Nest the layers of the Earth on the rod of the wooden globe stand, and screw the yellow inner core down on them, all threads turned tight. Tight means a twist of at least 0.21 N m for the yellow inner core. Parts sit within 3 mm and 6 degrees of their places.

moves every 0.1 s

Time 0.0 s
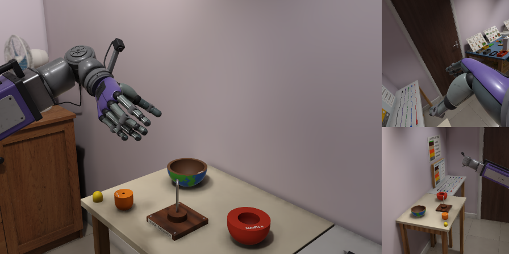C520 R481565443584552485489490401093t515490622i521603619m504605623r487605619l472601598e421554464

hold
R500497499
R500491499e500492500
R500483500e501484500
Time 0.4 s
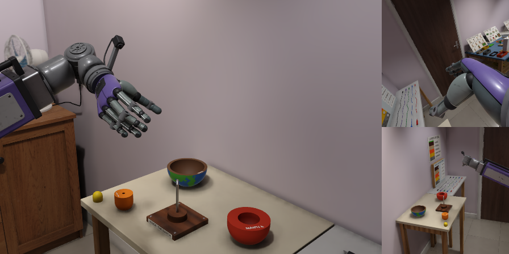C520 R481562443584552485489490401093t515490622i521603619m504605623r487605619l472601598e421552463

R500477500e501478500
R500477499e500477500
R500477499e500478500
R500480499e500481500
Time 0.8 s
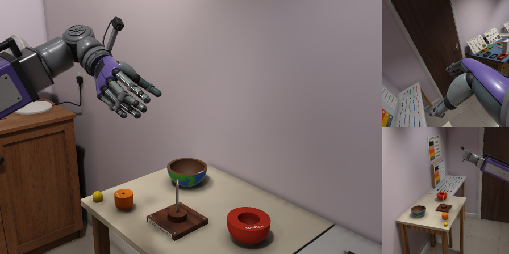C520 R481553443584552485489490401093t515490622i521603619m504605623r487605619l472601598e422543464

R500483500e500483500
R500482500e500482500
R500480500e500480500
R500478499e500478500
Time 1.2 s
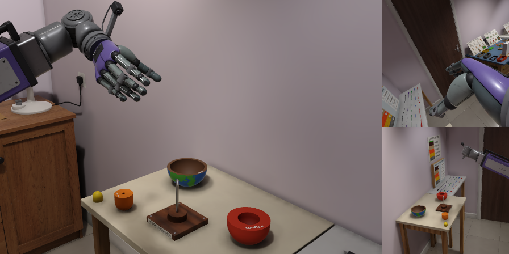C520 R481545443584552485489490401093t515490622i521603619m504605623r487605619l472601598e422535464

R500481499e500480499
R500487499e500487500
hold
hold
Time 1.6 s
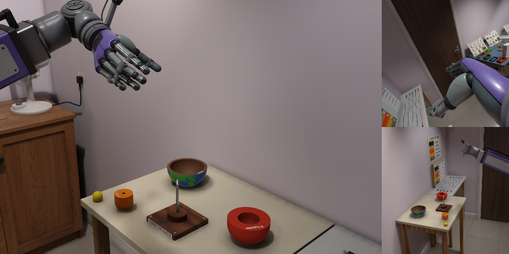C520 R481541443584552485489490401093t515490622i521603619m504605623r487605619l472601598e422529464

hold
hold
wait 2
Rr500497501
Ri501500500m501500500r500478503l501490505
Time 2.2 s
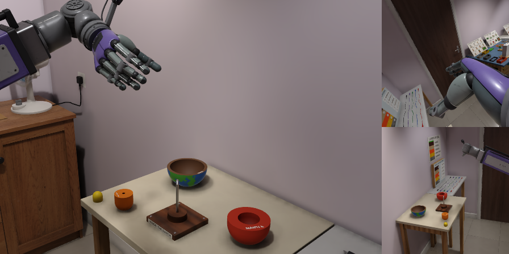C520 R481540443584552485489490401093t515490622i521603619m504605623r487603620l472601599e422529464

Ri502500500m502500500r501450493l503466506
Ri502500500r503435467l507442491
Rr503453460l508446473
Rl506466468
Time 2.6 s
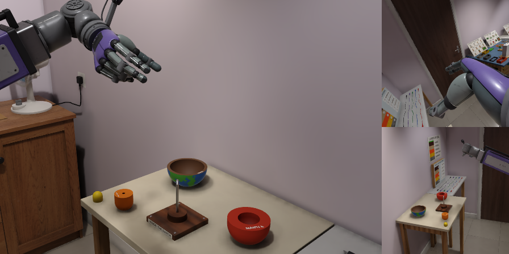C520 R481540443584552485489490401093t515490622i523603619m506605623r490535589l478539587e422529464

Rr501494485
Rr501497493l502498493
R501501501500499501500t500503500i500498501m500498500l501499496
R504507507498495505500t500506500i500495502m500494500
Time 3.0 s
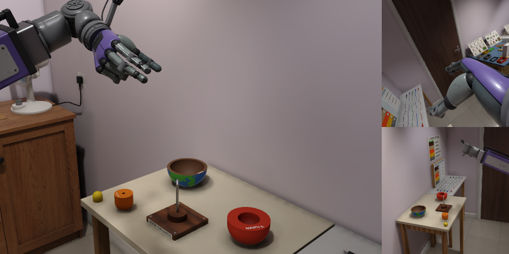C520 R481541444584553486490489401093t515492622i523602620m506604623r491532579l481533572e422529464

R507513514497492508500t500509500i500492502m500491500
R509518519496489511500t500510500i500491503m500489500r500500499
R510521522496487512500t500511500i500491502m500489500
R509522523495485513500t500511500i500492502m500489500
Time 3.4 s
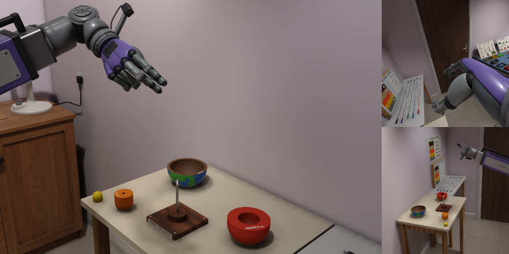C520 R485550452576565496509484402072t515504622i523591622m506591623r491531578l481532571e424532466

R508522523495485513500t500510500i500492501m501489500
R508522524496485512500t500508500i500491500m501489500
R507522524496485512500t500506500i500490500m500489500
R506522524495484512500t500505500i500490500m500495500
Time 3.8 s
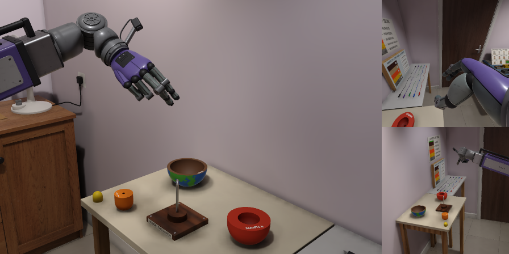C520 R489560463562578506533481407049t515514622i523580623m506577623r491531578l481532571e427535469

R505522524495484511500t500505500i500496500m500496500
R504523525496484511500t500506500i500496500m500498500
R502522524496483510500t500503499i500496500m500494499r500500499l501500499
R502522525496483510500t500496500i500499500m500499500r500500499l501500500
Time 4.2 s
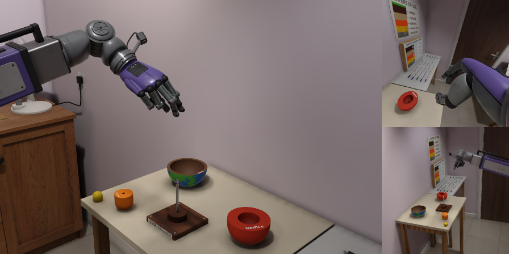C520 R490570474547587514557482420038t515520622i523574623m506572623r491531578l482532570e429538472

R501522525496483509500t500498500i501500500r499500500
R501522525497483509500t500502500r499500500
R500521524497482508500t501515497i499492499m500494498r500499498l501500499
R499521525497482508500t500501500i500499500m500501500r501500500l501500500
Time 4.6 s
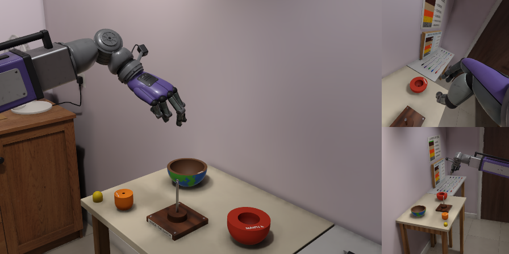C520 R490580485531593519577487437031t516525621i523571623m506571622r491531577l482532570e432542475

R498521525497482507500t499499500i500501500m500502500
R498521525497482507500
R498521525497481506500i500502500
R497520525498481505500r499500500
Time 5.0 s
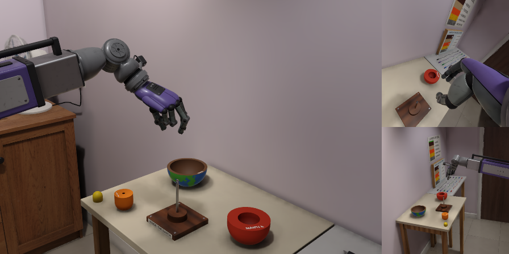C520 R490589496516597520592493461038t515521621i524574623m507574623r492531578l482532570e435547478

R496520525498481505500
R496520525498481504500
R496520526499481504500
R495520526500480503500
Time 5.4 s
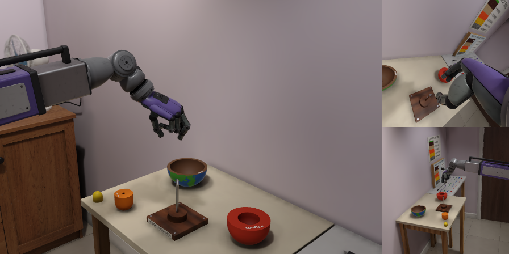C520 R488599508504598521599498487038t515521621i524574623m506574623r491531578l482532570e438552481

R495519526500480502500
R494519525500480501500
R495518525501481500500
R495518526501480499500
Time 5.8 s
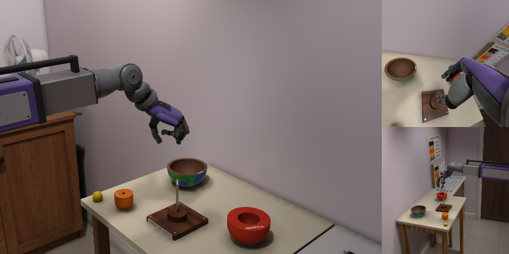C520 R486607519497598520599499516038t515521621i524574623m506574623r491532578l482532570e441559484

R495518526502480498500
R495518526502481498500
R496518525503481497500
R497518525503481495500
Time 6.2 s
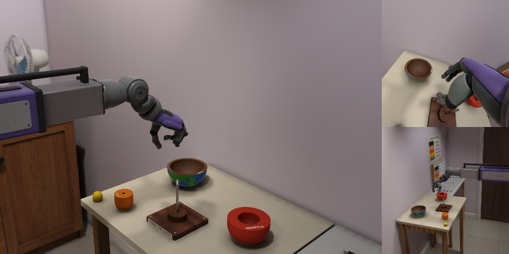C520 R485615531496598521590495543038t515521621i524574623m506574623r491532578l482532570e445567488

R497519525504482494500
R498519525504482492500
R500520524505483491500
R502520524505484490500
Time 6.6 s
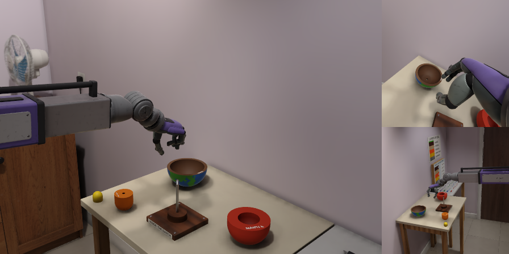C520 R485624542501597525575482564038t515521621i524574623m506574623r491532578l482532570e447577492

R504521523505485488500
R506523521505487486500
R508524519504489485500
R509522515503492487500
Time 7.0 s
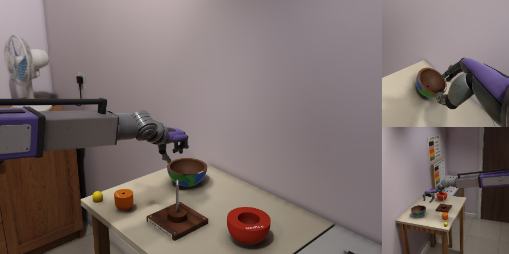C520 R489633551516594530556466575038t515521621i524574623m506574623r491532578l482532570e450589496

R507518511503494489500
R504509505
hold
hold
hold
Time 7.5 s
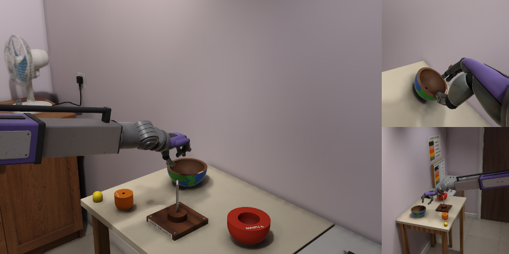C520 R491637553521592533551461577038t515521621i524574623m506574623r491532578l482532570e451596497

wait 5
R499498498
hold
hold
hold
R499506500
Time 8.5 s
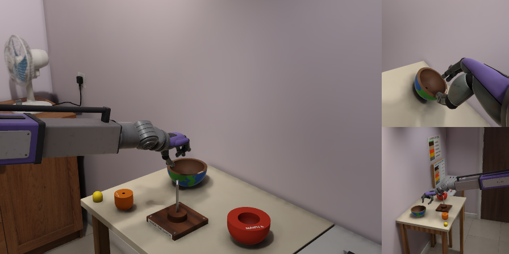C520 R491637553521592533551461577038t515521621i524574623m506574623r491532578l482532570e451596497

R498515500
R496523501
R496526501
R497525502
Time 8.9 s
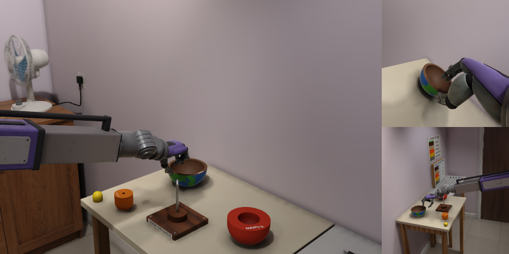C520 R490646554521592533551461577038t515521621i524574623m506574623r491532578l482532570e450604498

R499520503
R501517504
R503515504
R503513504
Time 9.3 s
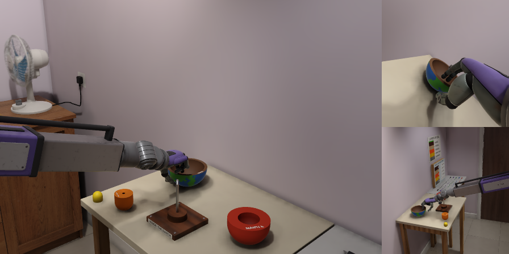C520 R490654555521592533551461577038t515521621i524574623m506574623r491532578l482532570e451611500

R502512503
R501507502
hold
hold
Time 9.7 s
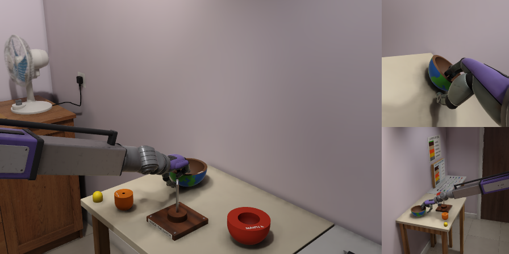C520 R491657557521592533551461577038t515521621i524574623m506574623r491532578l482532570e452614501

Rt500501500i500499500m500499500
Rt500504500i500495500m500496500
hold
Rt500504500i500495500m500496500
Rt500503500i500495500m500496500
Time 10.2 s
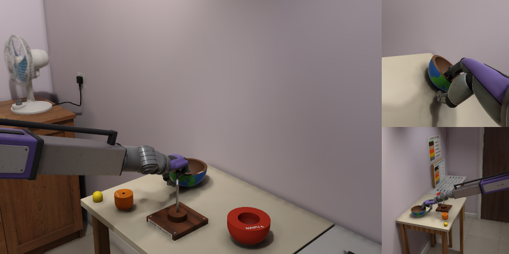C520 R491657557521592533551461577029t515525621i524568623m506570623r491532578l482532570e452614501

Rt500503500i500495500m500496500
Rt500503501i500495500m500496501
Rt500503500i500495499m500496500
Rt500504500i500495499m500495500
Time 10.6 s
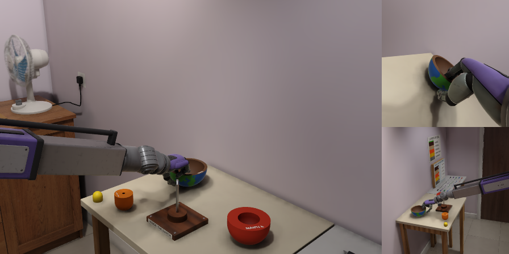C520 R491657557521592533551461577020t515529622i524562623m506565623r491532578l482532570e452614501

Rt500505500m500494500
Ri500499500m500495500
Rt500504500m500495500
Rt500505500i500499500m500495500
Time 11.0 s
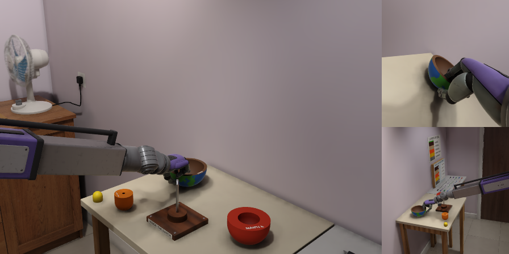C520 R491657557521592533551461577011t515534622i524560622m506558623r491532578l482532570e452614501

Rt500505500m500494500
Rt500504500i500499500m500494500
Rt500499500i500496499m500500499
Ri500496499
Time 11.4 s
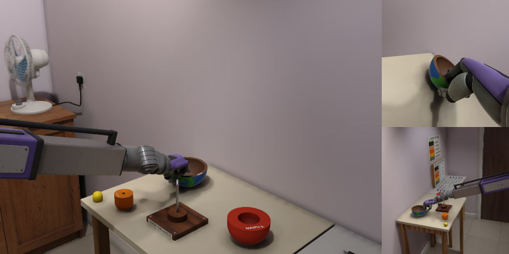C520 R491657557521592533551461577007t515534623i524557622m507556624r491532578l482532570e452614501

Rt500500499i500496499
Ri500497499
R500499499t500508498i499499500m499497499r500500499
Rt501516494i499496499m499493497r500499496l501500497
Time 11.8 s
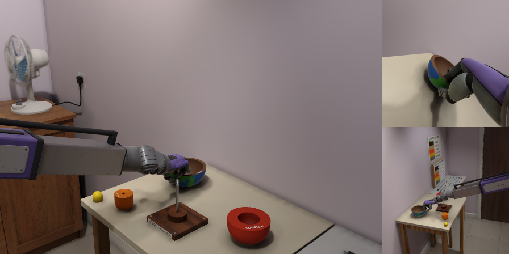C520 R491657557521592533551461577006t515536622i524556622m506556623r491532578l482532570e452614501

Rt503523490i498492497m499489495l502499496
Rt503522490i498489496m499488494r500499496
Rt503521491r500499496l502500496
R500497499r500499496l501499496
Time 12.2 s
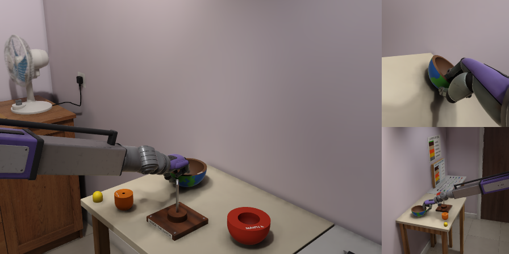C520 R491657557521592533551461577003t515537622i524556621m505555622r491530574l483531565e452614501

R500494499r500499496l501499496
R500491499r500499496l501499496
R500487499r500499496l501500497
R500485499r500499496l501500498
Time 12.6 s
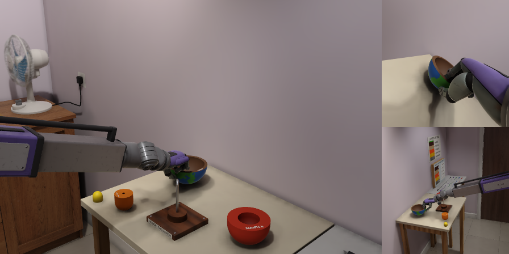C520 R491653557521592533551461577003t515537622i524556621m505555622r492529569l484530560e452611501

R500486499r500499496l500501498
R500488499
Rr500500496l500501499
R499497500
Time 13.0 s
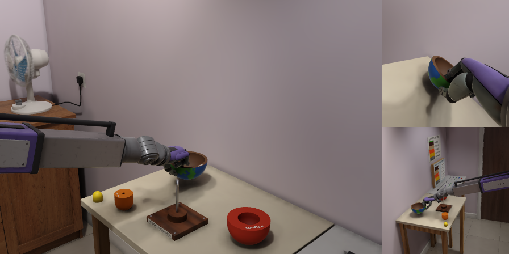C520 R491650556521592533551461577003t515537622i524556621m505555622r492528566l483531557e452607501

hold
R500498499500500499500
Rr500500497l501500500
R500498498
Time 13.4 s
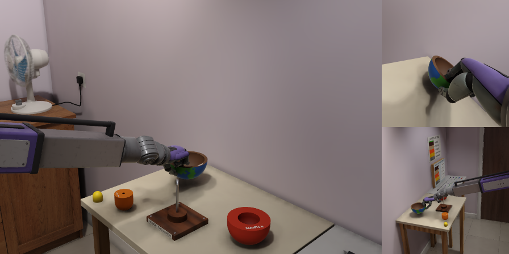C520 R491650557522592533551461577003t515537622i524556621m505555622r492528565l483531557e452607501

R499493492
R498486483
R498477473
R497471465500501500500
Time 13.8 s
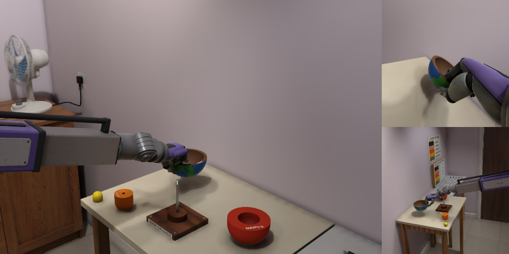C520 R490643548522592533551461577003t515537622i524556621m505555622r492528565l483531556e450603495

R497466460
R497465458
R498465457500501501500
R497466456
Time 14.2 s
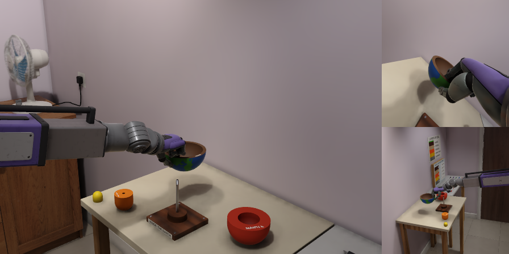C520 R488629531522592532552461576003t515537622i524556621m505555622r492528565l483531556e446590479

R497467455501501500500
R497470454501501500500
R497475452
R497482450
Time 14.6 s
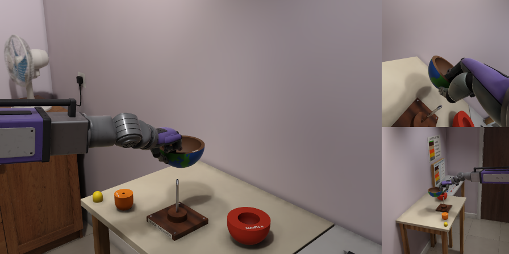C520 R486618512522592533553460575003t515537622i524556621m505555622r492528565l483531556e442580462

R497492451500501500500t502521491i497489496r500501498
R497502457
R498507470
R499508482
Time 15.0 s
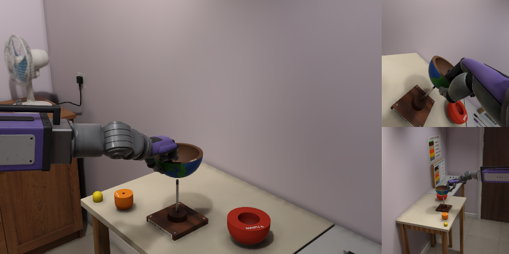C520 R484618496523592533554460574003t514537622i523556621m505555622r492529564l483531556e438580448

R500506491
R500502497
hold
hold
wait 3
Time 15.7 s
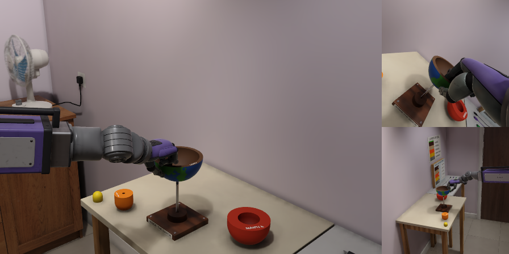C520 R484619495523592533554460574003t514537622i523556621m505555622r492529564l483531556e438581446

R498501500
R497503501
R498504501
R499504500t502520492m500488494l500500501
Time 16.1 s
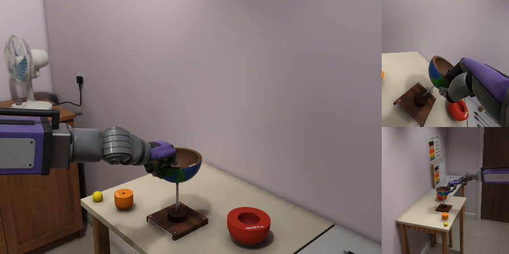C520 R483621495523592533554460574003t514537622i523556621m505555622r492529564l483531556e438582446

R500503499
R500502499
R500502499
R500502500
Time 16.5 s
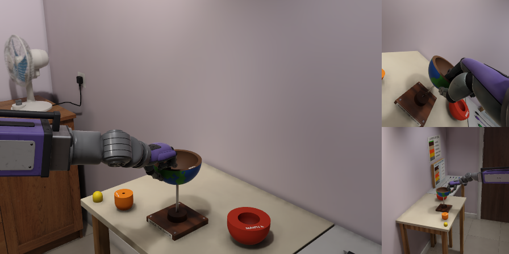C520 R483622495523592533554460574003t514537622i523555621m506555622r492529564l483531556e438583446

R500502500
R500502500
R500502500
R500502500
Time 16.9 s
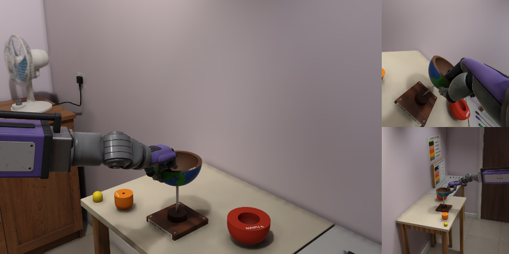C520 R483623495523592533554460574003t514537622i523555621m506555622r492529564l483531556e438584446

hold
hold
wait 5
R500509499
R500519499
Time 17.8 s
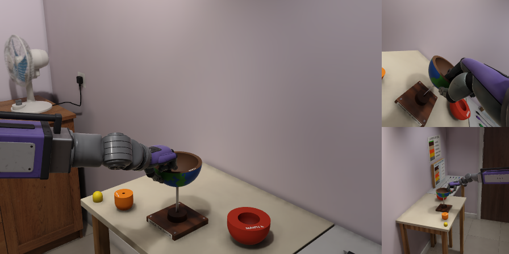C520 R483625495523592533554460574003t514537622i523555621m506555622r492529564l483531556e438585446

R500526500
R499528500
R499530500
R499530499
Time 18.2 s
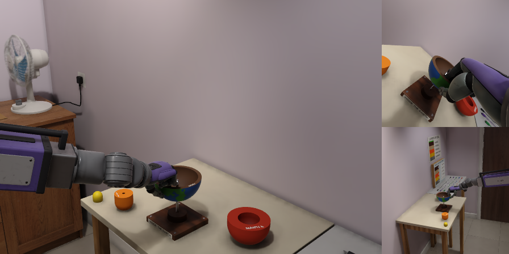C520 R483637496523592533554460574003t514537622i523555621m506555622r492529564l483531556e438595447

R500527499
R500522499
R500516500
R499511500t501515494i499492497m500492496
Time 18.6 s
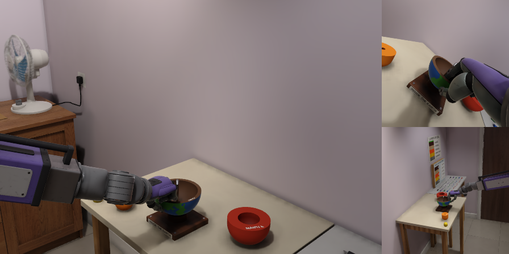C520 R483647495523592533554460574003t514537622i523555621m506555622r492529564l483531556e439603447

R500505500t500505498i500497499m500497499r500500499
Rt500499500i500501500m500501500r500500501l500500501
Rr499500500l500500499
Ri500501500m500501500r500500499l500500499
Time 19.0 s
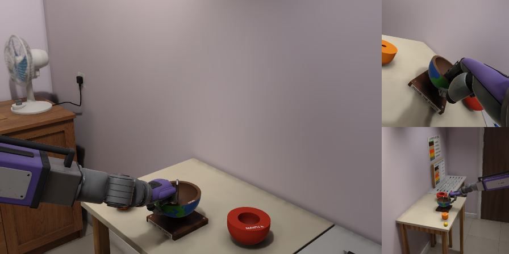C520 R483649496523592533554460574007t515535622i523557621m506556623r492529564l483531556e439605447

Rt500499500i500501500m500501500r500500499l501500500
Rt500497500i500503500m500503500l500500501
Rt500492500i500509501m500510500r500500503l500499504
Rt500490500i500514501m500512500r500499506l500500509
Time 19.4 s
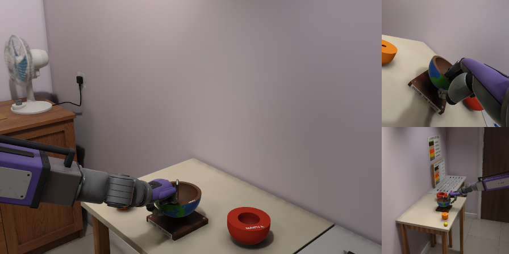C520 R484649496523592533554460574018t514530622i523563622m506563623r492529566l482530558e439605447

Rt500491500i500514501m500511500r499501509l500500506
Rl500502509
Rt501498500i500503500m500503500
Rr500501503l500501506
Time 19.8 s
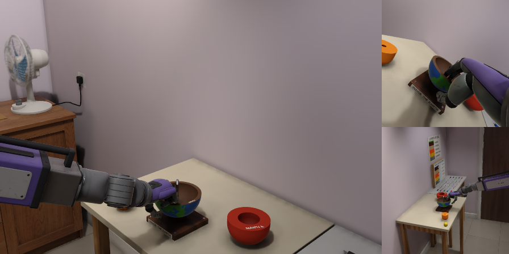C520 R484649496523592533554460574035t515523622i523574623m506572623r491530575l482532568e439605447

Ri500498500r500501503
Rl500501502
Rr500501501l500501502
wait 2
R497489496
R495478493t500498500i500502500m500503500
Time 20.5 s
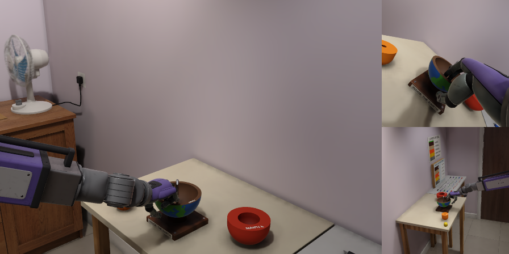C520 R483647495523592532554460575034t515523622i523572623m506572623r492532578l482532570e439603447

R496465491499502500500t500494500i500505500m500506500
R501459492498503499500t500491500i500509500m500509500
R521466494498505498500t500489500i500510500m500510500
R542479496498506497500t500489500i500511500m500511500
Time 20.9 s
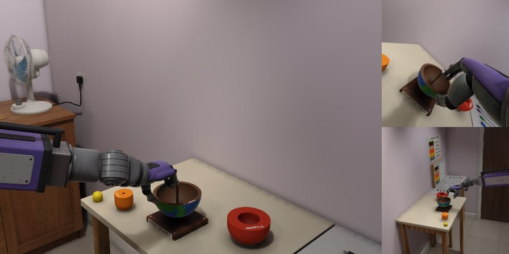C520 R485633492525592529556461573051t515515622i523581623m506581623r492532578l482532570e438591445

R554490496498507497500t500489500i500511500m500511500
R556495495498507497500t500489500i500511499m500511500
R556498495497507496500t500489500i500510498m500511500
R555500495497508496500t500489500i500510498m500511500
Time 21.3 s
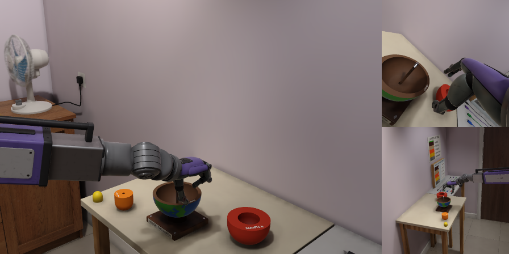C520 R509630489531592523562462569079t515501622i523595622m506595623r492532578l482532570e456589447

R554502495497507496500t500489500i500509498m500510500
R551504495498506497500
R540508496499505497500
R527510497499503498500
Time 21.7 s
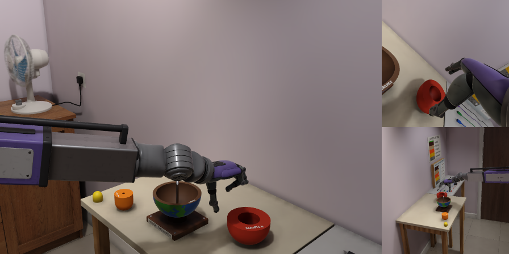C520 R529632486536592517566462564093t515490622i523603619m506605623r492532578l482532570e472591448

R513507498499502499500
R504502499
hold
hold
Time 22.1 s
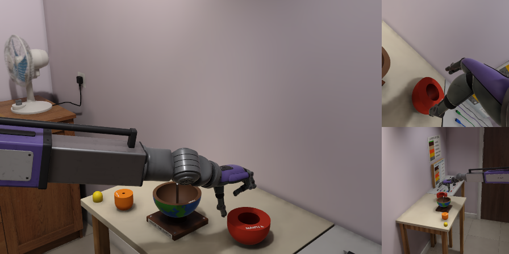C520 R533634485537592516567462564093t515490622i523603619m506605623r492532578l482532570e475593449

hold
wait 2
R499499501
hold
hold
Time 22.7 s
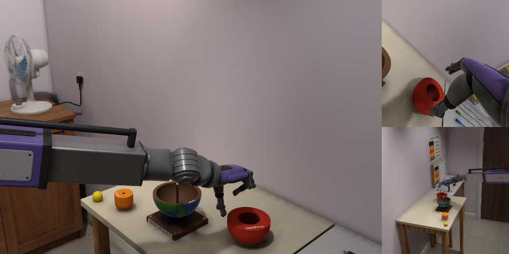C520 R533634485537592516567462564093t515490622i523603619m506605623r492532578l482532570e475593449

hold
Rt500499500i500502500
Rt500493498i500510495m500505497r499502506l500501502
Rt500483493i499518489m499515491r496521527l498508516
Rt499478487i498521484m498522485r494559536l491536532
Rt500481485i498516486m498521484r497583520l487573519
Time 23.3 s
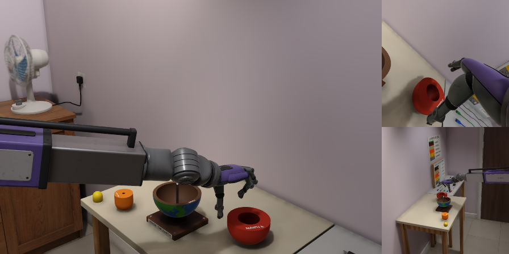C520 R533634485537592516567462564093t515474616i522621610m505619615r488553606l479542589e475593449

Rt499490490i499510489m499512489r498572498l488577494
Rt501496495m499506494r502540488l495554476
Rt500499498r502516491l499523480
Ri500500499m500501499r501511493l501509490
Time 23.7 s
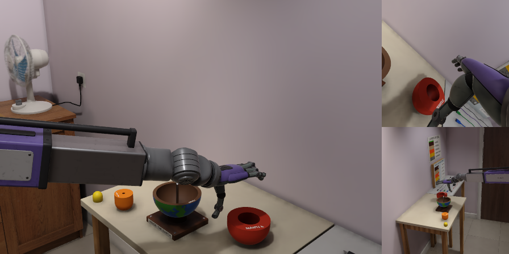C520 R533634485537592516567462564093t515464606i521631599m504632603r487625604l468620581e475593449

R502503500499500502500t500502501i500494505m500496504r500501501l502500500
R506509502497500507500t500504503m500495505
R510514504494500512500t500505503i500495505m500495505r500496504l501498503
R512516506493500514500t500505503i500496503m500496503r500497502l500499502
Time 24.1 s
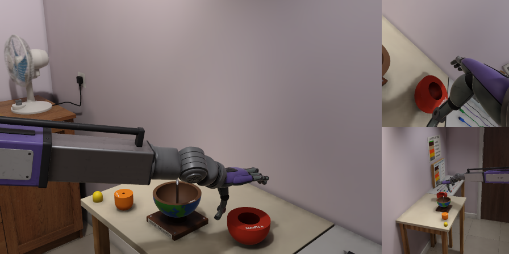C520 R535638486528595512570471565093t515467608i521625604m504627608r487626605l469621581e480593451

R512517506493500515500t500502501i500498501m500498501l501498503
R512518506493500515500t500506504i500496503m500497502r500499501
R511517505493500513500t500501501i499500500m500499500
R509517503494500511500t500505503i500498501m500498501
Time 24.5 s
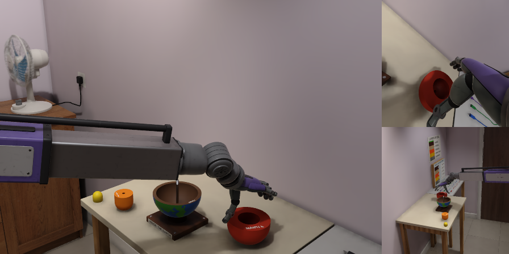C520 R539646488507600503574493567093t515472611i521622607m504624610r488625606l470619584e495593457

R505516502496500507500t500499499i500501499m500501500
R502515501
R500511500500500501500m500501500
R499505499
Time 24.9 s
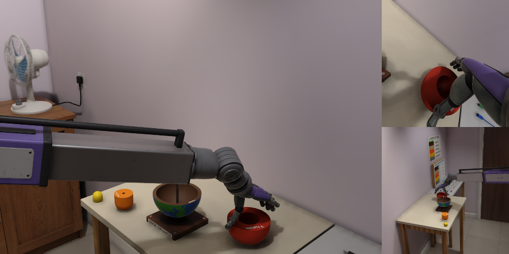C520 R541652489500600500574500567093t515471610i521622606m504625610r488625606l470619584e500597459

hold
hold
Rt500502504i500498502m500496503r500497503l501497504
Rt500505505i500496503m500494504r500495504l501495505
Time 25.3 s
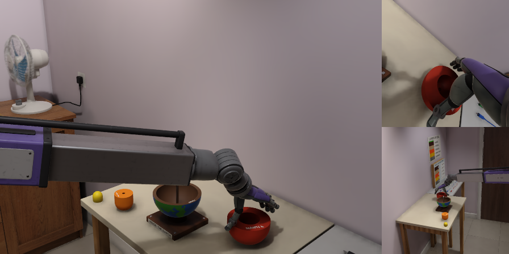C520 R541653489500600500574500567093t515472612i521622607m504623611r488623608l471617586e500598459

Ri500496503m500494504r500495504l501495505
Rt500504502i500496503m500495504r500494504l501496504
Ri500497503m500496503r500495504l501497503
Ri500497503m500496503r500495503l500496503
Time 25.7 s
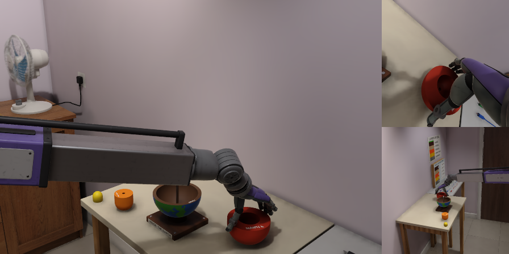C520 R541653489500600500574500567093t515477616i521617611m504616616r488616613l472612591e500598459

Rt500502500i500496503m500495503r500495503l500496504
Rt500502500i500494503m500495503r500494503l500495504
Rt500504502i500494504m500495503r500496503l500495504
Rt500504502m500495503r500497502l500496503
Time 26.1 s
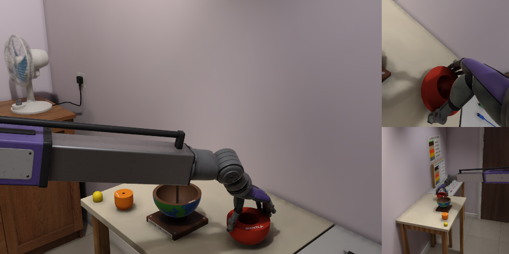C520 R541653489500600500574500567093t515480617i521611615m504611620r488610617l472605596e500598459

Rt500504502i500496502m500501499r500496502l500495503
Ri500499500m500499500r500496502l500497502
Rt500507502i500496501m500497500
Rt500512503i500493502m500495501r500499500
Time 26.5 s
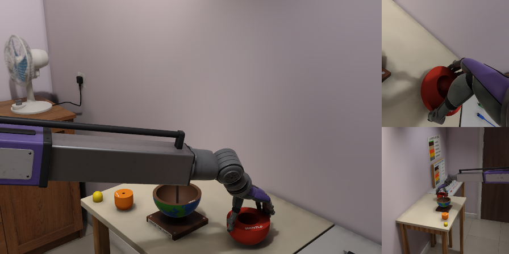C520 R541653489500600500574500567093t516483618i521610615m504610620r488608618l472602598e500598459

Rt500513503r500497501
Rt499513503i500491503m500494502
R500497500r500498501l500499501
R500493500t498511502
R499489500m500494502r500497501
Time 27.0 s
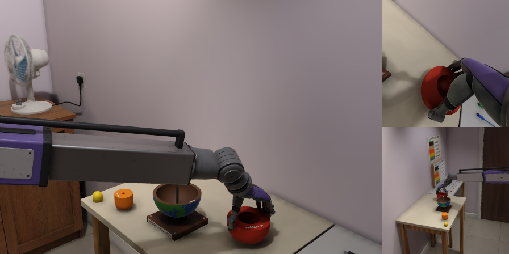C520 R541652489500600500574500567093t516485619i521609615m504610620r488608618l472601599e500597459

R499485499
R499484499
R500486499
R500491500
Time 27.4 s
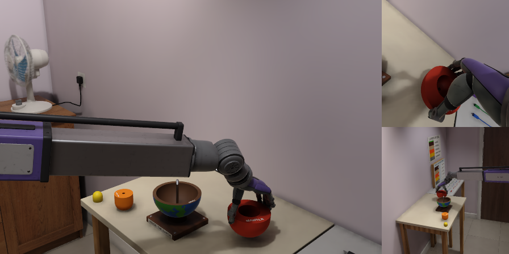C520 R541646489500600500574500567093t516486620i521609615m504610620r487608618l472601599e499592459

R499495500t497509502i500490504m500493502r501497501
hold
R499499499
hold
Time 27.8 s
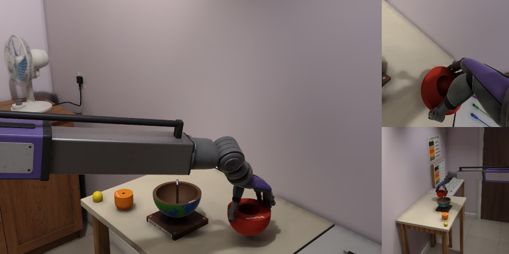C520 R541645489500600500574500567093t515485620i521609616m504610621r488607618l472601599e499591459

hold
R492491502
R484483505
R474473508500499500500
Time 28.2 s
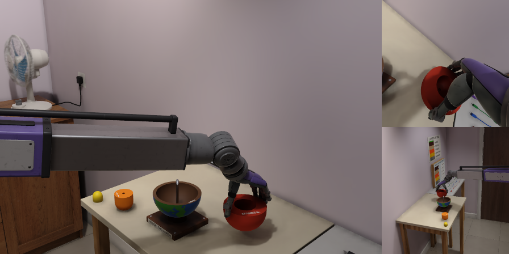C520 R537641490500600500574500567093t515485620i521609616m504610621r488607618l472601599e497588460

R467465511
R462460513500499500500
R461460513
R460461514501499501500t498509501i500491503
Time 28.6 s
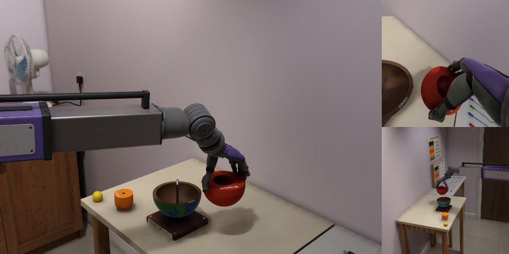C520 R521625496500600500574500568093t515485620i521609616m504610621r488607618l472601599e483575464

R458462514501498501500
R456466515
R454472515
R455484515500499501500
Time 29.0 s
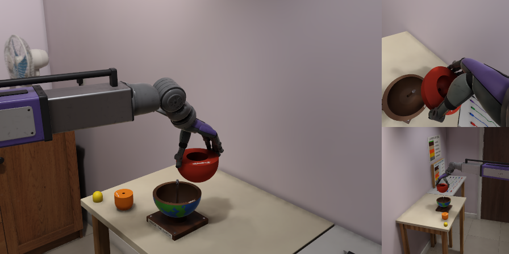C520 R503612504500600501572500569093t515485620i521609616m504610621r488607618l472601599e466563469

R457497515
R469505511
R481508506
R492505502t498508501r500496501
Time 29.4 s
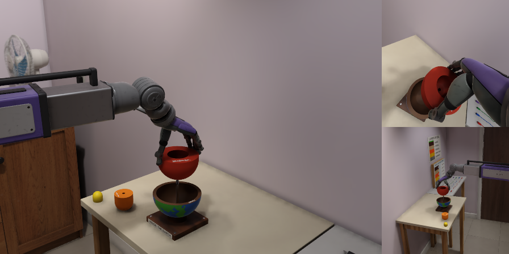C520 R492615509499600501572500569093t515485620i521609616m504610621r488607618l472601599e454564473

hold
R500499499
Rr501498501
Rr501494502
Rr501497501
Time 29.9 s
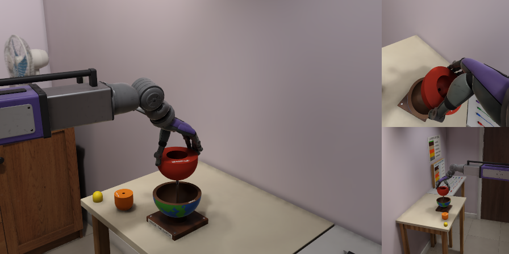C520 R492615509499600501572500569093t515485620i521609616m504610621r488607618l472601599e454565473

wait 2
R500500499
R500502499501500499500
R499504499
R499505499
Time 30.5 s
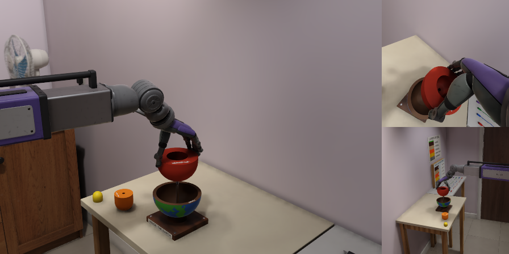C520 R492616509500600502572499569093t515485620i521609616m504610621r488607618l472601599e453566472

R500504499
R500503499
R500503499
R499503500
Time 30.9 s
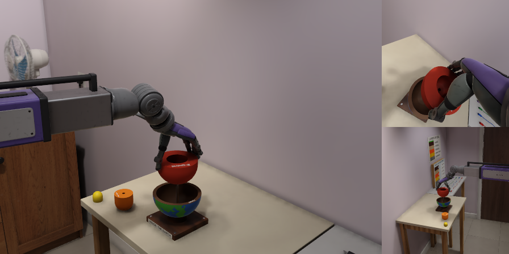C520 R492618508500600502572499569093t515485620i521609616m504610621r488607618l472601599e453568472

R500502500
hold
hold
R499499499
Rt499508501i499490503r500496501
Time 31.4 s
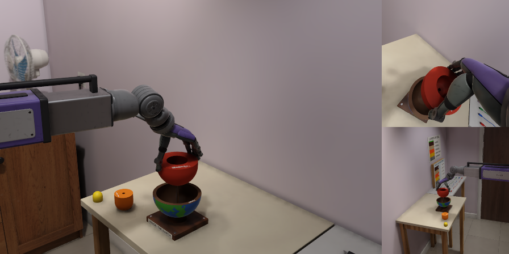C520 R492619509500600502572499569093t515485620i521609616m504610621r488607618l472601599e453568472

hold
R500503499
R500511499r501493503
R500519499
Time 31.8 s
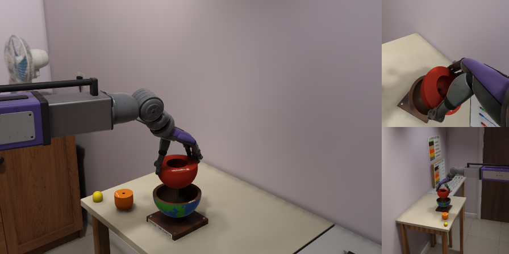C520 R492622508500600502572499569093t516485620i521608616m504609621r488606619l472601599e453570472

R499524499
R499527500
R499528500
R499525499t497509501m501494501r501495502
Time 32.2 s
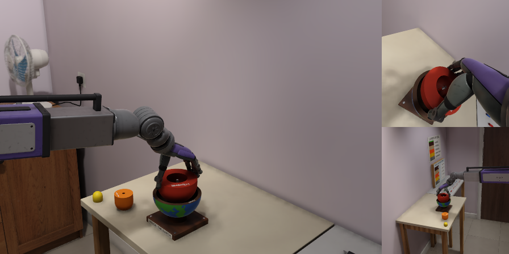C520 R492634509500600502572499570093t516485620i521608616m504609621r488606619l472601599e454580473

R499521499
R499516499t496509501r501493502
R500511500
R499507499t497504501i500495502m500497501r501496501
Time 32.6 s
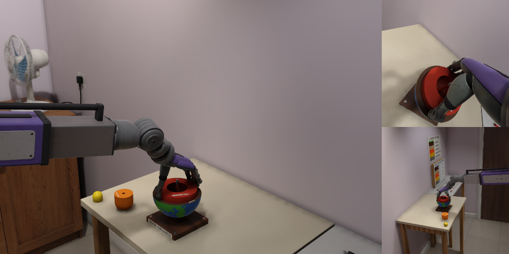C520 R492640509500600502572499569093t515485619i521608616m504609621r488606619l472601599e454586473

Rt501500500i500501500m500501500r500501500
Rt501500500
Rt501499499i500500499m500500499r500501500l500501499
Ri500500499m500500499r500502499
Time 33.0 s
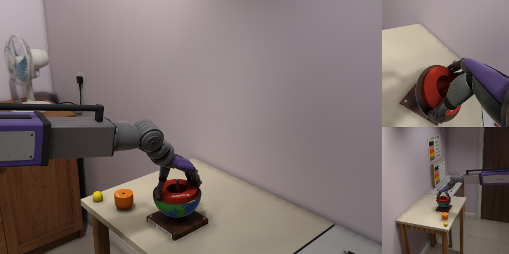C520 R492641508500600502572499570093t516483619i521611615m504611620r487609618l471601599e454587473

Rt498499499i500500499m500501499r500503498l500502499
R500499500t502495498i500504497m500505497r501499499l500504497
Rt502491496i500509494m500509493r500508494l501507495
Rt497490495i500509494m500509493r500510493l500511491
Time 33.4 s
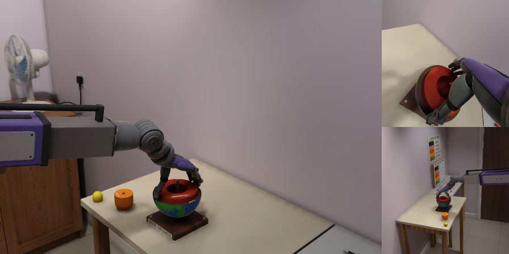C520 R492641509500600502572499570093t517476616i521617611m504618615r488614615l472607595e454587473

Rt498495497i500505496r500507495
Ri500501499r500505496
Rl499504496
hold
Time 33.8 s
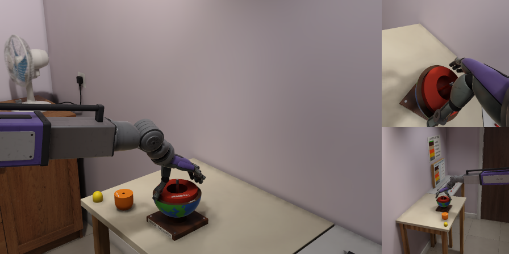C520 R492641509500600502572499569093t514473614i521620608m504622612r487621609l471615588e454587473

hold
hold
hold
R500498499
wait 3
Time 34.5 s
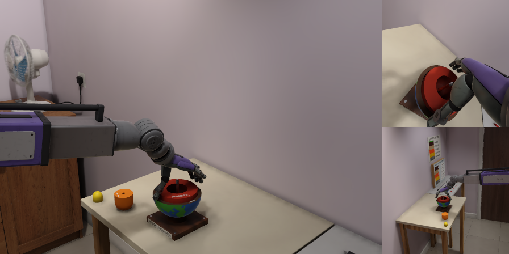C520 R492640509500600502572499569093t514473614i521620608m504622612r487622609l471616586e454586473

R499490499
R496481500t501502501i500499501m500498501r500498501l501498502
R482478505501499499500t501507503i500495504m500495504r500495504l501495505
R467481511502498498500t501510504i500492506m500492506r500492506l501492507
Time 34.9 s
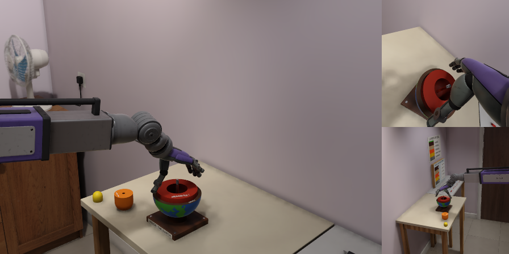C520 R489635510500600502572498570093t515475615i521618610m504620613r487620610l471614588e451582473

R455491514502498497500t500511505i500490507m500490507r500490507l500491508
R451501515503498497500t500507503i500489506m500489506r500489507l500490507
R450509516503497497500i500494503m500495503r500494503l500495503
R451513515503497498500i500495503m500495503r500495502l500496502
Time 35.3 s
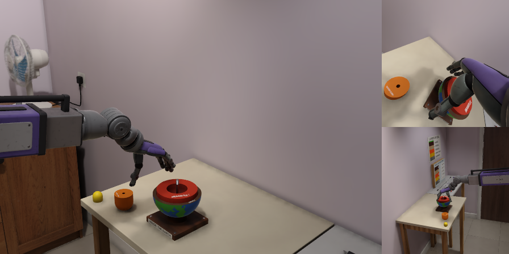C520 R470634517505600506569492572093t515486620i521606617m504608621r488608619l472603597e432582476

R453515515503497498500t500501501
R456514514503497498500t500503502i500499501m500499500l500499501
R465511511503498498500t500501499i500497501m500497500
R475508507t500502500i501500500m500499500l500501500
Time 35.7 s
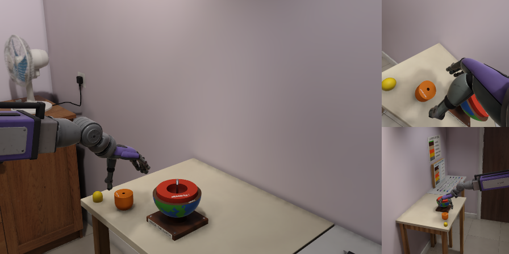C520 R452640524509599510566487574093t515488621i521603619m504606622r488605619l471602598e416588479

R488505503501499500500t500503500i500499500m500501500l500500501
R496501501t500509503i500497501m500499500
Rt500514503i500494502m500497501
Rt500514503i500494502
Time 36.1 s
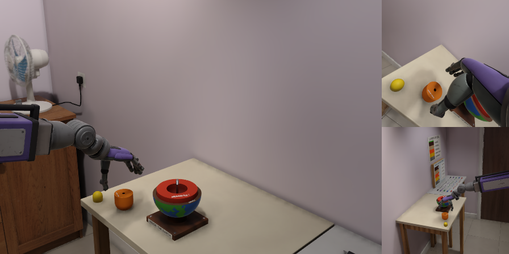C520 R449641525509599510565486574091t515496623i521600620m504604622r488605619l471602598e413589479

Rt500494499i500503499m500501500
Ri500506498
R501499499
hold
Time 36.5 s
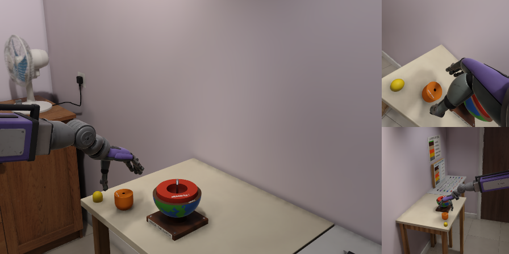C520 R449641525509599511565486575093t515492622i521603619m504605623r488605619l471602598e413589479

R501499499
hold
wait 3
R500500499i501500500r500493502l500499501
Ri502500500m501500500r500472502l501484506
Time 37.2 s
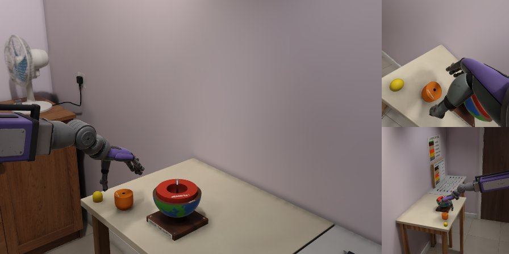C520 R449641525509599511565486575093t515490622i522603619m504605623r488601620l471600599e413589479

Rm502500500r501443487l505457504
Rr503438464l509439483
Ri501500500r504458462l509450470
Rl506474470
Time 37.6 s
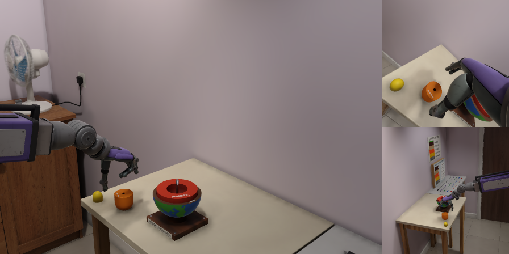C520 R449641525509599511565486574093t515490622i524603619m506605623r491534587l480536583e413589479

Rl502494487
Rr500499497l502499496
R501504500498500501500t500504500i500497501m500495500r500499495l501499496
R503513503495500504500t500507500i500494502m500492500r500499495l501499496
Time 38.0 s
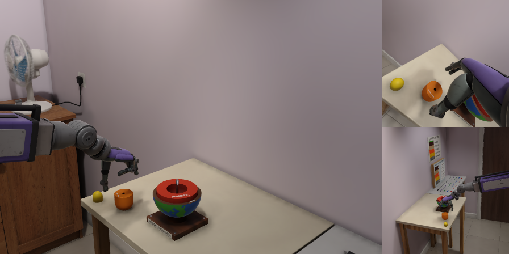C520 R449643525507599509565489575093t515493622i524602620m506602623r491532581l482532572e414590479

R504521504493500506500t500510500i500491502m500494500
R504524504493500506500t500505500i500492502m500494500
R503522503495500504500t500505500i500499500m500495500
R502519501i500499500
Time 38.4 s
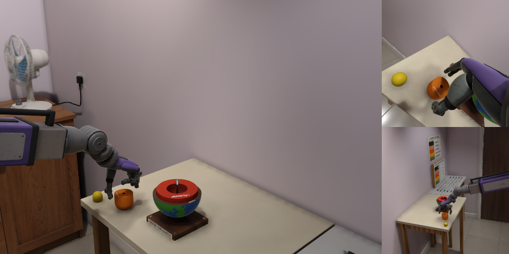C520 R451652527500600500566500575079t515501622i524595621m506594623r491532579l482532571e419595485

R500513499i500499500
R500506499i500497501
Ri500497501
Ri500499500
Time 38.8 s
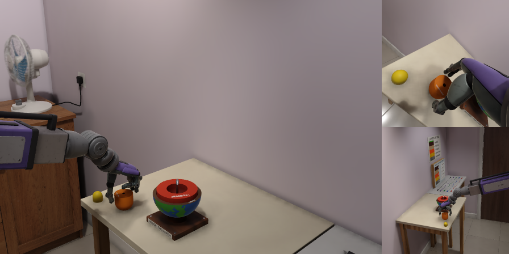C520 R451655527500600500566500575075t515502622i524592622m506593623r491532579l482532571e419598486

Rt500502500i500491501m500496500
Rt500504500i500491501m500494500
Rt500504500i500491501
Rt500504500i500495500m500495500
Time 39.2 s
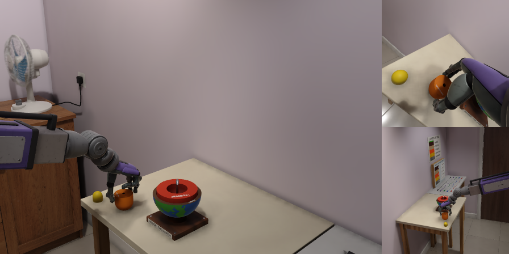C520 R451655527500600500566500575064t515506622i524582623m506588623r491532579l482532571e419598486

Rt500503500m500495500
Rt500503500i500498500m500495500
Rt500504500i500496500m500495500
Rt500504500m500495500
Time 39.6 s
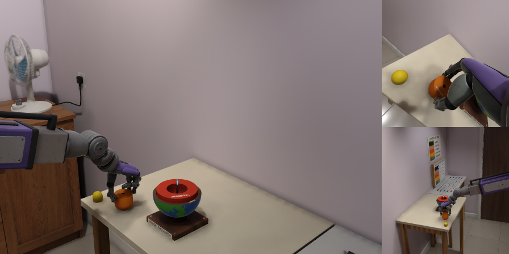C520 R451655527500600500566500575055t515510622i524579623m506582623r491532579l482532571e419598486

Rt500505500m500495500
Rt500500499i500499500m500495500
Rt500499500m500499500
Rt500507500i500497500m500498500r500499498l501500499
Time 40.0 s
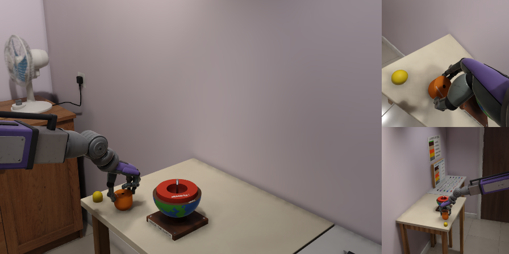C520 R451655527500600500566500575053t515510622i524578623m506578623r491532579l482532571e419598486

Rt500514498i499494499m500496499r500499496l501499497
Rt501518497i499492499m500494498r500499496l502499496
Rm500493498r500499496l502499496
R500499499i499489499m500490498r500499496l502500496
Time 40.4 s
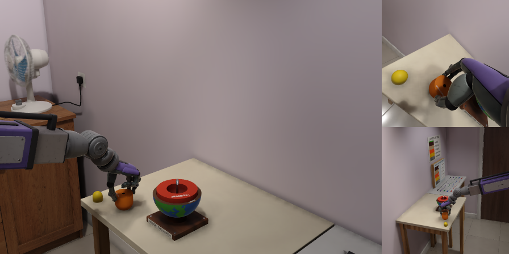C520 R451655527500600500566500575049t515514622i524578623m506579622r491530575l483531566e419598486

R500497499r500499496l501499496
R500493499r500499496l501499496
R500489499i499490499r500499496l501499496
R500486499m500491498r500499496
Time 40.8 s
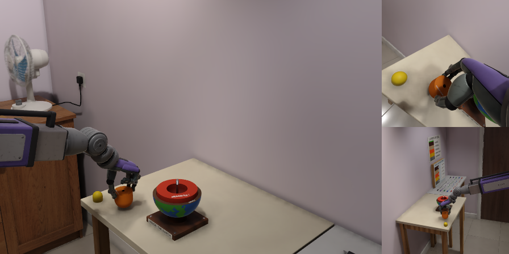C520 R451652527500600501566500575049t515514622i524577623m506578623r492529570l484530560e419596485

R500485499r500499496l500500498
R500487500r500499496
R500491500
Rr500500496l501501499
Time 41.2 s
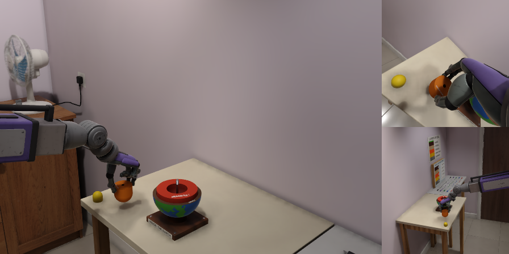C520 R451648527500600500566500575049t515514622i524577623m506578623r492528567l483530558e419592485

hold
hold
R506492497500498500500
R512484494500496500500
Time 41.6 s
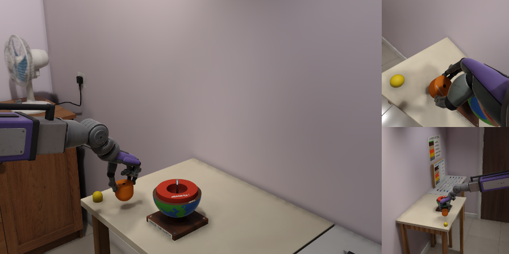C520 R452646526500600500565500576049t515514622i524577623m506578623r492528566l484531557e420591485

R521475490500493500500
R527468488499491500500
R531463487499490500500
R533461486500489500500
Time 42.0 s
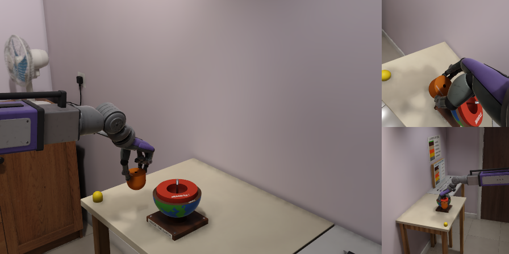C520 R463632521500600499554501584049t515514622i524577623m506578623r492528566l484531557e431580480

R534461485500488500500
R535463485500488500500
R538466484499488500500
R540472484499489500500
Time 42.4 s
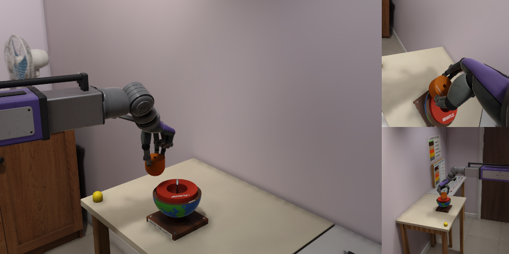C520 R478617514500600498538501592049t515514622i524577623m506578623r492528566l484531557e448568474

R539485484500490500500
R536498485500492500500
R526506489500494500500
R515508493
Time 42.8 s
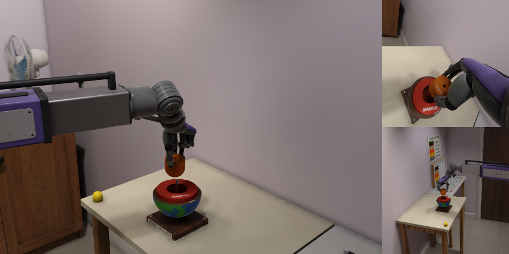C520 R491617508500600499528501596049t515514622i524577623m506578623r492528566l484531557e465566469

R506505496500499499500
R501501498
hold
hold
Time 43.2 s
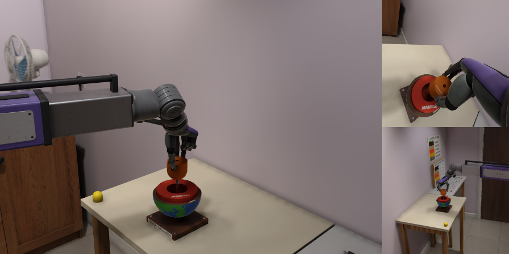C520 R492618507501600498527501596049t515514622i524577623m506578623r492528566l484531557e466567469

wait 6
R499499500
hold
hold
hold
R499500499
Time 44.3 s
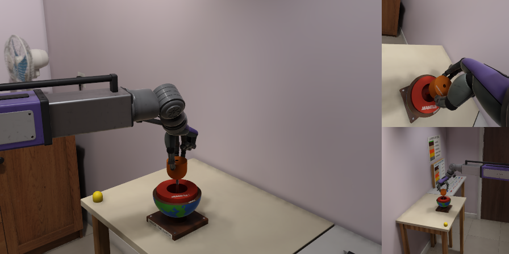C520 R492618508501600498527501596049t515514622i524577623m506578623r492528566l484531557e466567469

R499501500500500499500
R499503500t500515497r500501497
R500504500
R500504499
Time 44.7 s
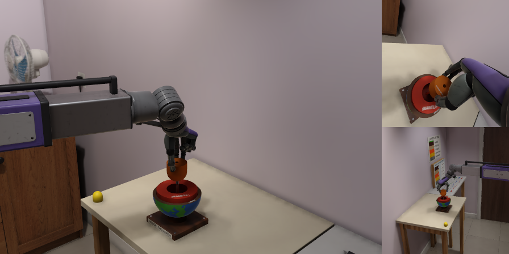C520 R492620508502600498527501596049t515514622i524577623m506578623r492529565l483531557e465568469

R500504499
R499504499
R499504499
hold
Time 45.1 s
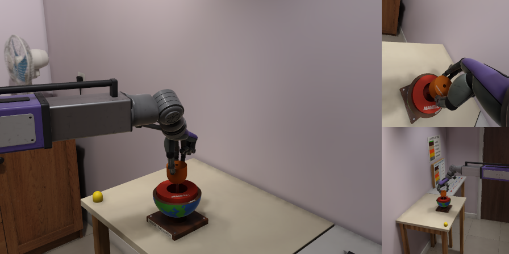C520 R492621508502600498527501596049t515514622i524577623m506578623r492529565l483531557e465570469

hold
hold
R500507500
R500515500
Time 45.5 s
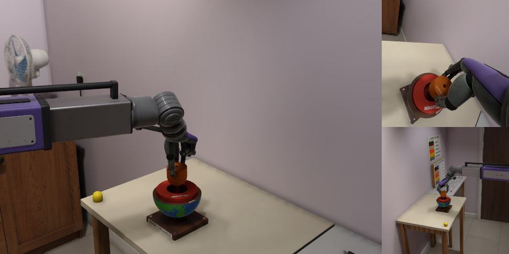C520 R492624508502600498527501596049t515514622i524577623m506578623r492529565l483531557e465571469

R500521499
R499523499
R499521499
R499516500
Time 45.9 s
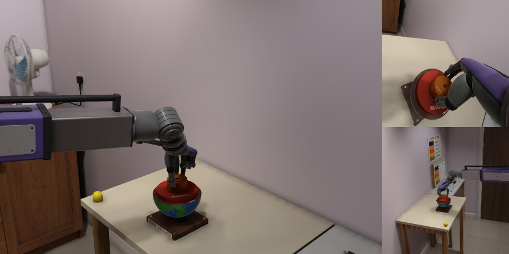C520 R492633508502600498527501596049t514514622i524577623m506578623r492529565l483531557e465579469

R499512500
R499508500t501511499i499493500m500493499l500501500
R499504499t500504500i500498500m500498500r500500499l500501500
Rt500500499i500501500m500501500r500500501l500500501
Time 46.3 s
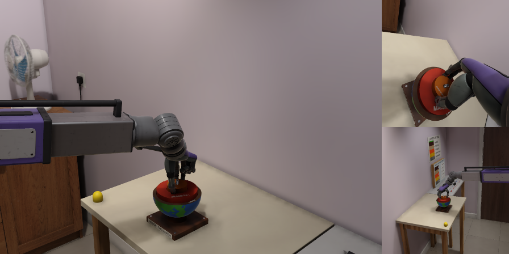C520 R492636508502600498527501596050t514513622i524578623m506579623r492529564l483531556e465582469

Rt500500499r500500501l500499501
Rt501500500i500501500m500501500
Rt500499500i500501500r500500499
Rt500497500i500503500m500503500
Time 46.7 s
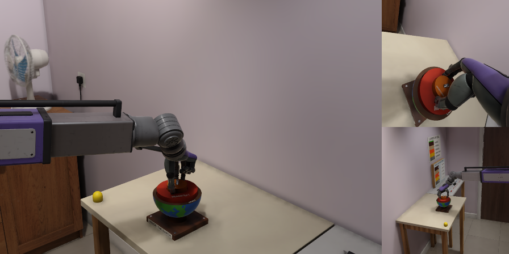C520 R492636508502600498527501596053t514512622i524580623m506581623r492529565l483530557e465582469

Rt500493500i500508500m500507500r500500503l501500503
Rt501491500i500510500m500511500r500499505l500500505
Rt501495500i500508499m500508500r499502509l500501510
Rr499502507l499501506
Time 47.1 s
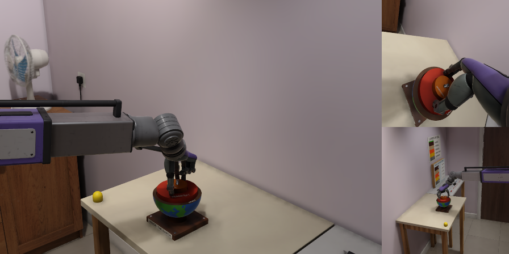C520 R492636508502600498527501596072t515504622i524590623m506591623r492529573l483531564e465582469

Rl500501504
Rr500501503l500501502
Rr500501503l500501502
Rl500501502
Rl500501504
R500498499
Rl500500502
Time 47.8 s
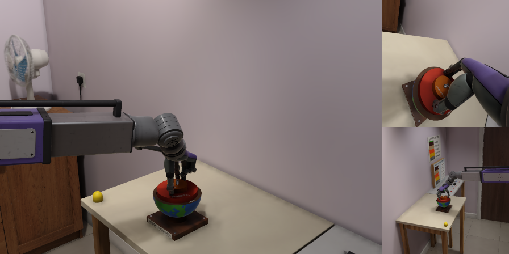C520 R492636508502600498527501596072t515504622i524591623m506591623r492531578l482532570e465582469

Rl500500501
hold
hold
R499490500
R496481501
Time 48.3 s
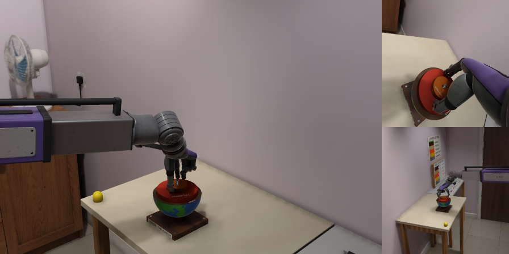C520 R492634508502600498527501596072t515504622i524591623m506591623r492532578l482532570e465581469

R484478504501497499500
R471481508503494497500
R462492510504493496500
R459503511504492496500
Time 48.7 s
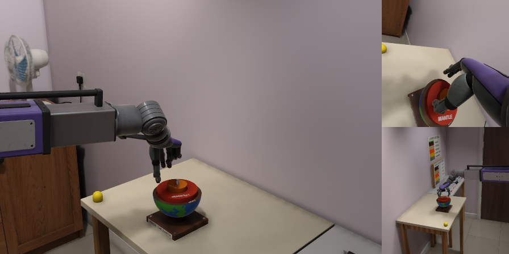C520 R480628512507600502520497598072t515504622i524591623m506591623r492532578l482532570e456576470

R457511512506489496500
R455515512507487495500
R454517512507487494500
R452518512507487494500
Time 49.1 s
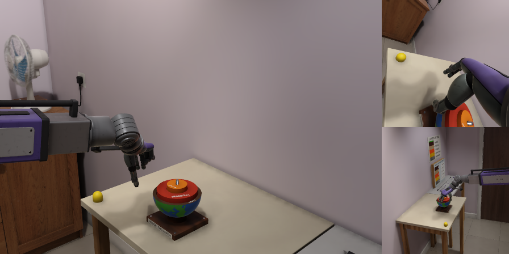C520 R461635519514598513501487599072t515504622i524591623m506591623r492532578l482532570e440583471

R452518513507488495500
R452518513507488495500t500502500i500499500m500498500
R452519513507488495500t500505500i500495500m500495500
R453519512506488495500t500508500i500494500m500492500
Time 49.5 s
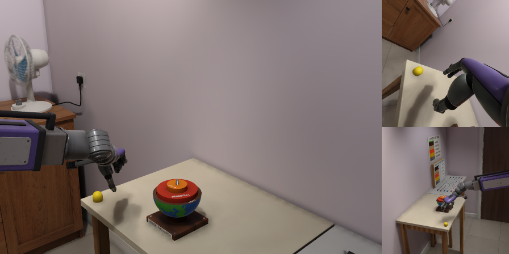C520 R441643526519595524482479596066t515507622i524587623m506588623r492532578l482532570e424592472

R454518512506489496500t500509500i500493500m500495500
R458516511506490496500t500502500i500494500m500495500
R467513509505492497500t499500500m500496500
R477509506503494498500t500499500m500496500
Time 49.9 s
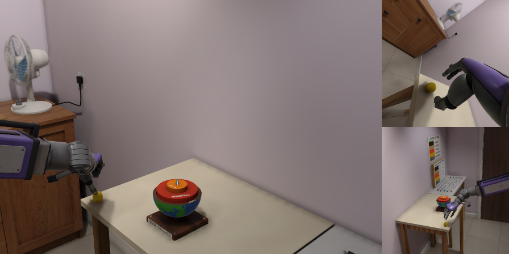C520 R426649532522592533469474591055t515511622i524581623m506582623r492532578l482532570e412600473

R488505503502496499500t500502500
Rt500501500i500499500
Rt500506499i499496500m500497499r500499498l500500499
Rt500501500i499500500m501500500r500500499l500500501
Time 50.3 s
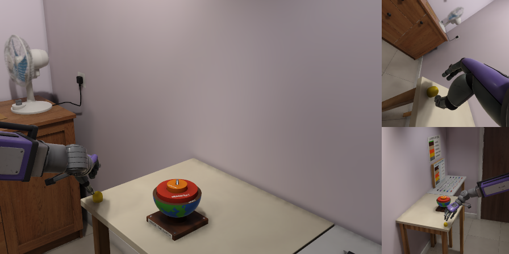C520 R424650532521591535466473590048t515515622i524578623m506579622r492531578l482532569e410601474

Rt500501500i500501500m500501500
hold
hold
R502502503494500504500
R505506507488500507500
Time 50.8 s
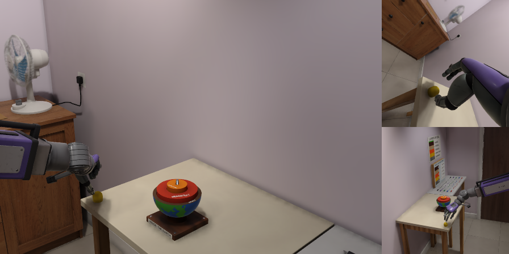C520 R424651533518594530467477592050t515515622i524580623m506580623r492532578l482532570e411601475

R507507510484500508500
R507508510483500509500
R507508510483500509500
R506510509484500509500
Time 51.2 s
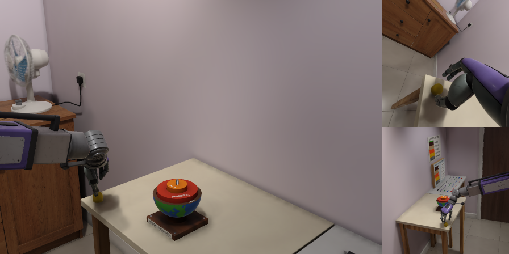C520 R427655537504600507469495595050t515515622i524580623m506580623r492532578l482532570e420599488

R504513507489500506500
R502516504
R501517501
R500516499500500500500
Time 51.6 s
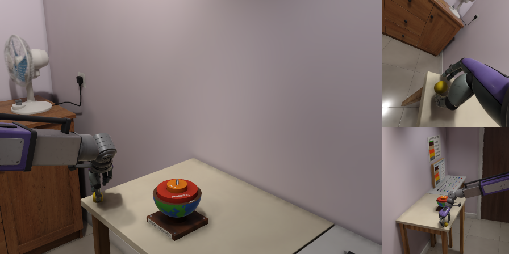C520 R428662538500600500469500595050t515515622i524580623m506580623r492532578l482532570e424603495

R500510499
hold
hold
R500499499t500501500i500497500m500499500
Rt500504500i500494500m500495500
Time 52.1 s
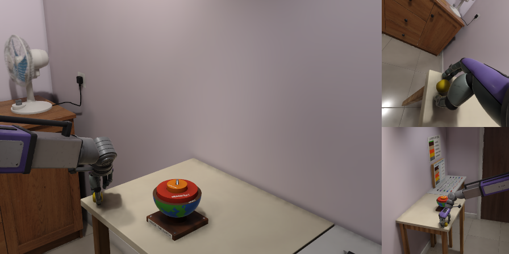C520 R428664538500600500469500595049t515515622i524579623m506580623r492532578l482532570e425606495

hold
Ri500495500m500495500
Rt500502500i500496500m500495500
Ri500496500m500495500
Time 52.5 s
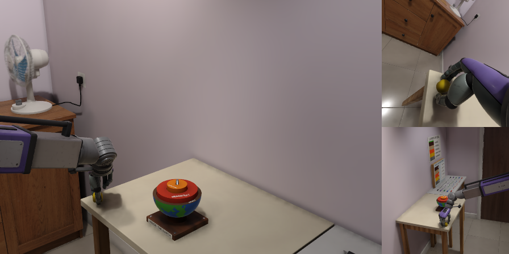C520 R428664538500600500469500595039t515519622i524572623m506573623r492532578l482532570e425606495

Rt500503500i500496500m500495500
Rt500504500i500496500m500495500
Rt500505500i500496500m500495500
Rt500505500i500496500m500495500
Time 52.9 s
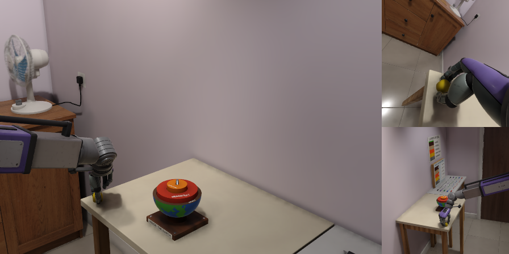C520 R428664538500600500469500595029t515523622i524567623m506567623r492532578l482532570e425606495

Rt500505500i500496500m500495500
Rt499500500i500496500m501500500
Rt500501500i500498500m500499500
Rt500509498m500496499r500499499l501500499
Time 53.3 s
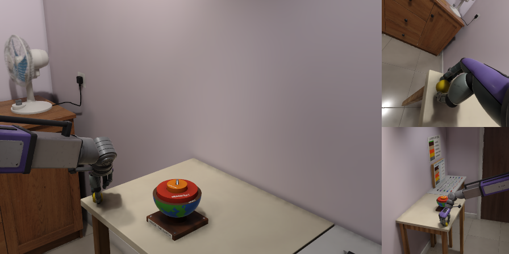C520 R428664538500600500469500595027t515523622i524565623m506566623r492532578l482532570e425606495

Rt502516496i499495499m499492498r500499496l501499497
Rl502499496
Rt501515496i499493498m500491497r500499496l502499496
Rt501514496r500499496l502500496
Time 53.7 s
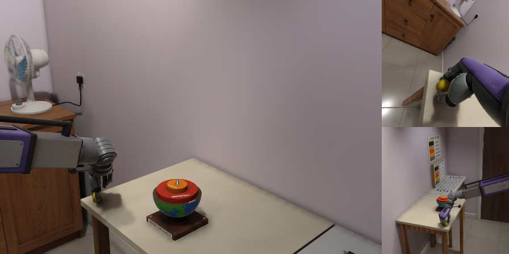C520 R428664538500600500469500595024t515525622i524564623m506565623r492530574l483531566e425606495

R500498499r500499496l501499496
R500495499r500499496l501499496
R500492499r500499496l501499496
R500488499r500499496
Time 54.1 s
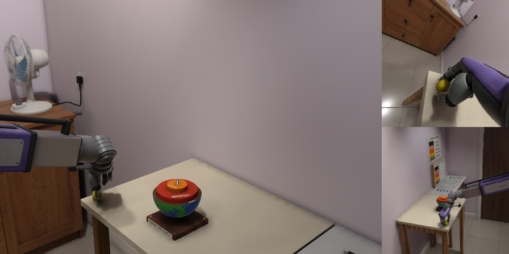C520 R428662538500600500469500595024t515525622i524564623m506565623r492529570l484530560e424604495

R500485499r500499496
R500485499r500499496l500501499
R500488500
hold
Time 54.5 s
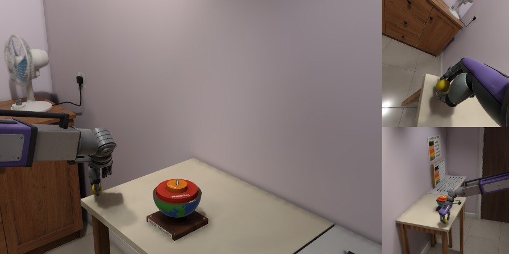C520 R428657538500600500469500595024t515525622i524564623m506565623r492528567l483530558e424600494

R500498499r500500497l500501499
hold
R500499499
R501498499
R508494496500497500500r499501498
R518489492500493500500
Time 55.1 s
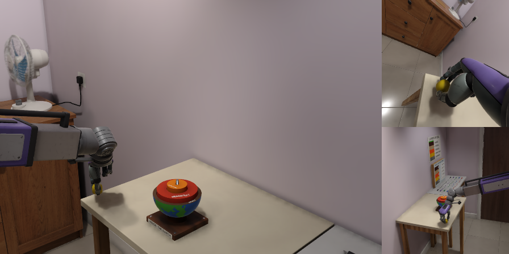C520 R429656537500600500468500595024t515525622i524564623m506565623r492528564l483531557e426599494

R530482487500488500500
R539477483500484500500
R544474481500482500500t502515496
R546472481500481500500t502517495i499492499m499490496
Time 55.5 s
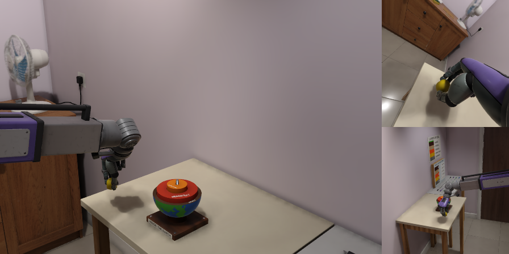C520 R443647530500600500448500586024t516525622i524564623m506565623r492529564l483531556e443592492

R546472480500481500500t502519494m499489495
R547473480500482500500t502520494i498491498
R547473480500481500500
R545473481499481500500m500490496
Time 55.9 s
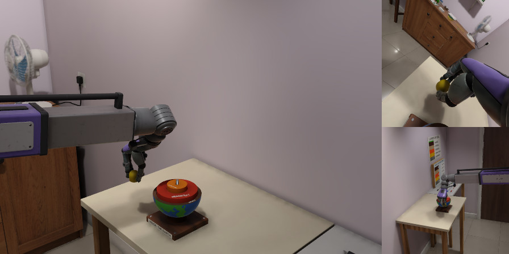C520 R462636521500600501427499568023t516525622i524564623m506564623r492529564l483531556e465583490

R541476482499481500500
R538478484499481500500
R535482485499482500500
R532484487500484500500
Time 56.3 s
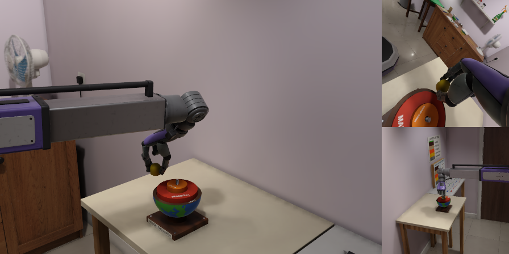C520 R478627514500600501411499546023t516525622i524564623m506564623r492529564l483531556e484575491

R533490486500488500500
R534494485499491500500
R526502488499494500500t500520494
R516507493500495499500
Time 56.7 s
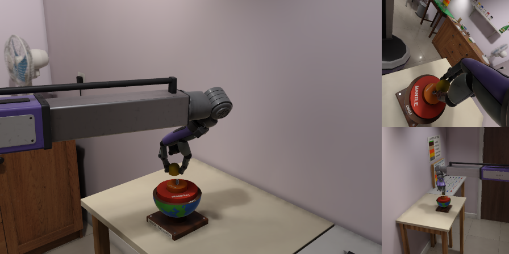C520 R491625508499600501406499533023t516525622i524564623m506564623r492529564l483531556e497574489

R506507497
hold
hold
hold
hold
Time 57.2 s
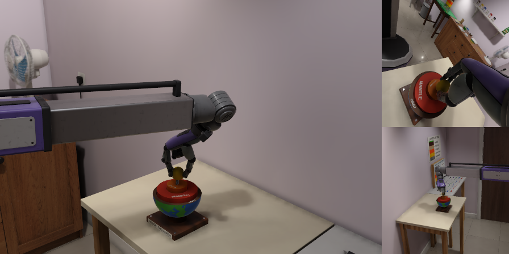C520 R493627507500600501405500531024t515525622i524564623m506564623r492529564l483531556e499575490

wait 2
R499499499
R499500499
R499502499
R499504499499500501500
R499504499
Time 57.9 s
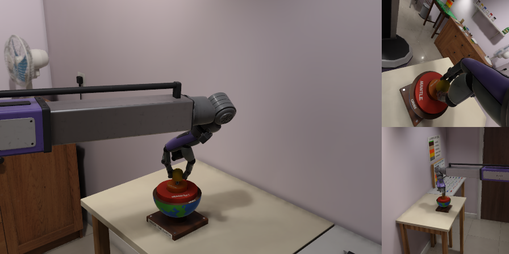C520 R493628507499600500405499531024t515525622i524564623m506564623r492529564l483531556e499576490

R499504500500500500500
R499503500
R499502499
R499501499
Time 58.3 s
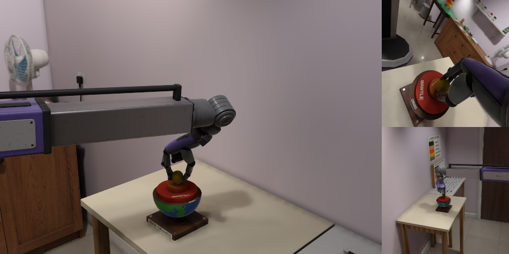C520 R492630507499600500405499531024t515525622i524564623m506564623r492529564l483531556e499578490

hold
R500499499
hold
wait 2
R499501499
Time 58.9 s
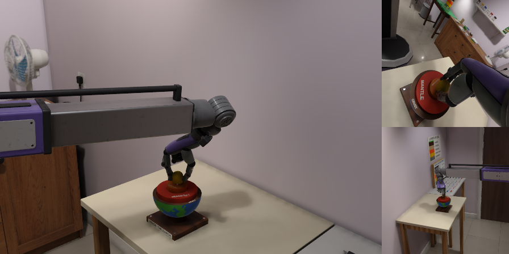C520 R493630507499600500405499531024t515525622i524564623m506564623r492529564l483531556e499578490

R499503499500504500500
R499502500500523500500
R500500500500543500500
R500500500500554500500
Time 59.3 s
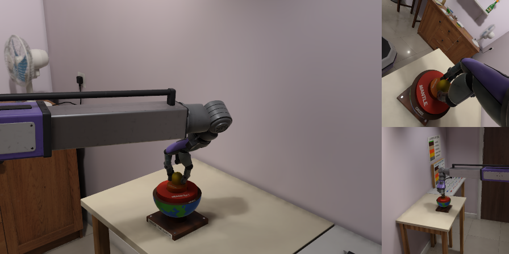C520 R492631507499600500425500567023t515526622i524564623m506565623r492529564l483531556e495579483

R500500500500557499500
R500500500500557499500
R500500500500556499500
R500500500500557499500
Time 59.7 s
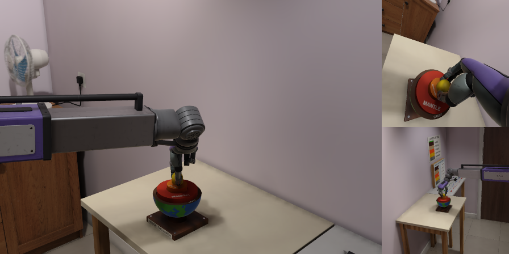C520 R492631508499600499498501600023t514526622i524564623m506565623r492529564l483531556e478578470

R500500499501557499500
R500500499501557499500t503520493
R500501499500557499500
R500501499499555499500
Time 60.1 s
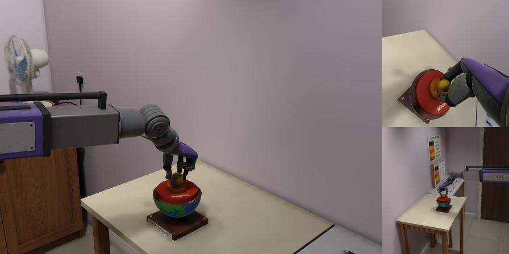C520 R493631508498600500572501569023t515526622i524564623m506565623r492529564l483531556e457578471

R500500499499554499500
R500500499499555499500
R500500499499556499500
R500500499498557499500
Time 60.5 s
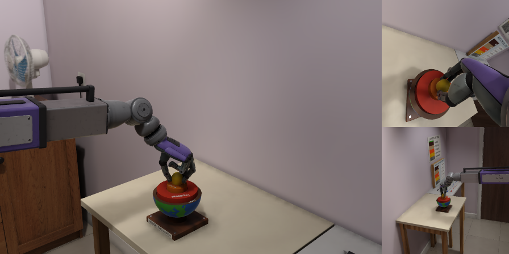C520 R493631507499600501600501497023t515527622i524565623m506565623r492529564l483531556e447578486

R500500499498557499500
R500500499498557499500
R500500499499557500500
R500499499499557501500
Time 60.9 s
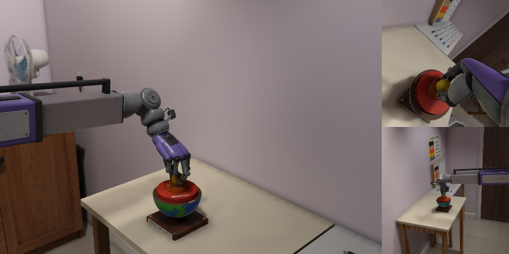C520 R493631507500600502565501424023t515526622i524565623m506565623r492529564l483531556e452578506

R499499499499557501500
R499499499499556501500
R499499499499554501500
R499498499499536501500
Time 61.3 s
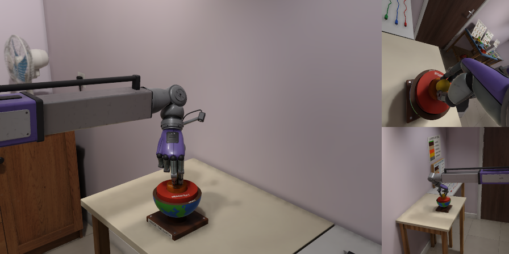C520 R493631507501600501494501400023t515526622i524565623m506565623r492529564l483531556e470579518

R499498499499516501500
Rt502516495i499491498m500490496
R499498499500500501500t502518495i499490498m500489496
Rt501515496i499492498m500491497r500500499
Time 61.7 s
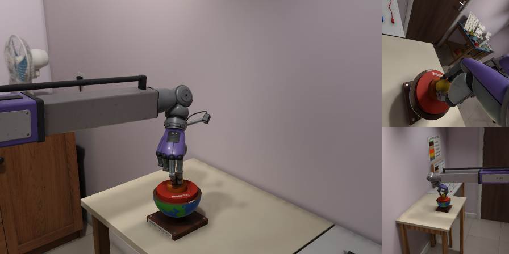C520 R493631507500600500488500401024t516526622i525564623m506565623r492529564l483531556e474579518

Rt500506499i499497500m500497499
Rt500500499i499501500m500501500r499500500l499500500
R499499500500499500500r499500500l499500500
R499499500500496500500t500500499i500501500m500501500r500500499l501500500
R500499499500478500500t500499500i500501500r501500500l501500500
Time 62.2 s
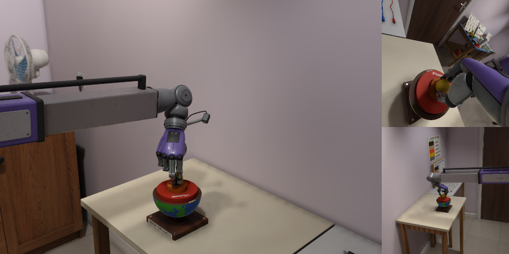C520 R493631507500600500490500401027t516524622i524567623m506567623r491529564l482531556e473579519

R500499499500457500500t500498500i500502499m499503499
R500499499501446500500t500495500i500509499m499508499r500500503l500500504
R500499499501443499500i500509498m500509499r499501507
R499499499501442499500t499498500i500505500m500504500r499501505l500500506
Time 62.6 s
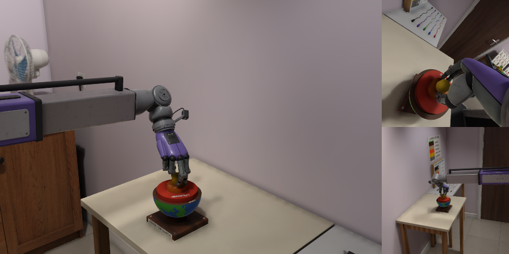C520 R493631507499600500556501417039t516521622i524574622m506574623r492529568l482531559e457578511

R499499499500442499500l500501509
R500499499501443499500r500501503l500500506
R500499499501442499500t500501500i500499500r500501503l500501504
R499499498502442499500r500501503l500501502
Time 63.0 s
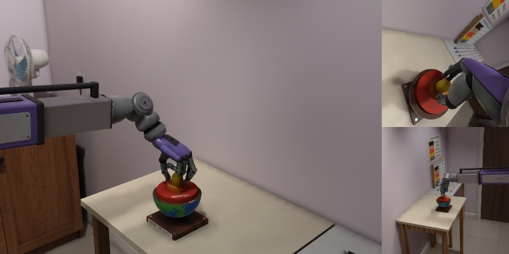C520 R493631508498600499599501487039t515520622i524575623m506575623r492530573l482531566e447578492

R499499499502442499500m501500500r500501503l500501502
R500498499502444499500r500501503l500501502
R501498498502445500500l500501502
R501499498502445500500r500500502l501500503
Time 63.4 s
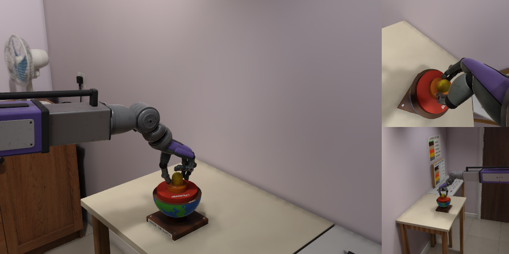C520 R492631508499600499577502563038t515521622i524574623m507574623r492531577l482532568e453578474

R501499499502443500500
R500499499502442500500l500500501
R500498499502442501500l500500501
R501499499501442501500
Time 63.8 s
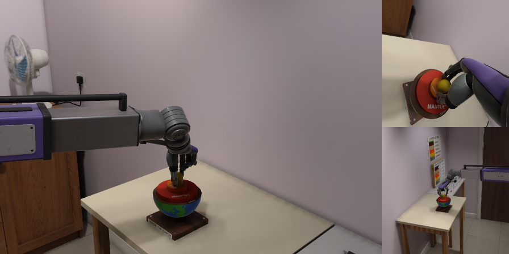C520 R492631507501600499506501600038t515521622i524574623m507574623r492531578l482532570e472578469

R501499499501442501500m500499500
R500499499500442501500t500504500i500496500m500496500
R500499499500442501500m500495500
R500499499500443501500t500504500m500495500
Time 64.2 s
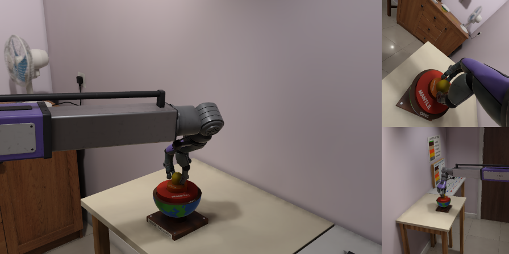C520 R492631507501600500430501571033t515523622i524571623m507571623r492531578l482532570e492578479

R501499499499444501500t500504500i500496500m500495500
R500498499499462502500m500495500
R500498500499484502500t500499500i500496500m500495500
Ri500496500m499500500
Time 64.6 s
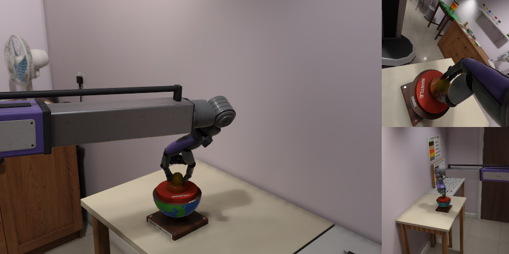C520 R493631507500600500403500524027t516525622i524567623m507566623r492531578l482532570e499579492

Ri500496500
R500499499500501500500t500501500i500498500m500499500
R500499499500518499500t500507499i499498500m500495499r500500498l500500499
R500500499500541499500t500510498i499497499m500494498r500499496l501499497
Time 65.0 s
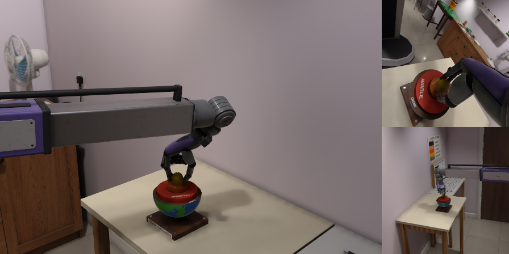C520 R493631508500600500406500533026t515525622i524566623m506566623r492531578l482532570e498579490

R499499499500554500500i499495499m500494498l502499496
R500499499501557500500t501510497i499494498m500493497r500499496l502500496
R500499499501558500500t502512497m500492498r500499496l502500496
R500499499501558500500t502513496i499494498m499491497r500499496l501499496
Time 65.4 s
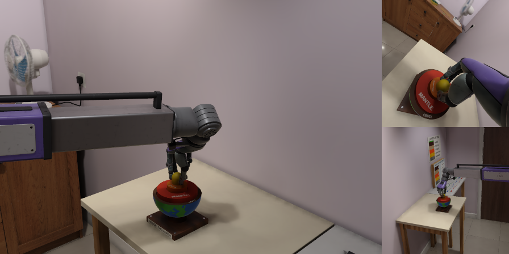C520 R493631508500600499458500591024t515526622i524565623m507565623r492530574l483531565e486579473

R499499499500558500500t502515496i499493499r500499496l501499496
R499499499500558499500t502517495i498492498m499490496r500499496l501499496
R499499499500558499500r500499496
R499499499500558499500r500499496l500500498
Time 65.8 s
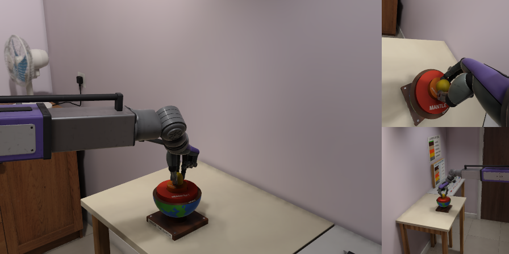C520 R493631508499600499540501592023t515527622i523565622m506565623r492529569l484530560e464578469

R499499499500557499500r500499496
R499499499500556498500
R499499499500556498500r500500497l500501499
R499499499499557499500
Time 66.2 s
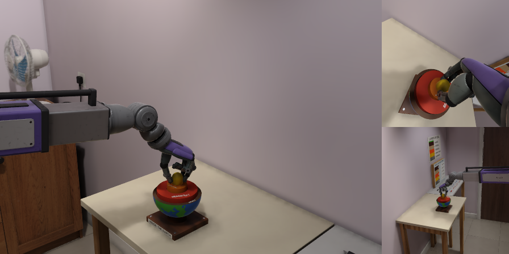C520 R493631507499600501594501534023t515527622i523565622m506565623r492528567l483530558e449578479

R500499499499558499500
R500499499499559499500i499491498m500489496r500500497
R499499499499558499500
R499499499498557500500
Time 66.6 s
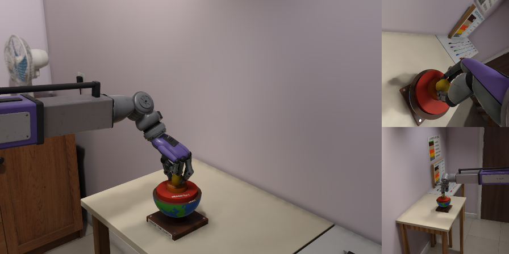C520 R493631507500600502588501453023t515527622i524565622m506565623r492528565l483531557e448578499

R500499499498558500500
R500499500499558500500
R499499500499558501500
R499499499499557501500t501514495i499493498m500491496
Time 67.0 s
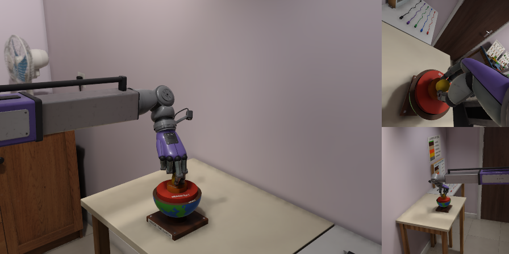C520 R493631507501600501525501403023t515527622i524565622m506565623r492528564l483531557e464579515

R500498499499541501500t500507498i500497499m500496498r500500499
R500498499499519501500t499500500i499500500m500501500r500500501
Rt501500500i500501500r499500500
R499499499500499501500t501499500i500501500r500500499
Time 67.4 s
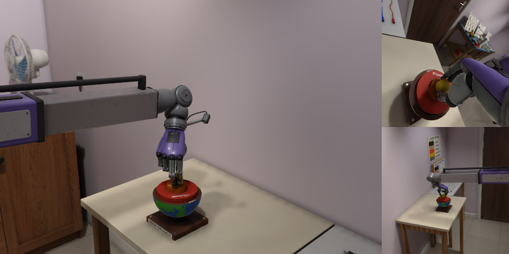C520 R493631507500600500488500401026t514525622i523566623m506567623r492528565l483531557e474579518

R499499500500483500500i500501500m500501500r500500499
R500499500500461500500t501499500i500502500m500502500
R499499499500446500500t500495500i500506500m500506500r500500502l500500502
R500499499500442500500i500506500m500507499r499501505l499501505
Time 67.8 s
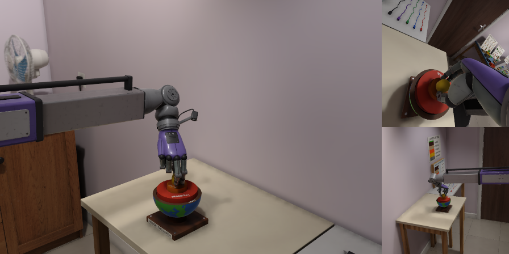C520 R493631507499600500534500406031t515523622i524569623m506570623r492528565l483531557e462579515

R499499499501442499500t500497500m500505499l499500506
R499499499501442499500m500502500r499503507l500501509
R499499499501442499500t500501500
R499499499501443499500r500502505l500501504
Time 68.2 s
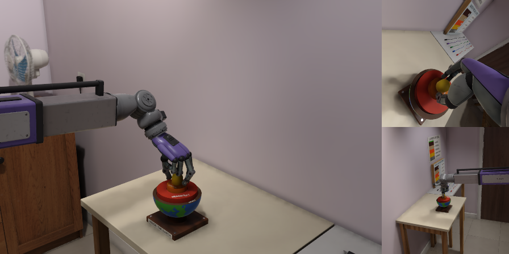C520 R493631508499600500593501463039t515521622i524574623m506575623r491531574l482532566e448578498

R500499499501443499500l500501502
R500499499502442499500r500500502l500501502
R500499498502443500500
R500498498502445500500r500500501
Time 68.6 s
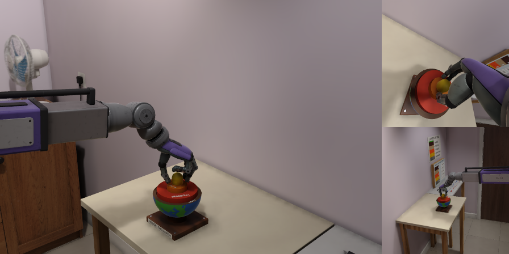C520 R493632507499600499590502544038t515521622i524574623m506575623r491531577l482533568e450578478

R500498499502445500500r500500501l500500501
R500498499502444500500
R501498499502442500500l500500501
R501499499502443501500l500500502
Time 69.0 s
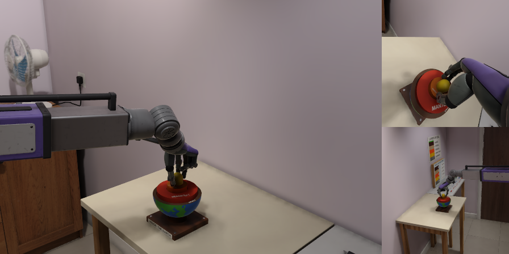C520 R492631507500600499530501595038t515521622i524574623m506575623r491531578l482533569e466578469

R500499499501443501500
R500499499501442501500i500502500
R500499499501442501500t500504500i500498500m500496500
R500499499500442502500t500505500i500497500m500495500
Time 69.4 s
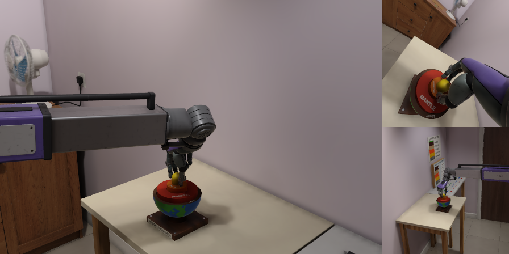C520 R492631507501600500450501586037t515522622i524574623m506574623r491531578l482532571e487579474

R500499499500442501500m500495500
R500499499500443501500t500504500i500497500m500495500
R500498500499457501500t500499500m500495500
R500498500499479501500i500497500m500495500
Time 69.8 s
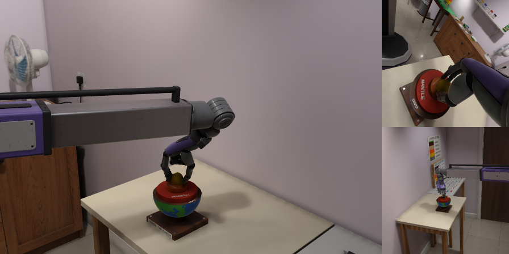C520 R493631507501600501404500528028t515525622i524570623m506568623r491531578l482532571e498579490

Rm500500499
Ri500498500m500500499
Ri500497500
R500499499500514500500
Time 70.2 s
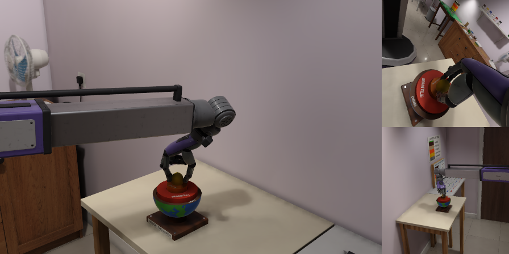C520 R493631507500600500403500525028t515524622i524567623m506568623r491531578l482532571e499579492

R500499500500537500500i500499500m501500500
R499499499500552500500t500507498m500497499r500500498l501500499
R499499499500557500500t501514496i499495499m500493498r500499496l501499496
R499499499501558500500t502519494i499493498m499491497l502499496
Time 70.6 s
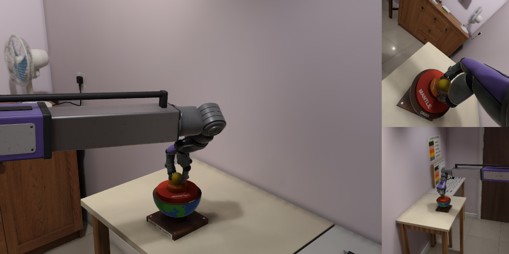C520 R493631507500600499445501584024t515527621i524566623m506567622r492531576l482532568e491579478

R499499499501558500500t502516495i499493498r500499496l502499496
R499499500501558499500t502516495m499491497r500499496l502500496
R499499500500558499500i499493499m500491497r500499496l501499496
R499499499500558499500r500499496l501499496
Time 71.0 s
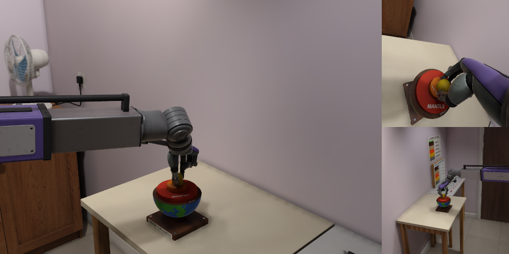C520 R493631507499600499526501597023t515527621i524566622m506566622r492530572l483531563e470579469

R500499499500557499500r500499496l501499496
R500499499500557499500
R499499500500556499500r500499496l500500498
R499499500500556498500
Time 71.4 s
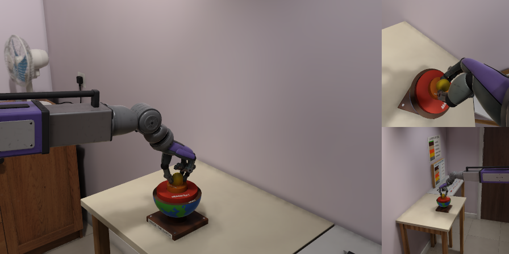C520 R493631507498600500588502547023t515528621i524566623m506566623r492529568l484530559e452578475

R499499500499557498500r500500496l500501499
R500499500499557499500
R500499499499558499500
R500499499499558499500r500500497l500500499
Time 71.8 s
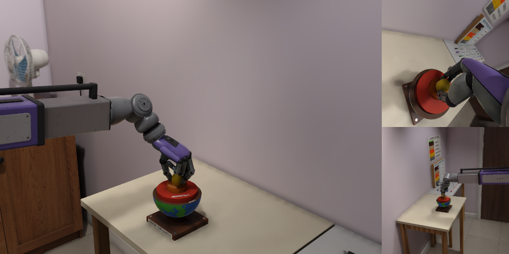C520 R493631507499600501595501467023t515527621i524566623m506566623r492529566l483531557e447578493

R500499499499559500500
R500499499499559500500
R500499499498558500500
R500499499498558501500
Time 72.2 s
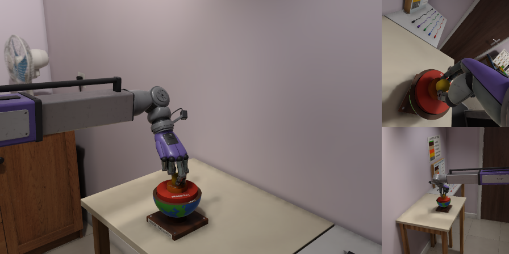C520 R493631507501600501538501408023t515527621i524566623m506566623r492529565l483531556e458579512

R500499499499558501500
R500498499499545501500t501508498i499497499m500495498
R500498499499522501500t501500500i500499500m500499500r500500501
Rt500499500i500501500m500501500r500500501
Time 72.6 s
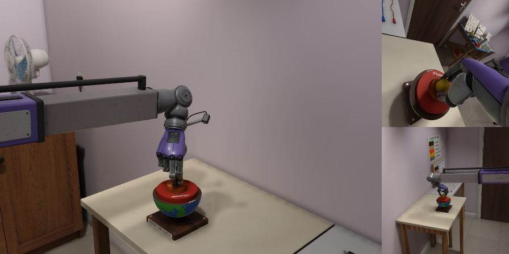C520 R493631507500600500489500401026t515526621i524566623m507567623r492528565l483531556e474579519

R499499499r500500499
R499499499500487500500t500499500i500501500m500501500r500500499
R500499499501465500500i500501500m500501500
R499499499501449500500t500496500i500504500m500504500
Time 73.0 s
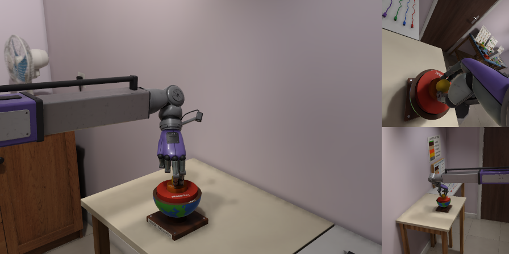C520 R493631507500600501520501402029t515524622i524568623m507569623r492528565l483531556e468579517

R499499499500443500500t500496500i500504500
R499499499500442499500i500504500m500504500r500500501l500500502
R500499499500442499500t500499500i500503500r499501505l500499505
R499499499501441499500m500502500r499501506l499501507
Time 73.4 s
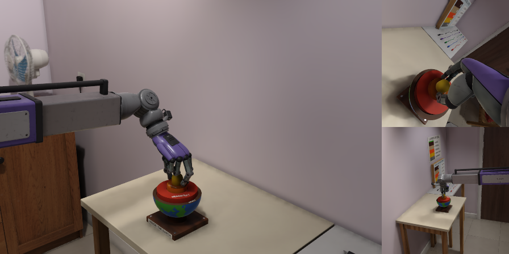C520 R493631507499600499586501449037t515521622i524573623m507573623r492529568l483530559e451579504

R499499499501442499500l499501510
R499499499501442499500i500501500r500501503
R499499499502442500500r500501503l500501504
R500499499502443500500r500501503l501501502
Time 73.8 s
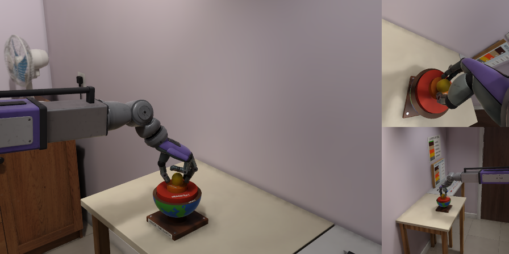C520 R493632508498600499595502531038t515521622i524574623m507574623r492530574l481531567e447578484

R500498498502445499500r500501503l501501502
R500498499502445499500r500501503l500501502
R500498499502443500500l500501502
R501499499502443501500
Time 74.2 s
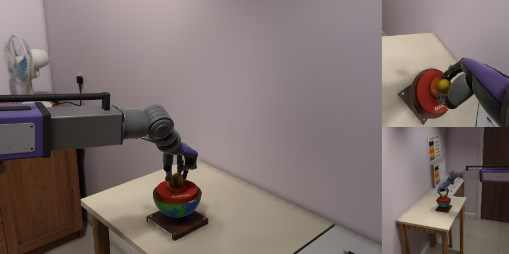C520 R492631507500600498544501590038t515521622i524574623m507574623r492531577l482532569e459578470

R501499499502443501500r500500501
R500499500502442501500l501500501
R500499500501442501500
R500499499500442501500t500502500i500498500m500497500
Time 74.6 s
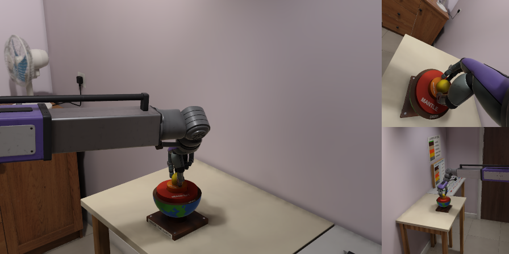C520 R493631508501600500463501593038t515521622i524574623m507574623r492531578l482532570e481579471

R500499499500443501500t500504500i500496500m500495500l500500501
R500499499500442501500m500495500
R500498499500442501500t500504500i500496500m500495500
R500498499499453502500i500496500m500495500
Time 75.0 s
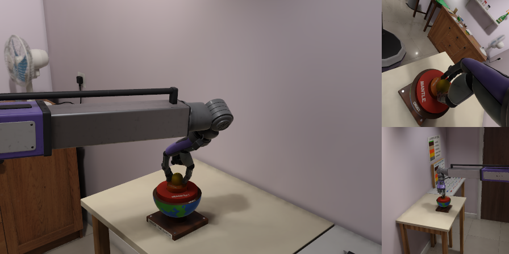C520 R493631507501600501407501536028t515525622i524569623m507568623r492531578l482532570e497579486

R500498500499475502500t500503500m500495500
Rt500498500i500496500m500500499
Rt500503500i499499500m500497499
Rt501510497i499497499m500494498r500499497l501500498
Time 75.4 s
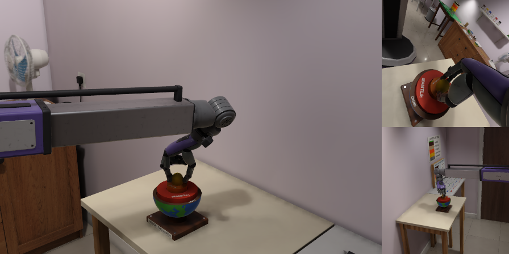C520 R493631507499600500403499524027t515525622i524567623m507567623r492531578l482532570e499579492

R500499499500510500500i499496499r500499496l502499496
R499499499500532499500t501511497i499495499m499493498r500499496
R499499499500550499500t501511497i499494499m499492497r500499496l502499496
R499499499500557500500t502513496i499493498m499492497r500499496l501499496
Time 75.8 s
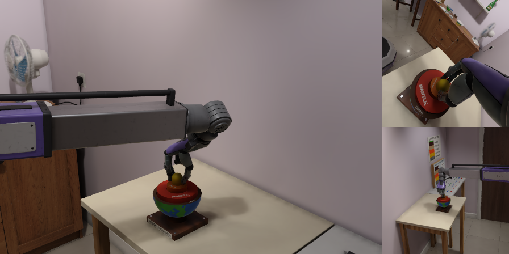C520 R493632508500600499426501568024t514527621i523567623m506565623r492530574l483531565e495579483

R499499499501558500500t503515495i499492498m500492497r500499496l501499496
R499499499501558500500t503516495r500499496l501499496
R499499499501558500500r500499496l501500496
R499499499500557499500t504516495r500499496
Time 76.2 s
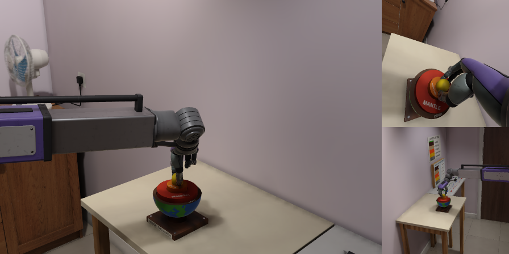C520 R493632507499600500501500600023t514527621i524566622m506564622r492529569l484530560e478579470

R498499499500558499500r500499496
R498499499500559499500r500499496l500500498
R498499500500557499500
R498499500500556499500
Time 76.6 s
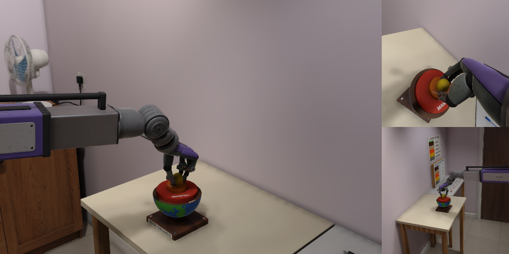C520 R493632507498600500575501566023t514528621i524566622m506564622r492528566l484530557e457578472

R498499500500555499500
R499499500499556499500r500501498l500501500
R499499501499558499500
R499499501498558498500
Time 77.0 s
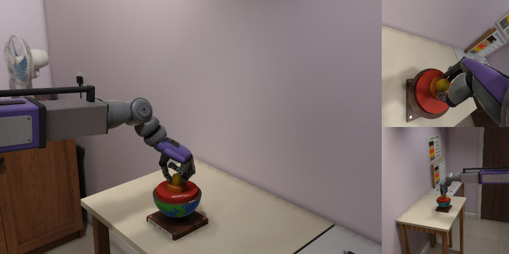C520 R493632507499600501600501491023t514528621i524566622m506564622r492528565l483531556e447578487

R500499501498558499500t504515495i499492498r499501498
R500499500499558500500
R500499500499558500500
R500499500498558500500
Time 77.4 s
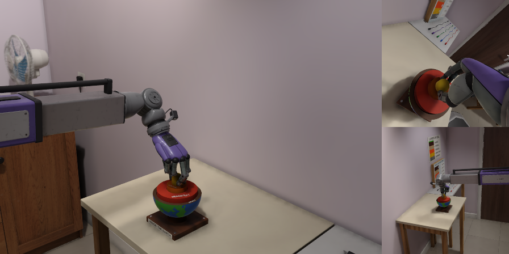C520 R493632507500600501560501420023t514527621i524566622m506564622r492529564l483531556e453579507

R500499500499558500500
R501499500499558501500
R501498500499549501500t503510497i499495499m500496498r500500499
R501498500499527501500t501502500i500499500m500499500r500500499
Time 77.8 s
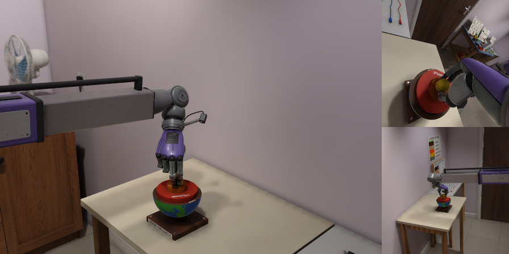C520 R493632507501600500491500400023t513528621i524567622m506565622r492529564l483531556e471579518

Rt500499500i500501500m500500499r499500500l500500499
Rt501499500m500500499r499500500l499500500
R500499499500491501500t501499500i500501500m500501500r500500499l500500501
R500499499500469500500t501499500i500501500r501500500l501500501
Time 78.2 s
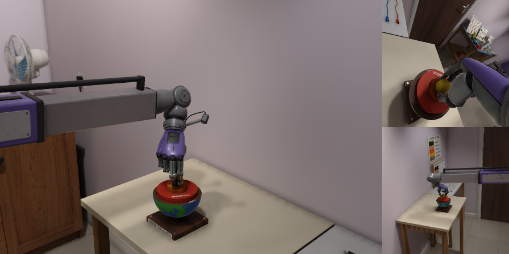C520 R493632507500600500499500400027t514525621i524568622m506567623r492529565l482531556e473579518

R500499499501451500500t501496500i500504500m500504500l501500500
R499499499501444500500t500496500
R499499499500442499500t500498500i500502500m500503500l500500501
R499499499500442499500t500499500i500501500m500504500r499500503l500499505
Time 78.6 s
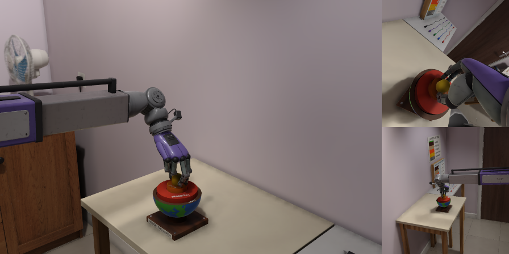C520 R493632507499600500571501430034t514522621i524571622m506571623r492529565l483531557e455579509

R499499499501442499500t501499500i500501500r500499506l500500510
R499499499501443499500i500502500r499502509l500500506
R499499499501443499500l500501504
R499499499502443499500r499502505l500502507
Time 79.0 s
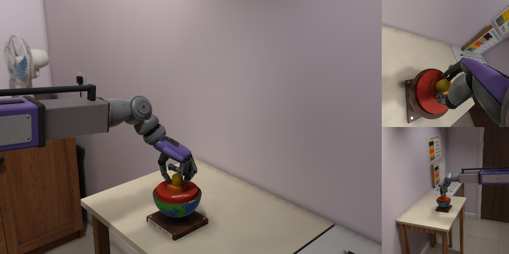C520 R493632508499600499600501506037t515521621i524573622m506574622r491530574l482531564e447579490

R500499499502443500500r500501504
R500498498502444500500l500501502
R500498498502445500500l500501502
R500499499502444500500
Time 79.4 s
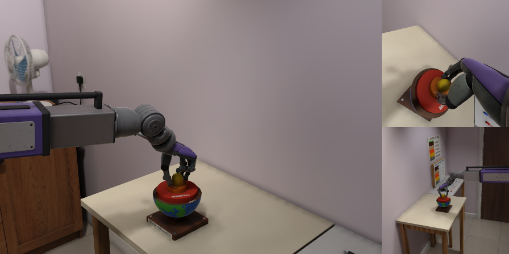C520 R492632507500600498565501576037t515521621i524573622m506574622r491531578l482532569e454578473

R501499500502443500500
R501498500502442501500
R500498499502442501500l500500501
R499499499501442501500
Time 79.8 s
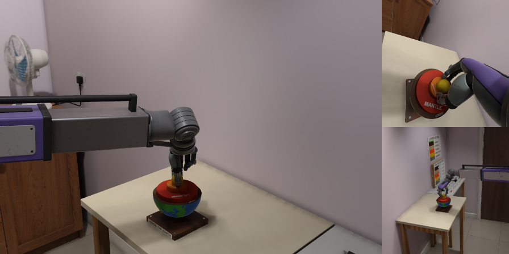C520 R493632507501600500487501599037t515521621i524573622m506574622r491531578l482533570e474579469

R499499499501443501500t500501500m500499500
R500499499500443502500t500504500i500497500m500496500
R500499499499442502500t500504501
R500499500499442501500t500504501m500496501
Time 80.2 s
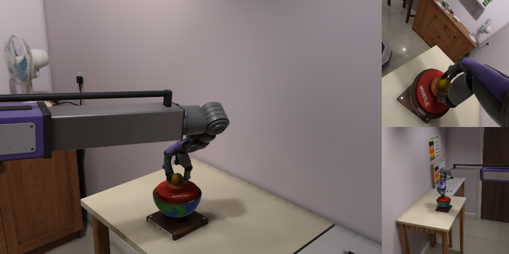C520 R493632507501600500417501556031t515524622i524571622m506570622r491531578l482532570e493579481

R500498500500450501500t500504500i500498500m500496500
R500498500500471502500t500505500i500498500m500496500
R499498500499490501500t500500499m500495500
Rt500499500i500498501m501500500
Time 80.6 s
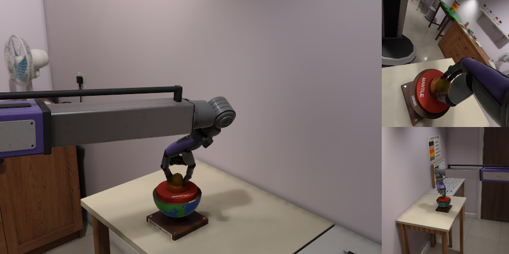C520 R493632507500600500403500524028t515525622i524569623m506566623r491531578l482532570e499579492

R499499499m500501500
R500499499500507500500i500496500
R499499499500527500500i500493499
R499499499500547500500t500502500i500495500m500499500
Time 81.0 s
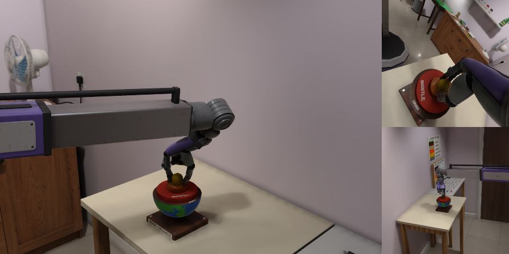C520 R493632507500600499412500548027t515524622i524565623m506568623r491531578l482532570e498579488

R499499499500556500500t501508498i499495499m500496499r500500499
R500499499501557500500t501515496i498492499m500493498r500499496l501499497
R500499500501557500500t502519493i498489497m500490496
R500499499501558500500t502518494r500499496l502499496
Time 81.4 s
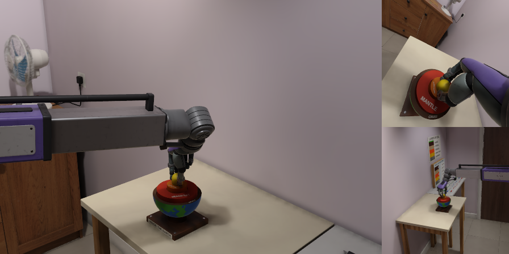C520 R493632508499600499476501597023t515527622i524564623m506566623r492530575l482531567e484579472

R500499499501558499500t501519494i498489497m500490496r500499496l502500496
R500499499500558499500r500499496l502500496
R500499499500558499500r500499496l501499496
R500499499500558499500t502518494m499490497r500499496l500499496
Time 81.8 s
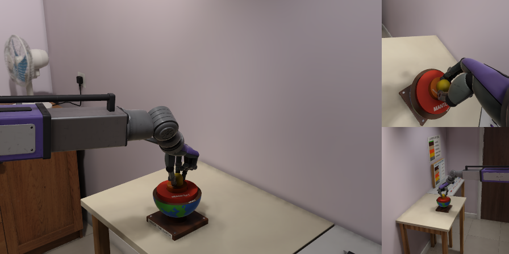C520 R493632508498600500556501583023t515527622i525564623m506566623r492529571l484531562e462579469

R500499499500557498500
R499499499499556498500r500499496l500500497
R499499499499556499500i498489498r500499496
R500499499499557499500
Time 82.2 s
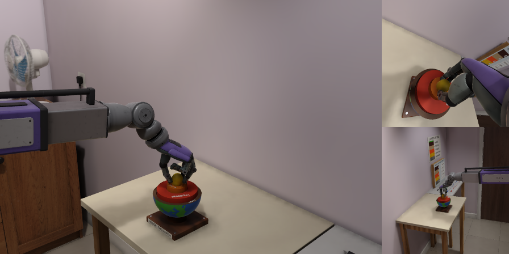C520 R493632507499600501599501516023t515528622i525565623m506566623r492528567l483530558e448579481

R500499499499558499500r500500496l500501499
R500499499499558499500
R499499498499558500500
R499499498498558500500
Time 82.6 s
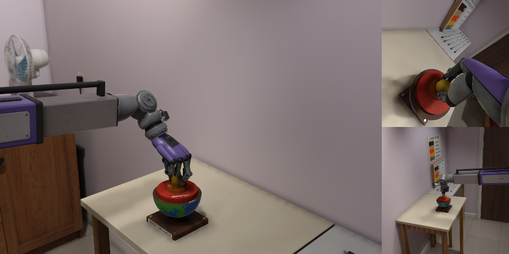C520 R493632507500600502578501437022t515527622i525564623m505566623r492528565l483531557e450579501

R499499499498558501500
R499499499499557501500
R499499499499557501500
R499499499499553501500t502513496i498493498m500494497
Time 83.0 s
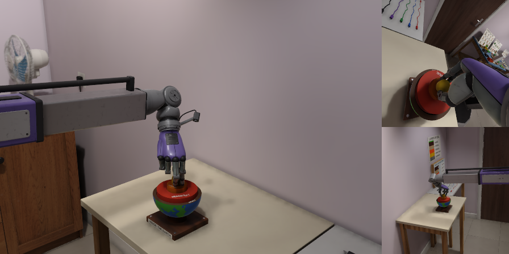C520 R493632507501600501507501400022t514527622i525564623m505566623r492528565l483531557e466579516

R499498500499533501500t501504499i499498499m500498499
Rt500499500i500501500m500501500r500500501
Rr500500501
R499499499500494501500t500499500i500501500r500500499
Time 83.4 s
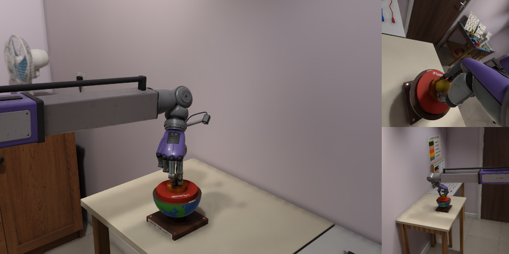C520 R493632507500600500489500401026t514525622i525566623m505567623r492528566l483531557e474579518

R499499499500473500500m500501500r500500499
R499499499500454500500t500497500i500503500m500503500
R499499499500444500500t501493500i499508500m500507500r500500503l500500502
R500499499500443499500i499509500l500500508
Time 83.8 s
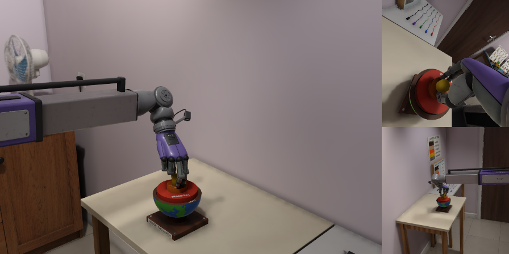C520 R493632507499600500551501414036t515521622i525571623m505572623r492528567l483531558e460579513

R500499499501442499500t501497500i499505500m501503500r499502508l500499508
R499499499501442499500t500501500r499502507l499501506
R499499499501443499500r500501504l500500503
R499499499501442499500r500501503l500501502
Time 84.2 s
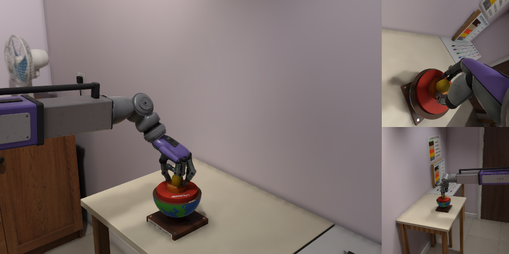C520 R493632508499600499598501480039t515520622i524574623m506574623r492530575l482531565e447579496

R499499499501442499500r500501503l500501502
R500499498501443499500l500501505
R500498498502444500500r500501502
R501498498502444500500
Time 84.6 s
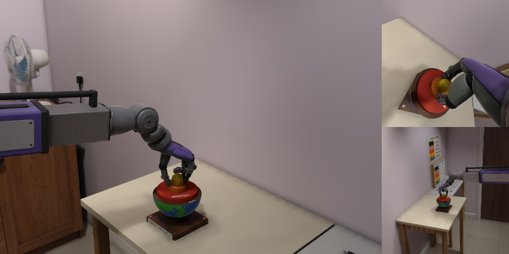C520 R492632507499600498581502559039t515521622i524574623m506574623r492531578l482532570e450579477

R501498499502445500500
R501499499502443500500
R500498499502443501500
R500498499502442501500
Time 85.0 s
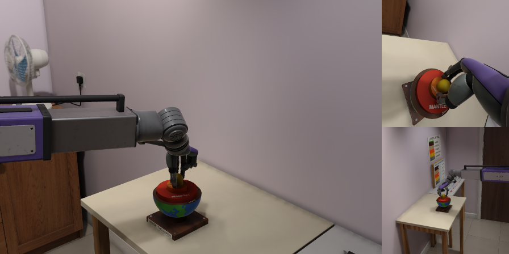C520 R492632507501600499512501599039t515521622i524574623m506574623r492531578l482532570e468579469

R500499499501442501500
R500499499501443501500t500502500i500494500m500497500
R500499499500442501500t500505500i500491500m500494500
R500499499500442501500t500508500i500491500m500491500
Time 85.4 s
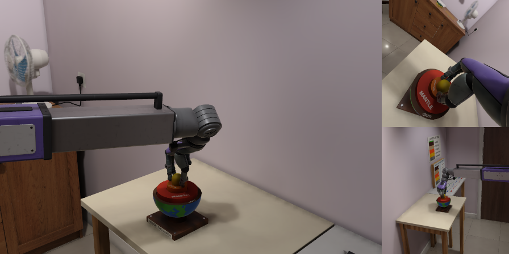C520 R492632507502600500434501576030t515524622i524568623m506570623r492531578l482532570e488579476

R501499499500442502500t500510500i500491499m500490500
R501499499499446502500t500505500i500493499m500494500
R500498500499466501500i499495499m500498498
Rt500510496i498493499m500494497r500499496l501500498
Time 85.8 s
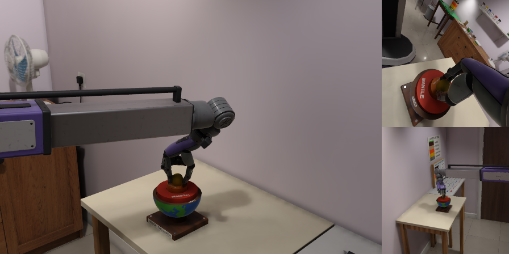C520 R492632507500600501403500524024t516526623i524564623m506566623r492531578l482532570e499579491

Rt500518494i498490498m499491496l501499496
Rt500519493r500499496l502499496
R500499500500503500500t500521492i498488497m499490496r500499496l501499496
R500499500500522500500t501523491i498487496m500489495r500499496l501499496
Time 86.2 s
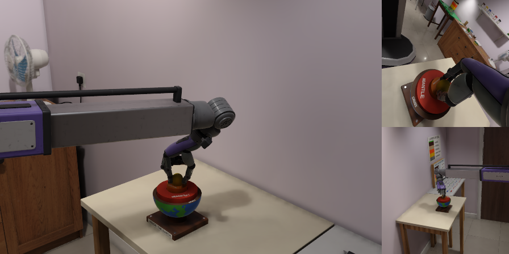C520 R493632507500600500404500528022t516527622i524564623m506565623r492530574l483531565e499580491

R500498500500543500500r500499496l501499496
R500498500500554500500r500499496l501500496
R500498500500555500500i497487497r500499496l501500497
R500498500501556500500r500499496l500500497
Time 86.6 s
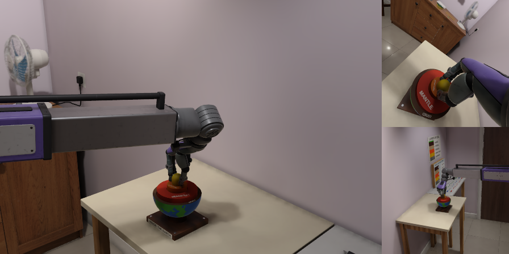C520 R493632507499600499451501587022t516527622i525563623m507565623r492529569l484530560e490579476

R500498500501556499500r500499496
R500499499500556499500
R500499499500555499500r500500496l500501499
R501499499500556499500
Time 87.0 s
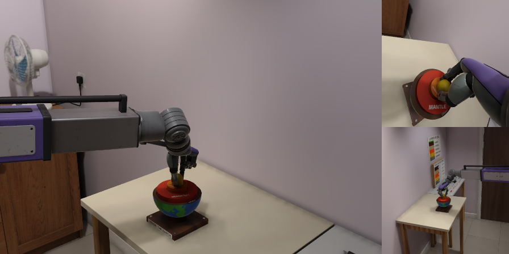C520 R493632508499600499530501595022t515527622i524563623m506565622r492528566l483531557e469579469

R500499499500556499500
R500499499500555499500
R500499498500554499500
R500499498499554499500
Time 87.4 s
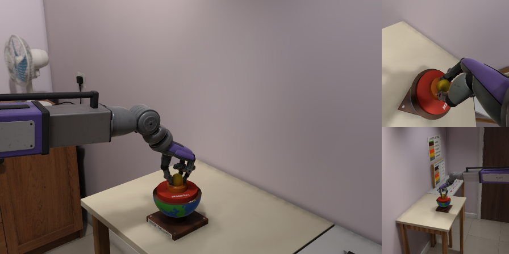C520 R493632508499600501589501545022t514527622i524563623m506566623r492528565l483531557e451579475

R500499498499555499500
R500499498498556499500
R500499498498557500500
R500499498498557500500
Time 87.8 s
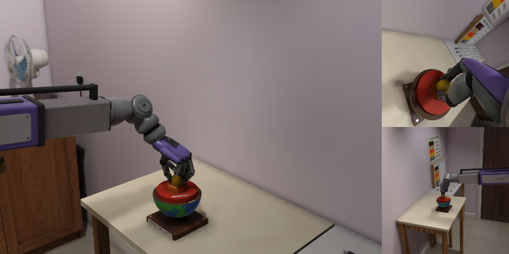C520 R493632508500600502594501467022t514527622i524563623m506566622r492528565l483531557e447579493

R499499498498557500500
R499498498498556500500
R499498498498556501500
R499498498499547501500
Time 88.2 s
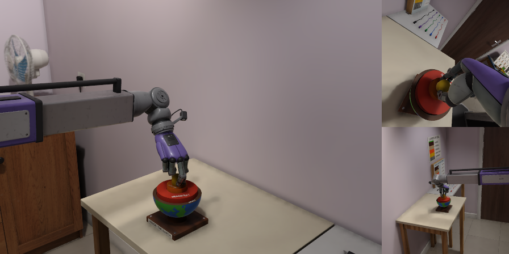C520 R493632507500600501542500409022t515527622i524563623m507565622r492528565l483531557e458579512

R499498499499537501500
R498498499499530501500
R498498499500525501500
R498498499500521501500t504523491r500501498l501500500
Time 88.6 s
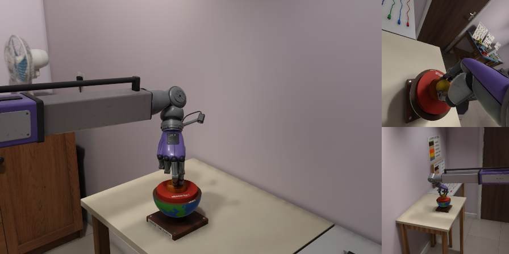C520 R493632507500600500501500400022t515527622i525563623m507565622r492528565l483531557e469580518

R499498499500518501500
R499498500500510500500
R499498500500503500500
hold
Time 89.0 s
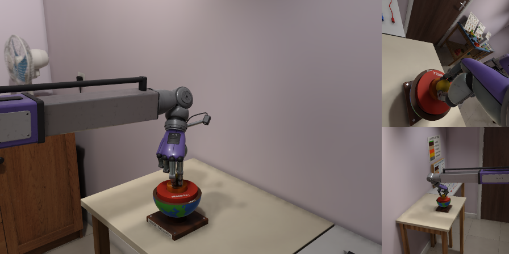C520 R493632507500600500488500401022t515527622i524563623m507565622r493529564l483531556e474580518

hold
Rt502513496i498493498m500494498
Rt500501500i500499500m500499500r500500499
Rt500499500i500501500m500501500r500500501
R499498499500496500500r499500500
R499499499500482500500t500500499m500501500r500500499
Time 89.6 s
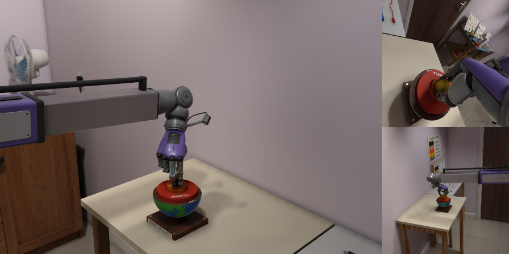C520 R493632507500600500490500401026t515525622i525565623m507567623r493529565l483531556e474580518

R499499500501468500500t500499500i499500500m500501500r500500499
R499499500501460500500t499496500i500504500m500504500
R500499499500458499500t499494500i500513500m500507500r499501506l500500506
R500499499500459499500t500496500i500514499l499500505
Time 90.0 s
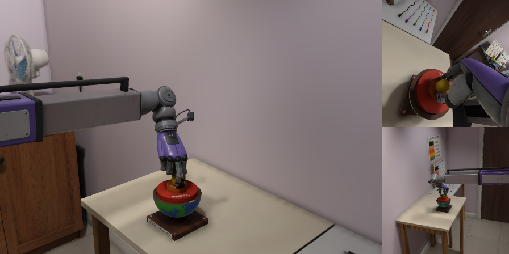C520 R493632507499600500540500408034t515521622i525571624m507571623r493529566l483531558e461579514

R500499499500462499500t500499500i499506499m500503500l499501509
R500499499500475499500t500501500i499498499r500501503l500500504
R499499499501490499500i499495499r500501503l500500506
Ri500497500r500501503l500500505
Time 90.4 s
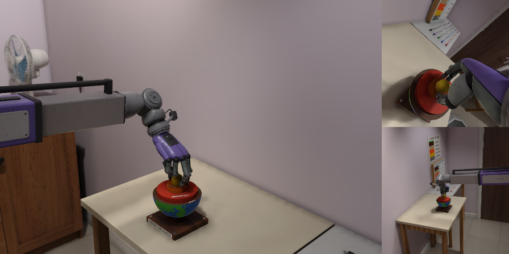C520 R493632507500600500570500429039t515520622i524575623m507574623r492530573l482531565e453579507

Rt500501500i500498500m500498500r499501505l500502506
Rt500505500i500495500m500495500
Rt500508500i500492500m500492500
Rt500511500i500490500m500490500
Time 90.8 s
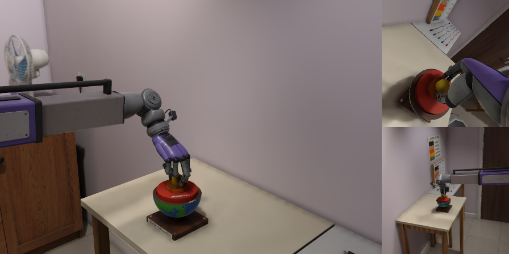C520 R493632507500600500570500429030t515525622i524570623m507569623r491532578l482532570e453579507

Rt500507500i500494500m500495500
Rt500501499i500498499m500499499
Rt501512496i499493498m499494497r500499498l501500499
Rt502523491i498487497m499488495r500499496l501499496
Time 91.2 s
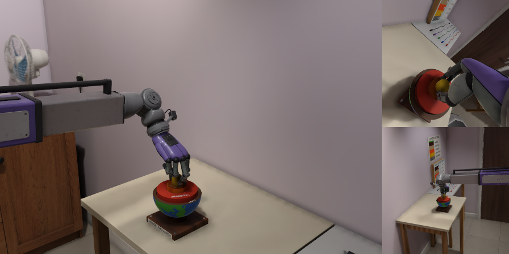C520 R493632507500600500570500429025t515526622i524566623m507566623r491531578l482532570e453579507

R500499499500501500500t503530488i498484496m499485494l502499496
R500499499500510500500r500499496l502499496
R500499499500520500500t503529488i498484496m499485494r500499496l502500496
R500499499500525500500t503522492i498489497m500489496r500499496l501499496
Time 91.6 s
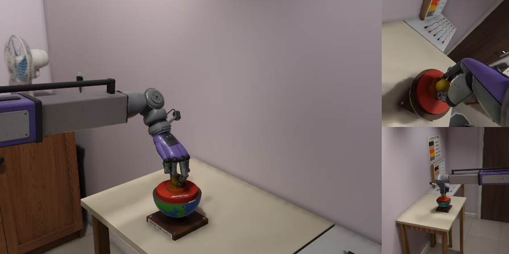C520 R493632507500600500560500420022t513527622i525564623m506566623r491530574l483531565e455579510

R499499499500525500500t504521493i498490498r500499496l501499496
R499499498500523501500t505521493r500499496l501500496
R499499499500522501500t506524491i497489497m499487495r500499496l501500497
R499499499499520500500t505521492i497490497m499489495r500499496l500500498
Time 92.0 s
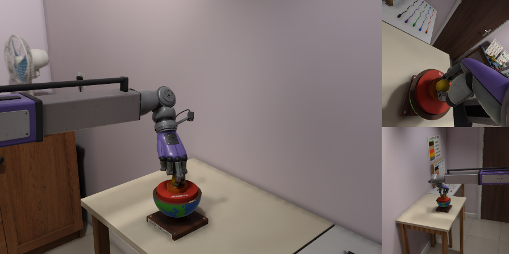C520 R493632507500600501529501404023t514527622i525564623m507566623r492529569l484531559e463579515

R499499499499519500500r500500496l500500498
R499499499500517501500t505523491i498489497m499488495r500500496
R499499499500515501500t506525490i498488497m499486495r500500496
R498498499500514500500t507528489i497486497m499484494
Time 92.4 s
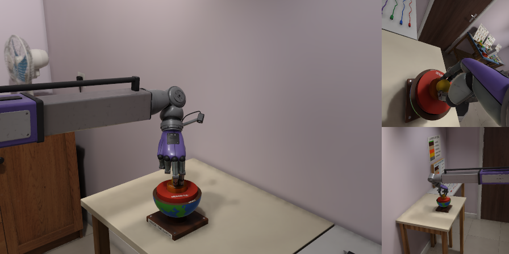C520 R493632507500600500504500400022t513528621i524564623m507566623r492529566l483531557e470580518

R498498499500513500500t507529488i497486496
R498499499501510500500m498483493
R498499499501508500500
hold
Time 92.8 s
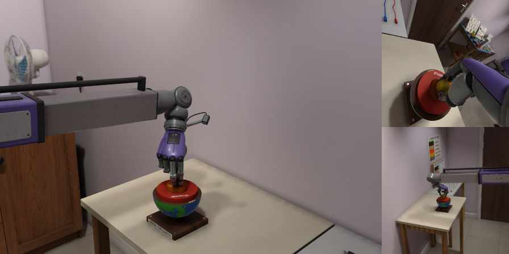C520 R493632507500600500489500401022t513527622i524563623m506566623r492528565l483531557e474580518

Rt509530487
R498498499500501500500
hold
hold
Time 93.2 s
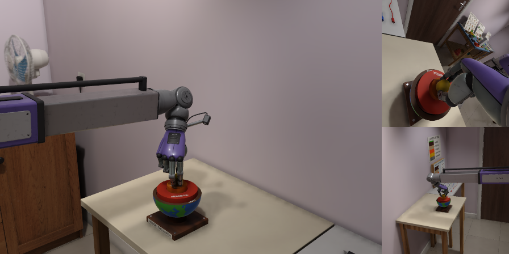C520 R493632507500600500488500401022t515528622i524564623m505565623r492528565l483531557e474580519

Rt505523491i498489497m500488495
R499498499500499500500t501508498i499496499m500496499r500500499
Rt498500500i500499500m500501500r501500500l501500500
R499499500500496500500t498500500i500501500m500501500r499500500l500500499
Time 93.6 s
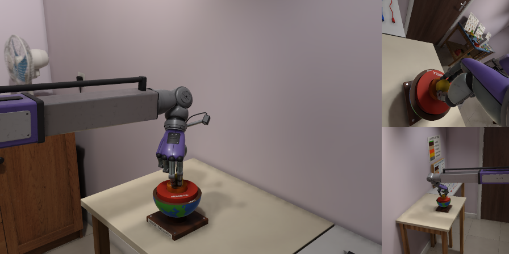C520 R493632507500600500488500401024t516526622i525565623m506566623r492528565l483531556e474580518

R499499500501483500500t499500500m500501500r499500500l499500500
R500499499501468500500t499500500m500501500l500500501
R500499499500461500500t499498500i500502500m500503500l500500501
R500499499500459500500t500495499i499507500m500507500r500500503l500500502
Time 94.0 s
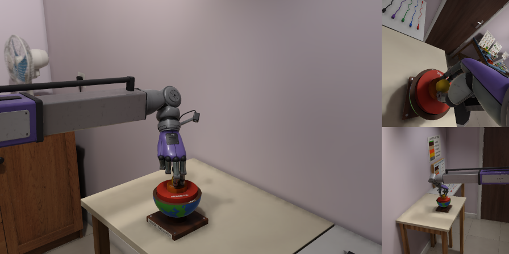C520 R493632507499600500526500403028t514524622i525567623m506568623r491528566l483530556e464579516

R499499500500458499500i499509500r500501505l500500508
R499499499500461499500t501497500i499505500r500501505l500500506
R499499499500475499500m501501500l500501509
R500499499501490499500t500501501r500501503
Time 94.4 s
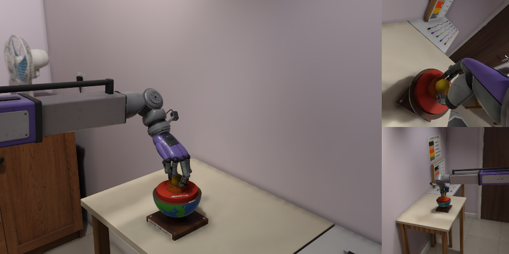C520 R493632507499600499569500428039t515520622i524574623m506574623r491529572l482530563e453579508

Rt500501500r500501503
Rt500503500i500497500m500498500r500502505l500502505
Rt500506500i500494500m500494500
Rt500509500i500491500m500491500
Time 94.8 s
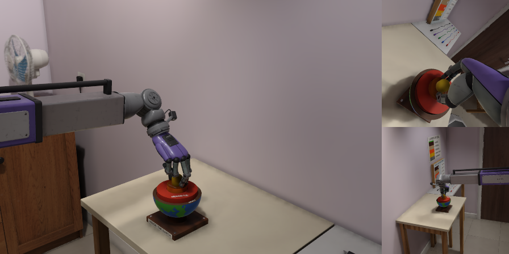C520 R493632507500600500571500429033t515523622i524571623m506572623r492531577l482532569e453579507

Rt500510500i500490500m500490500
Rt500502500m500494500
R500499499t500507498i499495499m500497498
Rt502519493i498491498m499492496r500499496l501499498
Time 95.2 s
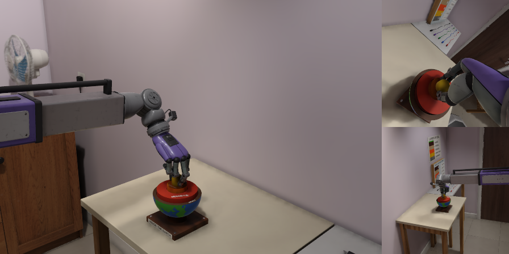C520 R493632507500600500571500429025t515525623i524565623m507566624r491532578l482532570e453579507

Rt503530487i498486496m499487493l502499496
R500499499500502500500t503531487i498484496m499485494r500499496
R500499498500511500500i498483496m500484494r500499496l502500496
R500498498500520500500t503530487r500499496l501499496
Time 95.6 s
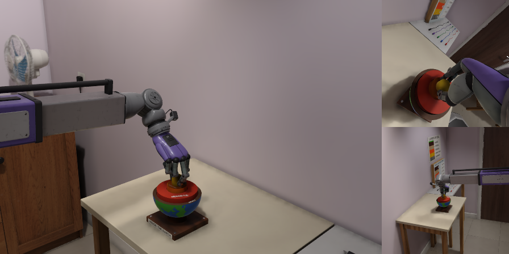C520 R493632507500600500566500425022t515528622i524564623m506566623r492531574l483531566e454579508

R499499499500524500500r500499496l501499496
R499499499500524500500t506531486m498484493r500499496l501499496
R498499498500523501500t509531486i497486496r500499496l501500496
R498499498500523501500t512531486i497487496m498482492r500499496
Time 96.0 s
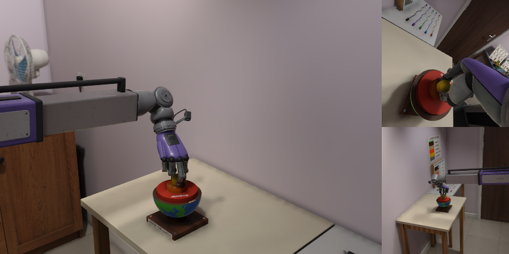C520 R493632507500600500537500407021t508528622i525561623m507567623r492529569l484530560e461579514

R497498498500521501500r500499496l500500498
R498498498499520500500t515530487r500500496l500500498
R498498499500518500500
R498498499500516501500
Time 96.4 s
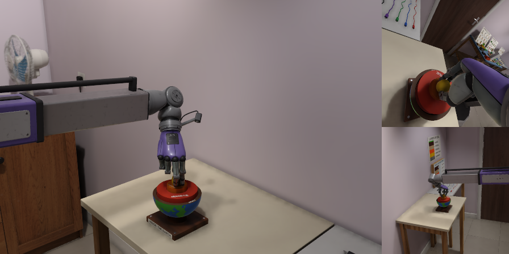C520 R493632507501600500510500400021t511528622i526562623m507566623r492529566l483530557e468580517

R499498499500514501500t513531486r500500497l500501500
R499498499500512500500t513531486i495485495
R499498499500510500500
R499498499500508500500
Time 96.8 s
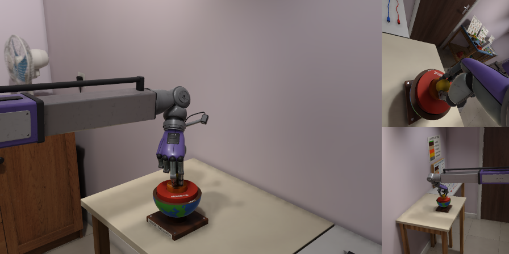C520 R493632507500600500492500400021t513528622i526563623m507566623r492529564l483531556e473580518

R499498499500505500500
hold
Rt513531486i495483495
hold
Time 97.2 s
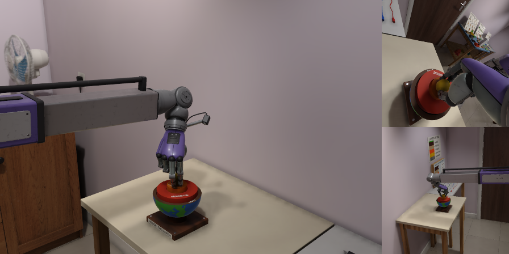C520 R493632507500600500488500401021t514528622i526563623m507566623r492529564l483531556e474580519

Rt509524491i496487497m499487495
Rt501509498i499495499m500495499r500500499
Rt498500500i501500500m500501500r500500501
R499498499500500500500t498500500i500501500r499500500
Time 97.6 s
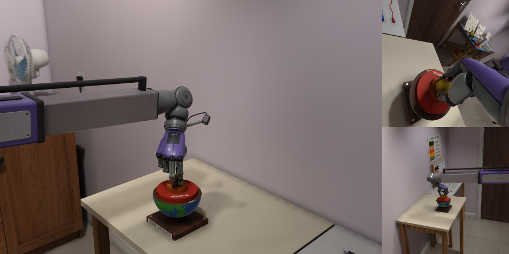C520 R493632507500600500488500401025t515526623i526564623m506567624r492529564l483531556e474580519

R499499499500496500500t499500500i500501500m500501500r500500499
R500499499500483500500t499500499i500501500m500501500r500500499
R500499499501469500500t499498499i500503500m500503500
R499499499501461500500t500495499i500508499m500506499r500500503l500499504
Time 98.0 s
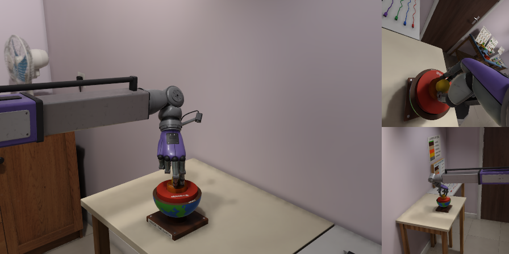C520 R493632507500600501518501402029t514524622i526567623m506570624r492529564l483531557e468579517

R500499499500459500500t500493499i499509499m500506499l500500504
R500499500500458499500t501496500i498506500r499501509l500501507
R499499500500461499500t501499500i498502500m500501500l500500505
R499499499500475499500t501501500r499501504l500501508
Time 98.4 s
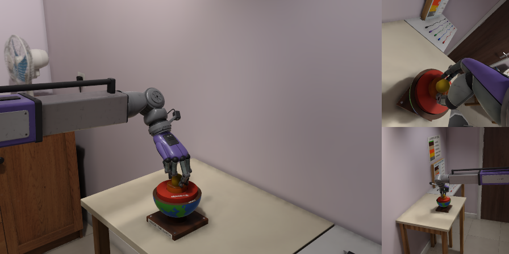C520 R493632507499600500568500427040t515519622i524574623m506574623r491529573l482531564e455579509

Rr500501503
Rt500501500r500501503l500501506
Ri500498500m500498500r500501503l500501504
Rt500505500i500495500m500495500
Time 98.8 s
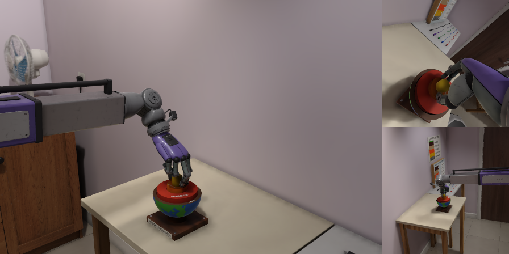C520 R493632507500600500570500429037t515521622i524573623m506573623r491531578l482532570e453579507

Rt500508500i500492500m500492500
Rt500510500i500490500m500490500
Rt500510500i500494500
Rt500503499i499498499m500498499
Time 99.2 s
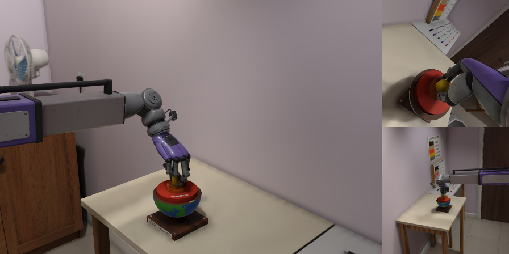C520 R493632507500600500570500429025t515526623i525566623m507567624r491531578l482532570e453579507

Rt502515495i498493498m499493496r500499497l501500498
Rt503525489i498487496m499487494r500499496l501499496
R500499499500501500500t503528488i498485496m499485494r500499496l502499496
R500499499500510500500t503529488i498484496m499484494r500499496l502499496
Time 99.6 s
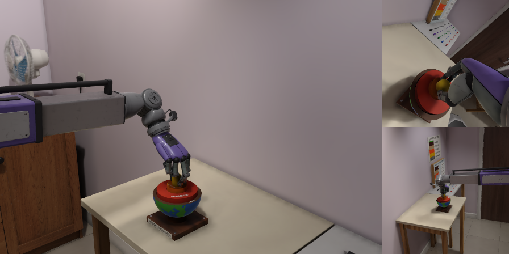C520 R493632507500600500569500428022t515528621i524565623m506566623r492530575l483531566e453579507

R499499498501520500500t503528488r500499496l501500496
R499499498501525500500r500499496l501499496
R500499498500525500500t506528488r500499496l501499496
R499499498500523501500t508528488m501485494r500499496l501500496
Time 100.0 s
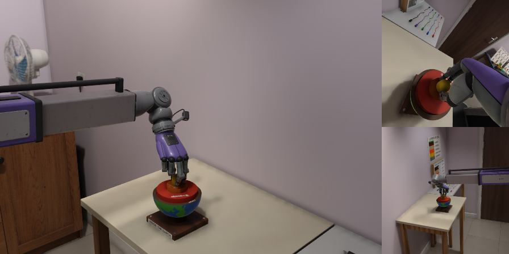C520 R493632507501600500541500409020t509529621i526563623m505565623r492529570l484530561e459579513

R499499498500522501500
R498498498500521501500t512528488r500499496
R500498499500520501500t513528488i496484495r500500496l500500498
R500498500500518501500
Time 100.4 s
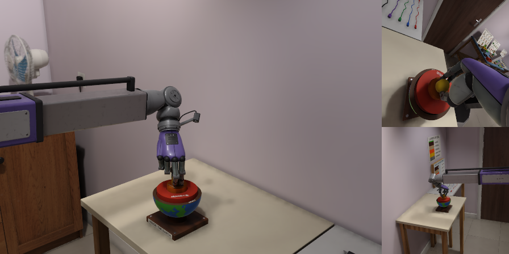C520 R493632507500600500513500401020t508529621i525564623m507564622r492528567l484531557e466580517

R501498500500516500500
R501498500500514500500t516528488r500500497
R501498500500512500500
R501498500500511500500t518529487
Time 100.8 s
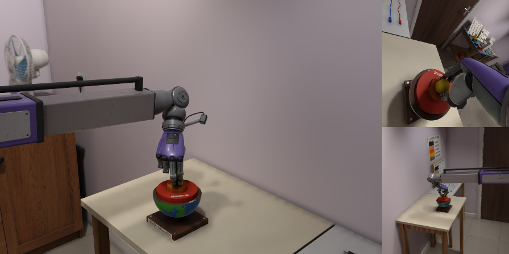C520 R493632507500600500494500400020t507529621i525563623m507565623r492528565l484531556e472580518

R501498499500509500500
Rt519529487i496484495r500501498
R501498500
R501498500501501500500t521529487i496483495
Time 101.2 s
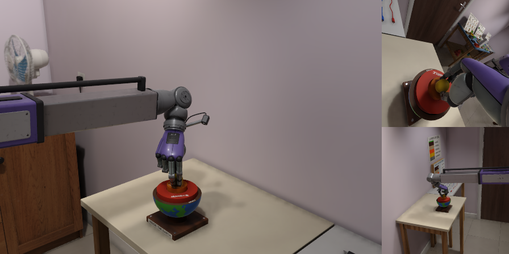C520 R492632507500600499489499401020t508530621i525564623m507565623r492529564l483531556e473580519

hold
Rt515523491i497487496m499489495
Rt505508498i498495499m500496499r500500499
Rt499500500i499500500m500501500r500500501l501500500
R502498499500500500500t500499500r500500501l501500500
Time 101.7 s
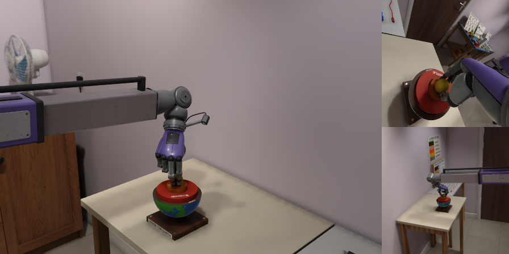C520 R492632507500600500488500401022t507529621i525566623m507565623r492529565l484531556e473580519

R501499499500496500500t501499500i500500499m500501500r500500499l499500500
R501499500501479500500i500501500m500501500r500500499l499500500
R500499500501462500500t502498500i501503500m500503500
R500499499500453500500t504494500i500507500m500507500r500500503l500500502
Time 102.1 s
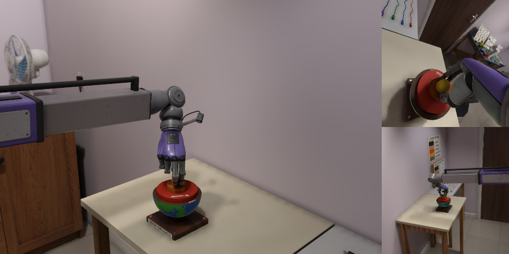C520 R493632507500600500517500401026t508526621i525567623m507568623r493529565l483531556e467579517

R500499499500454499500t505493501i499507500m500508500r499500503l500500509
R499498499500470499500t505496501m500504500r499501509l500500506
Rt504499501i499502500r499501504l500501506
Rr499502506
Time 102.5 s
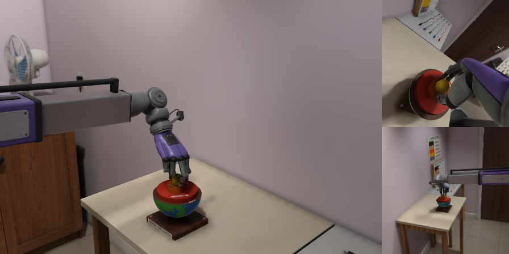C520 R493632507500600500557500418039t513521622i524574623m507574623r492529572l482531563e456579511

R500500499t502504500i500498500m500498500r500502506l500502508
Rt501507500i500494500m500494500
Rt501510500i500491500m500491500
Rt500511500i500489500m500490500
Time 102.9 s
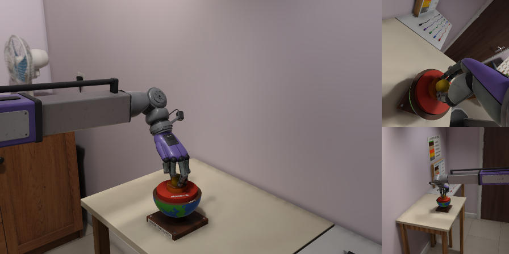C520 R493632507500600500557500418028t515526623i524569623m507569623r492531578l482532570e456579511

Rt500499500i500494500m500494500
Rt501507497i499497499m500496498
Rt502519493i498492498m499491496r500499496l501499498
R499499500500499500500t503531487i498488496m499487493l501499496
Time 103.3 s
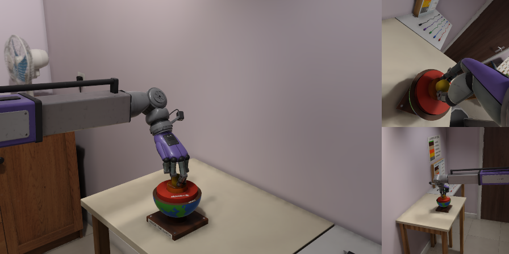C520 R493632507500600500557500418024t515527622i524565623m507566623r492531578l482532570e456579511

R499499499500501500500t504532486i498485495m499485493r500499496
R499499499501511500500m499484493r500499496l501499496
R500498498501520500500t503530487i497485496r500499496l501500496
R500498498500523500500t504530487r500499496l501500496
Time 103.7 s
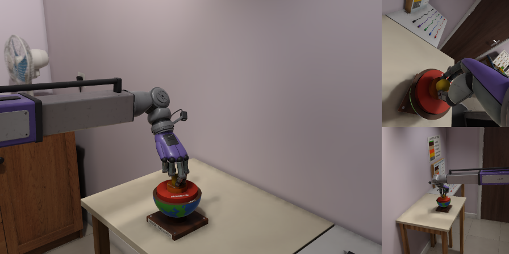C520 R493632507500600501545500411021t513529622i525565623m505566623r492530573l483531564e459579513

R500498498500523500500t506530487r500499496l501500496
R499498498500521501500t509530487r500499496l501500496
R498498498500520501500t511530487r500499496
R499498499500518500500t512530487i497485496r500499496l500500497
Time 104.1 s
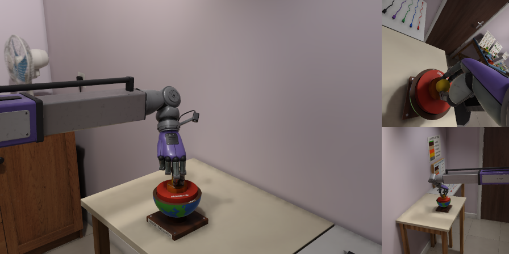C520 R493632507500600500516500401020t510529621i525565623m505564622r492529568l484531559e466580517

R500498499500516500500t512530487m500487495r500500496
R501498499500514500500
R501498499500512501500t514530487i496484495r500500497
R501498499500510501500
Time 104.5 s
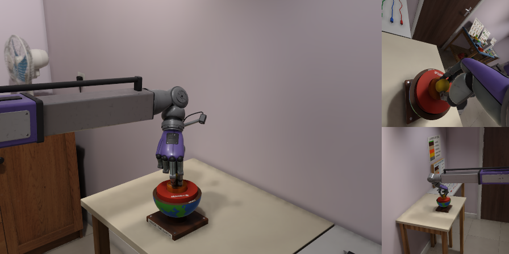C520 R492632507500600500496500400020t508530621i525564623m506565622r492528565l483531557e472580518

R501498499500508500500
R501498499500505500500t517530486m499486494r500501498
hold
Rt519531486
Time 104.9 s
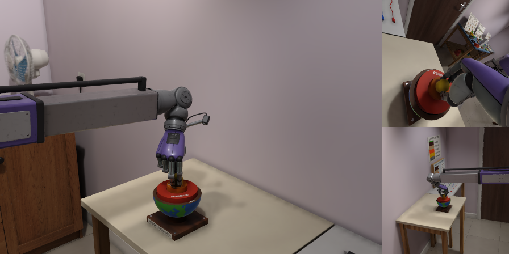C520 R492632507500600499489499401020t507530621i524564623m505564622r492529564l483531556e474580519

hold
R501498499t515523491i497487497m501490496
Rt505508498i499495499m500497499r500500499
R502498499501501500500t499500500i500499500m500501500r500499500
R502498499t499499500i500500499m500501500r500499500
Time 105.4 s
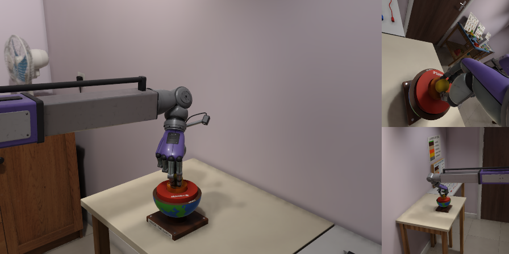C520 R492632507499600500488500401022t506528621i525566623m505565623r493528564l483531556e474580519

Ri500501500m500501500r500501500
Rt501500500m500501500r500501500
Rt502498499i500503500m500503499
Rt504493500i499506500m500507500r499500503l500500503
Rt508489500i499510500m501510500l500500505
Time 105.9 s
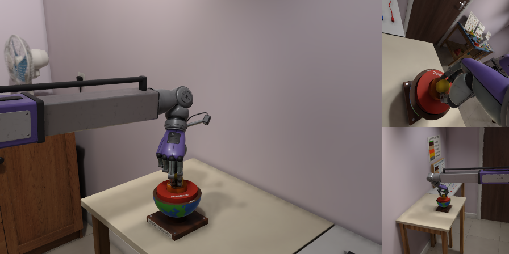C520 R493632507500600500488500401030t508525621i525569623m505570622r493529566l483531557e474580518

Rt507490500i499509500m501509500r499501509l499501509
Rt504496500m501505500l500500506
Rt502500501i500501500m501501500r499501506
Rl500501502
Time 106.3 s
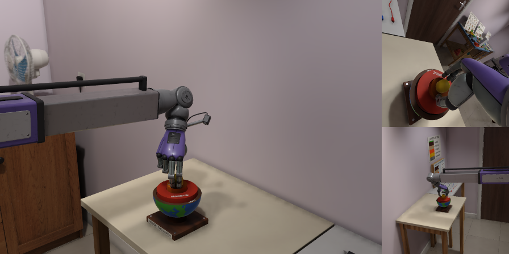C520 R493632507499600500488500401046t514517622i524578623m506578623r492530574l483531565e474579518

Rr500501503l500501502
Rl500501502
Rl500501505
hold
R500498499l500501502
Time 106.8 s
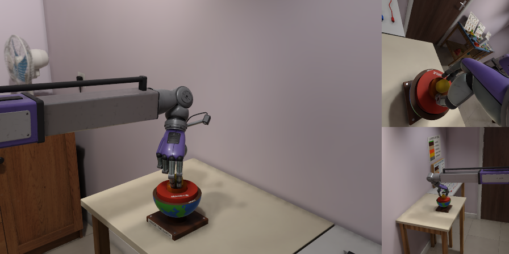C520 R493632507499600500488500401045t515517622i524577623m507577623r492531578l482532570e474579518

R500496499l500500501
R499487499
R499478499
R498474498500497500500
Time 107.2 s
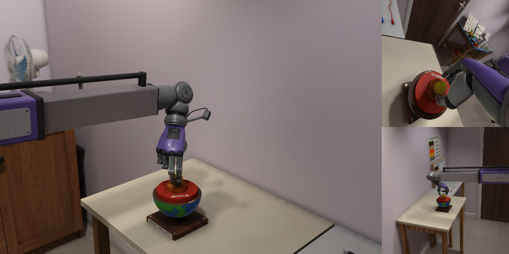C520 R493627507500600500488500401045t515517622i524577623m507577623r492531578l482532570e474575518

R497475496500493500500
R495477495500487499500
R494481495500483499500
R493484495500481500500
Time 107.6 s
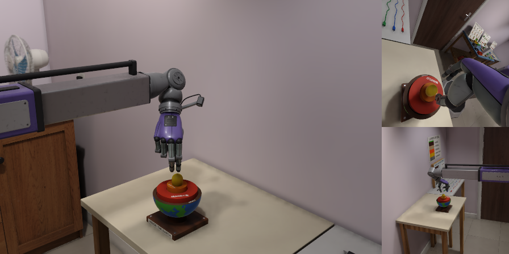C520 R491618506500600500505500400045t515517622i524577623m507577623r492531578l482532570e468567516

R493484494500481500500
R493484494500481500500
R493484494500481500500
R494485494500482499500
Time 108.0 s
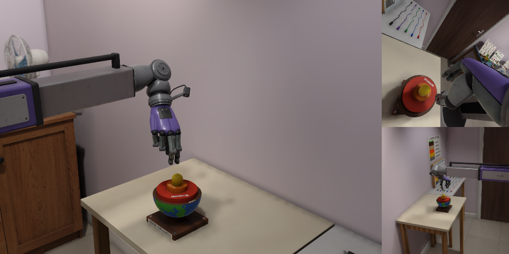C520 R488612504499600500532500405045t515517622i524577623m507577623r492531578l482532570e458562512

R494487495500484499500
R496492496500490500500
hold
R500499499
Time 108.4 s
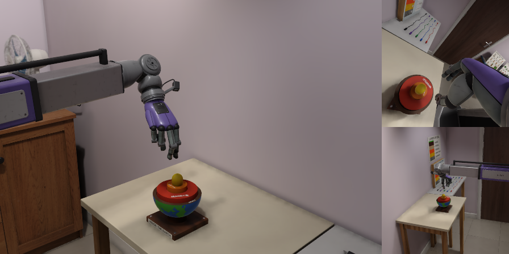C520 R486608503500600500547500412045t515517622i524577623m507577623r492531578l482532570e453559508

hold
hold
hold
hold
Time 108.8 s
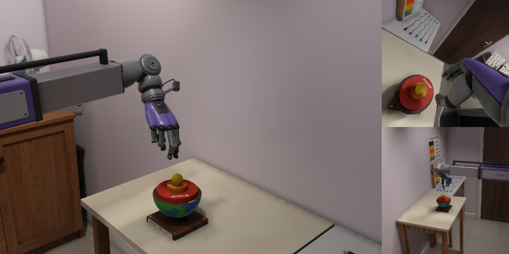C520 R487608503500600500547500411045t515517622i524577623m507577623r492531578l482532570e453559508

hold
hold
hold
hold
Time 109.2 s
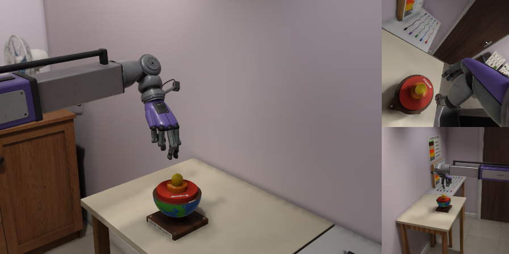C520 R487608503500600500546500411045t515517622i524577623m507577623r492531578l482532570e453559508

done
